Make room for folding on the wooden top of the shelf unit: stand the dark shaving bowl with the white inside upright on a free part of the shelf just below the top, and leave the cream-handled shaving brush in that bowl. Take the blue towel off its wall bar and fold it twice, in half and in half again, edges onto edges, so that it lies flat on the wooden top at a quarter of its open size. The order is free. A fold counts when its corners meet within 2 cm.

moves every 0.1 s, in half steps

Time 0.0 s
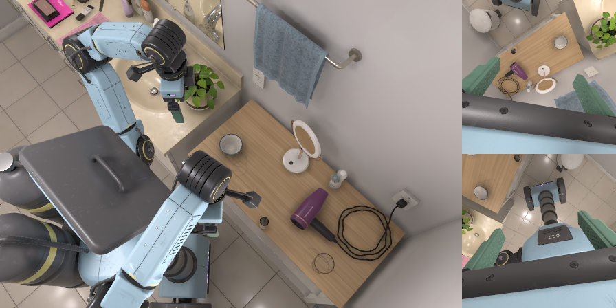C568 R476697299501600499497499400110e433672245 L455697369500600500503500600110e396680398

hold
L507520498493496502500e510512521
L520548497480490503497e525532555
L532576498469484506500e542558584
L540594496461478509500e542574590
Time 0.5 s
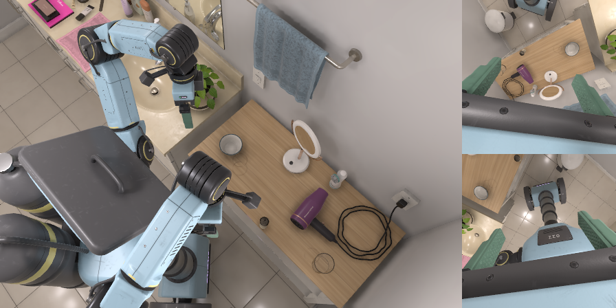C568 R476697299501600500497500400110e433671245 L459709368497599484494516599107e401686408

L539602491456474511500
L536600485456472511496
L532598481458472512500
L531598479458470512500e513596559
L529594478459468514500e510602554
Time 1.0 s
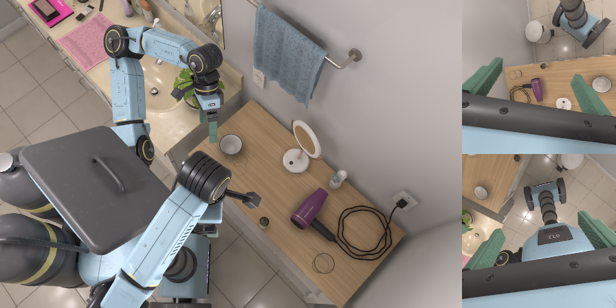C568 R476697299501600500497500400110e433672245 L469736364497584445465550579103e407709427

L528588477461468515500e510604545
L523584473465470516495e499582530
L523584470468468516500e483542512
L525588471466466518497e477518503
L526594472467464521500e489508500
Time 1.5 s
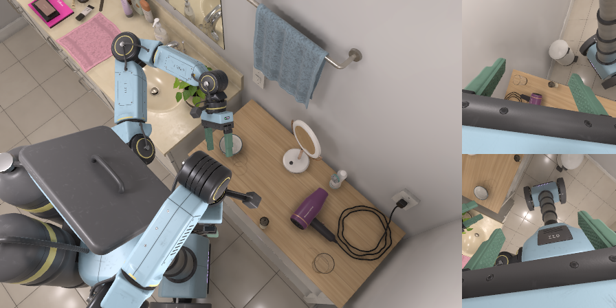C568 R476697299501600500497500400110e433672245 L475760356505561421437564545095e406727434

L528598471468464522497
L528602471472462520500
L529602470475462520497
L528604471478460523500
L529606472481460523497
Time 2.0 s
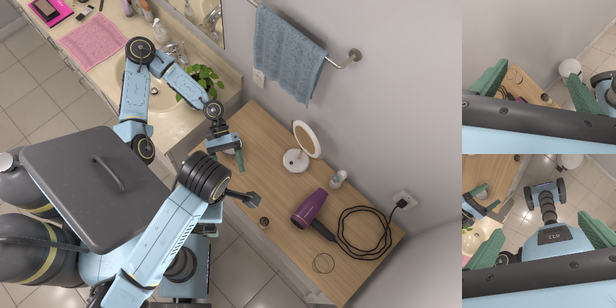C568 R476697299501600499497500400110e433672245 L482787348525543413416554503086e411735435

L529608475484462520500
L529608475486462520496
L531608477489460520500
L531610479491458519497
L529612481492458520500
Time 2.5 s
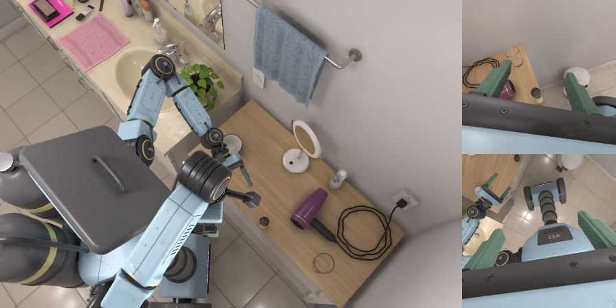C568 R476697299501600500497500400110e433672245 L490817341548540422414537466079e421757435

L528614482495456523496
L531610482498454523500
L532606484496452524497e496614455
L532604484496450527500e493614444
L529604484498448531496
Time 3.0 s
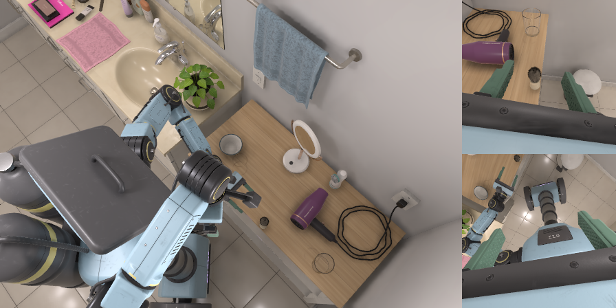C568 R476697299501600499497499400110e433672245 L498846336567550445431516430068e421788424

L526600481499444535500
L522592480500444538500
L514570480499454535500
L505546486501468528500
L501522493502482516500
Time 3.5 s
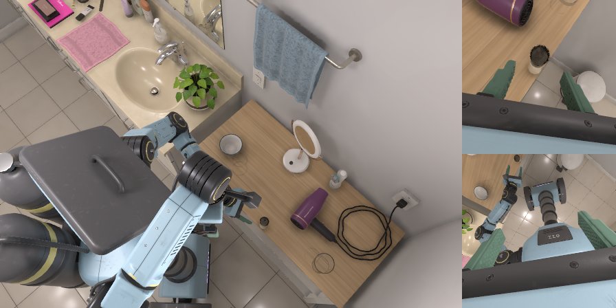C568 R476697299501600499497500400110e433672245 L502865331566570473462500408068e424808406

L499506499502494504497
L500500500500500500497
hold
hold
hold
hold
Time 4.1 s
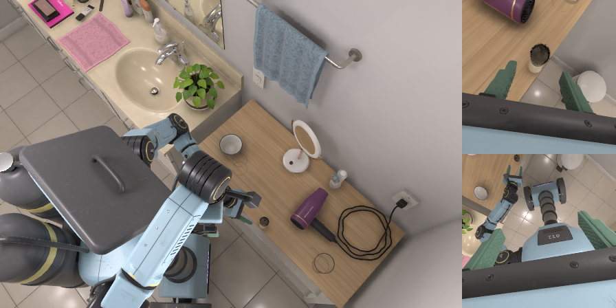C568 R476697299501600499497500400110e433672245 L502865331566571474463500407065e425809405

L517528494
L532556486
L539564482e516530452
L538558484
L532550486
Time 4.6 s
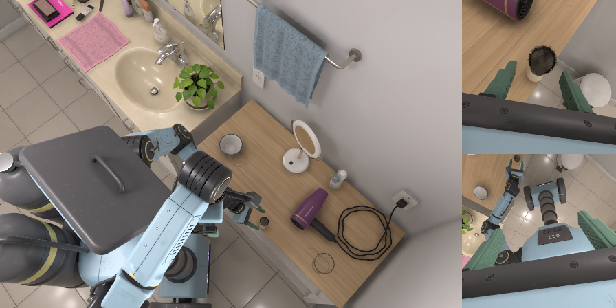C568 R476697299501600500497500400110e433672245 L511879327566571473463500407065e428815396

L529544489501498499497
L528538491
L524532490500500500497
L515518493
L504508498500500500497
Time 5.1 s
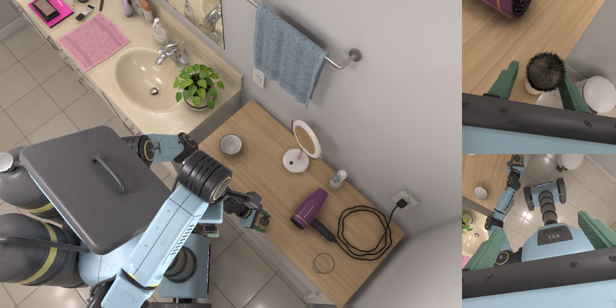C568 R476697299501600499497499400110e433672245 L517887325566570474463500407056e433818388

hold
L499500501500500500497
hold
L500500500501500501497
hold
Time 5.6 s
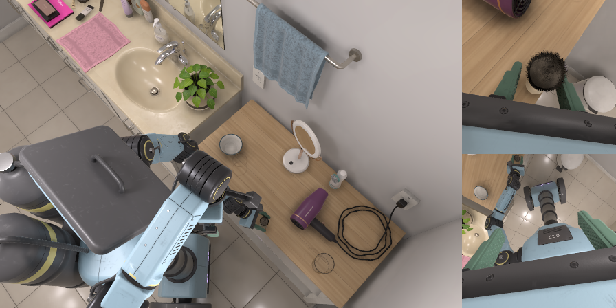C568 R476697299501600499497500400110e433672245 L517887325566571474463501407050e433818388

L500498500500500500497
hold
L500500500500500500497
hold
L500500500500500500497
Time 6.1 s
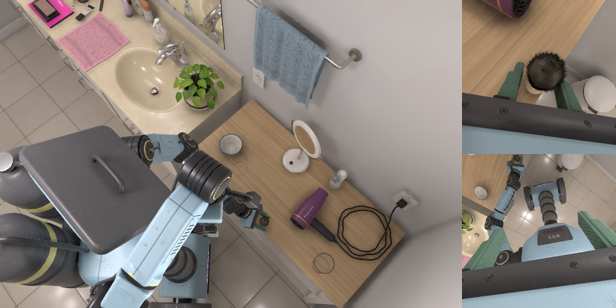C568 R476697299501600499497500400110e433672245 L516887325566571474463501407044e433817388

hold
L500500500500500500497
hold
L500500500500500500497
hold
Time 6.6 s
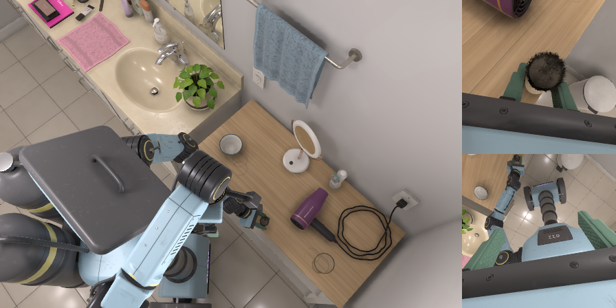C568 R476697299501600499497500400110e433672245 L516887325566571474463501407035e433817388

L500500500500500500497
hold
L500500500500500500497
hold
L500494500500500500497
L500462500
L500428500
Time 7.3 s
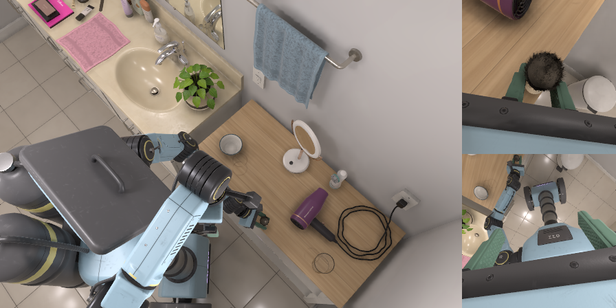C568 R476697299501600499497500400110e433672245 L516884325566571474463501407032e433817390

L496414507500498500500
L489422517500496500500
L480442536500492500500e476482540
L467464557500486500500
L454484583500478500500
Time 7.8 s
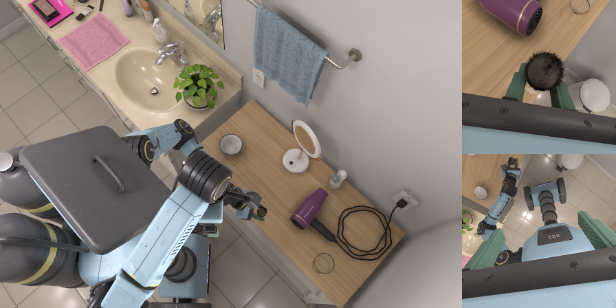C568 R476697299501600500497500400110e433671245 L512866333567571479469501405032e429811401

L447496599499474499500
L442504605500474500500
L442506605500474500500
L440506606500472500500
L440504606500472500500
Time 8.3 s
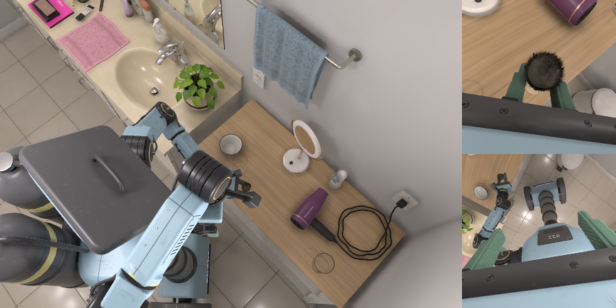C568 R476697299501600500497500400110e433672245 L497866360570571495493500400032e412801416

L440504606500472500500e442452538
L442504605500474500500
L439506605501474499500
L440504606501472499500
L440504606501472501500
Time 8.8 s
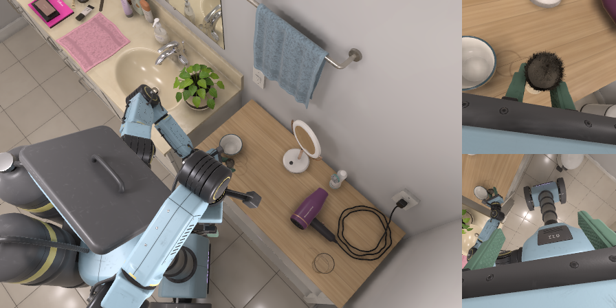C568 R476697299501600500497500400110e433672245 L480867389570570513518500402032e399786426

L440504606501472501500
L439506605500472500500
L443504598500474500500
L463502562500484500500
hold
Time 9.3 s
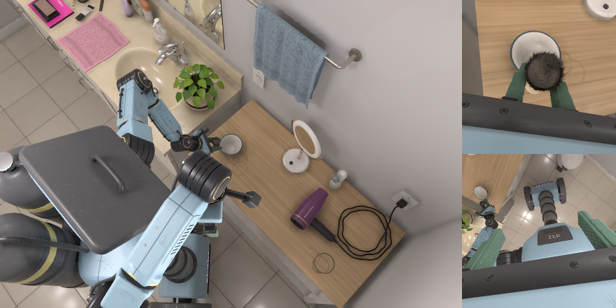C568 R476697299501600499497500400110e433672245 L466868413565571527538500408032e395771431

hold
hold
hold
hold
L531504513
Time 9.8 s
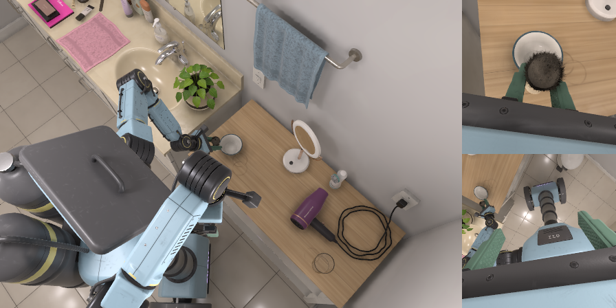C568 R476697299501600499497500400110e433672245 L466868414565571527539500408032e395772431

L560506527
L569512529500498500500
L557518524
L540530516
L523542511
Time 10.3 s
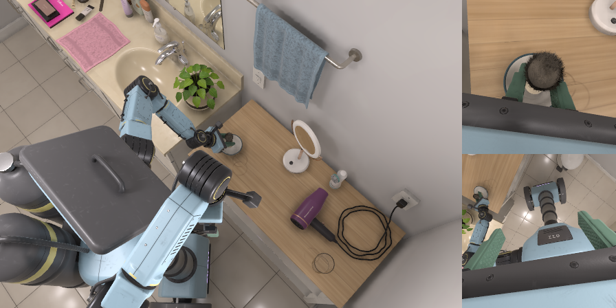C568 R476697299501600499497500400110e433672245 L481874420565571528540500408032e400779429

L510552504
L503554500
L499544499
L500528500500500500518
L500514500
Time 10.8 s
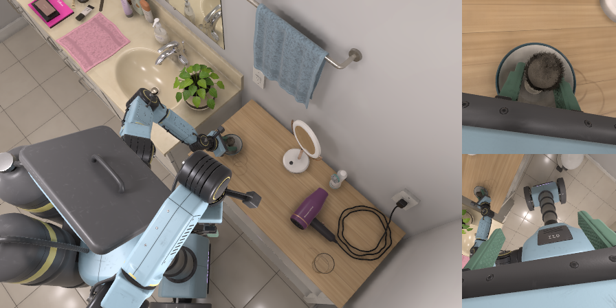C568 R476697299501600500497500400110e433672245 L482885420565571528540500408048e399791423

L499504501
hold
L496496499
L477474489
L456454483
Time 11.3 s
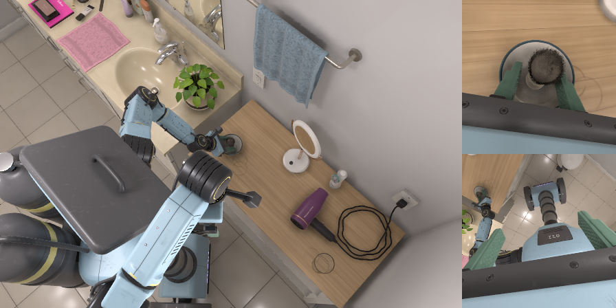C568 R476697299501600499497499400110e433672245 L478882419565571528540500408050e398789424

L447448486499500499500
L450454494496500493497
L461470515488500486500e459460508
L470486538481498482500e443480493
L473494552478498479500e424500475
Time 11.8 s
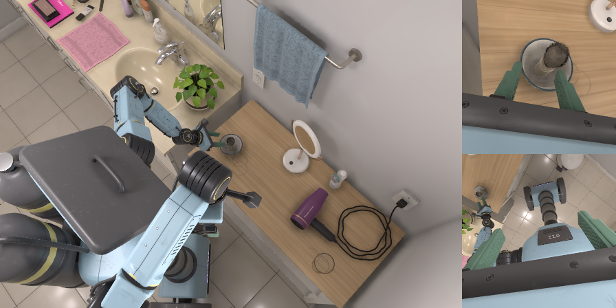C568 R476697299501600499497500400110e433672245 L468873423572566521540486409050e388777427

L473496552478500479500e408524454
L477500536487500488497
hold
L501498501501498499497
hold
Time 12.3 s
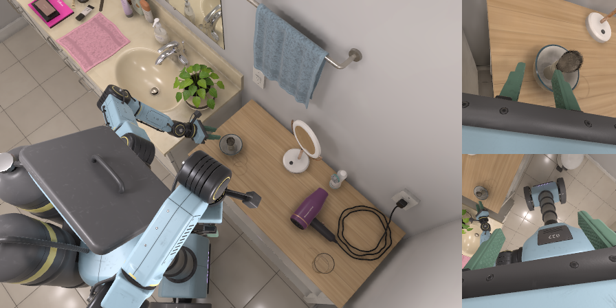C568 R476697299501600500497500400110e433672245 L464873429576562517539476411041e375780421

L500500500500500500497
hold
L500500500500500500497
hold
L501500501500500500497
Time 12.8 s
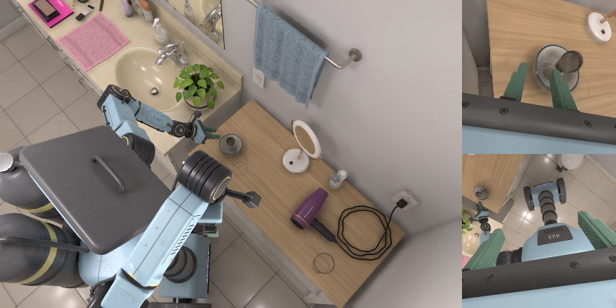C568 R476697299501600499497499400110e433672245 L464873429576562517539476411032e375780421

L500500500
L500502500
L514520502
L531538508
L541540509500502500500
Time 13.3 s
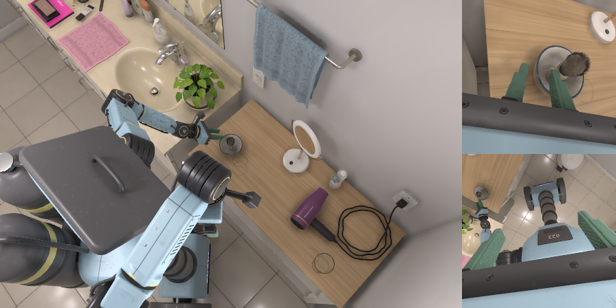C568 R476697299501600500497500400110e433672245 L468878430577562516538476411032e378785419

L538536509500502500497
L534532508
L530528506
L520518505
L507506501
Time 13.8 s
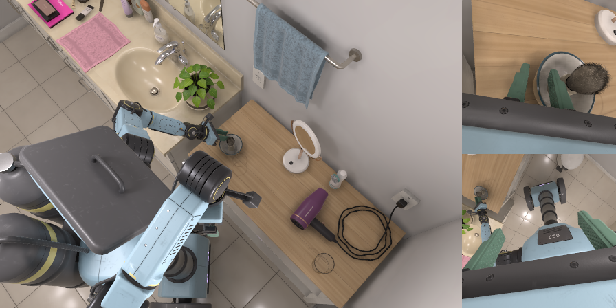C568 R476697299501600500497500400110e433672245 L476885431577562516538476411029e383796414

hold
L500498500500500500493
L500500500
L500500500500500500493
hold
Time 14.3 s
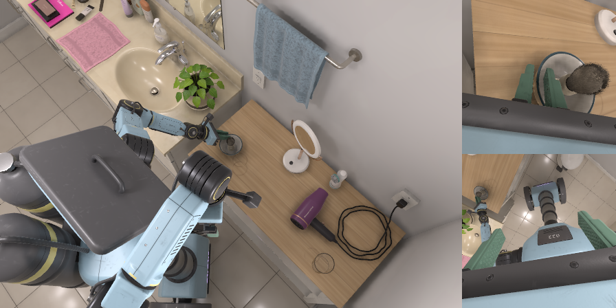C568 R476697299501600499497500400110e433672245 L476885431577562516538476410017e384796415

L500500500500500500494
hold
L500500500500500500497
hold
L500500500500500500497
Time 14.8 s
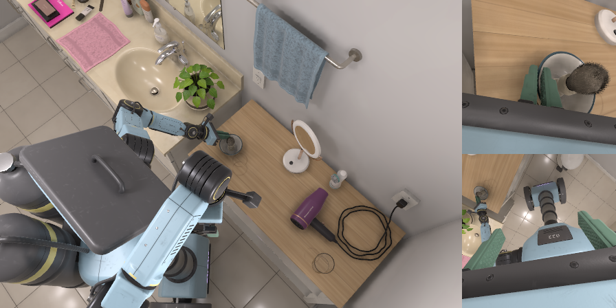C568 R476697299501600499497500400110e433672245 L476885431577562516538476410007e384796415

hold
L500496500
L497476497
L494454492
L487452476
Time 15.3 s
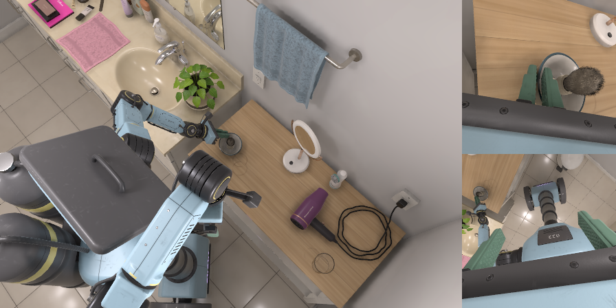C568 R476697299501600499497499400110e433672245 L475879430577562516538477410011e385789420

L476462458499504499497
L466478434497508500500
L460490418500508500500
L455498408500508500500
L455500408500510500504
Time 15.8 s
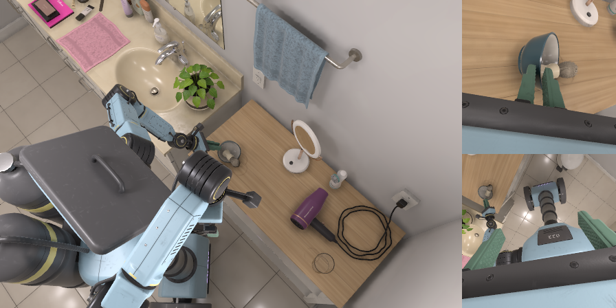C568 R476697299501600499497499400110e433672245 L465874410577563511532476408012e379782422

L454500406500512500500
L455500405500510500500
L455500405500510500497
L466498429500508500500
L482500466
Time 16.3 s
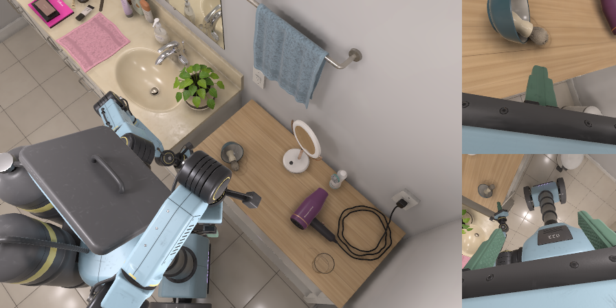C568 R476697299501600499497500400110e433672245 L454874388578563505525476406000e372784416

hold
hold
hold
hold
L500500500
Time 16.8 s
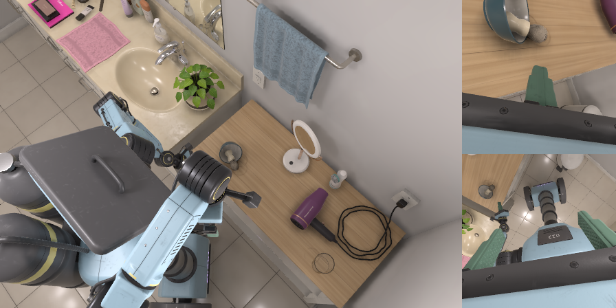C568 R476697299501600499497500400110e433672245 L454874388578563504524476406000e371785416

L501500501503500500508
L509494511518500504500
L516490524533500509510
L519488529541502512500
L521488531543502510506
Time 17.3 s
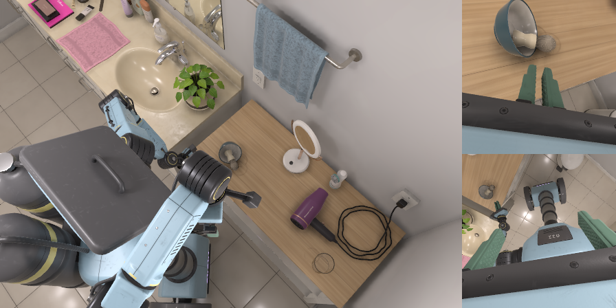C568 R476697299501600499497500400110e433672245 L457872393574564519524501403016e376785418

L521486531543500510500
L522484529543500510505
L520484528543500510500
L520486528543502510505
L522486529541502512500
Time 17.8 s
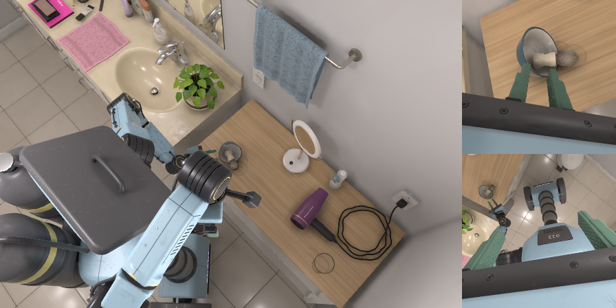C568 R476697299501600499497500400110e433672245 L463868401569558544521541411026e382790418

L521484531541500512506
L521482531543500510500
L519484526540502510500
L513490515526500505500
L504496504
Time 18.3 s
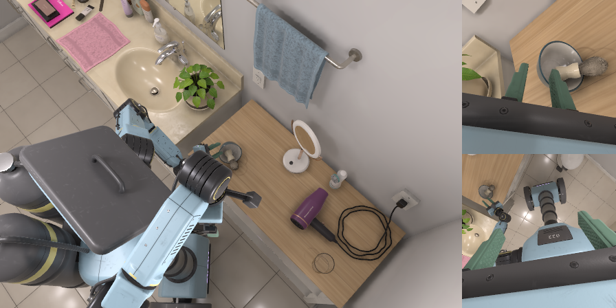C568 R476697299501600499497500400110e433672245 L467865407564547560517568428032e386796415

hold
hold
L516510512497504500500
L529520525496506499497
L532522528496506499500
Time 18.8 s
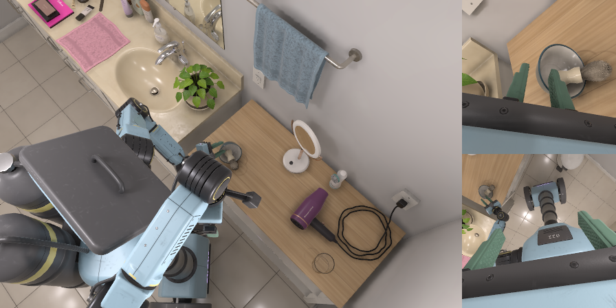C568 R476697299501600499497500400110e433672245 L471867410566548557516566427029e388796416

L527520523497504500500
L525518521
L523516519
L522516518
L520516516
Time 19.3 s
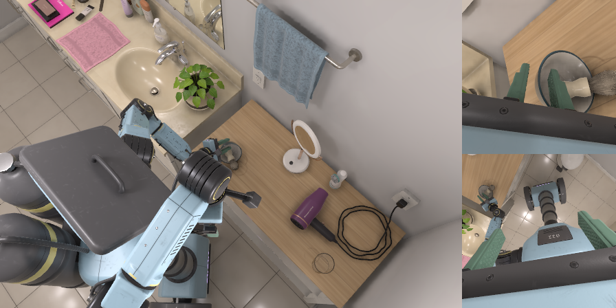C568 R476697299501600499497500400110e433672245 L478872416567548556514566426029e392798416

L513510510
hold
hold
L500498500500500500471
hold
hold
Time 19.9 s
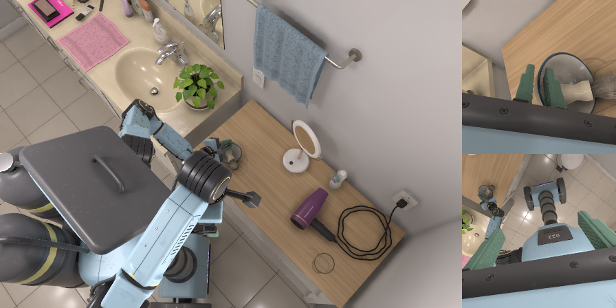C568 R476697299501600499497500400110e433672245 L479873417567549556514566426008e393798416

hold
L500500500499502499500
L499498501493502499500
L496496504486500498500
L496494507477500495500
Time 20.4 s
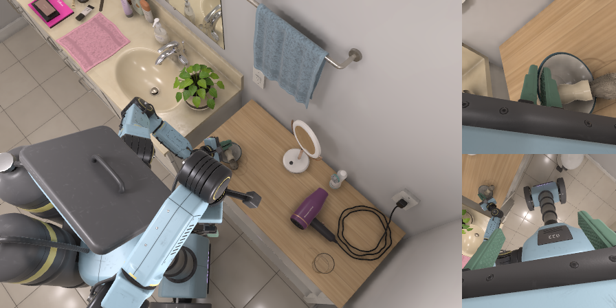C568 R476697299501600499497500400110e433672245 L479872417568551553514562423007e393796418

L495494511473500494500
L495498511470500494500
L495500511467500494500
L495504511467498494500
L495506511467498494500
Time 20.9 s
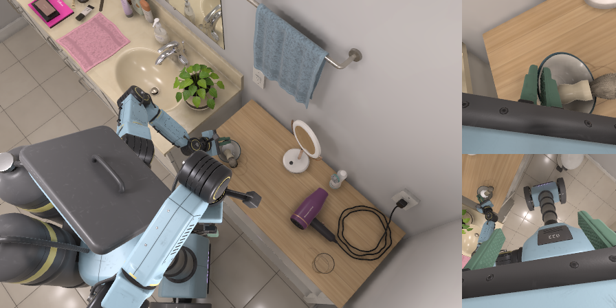C568 R476697299501600499497500400110e433672245 L477872420571560537517536409007e391787424

L495510511467500494500
L496510510467502494500
L496512510467500494500
L495512509466500492500
L495512509466500492500
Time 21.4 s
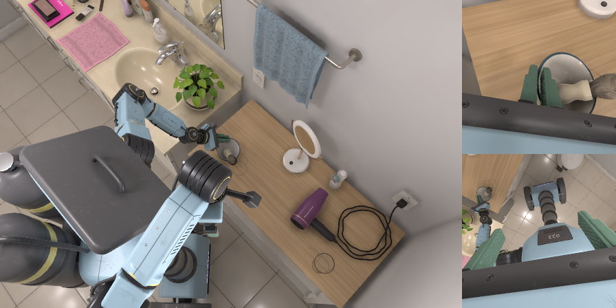C568 R476697299501600499497500400110e433672245 L476875423574564520519509402007e387784423

L495512509467500494500
L495514509470500494500
L494514506473498494500
L494510503479498496500
L499506501484500496500
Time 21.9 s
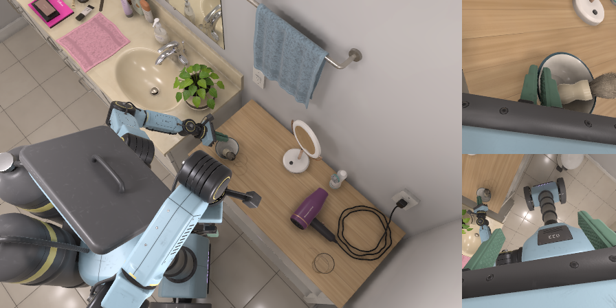C568 R476697299501600499497500400110e433672245 L475880425578563502519479404007e378795412

hold
hold
hold
hold
L488488478497500500500
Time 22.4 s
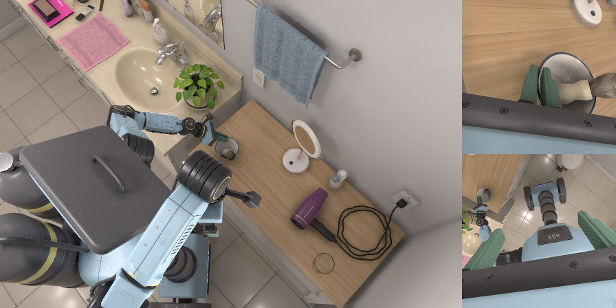C568 R476697299501600499497499400110e433672245 L475880425578562499518476405007e377797410

L476480455
L466480440
L461486430
L457492420
L455494416
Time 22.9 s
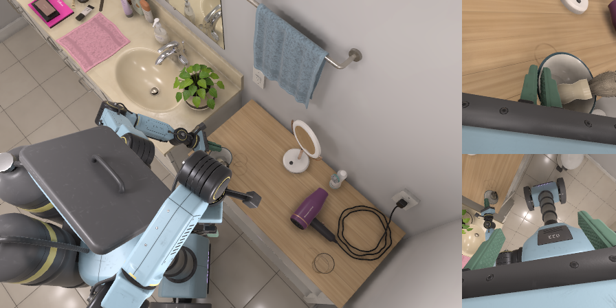C568 R476697299501600499497499400110e433672245 L466876409578563499519475405007e369790410

L454496412
L454496412
L454496412
L454496412
L454496412
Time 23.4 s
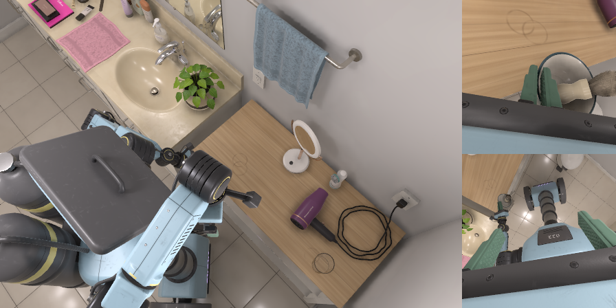C568 R476697299501600499497499400110e433672245 L453875385578562499519475405007e358790401

L454496412
L454496412
L457496418
L475496448
hold
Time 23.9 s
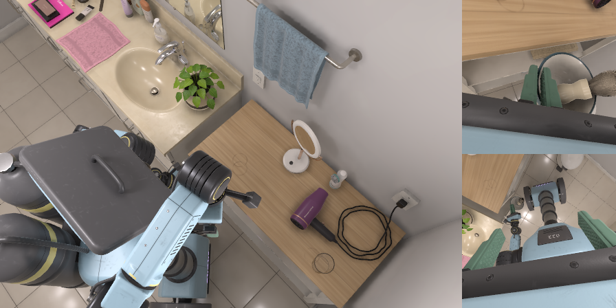C568 R476697299501600500497500400110e433672245 L442874365578562499519475405007e348790385

hold
hold
hold
hold
R500502500 L500500500
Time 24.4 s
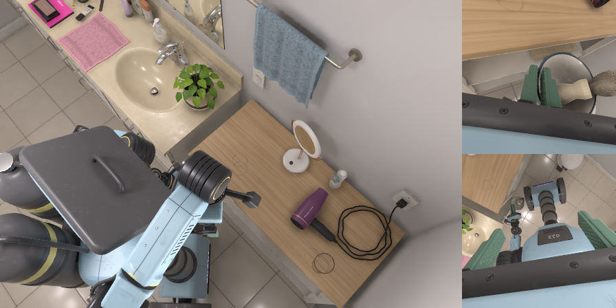C568 R476697299501600500497500400110e433672245 L442874365578562499518475405007e348790385

R500510500e500510500 L500508500e500508500
R500520500e500522500 L500520500500500500500e500520503
R500530500e501534501 L500530500e500532503
R500540500e500540500 L500538500e499538499
R500550500e500542497 L500546500e498546493
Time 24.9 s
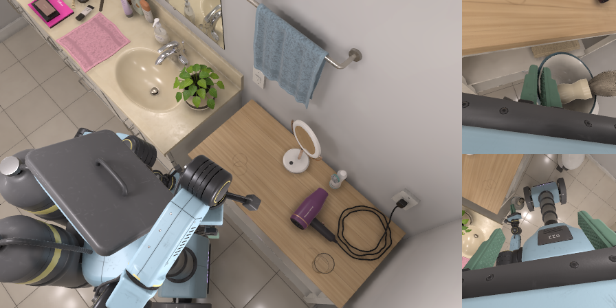C568 R476702299501600500497500400110e433678245 L443880365578562499518476405007e348797385

R500552500e500542494 L499552499e498548490
R499546499e500542497 L499546499e500544494
R499544499e499542499 L500544500e500542497
R500544500e500542500 L500542500e499542499
R501544501e500542500 L500542500e499542499
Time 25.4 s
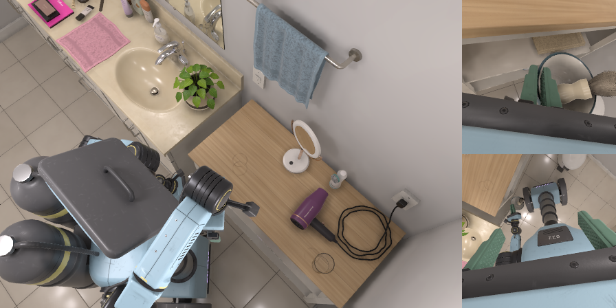C568 R476717299501600499497499400110e433690244 L442894365578562499518476405007e348809384

R500540500e501542501 L500538500e499540501
R500540500e500542500 L500540500e499540501
R500540500e499542501 L500538500e499540501
R500542500e499542501 L500538500e500540500
R500542500e500542500 L500540500e499540499
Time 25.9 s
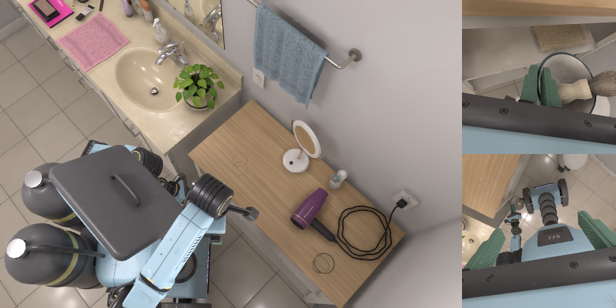C568 R476728299501600499497499400110e433701244 L442905365578562499519476405007e348820384

R500542500e501542499 L501542499e499542499
R500542500e500542500 L501540499e500542500
R500540500e500542500 L500538500e499540501
R500540500e500542500 L500538500e499540501
R500540500e500542500 L500538500e499540501
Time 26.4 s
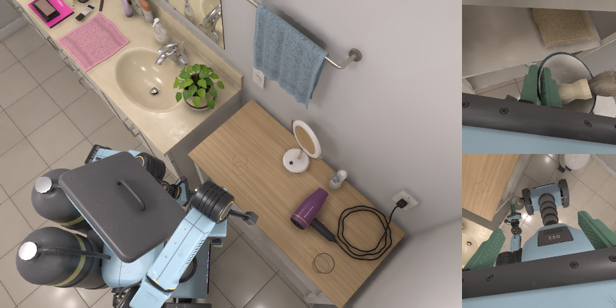C568 R476739299501600500497500400110e433712244 L443916365578562499518476405007e348832384

R500542500e500542500 L499540499e499542499
R500542500e500542500 L499542499e499542499
R499538499e500542503 L500538500e500538503
R499528499e500542508 L500526500e500532511
R500516500e500528506 L500516500e500520508
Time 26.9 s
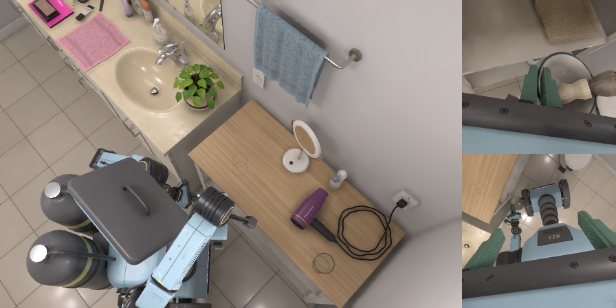C568 R476749299501600500497500400110e433724245 L442927365578562499519476405007e348842385

Re500510503 Le499508501
hold
hold
R500502500
hold
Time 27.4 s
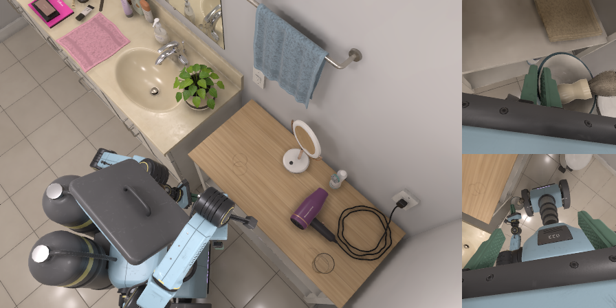C568 R476750299501600499497499400110e433725245 L442927365578562499518476405007e348843385

L503508500499496499500
L510542507500482500500
L519576515500468500500
L523590516497462500500
L520592516497462500500
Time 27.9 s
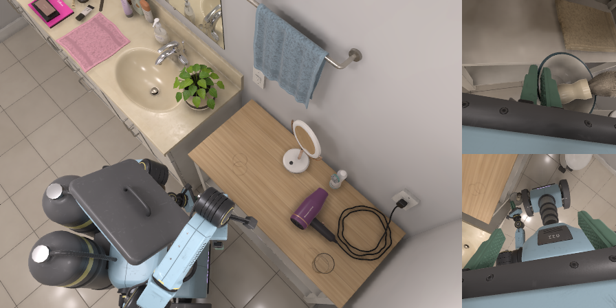C568 R476750299501600499497500400110e433725245 L447944368576562517540475412007e352855371

L520590516499464501500
L523586519499466501500
L530576523499470501500
L540564527500474500500
L549552533499480499500
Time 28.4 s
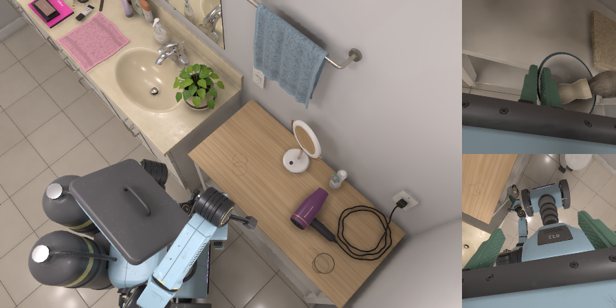C568 R476750299501600499497499400110e433725245 L456964374569562538563476426007e370871360

L558542538499486499500
L568532545
L573522548499498501500
L575518549
L570518545
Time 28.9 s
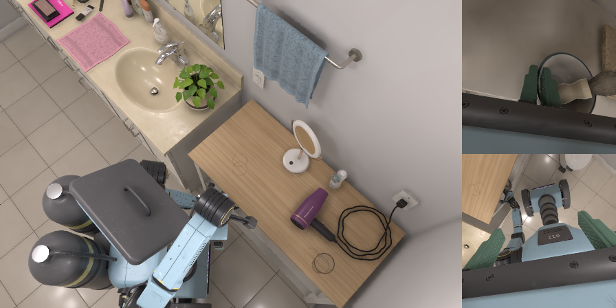C568 R476750299501600500497500400110e433725245 L474972386566563541566476429007e390878363

L553518534
L530520520
L514522511
L509520508500500500521
hold
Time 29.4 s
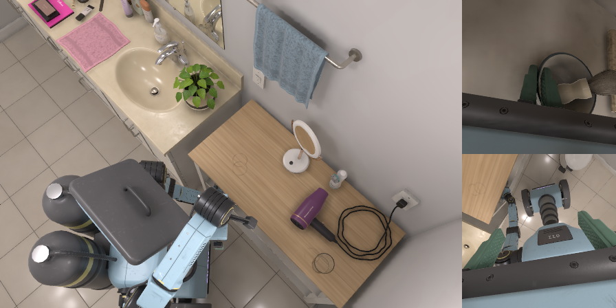C568 R476750299501600500497500400110e433725245 L481977391566563541566476429015e404880367

L500504500
hold
hold
hold
L496496496
L480482486
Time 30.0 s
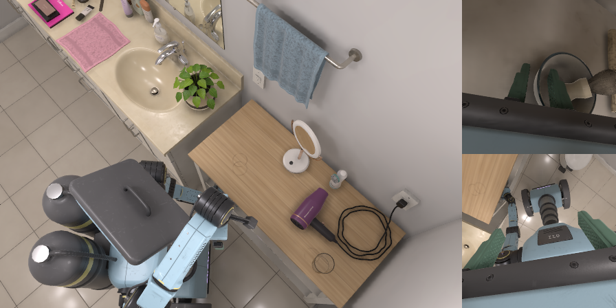C568 R476750299501600499497499400110e433725245 L481977391566563541566476429028e404880367

L463468475
L454460476
L456458474501500499500
L457458476
L461462477
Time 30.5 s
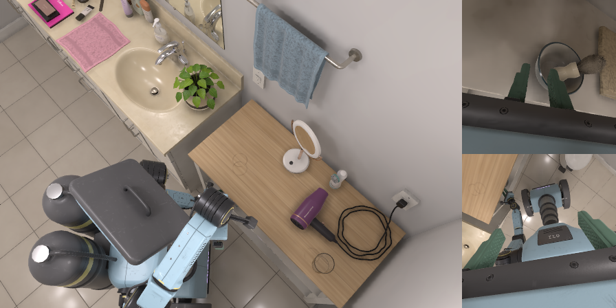C568 R476750299501600499497499400110e433725245 L470967384566563541566476429028e384877362

L477478486
L493492496
hold
hold
E499498
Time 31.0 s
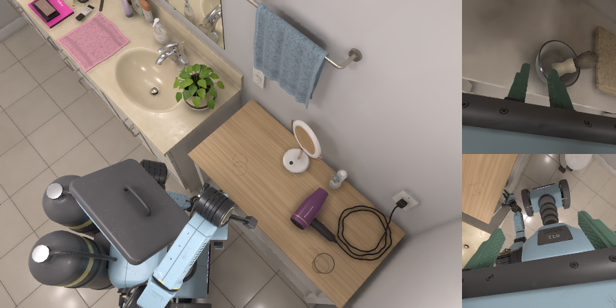C568 R476750299501600499497499400110e433725245 L467964383566562541566476429028e379875360

E495485
E490469
E487462
E490471
hold
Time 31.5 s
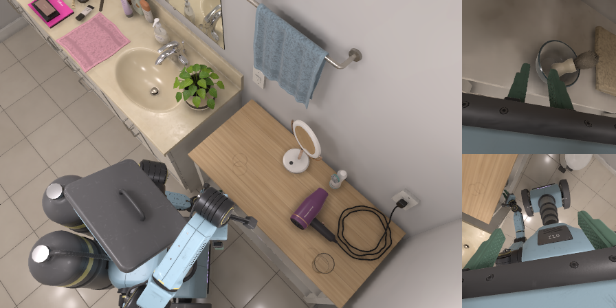C568 R476750299501600499497500400110e433725245 L467964383567562541566476429028e380875361

hold
hold
hold
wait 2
R506508508504500501500 L487490473499516502500
R511514518510500501500e521506491 L473480443499532502500e452478509
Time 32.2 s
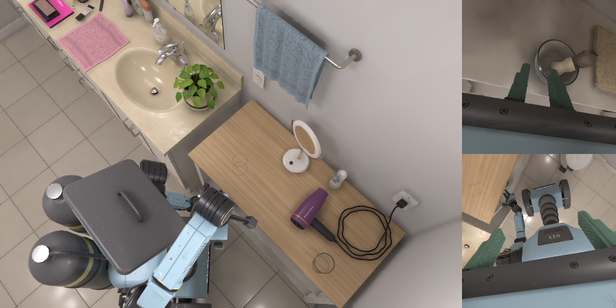C568 R477750300500600501497501400110e434725245 L466964381568563538563476426028e378875361

R516518524514500502500e530512486 L468470420497542500500e442470516
R519522527514502502497e534514485 L479458405493548499500e446468523
R522524530516502503500 L488450397488548495500
R521522531517502502500 L496444397485544493500
R519520530517502502500 L505440399481542492500
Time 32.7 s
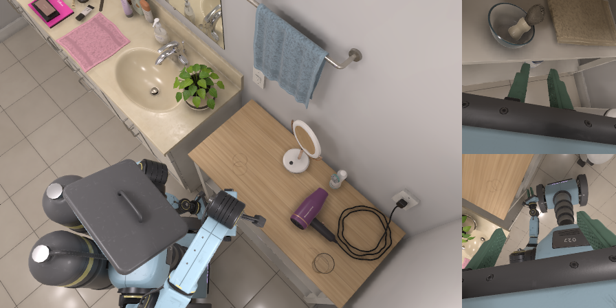C568 R481756307499599515495514401107e441728242 L461952356578562503528469409028e365867367

R518522531517502502500 L511434401479540490500
R521522531519502503500 L513430405479540490500
R521520531519504503497 L513424408478538492500
R519520530520506501500 L513418414478538492500
R516520530520506501500 L512414421478540492500
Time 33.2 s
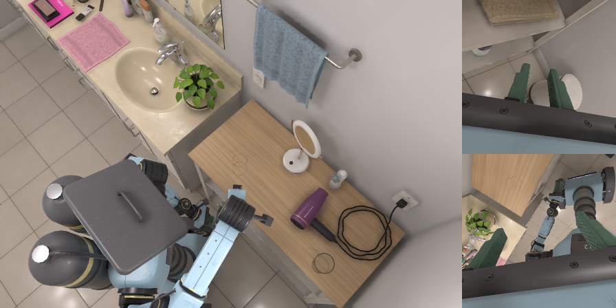C568 R487762315497595531492531405104e447731239 L463933330576553463493450414028e372863389

R516518530520508501500e509504489 L510408430478542492500
R519516530520508501497e508504491 L510402440480544493500
R518516528521510503500 L508398454481544494500
R516516530521510503497 L508396470485546495500
R515514529521512503500 L508394491490546497500
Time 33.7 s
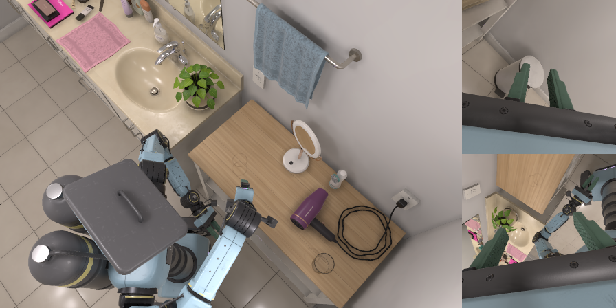C568 R491767323499587549484548414098e450733236 L465906316557540428458438433028e399855415

R515512529523514504500 L510396513494542498500
R513510525523514504500 L511402530498536499500
R512510523521514503496 L515412541504530498500
R512508523523516501500 L518418555507524498500
R513508525523518501497 L524418571507520498500
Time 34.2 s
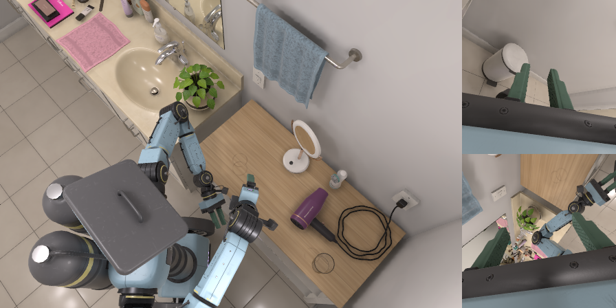C568 R495769331504575566471564429094e452734231 L468882325532540414440439449028e422824432

R512508523524518502500 L528420582508512497500
R510506522527520502497e496500483 L531424587510506495500
R510504519527520502500e493498484 L532430588508502497500
R510502519527520502496 L534434592507498495500
R510502519528520501500 L534440598505494491500e447430497
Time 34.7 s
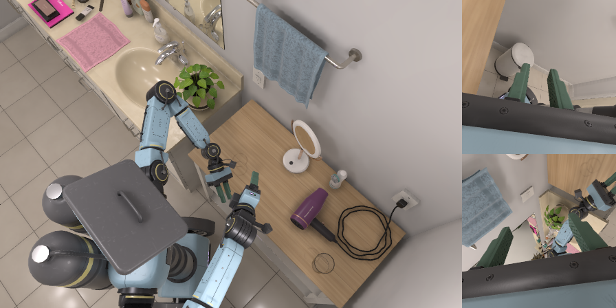C568 R497771336516557580459578452084e452735227 L476862349529546416436445447028e413796436

R510504516528522501497 L535444601505492488500e441446495
R508502515530520499500 L532446604503490490500
R510500513531520498496 L531450605503488490500
R511500512531520498500 L531452605503486487500
R509500511531520498497 L528452606505486485500
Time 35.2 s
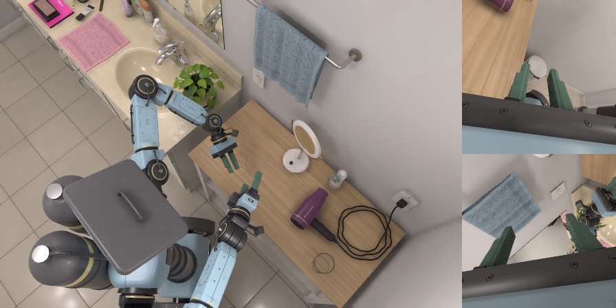C568 R500771340532533589454587484077e452735225 L484848377542546422436453439028e399784434

R508500512531518498500 L527452607505486485500
R509500511532516496496 L525452606503484484503
R510498506535516496500 L524452607504484483500
R507498504535514496496 L521448608506484481500
R507498504534514495500 L518446605504482480500
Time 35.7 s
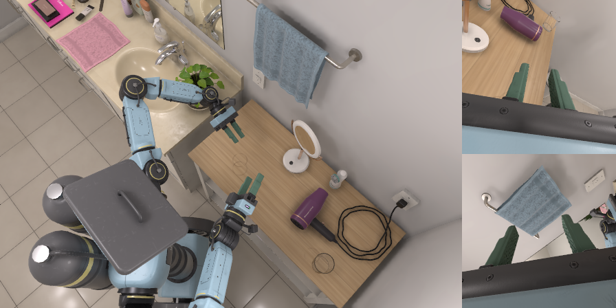C568 R502771343546504589456588519066e459741226 L491834406559541431439466428031e391781432

R507498504534514495497 L515446605503480479500
R507498504536510494500 L514444604504480477500
R505496504536506494496 L512442603505480475500
R505496504538504496500 L509440603505480475500
R503494503538502496497 L505438602504478474500
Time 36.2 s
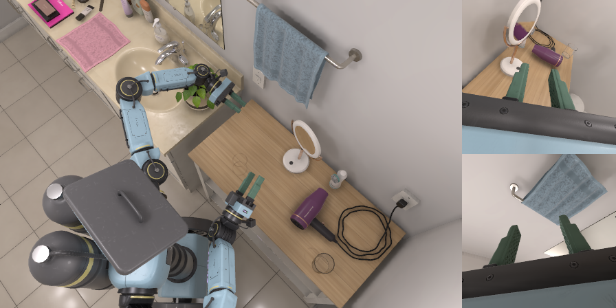C568 R503770343553474581462578550059e471754230 L494819434578529445448482417031e387784431

R503496503538500493500 L502436602504478474500
R504496501538500493496 L499434599504478474500
R503498503535496493500 L498432598503476471500
R502498504535492490500 L490432597502476470500
R500500506529490491500 L488440582501478474500
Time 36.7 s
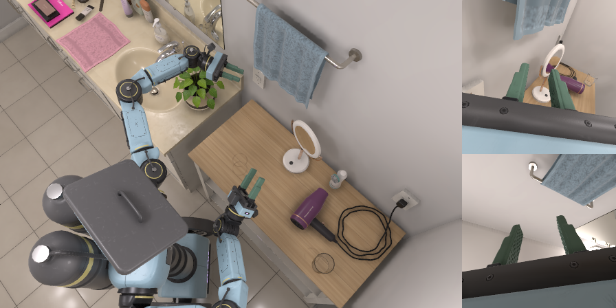C568 R504769344548445568464559573052e481771237 L493801461593509463464496407031e387789432

R500502503521490491500 L491456563501484480500
R500502500511494493500 L496474536502490489500
R500502500504498498497
R500500500500500500497 L499498502
hold
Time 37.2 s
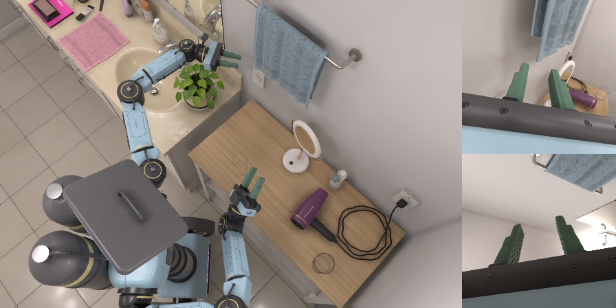C568 R504769345542436564463552577049e483777239 L492794470596500471471500404031e387791432

L500500500
hold
hold
L522498490
L541494483498500499500
L549494479
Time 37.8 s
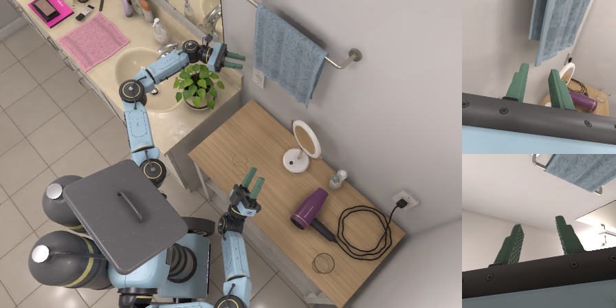C568 R504769345542436564463553576049e483776239 L497794468596500471471499404031e389791433

L547496482
L543496484
L544498485501500498500
L543500487
L540500487500500500469
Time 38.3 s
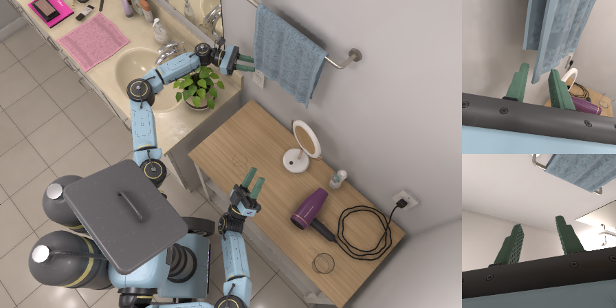C568 R504769345543436565463553576049e483776239 L509793464596499471471500404030e396792435

L525500492
hold
hold
hold
hold
L497494495497500500500
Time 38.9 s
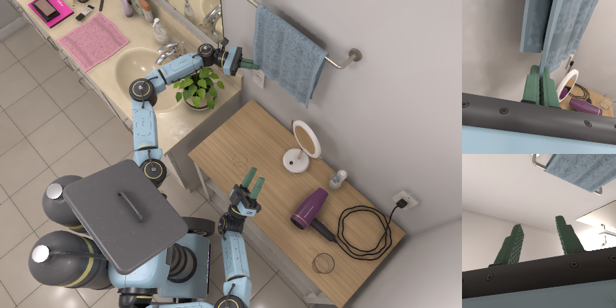C568 R504769345542436565463553576049e483776239 L511793463596499471471500404003e398793435

L478470470480502499500
L457444442463502497500
L445432426454504498500
L444428423451506495500
L453430426450506494500
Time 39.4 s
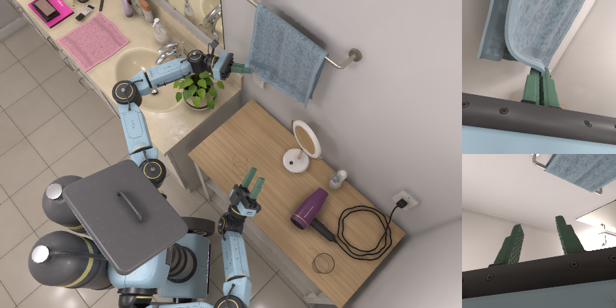C568 R504769344542436564463553576049e483776239 L501779449595488471469471410003e382788430

L459428425450506494500
L463424423453506494500
L467422422455506491500
L474420420455506491500
L480418419457506489500
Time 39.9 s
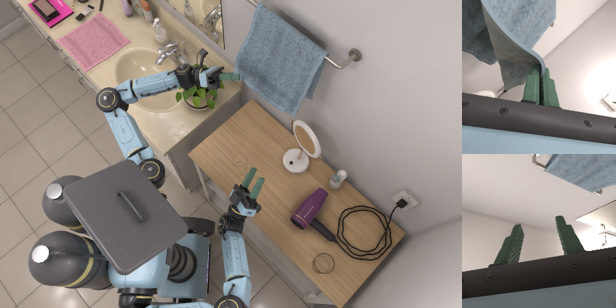C568 R504769345542436564463553576049e483776239 L492759428592469477462437432003e370791425

L485416419459508489500
L489414417464508487500
L492414417468508488500
L494414415471510488500
L494414415477512490500
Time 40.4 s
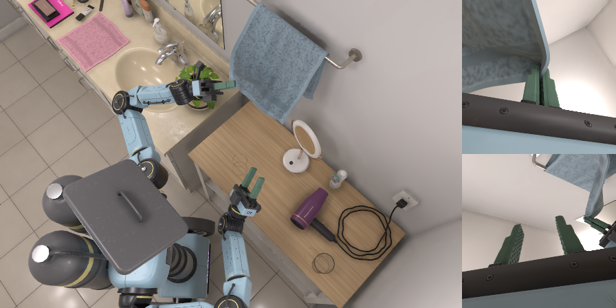C568 R504769345542437565463553576049e483776239 L489736405587453483450424458003e383805432

L494412415482514490500e614492527
L492412417487514491500
L492410417491516492500
L494412418497518495500
L494412415500518497500
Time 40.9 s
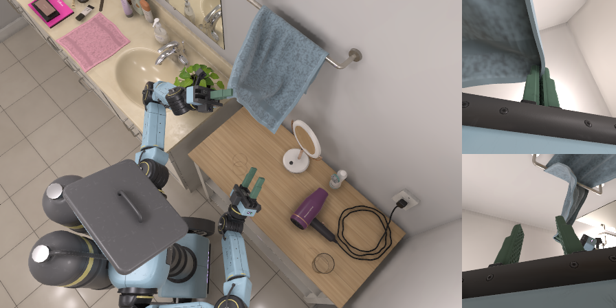C568 R504769345543436564463553576049e483776239 L488714385581445478441424473003e413796436

L494412415504518498500
L492418420506518500500
L495450451503512500500e549454479
L496482483
hold
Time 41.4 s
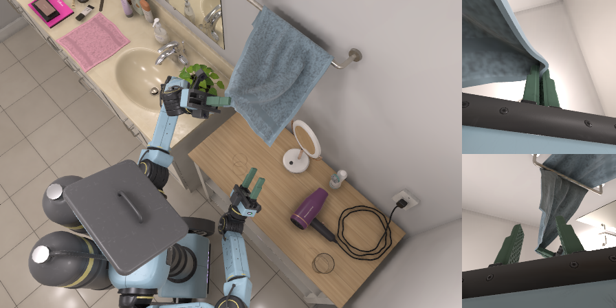C568 R504769344542436564463553576049e483776239 L487695367577446466438424479003e431783431

hold
hold
L501500498
hold
hold
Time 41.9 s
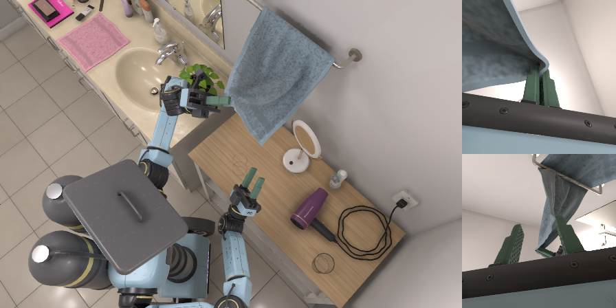C568 R504769345542436565463553576049e483776239 L487696367577446467438424479003e431783431

hold
hold
hold
hold
hold
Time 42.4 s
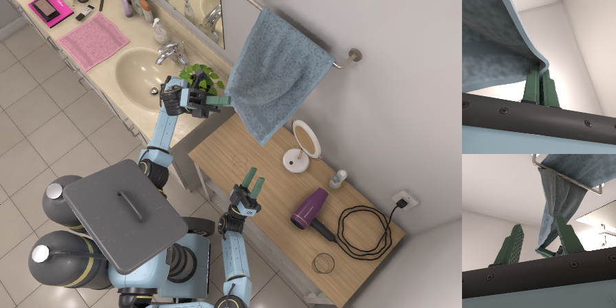C568 R504769345542436565463553576049e483776239 L487696367577446466438424479003e431783431

hold
hold
hold
hold
hold
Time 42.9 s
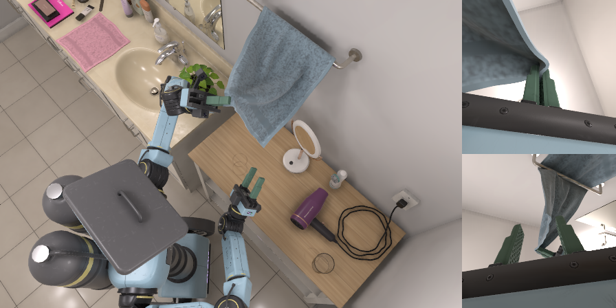C568 R504769345542436565463553576049e483776239 L487696367577446466438424479003e431783431

hold
hold
hold
hold
hold
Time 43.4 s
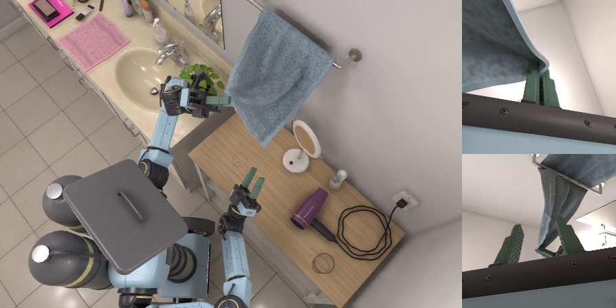C568 R504769345542436565463553576049e483776239 L487696367577446466438424479003e431783431

hold
hold
hold
hold
hold
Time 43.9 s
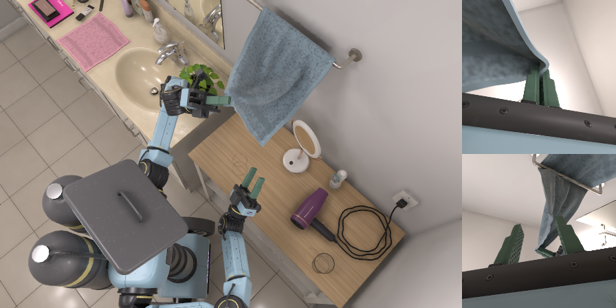C568 R504769345542436565463553576049e483776239 L487696367577446466438424479003e431783431

hold
hold
hold
hold
hold
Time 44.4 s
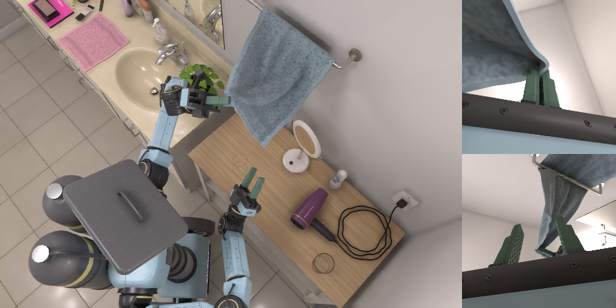C568 R504769345542436565463553576049e483776239 L487696367577446466438424479003e431783431

hold
hold
hold
R502482525
R505464552
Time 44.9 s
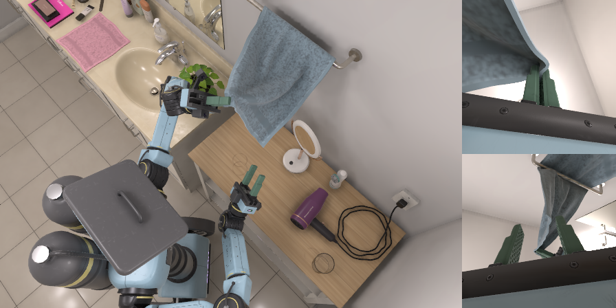C568 R504767348542436564463553577049e483776241 L487696367577446466438424479003e431783431

R506458563
R509462557502500501500e488486551 L499500502
R512464547 L498500499501502498500
R513466540
R515468534 L500500500
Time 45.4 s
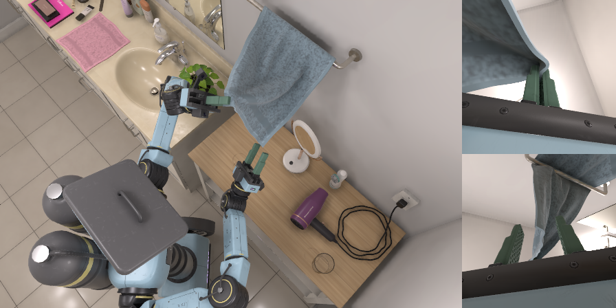C568 R507757362543436564463552577049e480773253 L487696367577446466437425479003e431783431

R519470530500500500497
R519472527
R518474526500500500460
R510484516500500500460
R502494507500500500468
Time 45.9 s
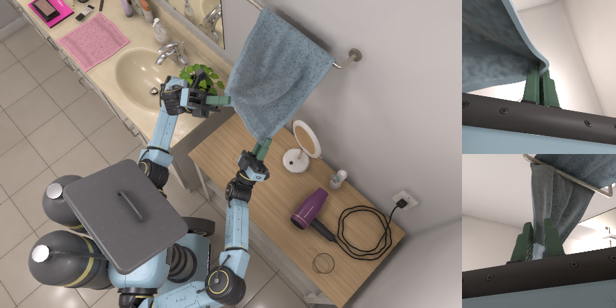C568 R511751368543436564463552577010e478772259 L487696367577446466437425479003e431783431

hold
hold
hold
R500498497498500499500 L497500503499500502500
R495482490489500491500 L488504511493502505500
R490464484482502484500 L475510523491506508500
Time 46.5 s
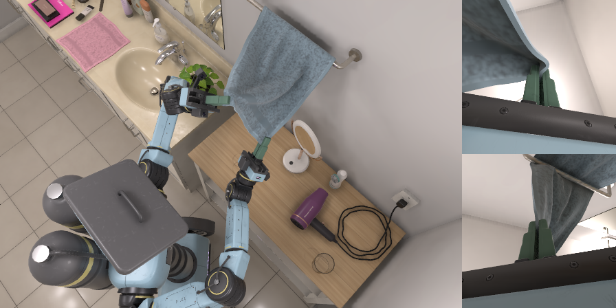C568 R511749367541437566464555575003e478770258 L486696368577446466439423481003e430783432

R485450477477504478500e480436459 L464514533488508511500
R484444476472506474500 L459516539487510515500
R484438473472506471500 L459518541486512517500
R484438473474508472500 L459518541484512515500
R484440473477508472500 L459518541480508514500
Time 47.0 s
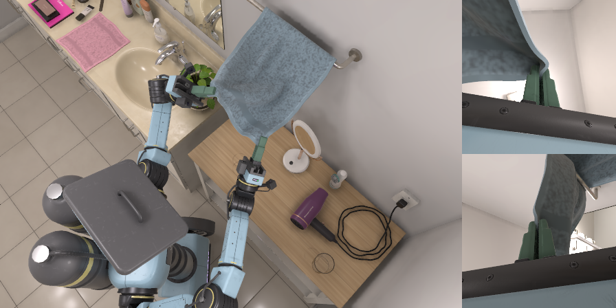C568 R507734361531445578484577561003e471753246 L476701378581452466448415496003e419790435

R484440473479508472500 L459518541480508514500
R485440471482510472500e462452467 L458518540478508513500
R485440471482510472500e461454472 L459516541478506513500
R484440473484510473500e462462473 L459516541477506512500
R488440471485510474500e467468474 L461516540478508510500
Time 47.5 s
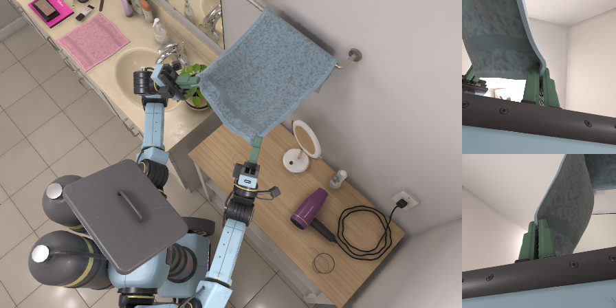C568 R503718353524452584511588547003e461741237 L464705389584455470458411518003e408798436

R490452475487508478500 L467514532484508510500
R492466482492506485500 L475510523488506508500
R497482492497504492500 L488506511
hold
L502500501
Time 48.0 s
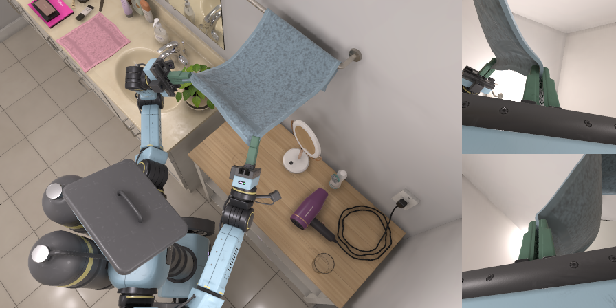C568 R501711350523455586524588540003e457738234 L459708394585457471464411527003e404801436

hold
hold
hold
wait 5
R500496500 L500496500
R498488499e501490498 L500488500e504488501
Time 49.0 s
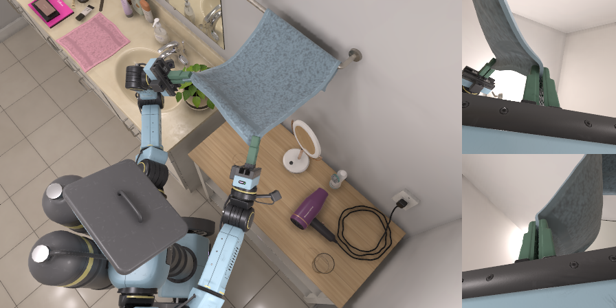C568 R501710350523455586523588540003e457738234 L459707395585457471464411527003e404801436

R498478499e501478498 L500478500e503478500
R501468498e500466500 L498468499e498470499
R500462500e500460500 L498462499e498462499
R500454500e500456500 L500454500e503454500
R500446500e499456502 L500446500e510448501
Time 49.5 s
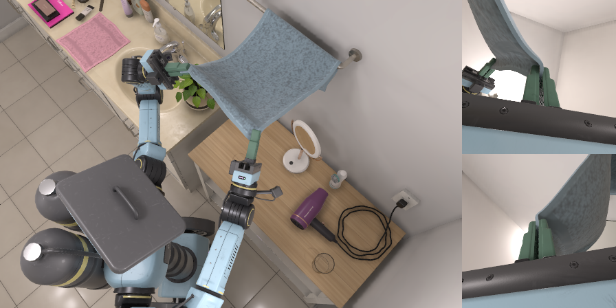C568 R501700350523455586523588541003e457729234 L459696394585457471464411527003e405792436

R501448498e499458502 L500448500e508450499
R498456499e500460500 L500456500e503456500
R498462499e500460500 L499462502e497464500
R500460500e500460500 L499460502e500462500
R500462500e500460500 L500462500e497462500
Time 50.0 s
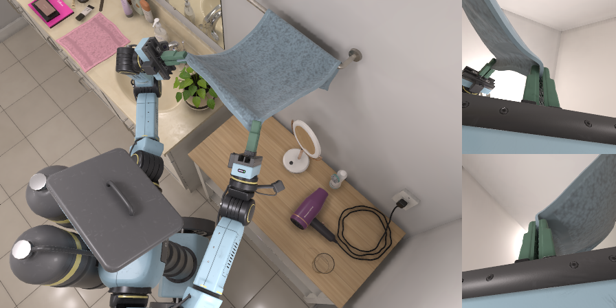C568 R501688350523455586523588540003e457718234 L459685395585457471464411527003e406780436

R501460498e500458500 L500460500e500460500
R501460498e500458500 L500460500e497462500
R500458500e500458500 L498456499e500458500
R500460500e500458500 L498460499e500460500
R500458500e500458500 L500458500e500458500
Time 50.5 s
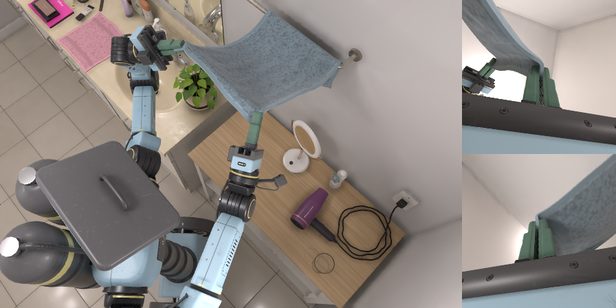C568 R501677350523455586523588540003e457707234 L459674394585457471464411527003e406768436

R500460500e500458500 L500458500e497460500
R498458499e500458500 L500458500e500460500
R498456499e500458500 L500458500e500460500
R500456500e499458502 L500458500e500458500
R500462500e499458502 L500460500e497462500
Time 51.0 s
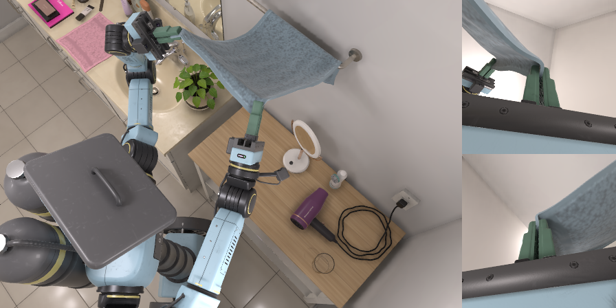C568 R501665350523455586523588540003e457695234 L459662394585457471464411527003e406757436

R500460500e500458500 L499460502e500460500
R501456498e500458500 L500458500e500458500
R501458498e500458500 L498458499e500458500
R498460499e500458500 L500458500e500460500
R498458499e500458500 L500458500e500460500
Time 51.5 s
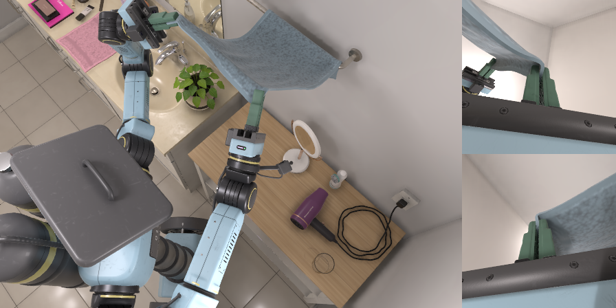C568 R501654349523454586523588541003e457684234 L459651394585457471464411527003e406746436

R500460500e500458500 L500460500e497460500
R500466500e500458500 L498466499e492466501
R500474500e501462498 L500474500e487474500
R500484500e500476500 L499484502e492484501
Re500492500
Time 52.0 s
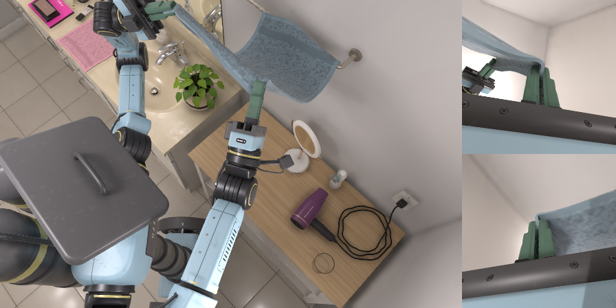C568 R501647349523455586523588540003e457674234 L459644394585457471464411527003e404738436

L500498500
hold
hold
hold
hold
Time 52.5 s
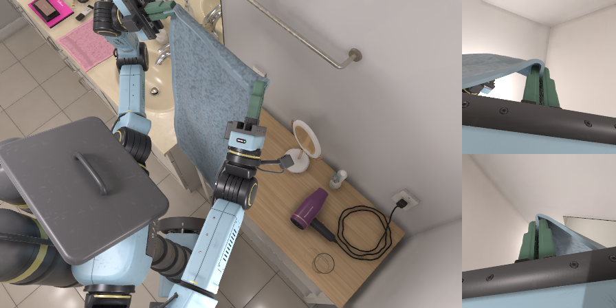C568 R501647349523455586523588540003e457674234 L459644394585457471464411527003e404738436

R500498500
R500490500500500497500 L500492500497502497500
R500452497503500487500 L497452497487506494500
R498410496507500480500e501500517 L494412495475512489500
R498390493510502482500e493494526 L495392493469516487500
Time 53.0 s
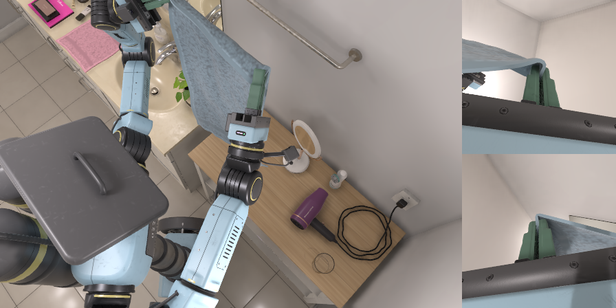C568 R501634349518450584532584543003e457675235 L458631394581449471461417540003e411731436

R498390490513504488500e488492532 L495390496465516486500
R495392493514506493500e486490538 L493390496462514486500
R495390493515506497500e483490544 L491390498461514487500
R497390492514506499500e481492552 L491392498461516487500
R497400492511506502500e477494557 L494402498462514489500
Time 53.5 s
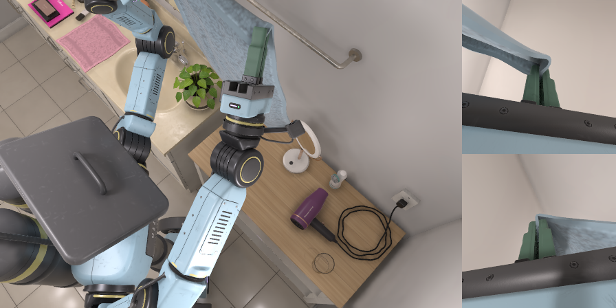C568 R500605347520440577537578551003e454672246 L457602393571432481461440570003e430711429

R501442493503500508500 L500442500478510495500
R501486493497494513500 L503488500493508502500
R490516481490492518500 L498518493498506509500
R477530465487494521500 L493530481497506513500
R471538454485496524500 L495536475494506516500
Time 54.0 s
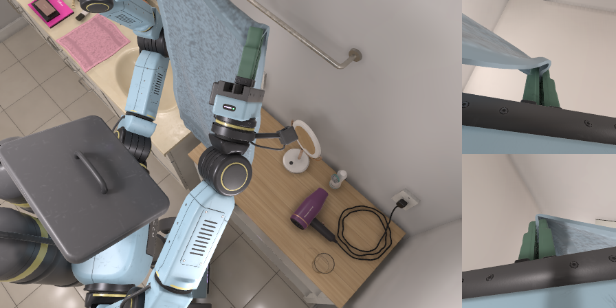C568 R497605342526448582523585547003e449669242 L456602390573434482470444577003e432706427

R475548455484498525500 L505544478493508518500
R486558467482500530500 L523552491490510521500e485522514
R497566479481500534500e531526437 L543558505490512523500
R507568485482502537500e549538449 L564564515491514526500
R521572481482504540500e530526465 L589568519488514529500
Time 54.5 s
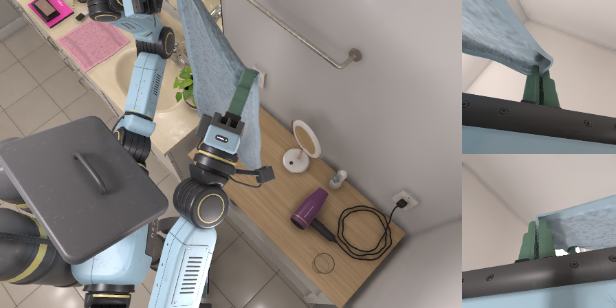C568 R496621334539472588496595532003e451671224 L467617390583449479489447584003e429712430

R528578489483504544500 L610572523488514529500
R531580500487506546500 L624576530488516529500
R541582511495510549500 L642578537488516529500
R551582517501510551500 L660578537490516531500
R561578518507510551500 L674578528489514528500e529510494
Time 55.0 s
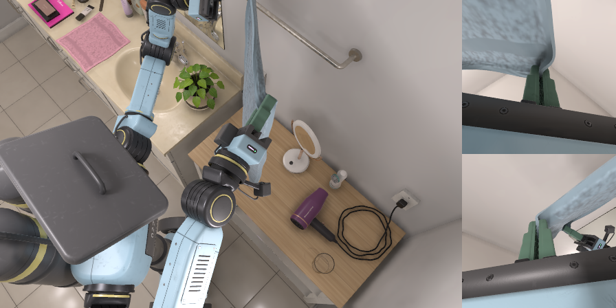C568 R506642336551497586457586528003e451671223 L504638398591471470515457589003e430722432

R562578514511510552500 L677580515489514528500
R546578502514510551500 L660580492489514528500
R528578489515508553500 L641582471488514529500
R517578483515506550500e500500484 L626582455488514526500
R517578480515506550500e507506482 L616580444489514525500
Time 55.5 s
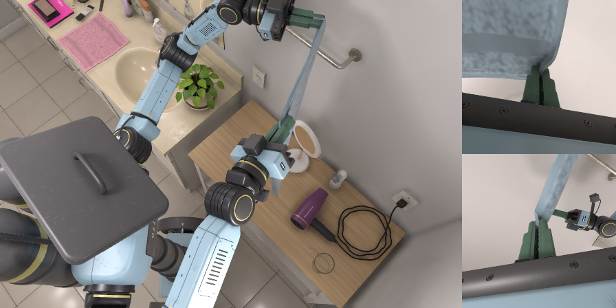C568 R516664336555513582426553541003e453672225 L543660391591490459537473589003e445723427

R518578482512506550500e514514483 L609582441491514526500
R520578483509504548500e521520484 L600584441491514526500
R519574484509504545500 L586582442491514526500
R514570483509506542500 L572576443490514523500
R510562485508506536500 L560566449492512519500
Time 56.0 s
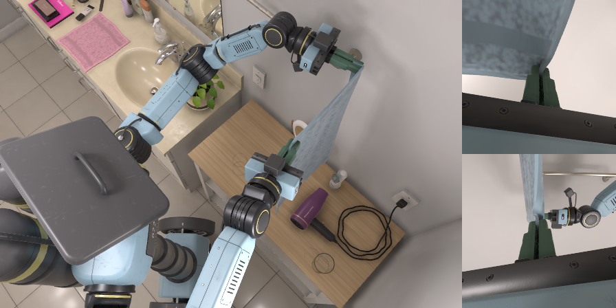C568 R522684332551529581414515549003e458677221 L566682375584506446554491584003e461724417

R510556488508506531500 L549556455494510516500
R509542492509506523500 L536544467495508512500
R505530494508506518500 L525532480497506510500
R501514496 L513516490
hold
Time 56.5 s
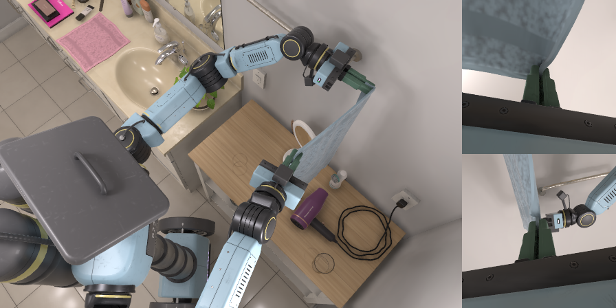C568 R524694330550533580415498553003e460679220 L573691368580512441560499580003e468727411

R496496499501500498500
hold
hold
hold
hold
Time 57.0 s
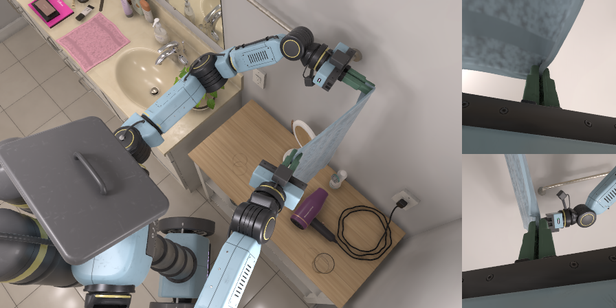C568 R524694330550533580415498553003e460679220 L573691368580512441560499580003e468727411

hold
hold
hold
R497502500e498506499 L502504501e495500503
R497512500e498518499 L502514501e495510503
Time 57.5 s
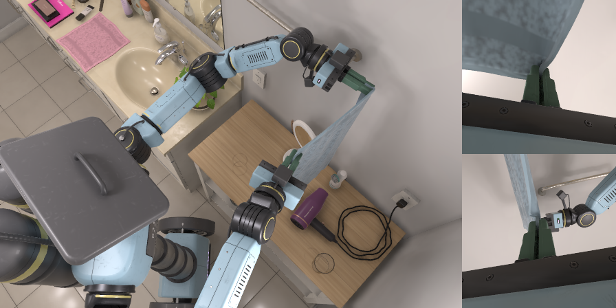C568 R524695330550533580415498553003e460679220 L573692368580512441559499580003e468727411

R497524500e500528497 L500524503e499526502
R498532499e500534497 L500534503e500536500
R498540499e497538497 L502542501e499542502
R497548500e496540499 L502550501e497548503
R497546500e497540500 L502548501e499548502
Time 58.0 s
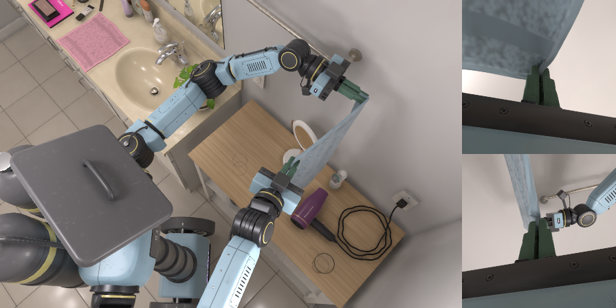C568 R524706330550533580415498553003e459688220 L573704368580512441559499580003e467737412

R497540500e498540499 L500542503e500542500
R497538500e500540497 L502538501e500540500
R496536499e500540497 L502536501e500538500
R496532499e498540499 L502534501e501536498
R497534500e498542499 L502536501e501538498
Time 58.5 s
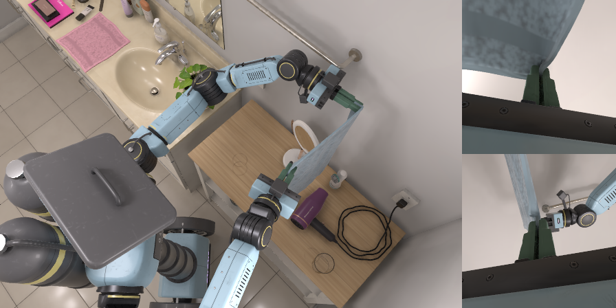C568 R524717330550533580415498553003e459699220 L573714368580512441559499580003e467748412

R497538500e498542499 L502540501e500542500
R497540500e498542499 L502540501e500542500
R498540499e498542499 L502540501e500544500
R498536499e498542499 L502538501e500542500
R497536500e498542499 L502538501e500540500
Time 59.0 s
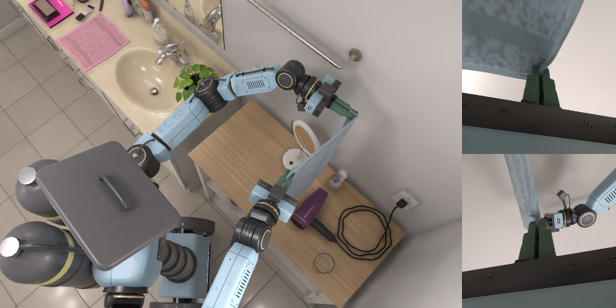C568 R524729330550533580415498553003e459711220 L573726368580512441559499580003e467760412

R497538500e498542499 L502540501e500542500
R497540500e498542499 L500540503e500542500
R497538500e498542499 L500540503e500542500
R497536500e498542499 L502538501e500542500
R496540499e498542499 L502540501e500542500
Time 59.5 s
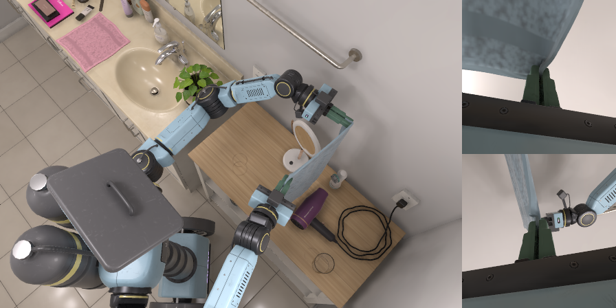C568 R524740330550533580415498553003e459723220 L573738368580512441559499580003e467771412

R497540500e500542497 L502538501e500542500
R497534500e500540497 L502536501e501540498
R497526500e500540497 L502528501e503534497
R497518500e498534499 L502520501e503526497
R498508499e498520499 L502508501
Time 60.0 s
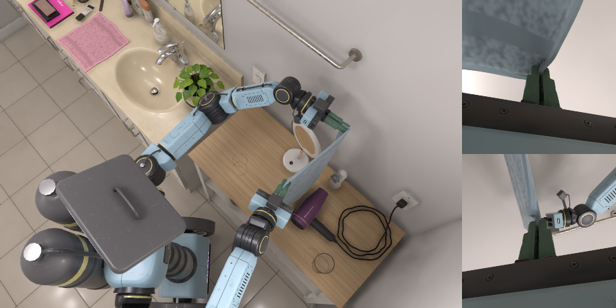C568 R524749330550533580415498553003e460733220 L573746368580512441559499580003e468781411

hold
R496494499
hold
hold
hold
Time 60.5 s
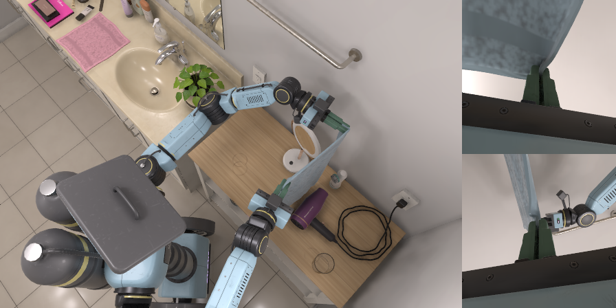C568 R524749330550533580415498553003e459734220 L573746368580512441559499580003e468781411

hold
hold
L500498503
hold
hold
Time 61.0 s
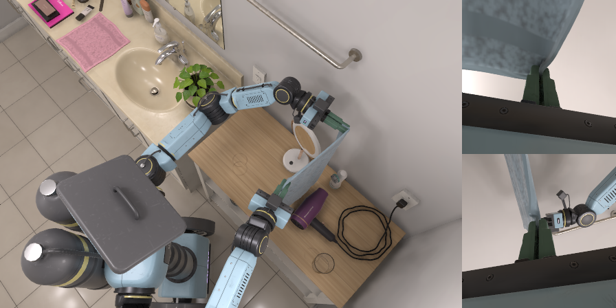C568 R524749330550533580415498553003e459734220 L573746368580512441559499580003e468781411

hold
hold
hold
hold
hold
R497496500503500500500
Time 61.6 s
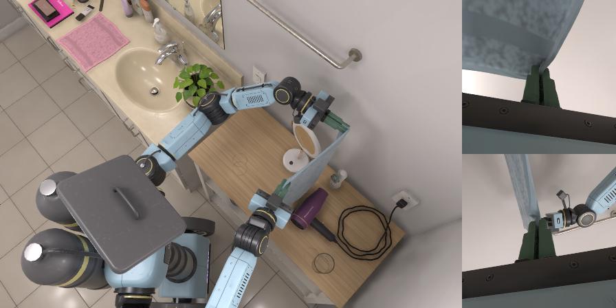C568 R524749330550533580415498553003e459734220 L573746368580512441559499580003e468781411

R493496496506502505500 L499498502500502500500
R488494495509502511500 L493500502500506503500
R483494496506500508500 L487500500
R479496497 L484498500
R474494506502498501500 L478498510502498501500
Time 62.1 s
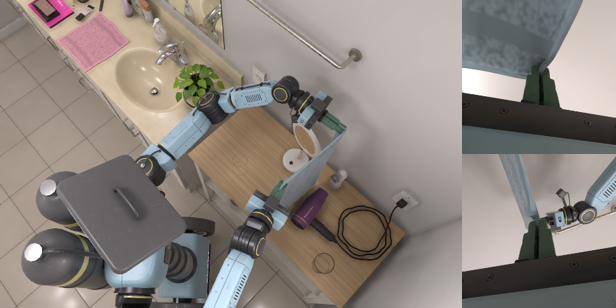C568 R521749329549533581417490554003e458733219 L570746368578513439562500579003e467782412

R467496517500496503500 L472498521502498504500
R465500525500494506500 L470500529505498507500
R465506528500492506500 L469508534505498507500
R463526531501490508500 L467526538506496508500
R459546536500488513500 L465548541509494511500
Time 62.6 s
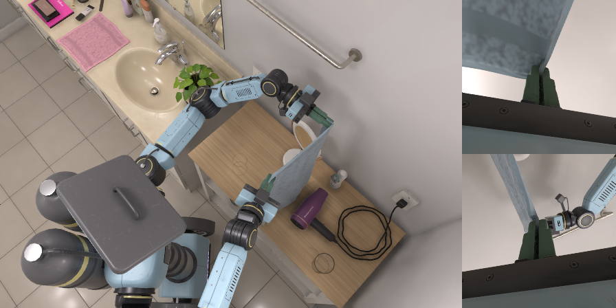C568 R513751335543536583415485550003e457732222 L562749374578519440561500579003e460783418

R452568546498486517500 L457570550510492513500
R447584552497488519500 L451588558508490515500e426522550
R442594558497488521500 L448594561508486515500e416520549
R441594557496486523500 L447594562508486515500
R442592556496484523500 L445594561510484516500
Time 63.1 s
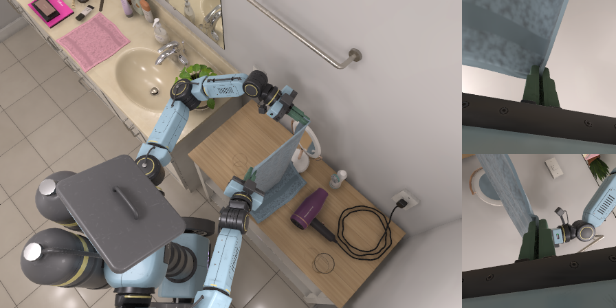C568 R498776350524546586414469541003e463735231 L547774390580535451552502586003e441789430

R442594556496484523500 L448596561510484516500
R441594557499484523500 L447594562510482516500
R439594556499484523500 L445594561510482516500
R440594554496484523500 L445594561510482516500
R442592556496484523500 L448594561511484515500
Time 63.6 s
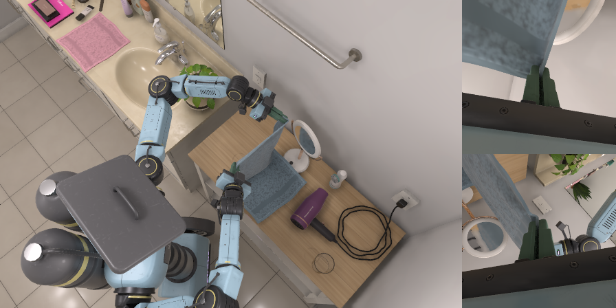C568 R484802365502552585418452531003e473748245 L532799406580551467538501593003e419790436

R441594557497484521500 L447594562511482512500
R442592553497484521500 L448594561511482512500
R456590536496486520500 L462592541511484512500e460498500
R478586513494490516500 L484588518510486513500
R509582484491496511500 L516580487508488512500
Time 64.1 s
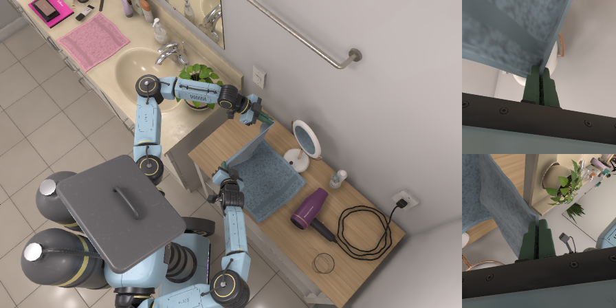C568 R474825373485555582425439526003e481772256 L523824416576562482526497597003e406789436

R532576459489500507500 L541578461508492512500
R543576447488502505500 L554576449507494511500
R545576444486502504500 L556574448507494511500
R544576446486502504500 L554574449507494511500
R544576446486502504500 L553574448507492511500
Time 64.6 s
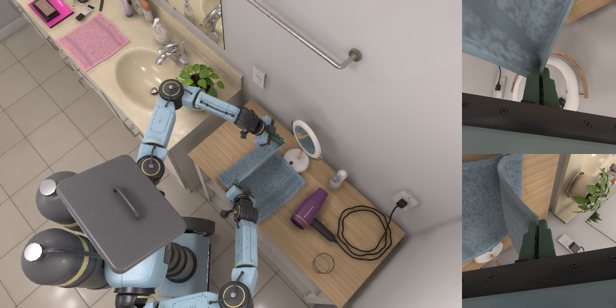C568 R486846360484564576428440536003e485785249 L535845402569571488522495597003e426795435

R544576446486502504500 L554574449507492511500
R543576444486502504500 L554574449507494511500e585534468
R544576446485502503500 L554572449505494510500
R544576446485502503500 L556572448507492511500
R545578444486504504500 L556574448507492511500
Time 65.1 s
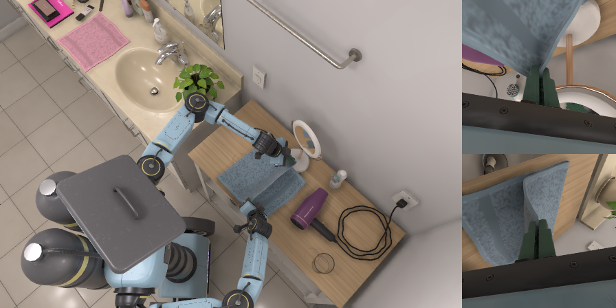C568 R499866346484572567432443546003e486797243 L548865387561579494518493598003e448805426

R545578444486504504500 L556572448507492511500
R544576443486502504500 L554572449507494511500
R540570447486502504500 L550568454506494508500
R524546466490502502500 L533542471505494504500
hold
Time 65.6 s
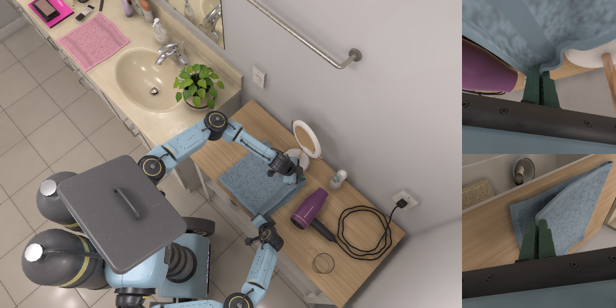C568 R509881335484578561435445553003e485808241 L559881376554584499515491599003e465815410

R498502499 L507496504
hold
R500502497
hold
L505494504
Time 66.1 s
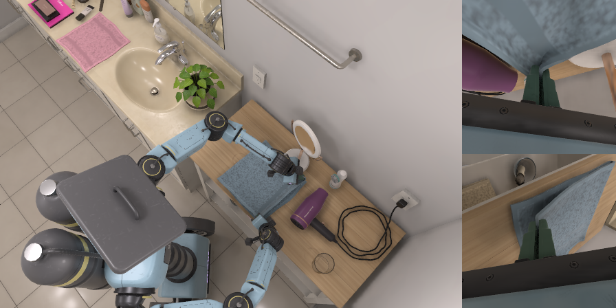C568 R509882335484578560435446553003e485808241 L559881376554584499515491599003e465815410

hold
hold
R477472520504498498500 L487466528500502494500
R457442544508496497500 L464436551496504489500e447462562
R446430557510496495500 L452422562496504486500
R446432557510496495500 L454424560496504486500
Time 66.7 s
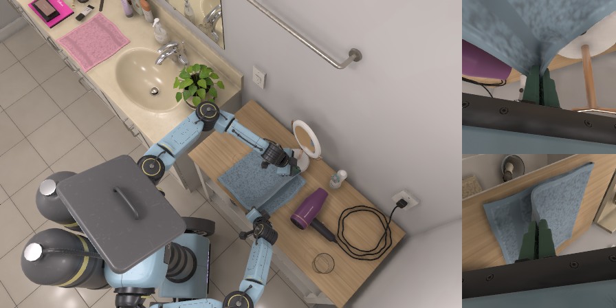C568 R502872342485576564433445550003e486801242 L552871384558581496517493598003e456809420

R449432554510496495500 L455424559496504486500
R449430554512496495500 L455424559496504486500
R447430555512496495500 L454424560496504489500
R447430555512496495500 L455422559495504488500
R447430555511496496500 L453424557496506486500
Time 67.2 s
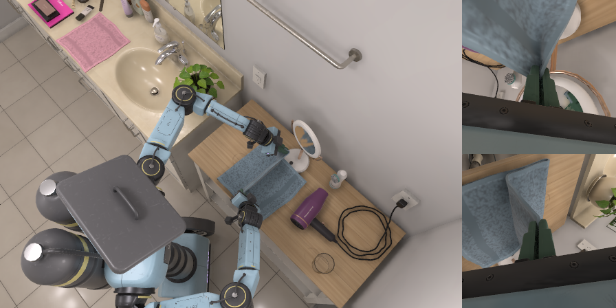C568 R489854356487570571430443543003e485788249 L538853398565575489521496598003e434799432

R445428555512496495500 L452424559496506486500
R446428557512494495500 L452422559495504488500
R447428555512494495500 L452422559495504488500
R447428555512496495500 L452424559498506487500
R445428555511496493500 L451424558496506486500
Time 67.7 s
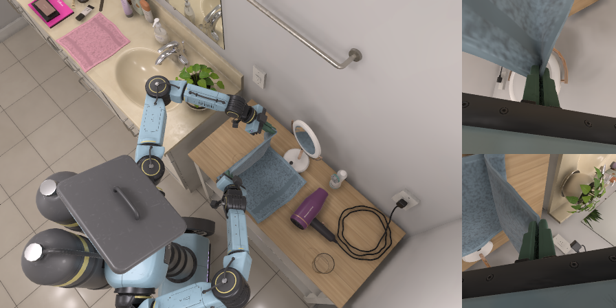C568 R476836371488563577427442536003e481773259 L525834413572567482526498597003e412790436

R445428555511496493500 L451424558495504488500
R450432552512496495500 L454430553496504489500e436492495
R467456532 L473454535499504492500
R485482514 L493480515
hold
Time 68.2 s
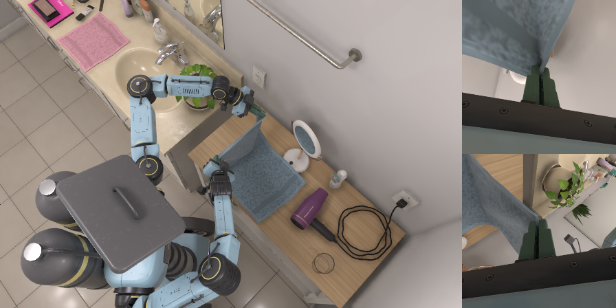C568 R467823381489558580424442531003e474763267 L515820423576561478529499596003e399787435

R497498500
hold
hold
hold
hold
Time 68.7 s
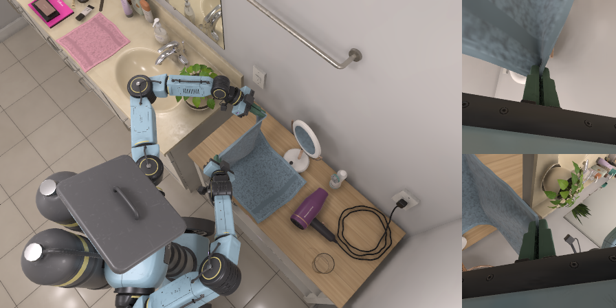C568 R467824381489558581424442531003e474763267 L515820423576561478529499596003e399787435

hold
hold
hold
hold
hold
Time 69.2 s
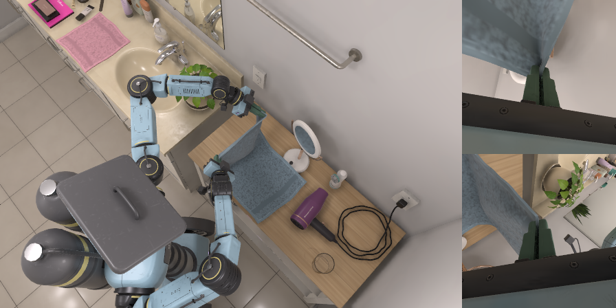C568 R467824381489558581424442531003e474763267 L515820423576561478529499596003e399787435

hold
hold
hold
hold
hold
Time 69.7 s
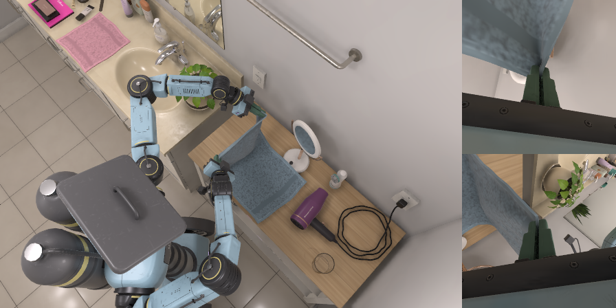C568 R467824381489558581424442531003e474763267 L515820423576561478529499596003e399787435

hold
hold
hold
hold
hold
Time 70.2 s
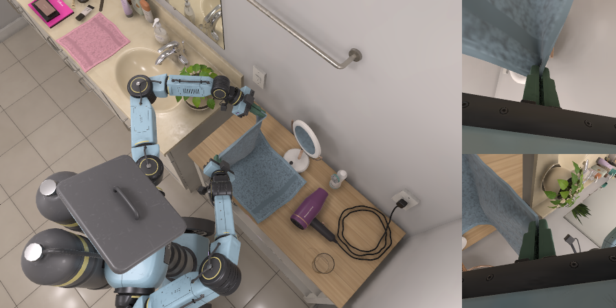C568 R467824381489558581424442531003e474763267 L515820423576561478529499596003e399787435

R513528482497498500500 L524528478502498504500
R530558462492500503500 L544560458502496510500
R542572451490500505500 L556574448505494512500
R540572450489500504500 L556572448505494512500
R536572452489500504500 L553570448507494511500
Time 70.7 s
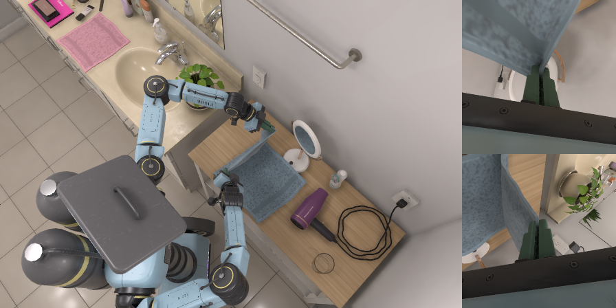C568 R476839371488564576427443537003e480773261 L526837412570569482526500597003e412790436

R538572453489500504500 L551570449508494509500
R538574453489500504500 L554572449508492509500
R538574453489500504500 L554572449507492511500
R536572452489500507500 L553570451507494511500
R536572452489500507500 L553570451508494509500e584532469
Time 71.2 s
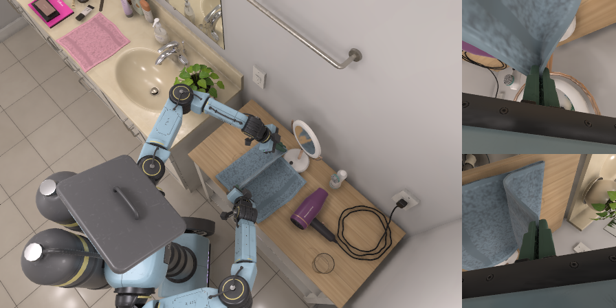C568 R487858358486570570430443544003e485788253 L538856398562578489521497598003e434800432

R537574450489500504500 L556570450506492508500e585532462
R537574450489502504500 L556568450506492508500e583538455
R536574452488502505500 L554572452508492509500
R536572452488500505500 L554568452508492509500
R532566456489500504500 L551562456508494507500
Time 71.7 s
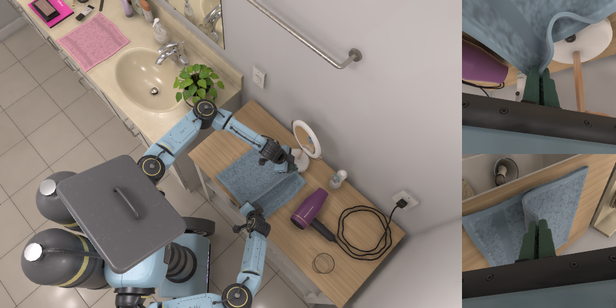C568 R497875347485576563433445550003e485802247 L550874386555583495517494598003e455810420

R527556460492500503500 L543554463506494502500
R520544464 L533546471503496500500
R515538468 L527540478503496500500
R513534472 L524536481500498500500
R511528475 L521532481
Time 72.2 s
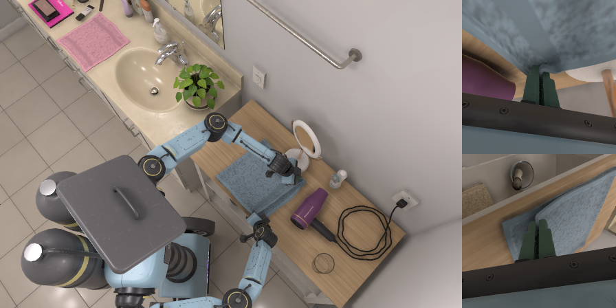C568 R504888338484578561435446553003e484811244 L557888376552586497516494599003e465817410

R504518483 L516518490
hold
hold
hold
L510496501
R496500499499498502513 L513496498503496497519
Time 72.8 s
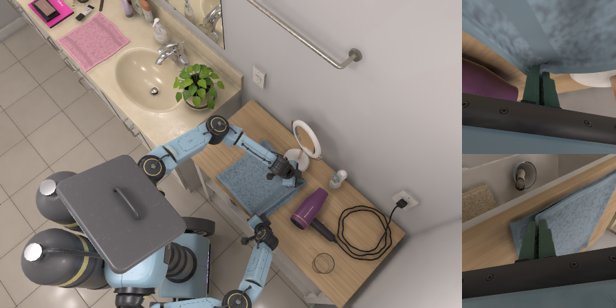C568 R505889337484578561435446553003e484813243 L558890374552586497516494599003e466819407

L511496499
R503496497 L507494498503496497500
R507480485 L503480505503496497500
R509462474500498497500 L501464511503498497500
R507462474500492494500 L478456507
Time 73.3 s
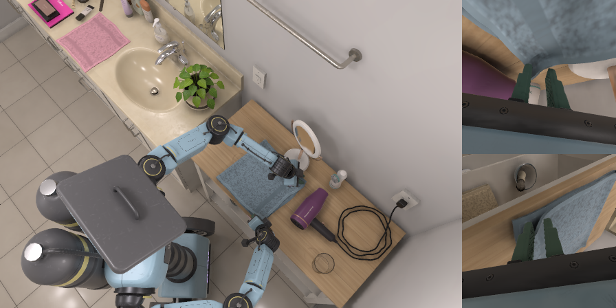C568 R505885333483578560434446552016e485810240 L560886376554584501512491599022e466818408

R503472481499486492505 L449458498503500503505e472474539
R502480491500474487500 L425466496505502510500e470470541
R503486497499466483506 L413474494507506514504
R500492500497460479500 L404478492508510518500
R497492503497456476504 L403478493507510519504
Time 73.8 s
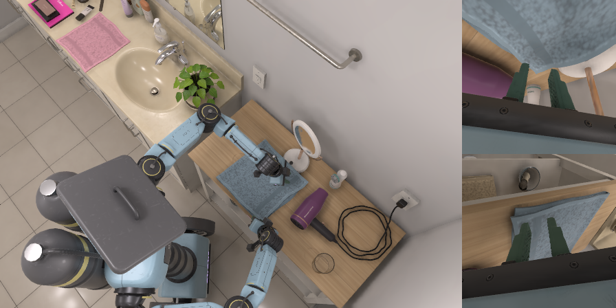C568 R506880331480582554416457534026e485807239 L540877375547588503517488598031e457811418

R500494503498454475500 L402482492506510521500
R500496503498454475504 L403488493507512522503
R500500503498456475500 L403494493507512522500
R499500504498456475500 L403498493507512522500e477480517
R502502504498454475500 L403504493507512522500e479482516
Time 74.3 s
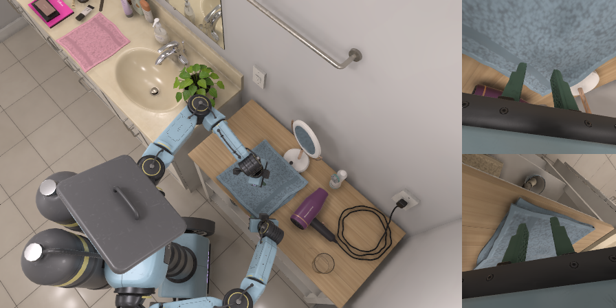C568 R506879332479587544402479495034e485805245 L514874373530595505529486595038e449806425

R503504503497454476500 L405510495507512522500e478494513
R502508504497456476500 L405518495509512523500e481504510
R502510504498456475500 L405522497509512523500e482504508
R500510503498454475500 L406524496507514522500e485504505
R502510501498454475500 L408528497507514522500e488504505
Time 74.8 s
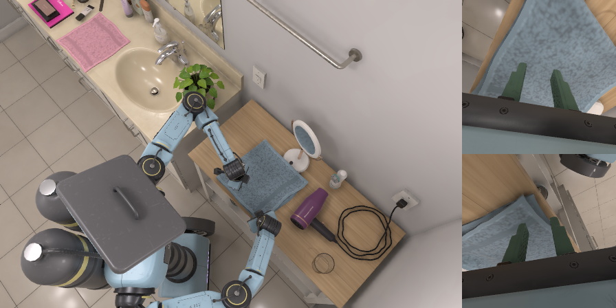C568 R506881333484593534411501455034e484805250 L489878371511599510543486589038e444806428

R502510504498454475500 L408528497507512522500
R502510504497458476500 L412526498509510521500
R500506503497474485500 L445516500505506512500
R502502501
hold
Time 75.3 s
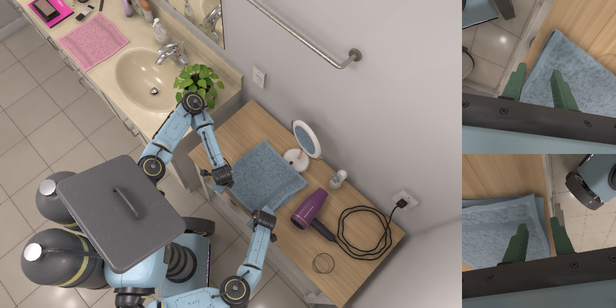C568 R507883333491595528429514431034e484804253 L472883371499599514551488585038e442808428

L501500498
R500504500 L500502500502502501500
R503520503502502501500 L498518511500502503500
R508538507 L496536523499502502500
R508542507502502501500 L496540526499502502500
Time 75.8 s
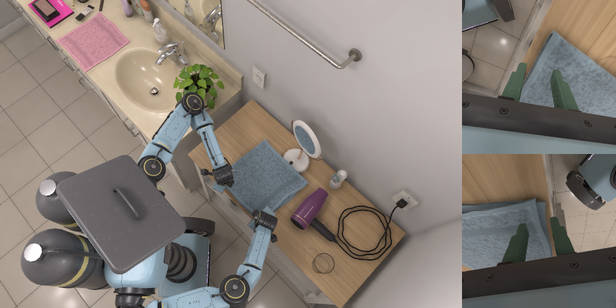C568 R507886334490595529428513432034e483807255 L471886373498599515552489585038e440808429

R505536507 L497536519499502502500
R503530503 L499530507
R502524501 L499524502
R502514501 L500512500
hold
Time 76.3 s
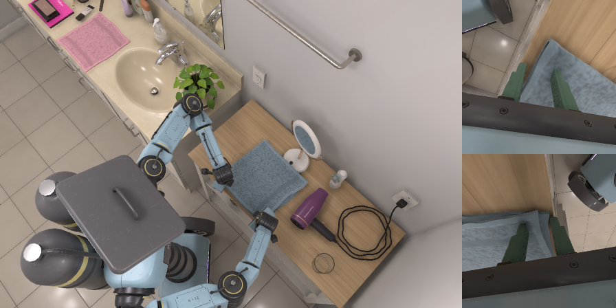C568 R508893335490595529428513432034e481812258 L471894376498599514553489584038e440810429

hold
hold
hold
L502506501
L502508501
hold
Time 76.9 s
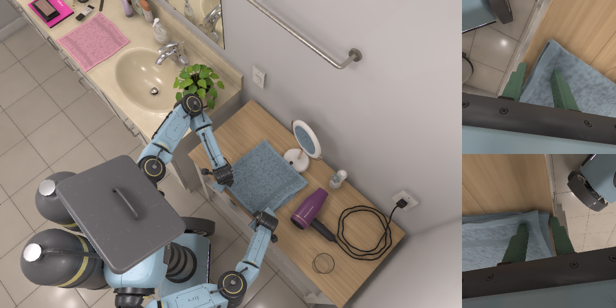C568 R508893335490595529428513432034e481812258 L471895376498599514553489584038e440810428

L502504501
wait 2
R500512500501502498490 L500504500500500500491
R500510500501502498490
R500510500500500500500
L500504500
R500510500500500500490 L500504500499500502490
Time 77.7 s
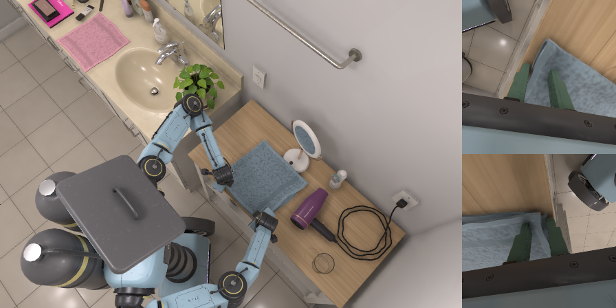C568 R508893335490595530427513433024e481812258 L471895376498599514553489584029e440810428

R500510500500500500490
hold
hold
R498508499500500500494 L500506500499500502490
hold
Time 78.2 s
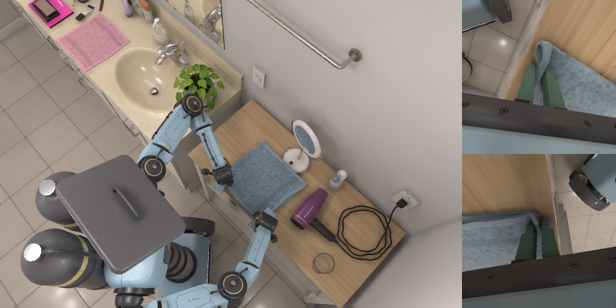C568 R508893335491595530427514433009e481812257 L471894376498599514553489584011e440810428

L498506499
hold
L498506499499500502495
L498506499499500502495
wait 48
R500504500 L500502500
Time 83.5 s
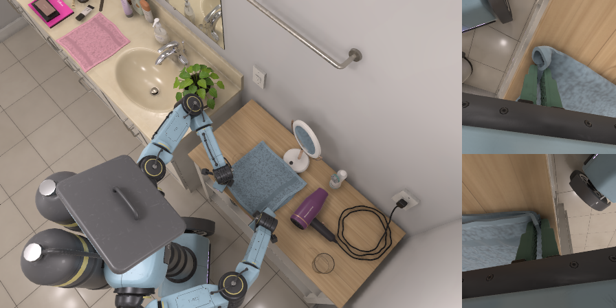C568 R508893335491595531427515433009e481812257 L471894376498599514552489584007e440810428

R506482505 L505480507
R512456510 L511452512
R517434514 L514432512496502502500
R515422513500500500495 L512424510492502506500
R511412509e510442501 L509414508485504511500
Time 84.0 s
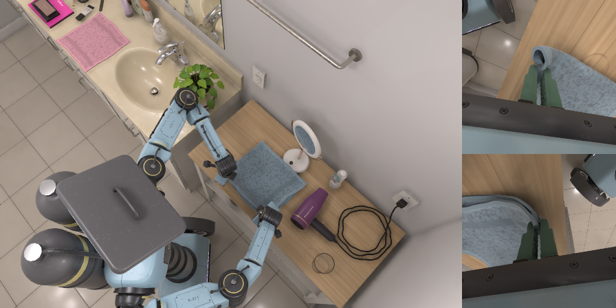C568 R512879338491595530427514433005e482805259 L474879378495599510554495584007e436804431

R506402505 L506406505476504516500
R504394501 L503396503470506519500
R502392501 L502392501468506522500
R502390501 L502390501466506524500
R503390503 L502390501466506524500
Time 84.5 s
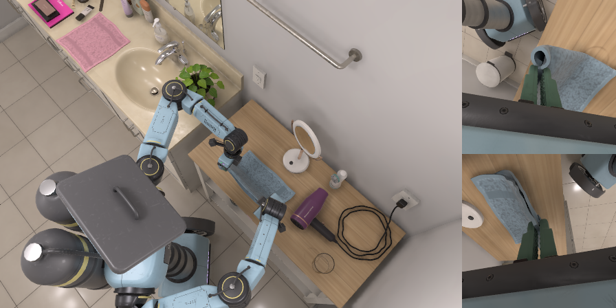C568 R513850338491595530427514433005e484788256 L475850379476596483556528578007e429795434

R502396501499498502500 L500394500469506524500
R500404500 L498404499472504521500
R498418499497500503500 L498418499477500517500
R497428497496500505500 L497428497483498514500
R497434497496500505500 L495434496487496512500
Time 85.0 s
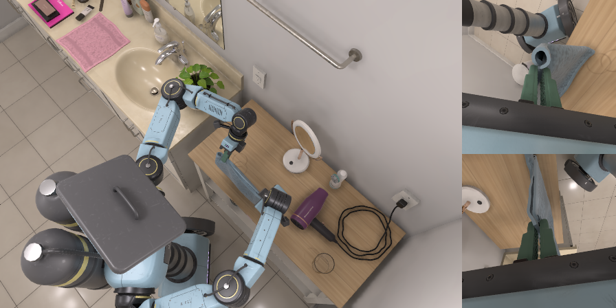C568 R512826338488595527427510432005e482776257 L474827379462585463550552569006e430793434

R498440496497500503500 L495440496488496511500
R500464497 L497464497
R498488499499500502500 L500488500
L500500500499500502500
hold
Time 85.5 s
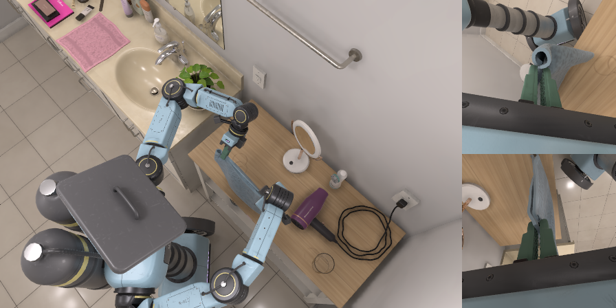C568 R512820338486595526427508432005e481772259 L474821378459581459547557567006e431792433

hold
hold
hold
hold
hold
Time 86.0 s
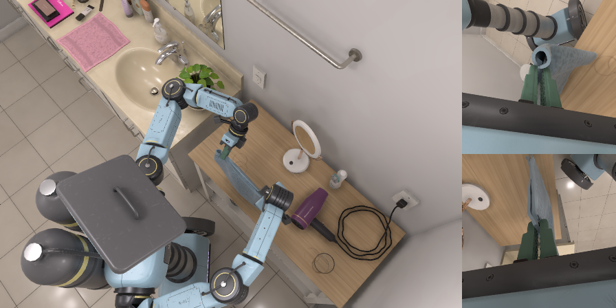C568 R512820338487596526427508432005e481772259 L474821378459581459547557567006e431792433

hold
hold
hold
hold
hold
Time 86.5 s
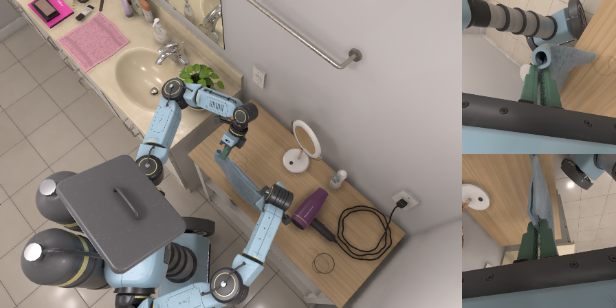C568 R512820338487596526427508432005e481772259 L474821378459582459547557567006e431792433

hold
hold
hold
hold
hold
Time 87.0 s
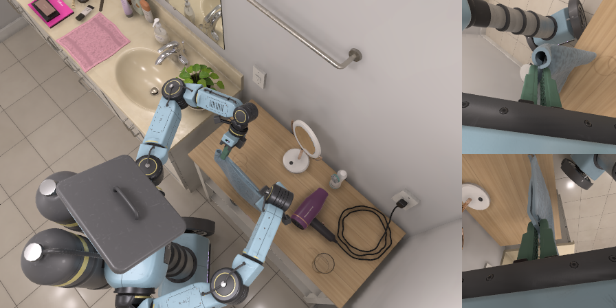C568 R512820338487595526427508432005e481772259 L474821378459582459547557567006e431792433

hold
hold
hold
hold
hold
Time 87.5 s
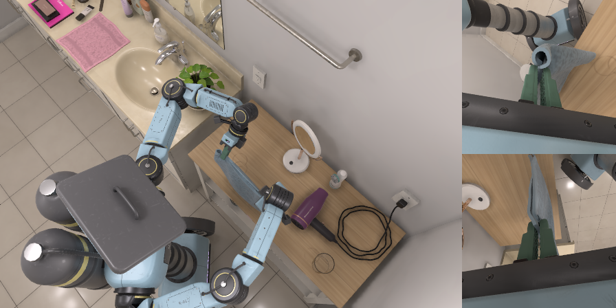C568 R512820338487596526427508432005e481772259 L474821378459582459547557567006e431792433

hold
hold
R500486500 L500484500
R500472500 L500470500
R500464500e495490506 L500464500e504488498
R500466500e491480508 L500468500
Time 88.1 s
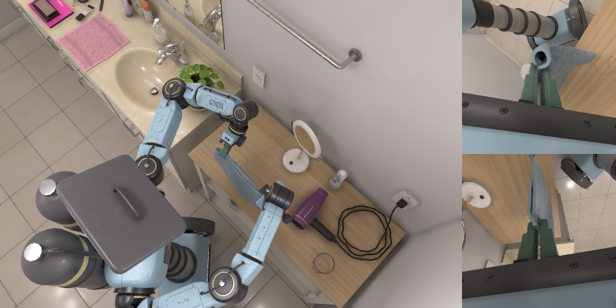C568 R512815338487596526427509432005e480771260 L474816378460582459547557567006e432791433

R500480500 L500480500
hold
R500500500
L500500500
hold
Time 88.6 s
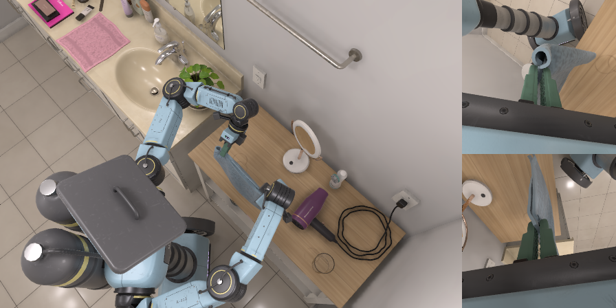C568 R512813338487596526427508432005e479768260 L474813378459582459547557567006e433790433

hold
hold
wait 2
R477502478495498503500 L477502478503500497500
R456504457491498508500 L454504458507502495500
R445504445489500509500 L442504448508504494500
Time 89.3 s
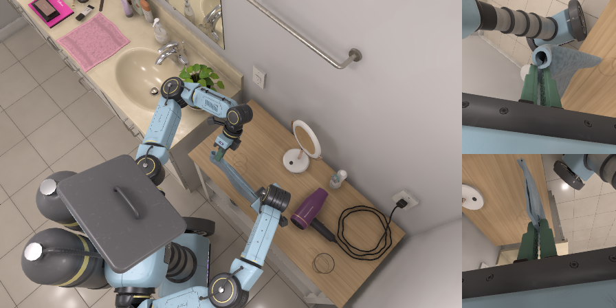C568 R506813332483596522427503432005e480767255 L468814372461584462549554568006e431790434

R445504447490500512500 L445506447508502494500
R448510453490500512500 L448510453508502494500
R453516457488498511500 L454516458508502494500
R462526465489498509500 L463526466507504495500
R474538475492500509500 L475538476507504495500
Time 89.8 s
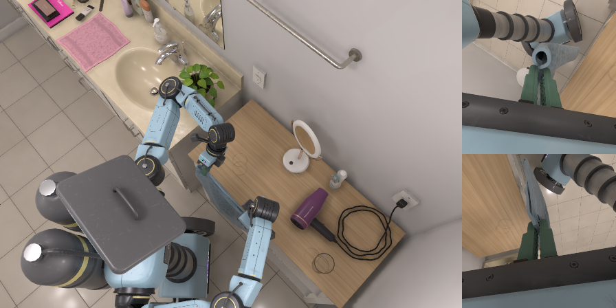C568 R494818321475596514428491431005e482766243 L456819361465589469554546571006e429790434

R488548487495500506500 L486546488507502495500
R498548496 L497548497504502495500
R512536510504500495500 L512536510503502497500
R526524525509500489500 L528524526
R535518533513500485500 L538518535499500502500
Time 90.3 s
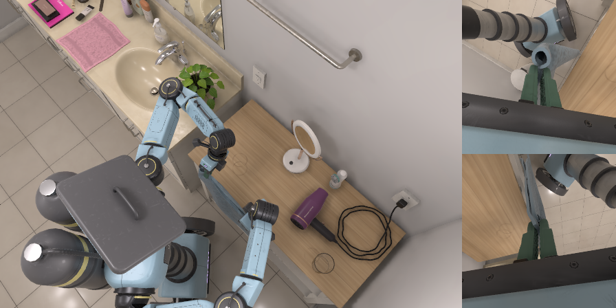C568 R497828323478596517427495431005e483771243 L459828364467590472556542571006e428791434

R541516538514500483500 L543514539
R544514541517500480500e500504513 L544512541
R546516542520500480500 L546514542
R549518544522500477500 L547518546501502498500
R552520547524500475500 L552520550504502495500
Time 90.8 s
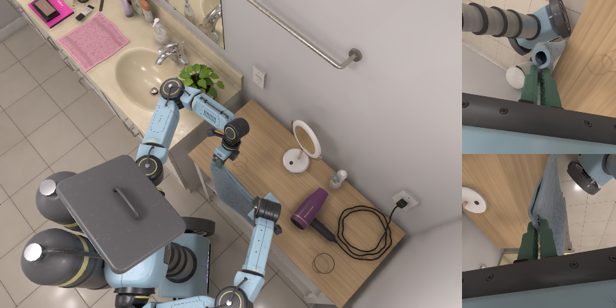C568 R509832334495594533429520432005e484775246 L471833375466590472556543571006e429793434

R553520548523500473500 L555520550505504494500
R555522550523502473500 L556520551505504494500
R556522551526500472500 L556520551507504495500
R556520551526500472500 L555520553507502495500e524500494
R555520550526500472500 L556520551505502494500e521498494
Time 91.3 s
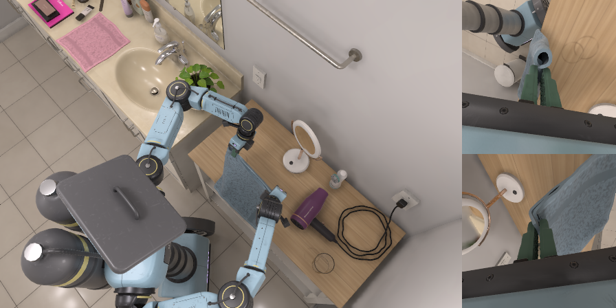C568 R522837347514585551436548439005e485782250 L484838388469592477560538571006e434794433

R555520550526500472500 L555520553507504492500
R555520550526500472500 L556522551508504494500
R552516544523502473500 L552520547507504495500
R532510527516502482500 L532514530
R512502510 L511504512
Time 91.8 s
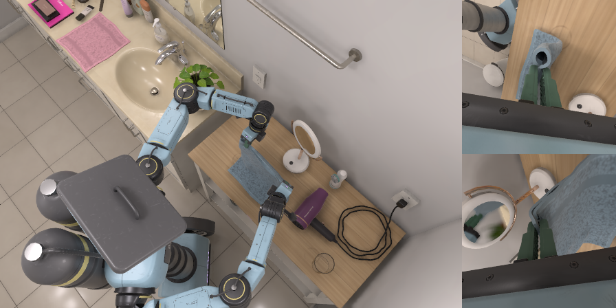C568 R534842359532567567450572452005e484791255 L498843400472594482563532570006e441795430

hold
hold
L500500500501500498500
R500500500
hold
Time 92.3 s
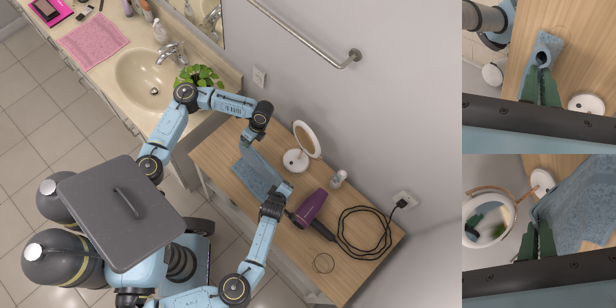C568 R534842359532567567450572452005e484791255 L497843400473595483564531571006e441795430

hold
hold
hold
hold
hold
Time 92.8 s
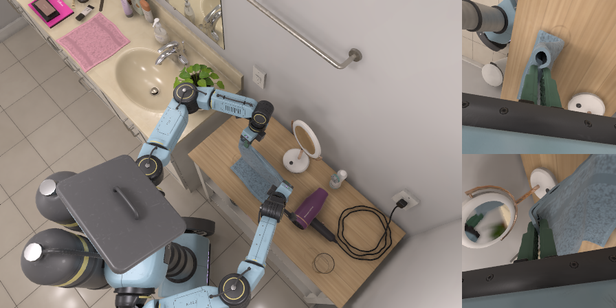C568 R534842359532567567450572452005e484791255 L497843400473595483564531571006e441795430

hold
hold
R512524510504500495500 L512522510508502494500
R525546524509500492500 L526546522515502486500
R531558529511500491500 L531556529516504485500
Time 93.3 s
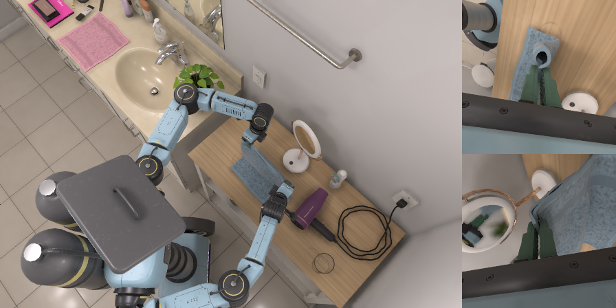C568 R537848362533563570452575455005e483797258 L501849403478597489566523572006e441796430

R529554528509500489500 L531554529516504485500
R526554522508504488500 L526552522517504483500
R518552516508506488500 L518552516518504482500
R503550500500502500500 L503552500520502480500
R486550483490498512500 L486550483520502480500
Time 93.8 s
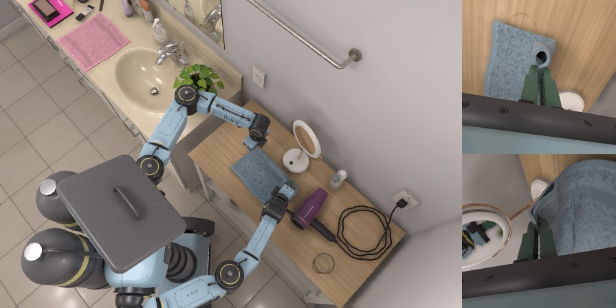C568 R541862365537560571454579458005e478810267 L505863407494600506570500571006e440799430

R477548472486498517500 L475548474521502479500
R474548469484498518500 L475548471522502477500
R474548469484498518500 L475548471521502479500
R472548471484498518500 L475550471521502479500
R472548468486500517500 L472548471521502479500
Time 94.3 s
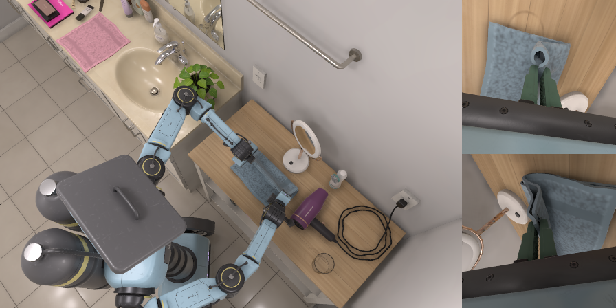C568 R534875357525574562444564447005e478813264 L498877399514596526569472567006e436802431

R475544471487500515500 L475544474520504480500
R484528481491500511500 L486526483512502486500
hold
L500500500
hold
hold
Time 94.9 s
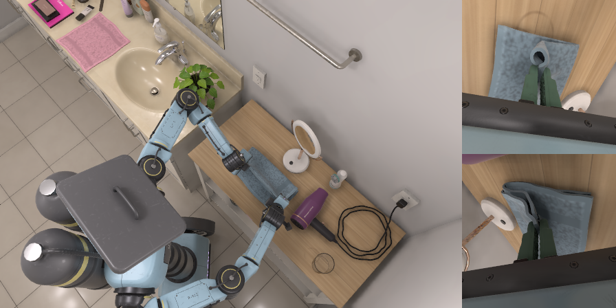C568 R531880354521578559440558444005e478814263 L495881396522592532567462564006e437805431

R492518491499500502500 L492514493e508500497
R483536483 L486528485
R480536477 L484526481
R480524477 L482520482
R479514479 L479514482
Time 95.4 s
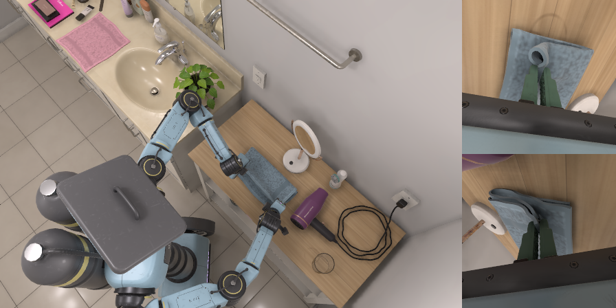C568 R528887350521578558440557444005e480817258 L492886392522592532567462564006e439806430

R482510482 L480510483
R489506488 L488506490
L495504496502500501500
hold
hold
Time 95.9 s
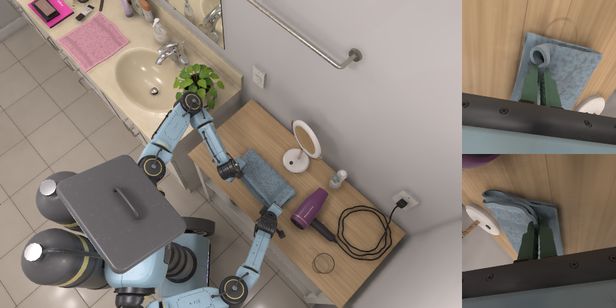C568 R525888347521578558440557444005e481816254 L489888390522592532567462563006e439808429

R498500499
R498500499500500500521 L500500500500500500522
hold
hold
hold
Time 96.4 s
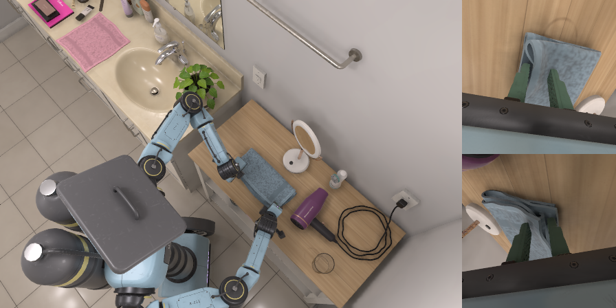C568 R525888347521578558440557444026e481816254 L489888390522592532567462563028e439808429

R498498499 L498498499
R491490492 L492488491
R483480483e515462476 L486476480
R480466480e518452473 L487462473
R483454486500500500504e515452473 L491452474500500500504
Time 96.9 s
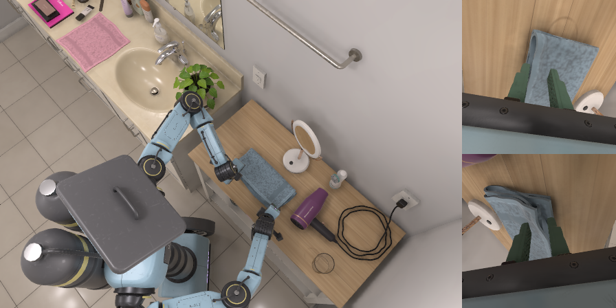C568 R522883344521578559440558444026e484809250 L487882385522592532567462563028e440807429

R489440491e512452476 L500442487496500505500
R495430496499500502512e508448478 L506434505491500511512
R499420502e508450488 L516428530483500517500
R500416503500500500510e506452490 L523424554478500523509
R503410505 L528420563475500526500
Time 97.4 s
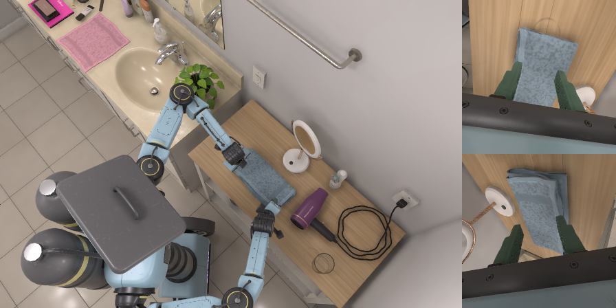C568 R521862344521578558440558444050e486796245 L490863392508598520571481568050e434798432

R503418505 L526424559475502526500
R503448503 L514452536483502517500
hold
L500500500
hold
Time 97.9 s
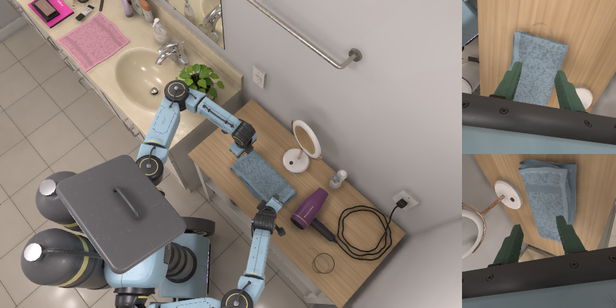C568 R521853344521578558440557444050e486789243 L493854398498600510573495568050e431795433

hold
hold
R495528503501502490500
R489556509500504482500
R484568513503504479500
R484568510503504479500
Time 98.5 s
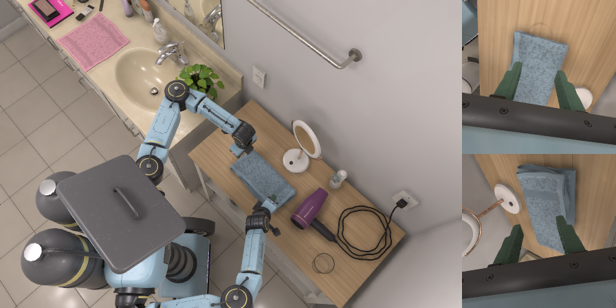C568 R519863346530575558446564446050e486792246 L493855398498600510573495568050e431795433

R485566508503502479500 L500500500
R487566510504502477500
R485564511502504476500
R485560511503504479500
R491534508502502486500
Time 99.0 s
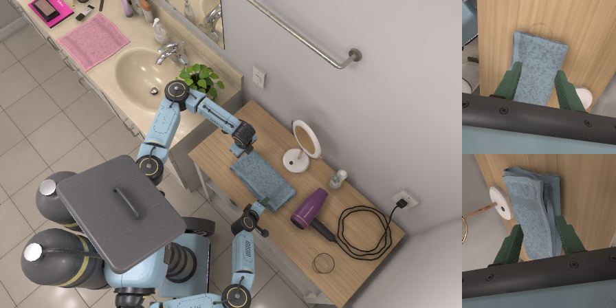C568 R515880348546566559458575449050e483813247 L493855398498600510573495568050e431795433

R499512502
hold
hold
R516508493497506503492
R532514488496512505484
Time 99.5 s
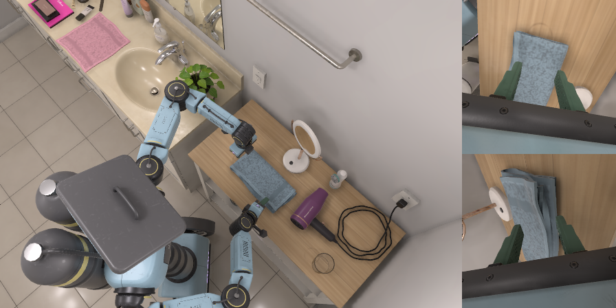C568 R516882348548565558458576450043e482815248 L493855398498600510573495568050e431795433

R537518487495514506500
R535516490495512506500
R530512496495508503500
R520508504
R516506509
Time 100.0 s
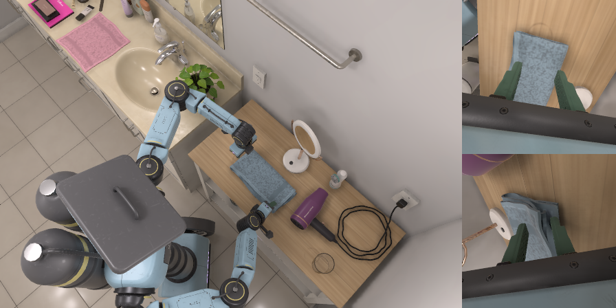C568 R524886347551569551451572451034e481815252 L493855398498600510573495568050e431795433

R512504510
R508502507
hold
hold
hold
R505502504
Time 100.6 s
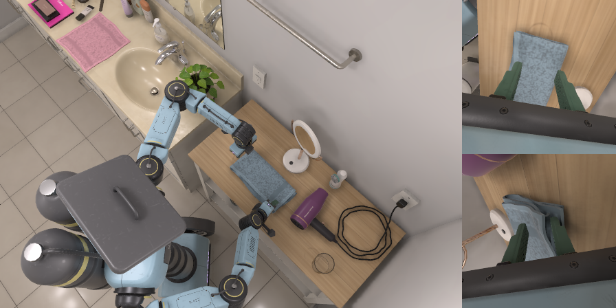C568 R526886348551569551451572451034e481815255 L493855398498600510573495568050e431795433

R509504508
R511502509
R509500508
R506500505
hold
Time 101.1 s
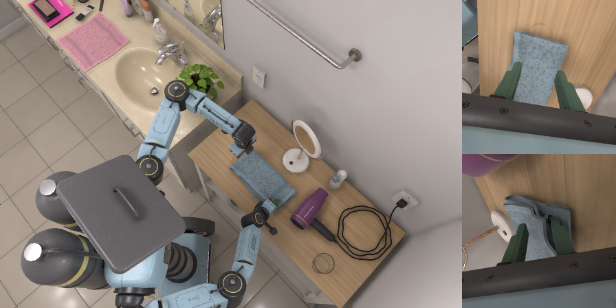C568 R528887350551569551451572451034e480815258 L493855398498600510573495568050e431795433

hold
hold
R498502499502502501483
R497504497502502501466
R495506496500500500500
hold
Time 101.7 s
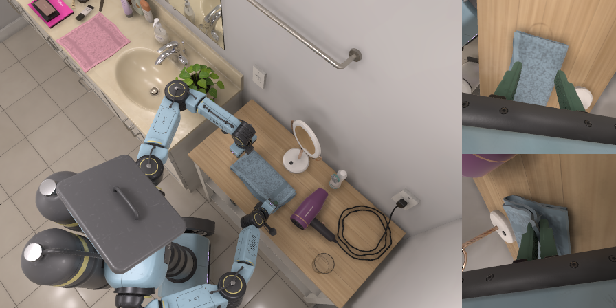C568 R528888350551569551451572451006e480816257 L493855398498600510573495568050e431795433

R498504499
hold
hold
R500498500
R502486504
R505474507
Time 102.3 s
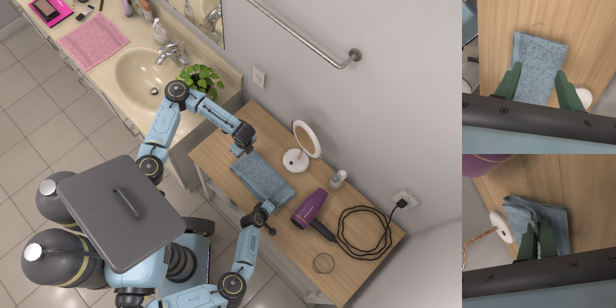C568 R528887350551569551451572451006e480816257 L493855398498600510573495568050e431795433

R505468510
R505468510
R505468510e505472507
R506470508
R503482505
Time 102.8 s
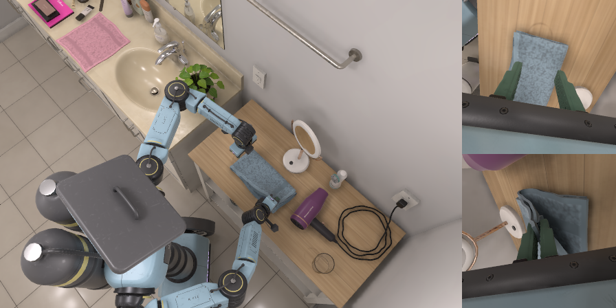C568 R529879352551569551451572451006e481809258 L493855398498600510573495568050e431795433

hold
hold
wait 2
R500500500500500500520
hold
hold
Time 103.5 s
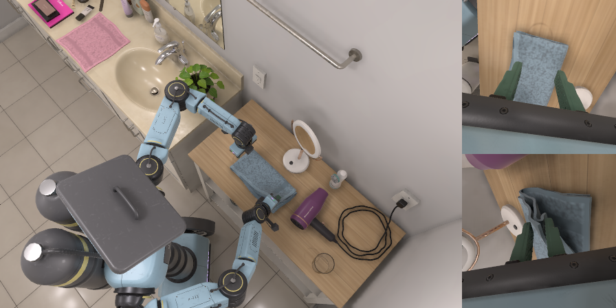C568 R529878352551570551451572451026e481809259 L493855398498600510573495568050e431795433

hold
hold
hold
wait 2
R500494497500500500506
R492466485
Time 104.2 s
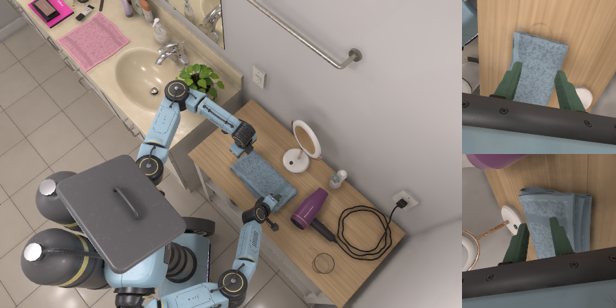C568 R529877352551570551451572451032e482809258 L493855398498600510573495568050e431795433

R485434471500500500507
R482418466
R479420466500500500506
R479420466e510436451
R480424467e507438458 Le500502500
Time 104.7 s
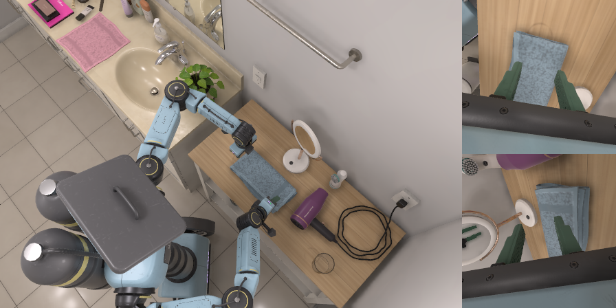C568 R524856343551569551451572451045e486794245 L493855398498600510573495568050e431795433

R489452480
R495484493
hold
hold
R507540498500502500495
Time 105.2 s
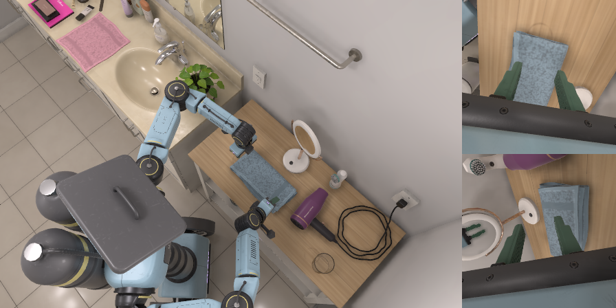C568 R523852341551569551451572451045e486789242 L493855398498600510573495568050e431795433

R514578493500502500491
R516596493500502500500
R516594493500502500495
R515592495500502500500
R516586493500504500500e488554516
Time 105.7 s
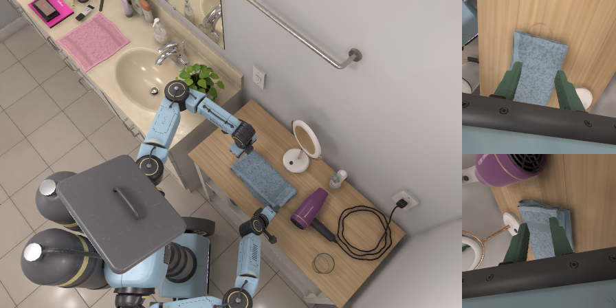C568 R527877339552570550449572452031e485806244 L493855398498600510573495568050e431795433

R515568497
R513550506
R511536509
R509530511
R508516507
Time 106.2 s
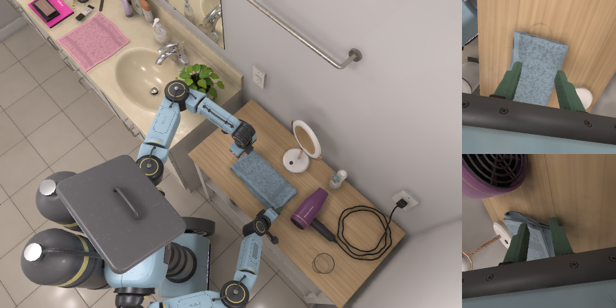C568 R531889341552570549449572453031e482815250 L493855398498600510573495568050e431795433

R502506501
hold
hold
hold
R503494503
R508490507
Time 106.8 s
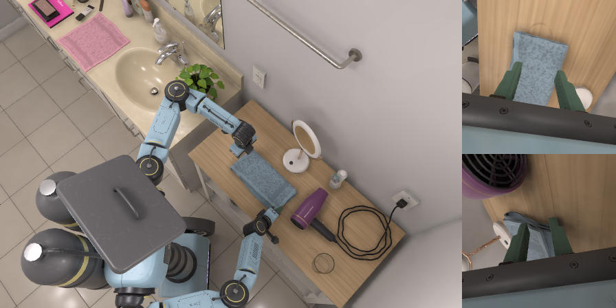C568 R531888341552569549449572453031e482815250 L493855398498600510573495568050e431795433

R509492511
R509498511500500500485
hold
R498498499500500500469
R495498496
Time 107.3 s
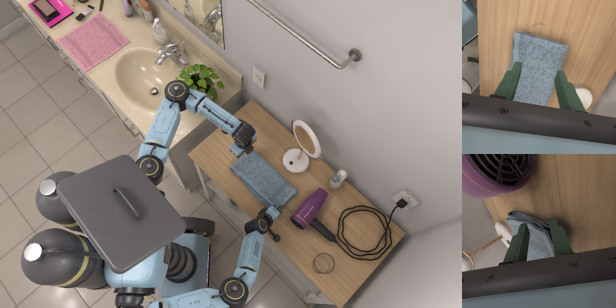C568 R532887343552569549449572453031e482815253 L493855398498600510573495568050e431795433

R497498497
R498500499
hold
hold
R498500499
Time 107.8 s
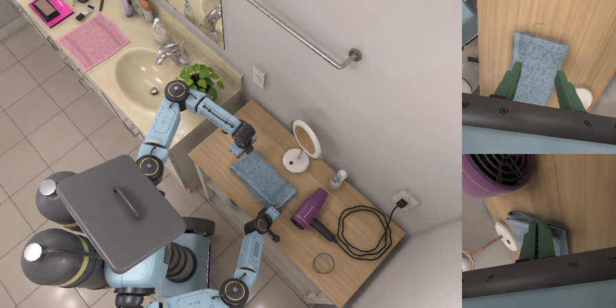C568 R532887342552569549449572453002e482815252 L493855398498600510573495568050e431795433

R493500496
R487500494
R484502494
R485502495
R490502497
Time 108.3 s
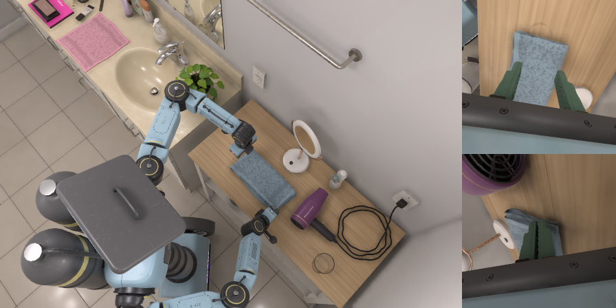C568 R529887341552569549449572453002e482815249 L493855398498600510573495568050e431795433

hold
hold
hold
R500500500500500500513
hold
hold
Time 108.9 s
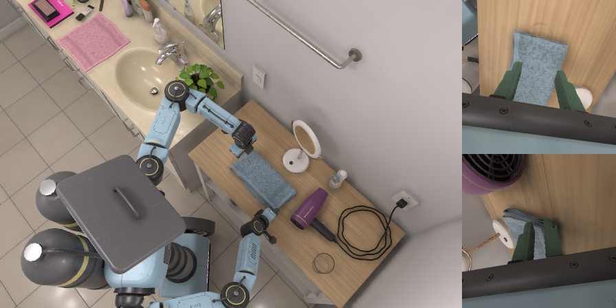C568 R528888341552569549449572453015e482815249 L493855398498600510573495568050e431795433

hold
R501496496
R502488486
R498474480500500500510
R492458482
R488440487500500500514
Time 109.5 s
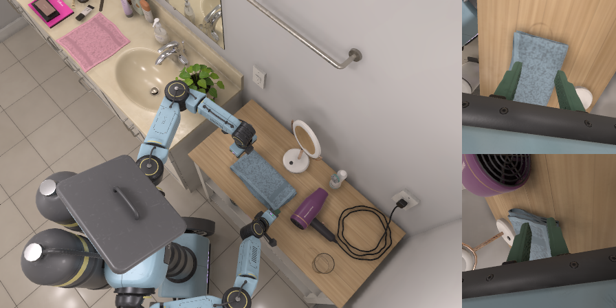C568 R528882337552569549449572453025e484811244 L493855398498600510573495568050e431795433

R487430494e513444482
R489422501499500502506
R489416509
R491410513500500500506
R492408512
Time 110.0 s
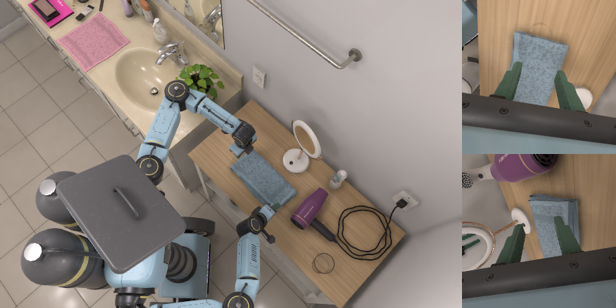C568 R525861338552570549449572453045e486796241 L493855398498600510573495568050e431795433

R495430509
R498468506
hold
hold
hold
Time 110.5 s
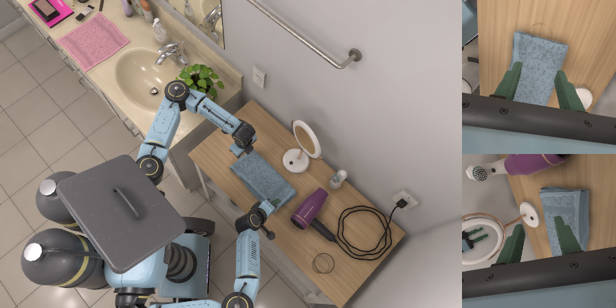C568 R524851339552570549449572453045e486790241 L493855398498600510573495568050e431795433

hold
R500500500
hold
hold
hold
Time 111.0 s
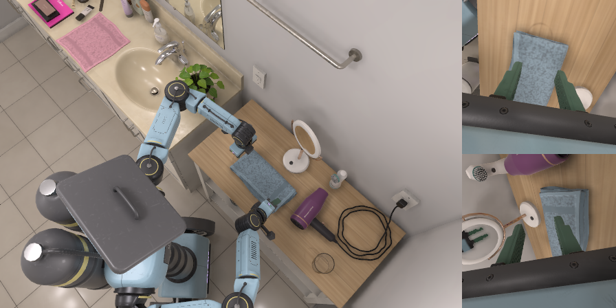C568 R524851339552570549449572453045e486790241 L493855398498600510573495568050e431795433

hold
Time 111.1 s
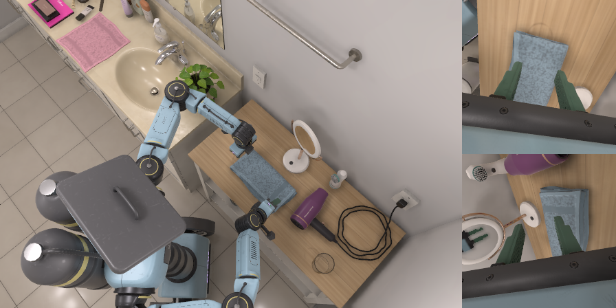C568 R524851339552570549449572453045e486790241 L493855398498600510573495568050e431795433

hold
hold
hold
hold
hold
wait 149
done
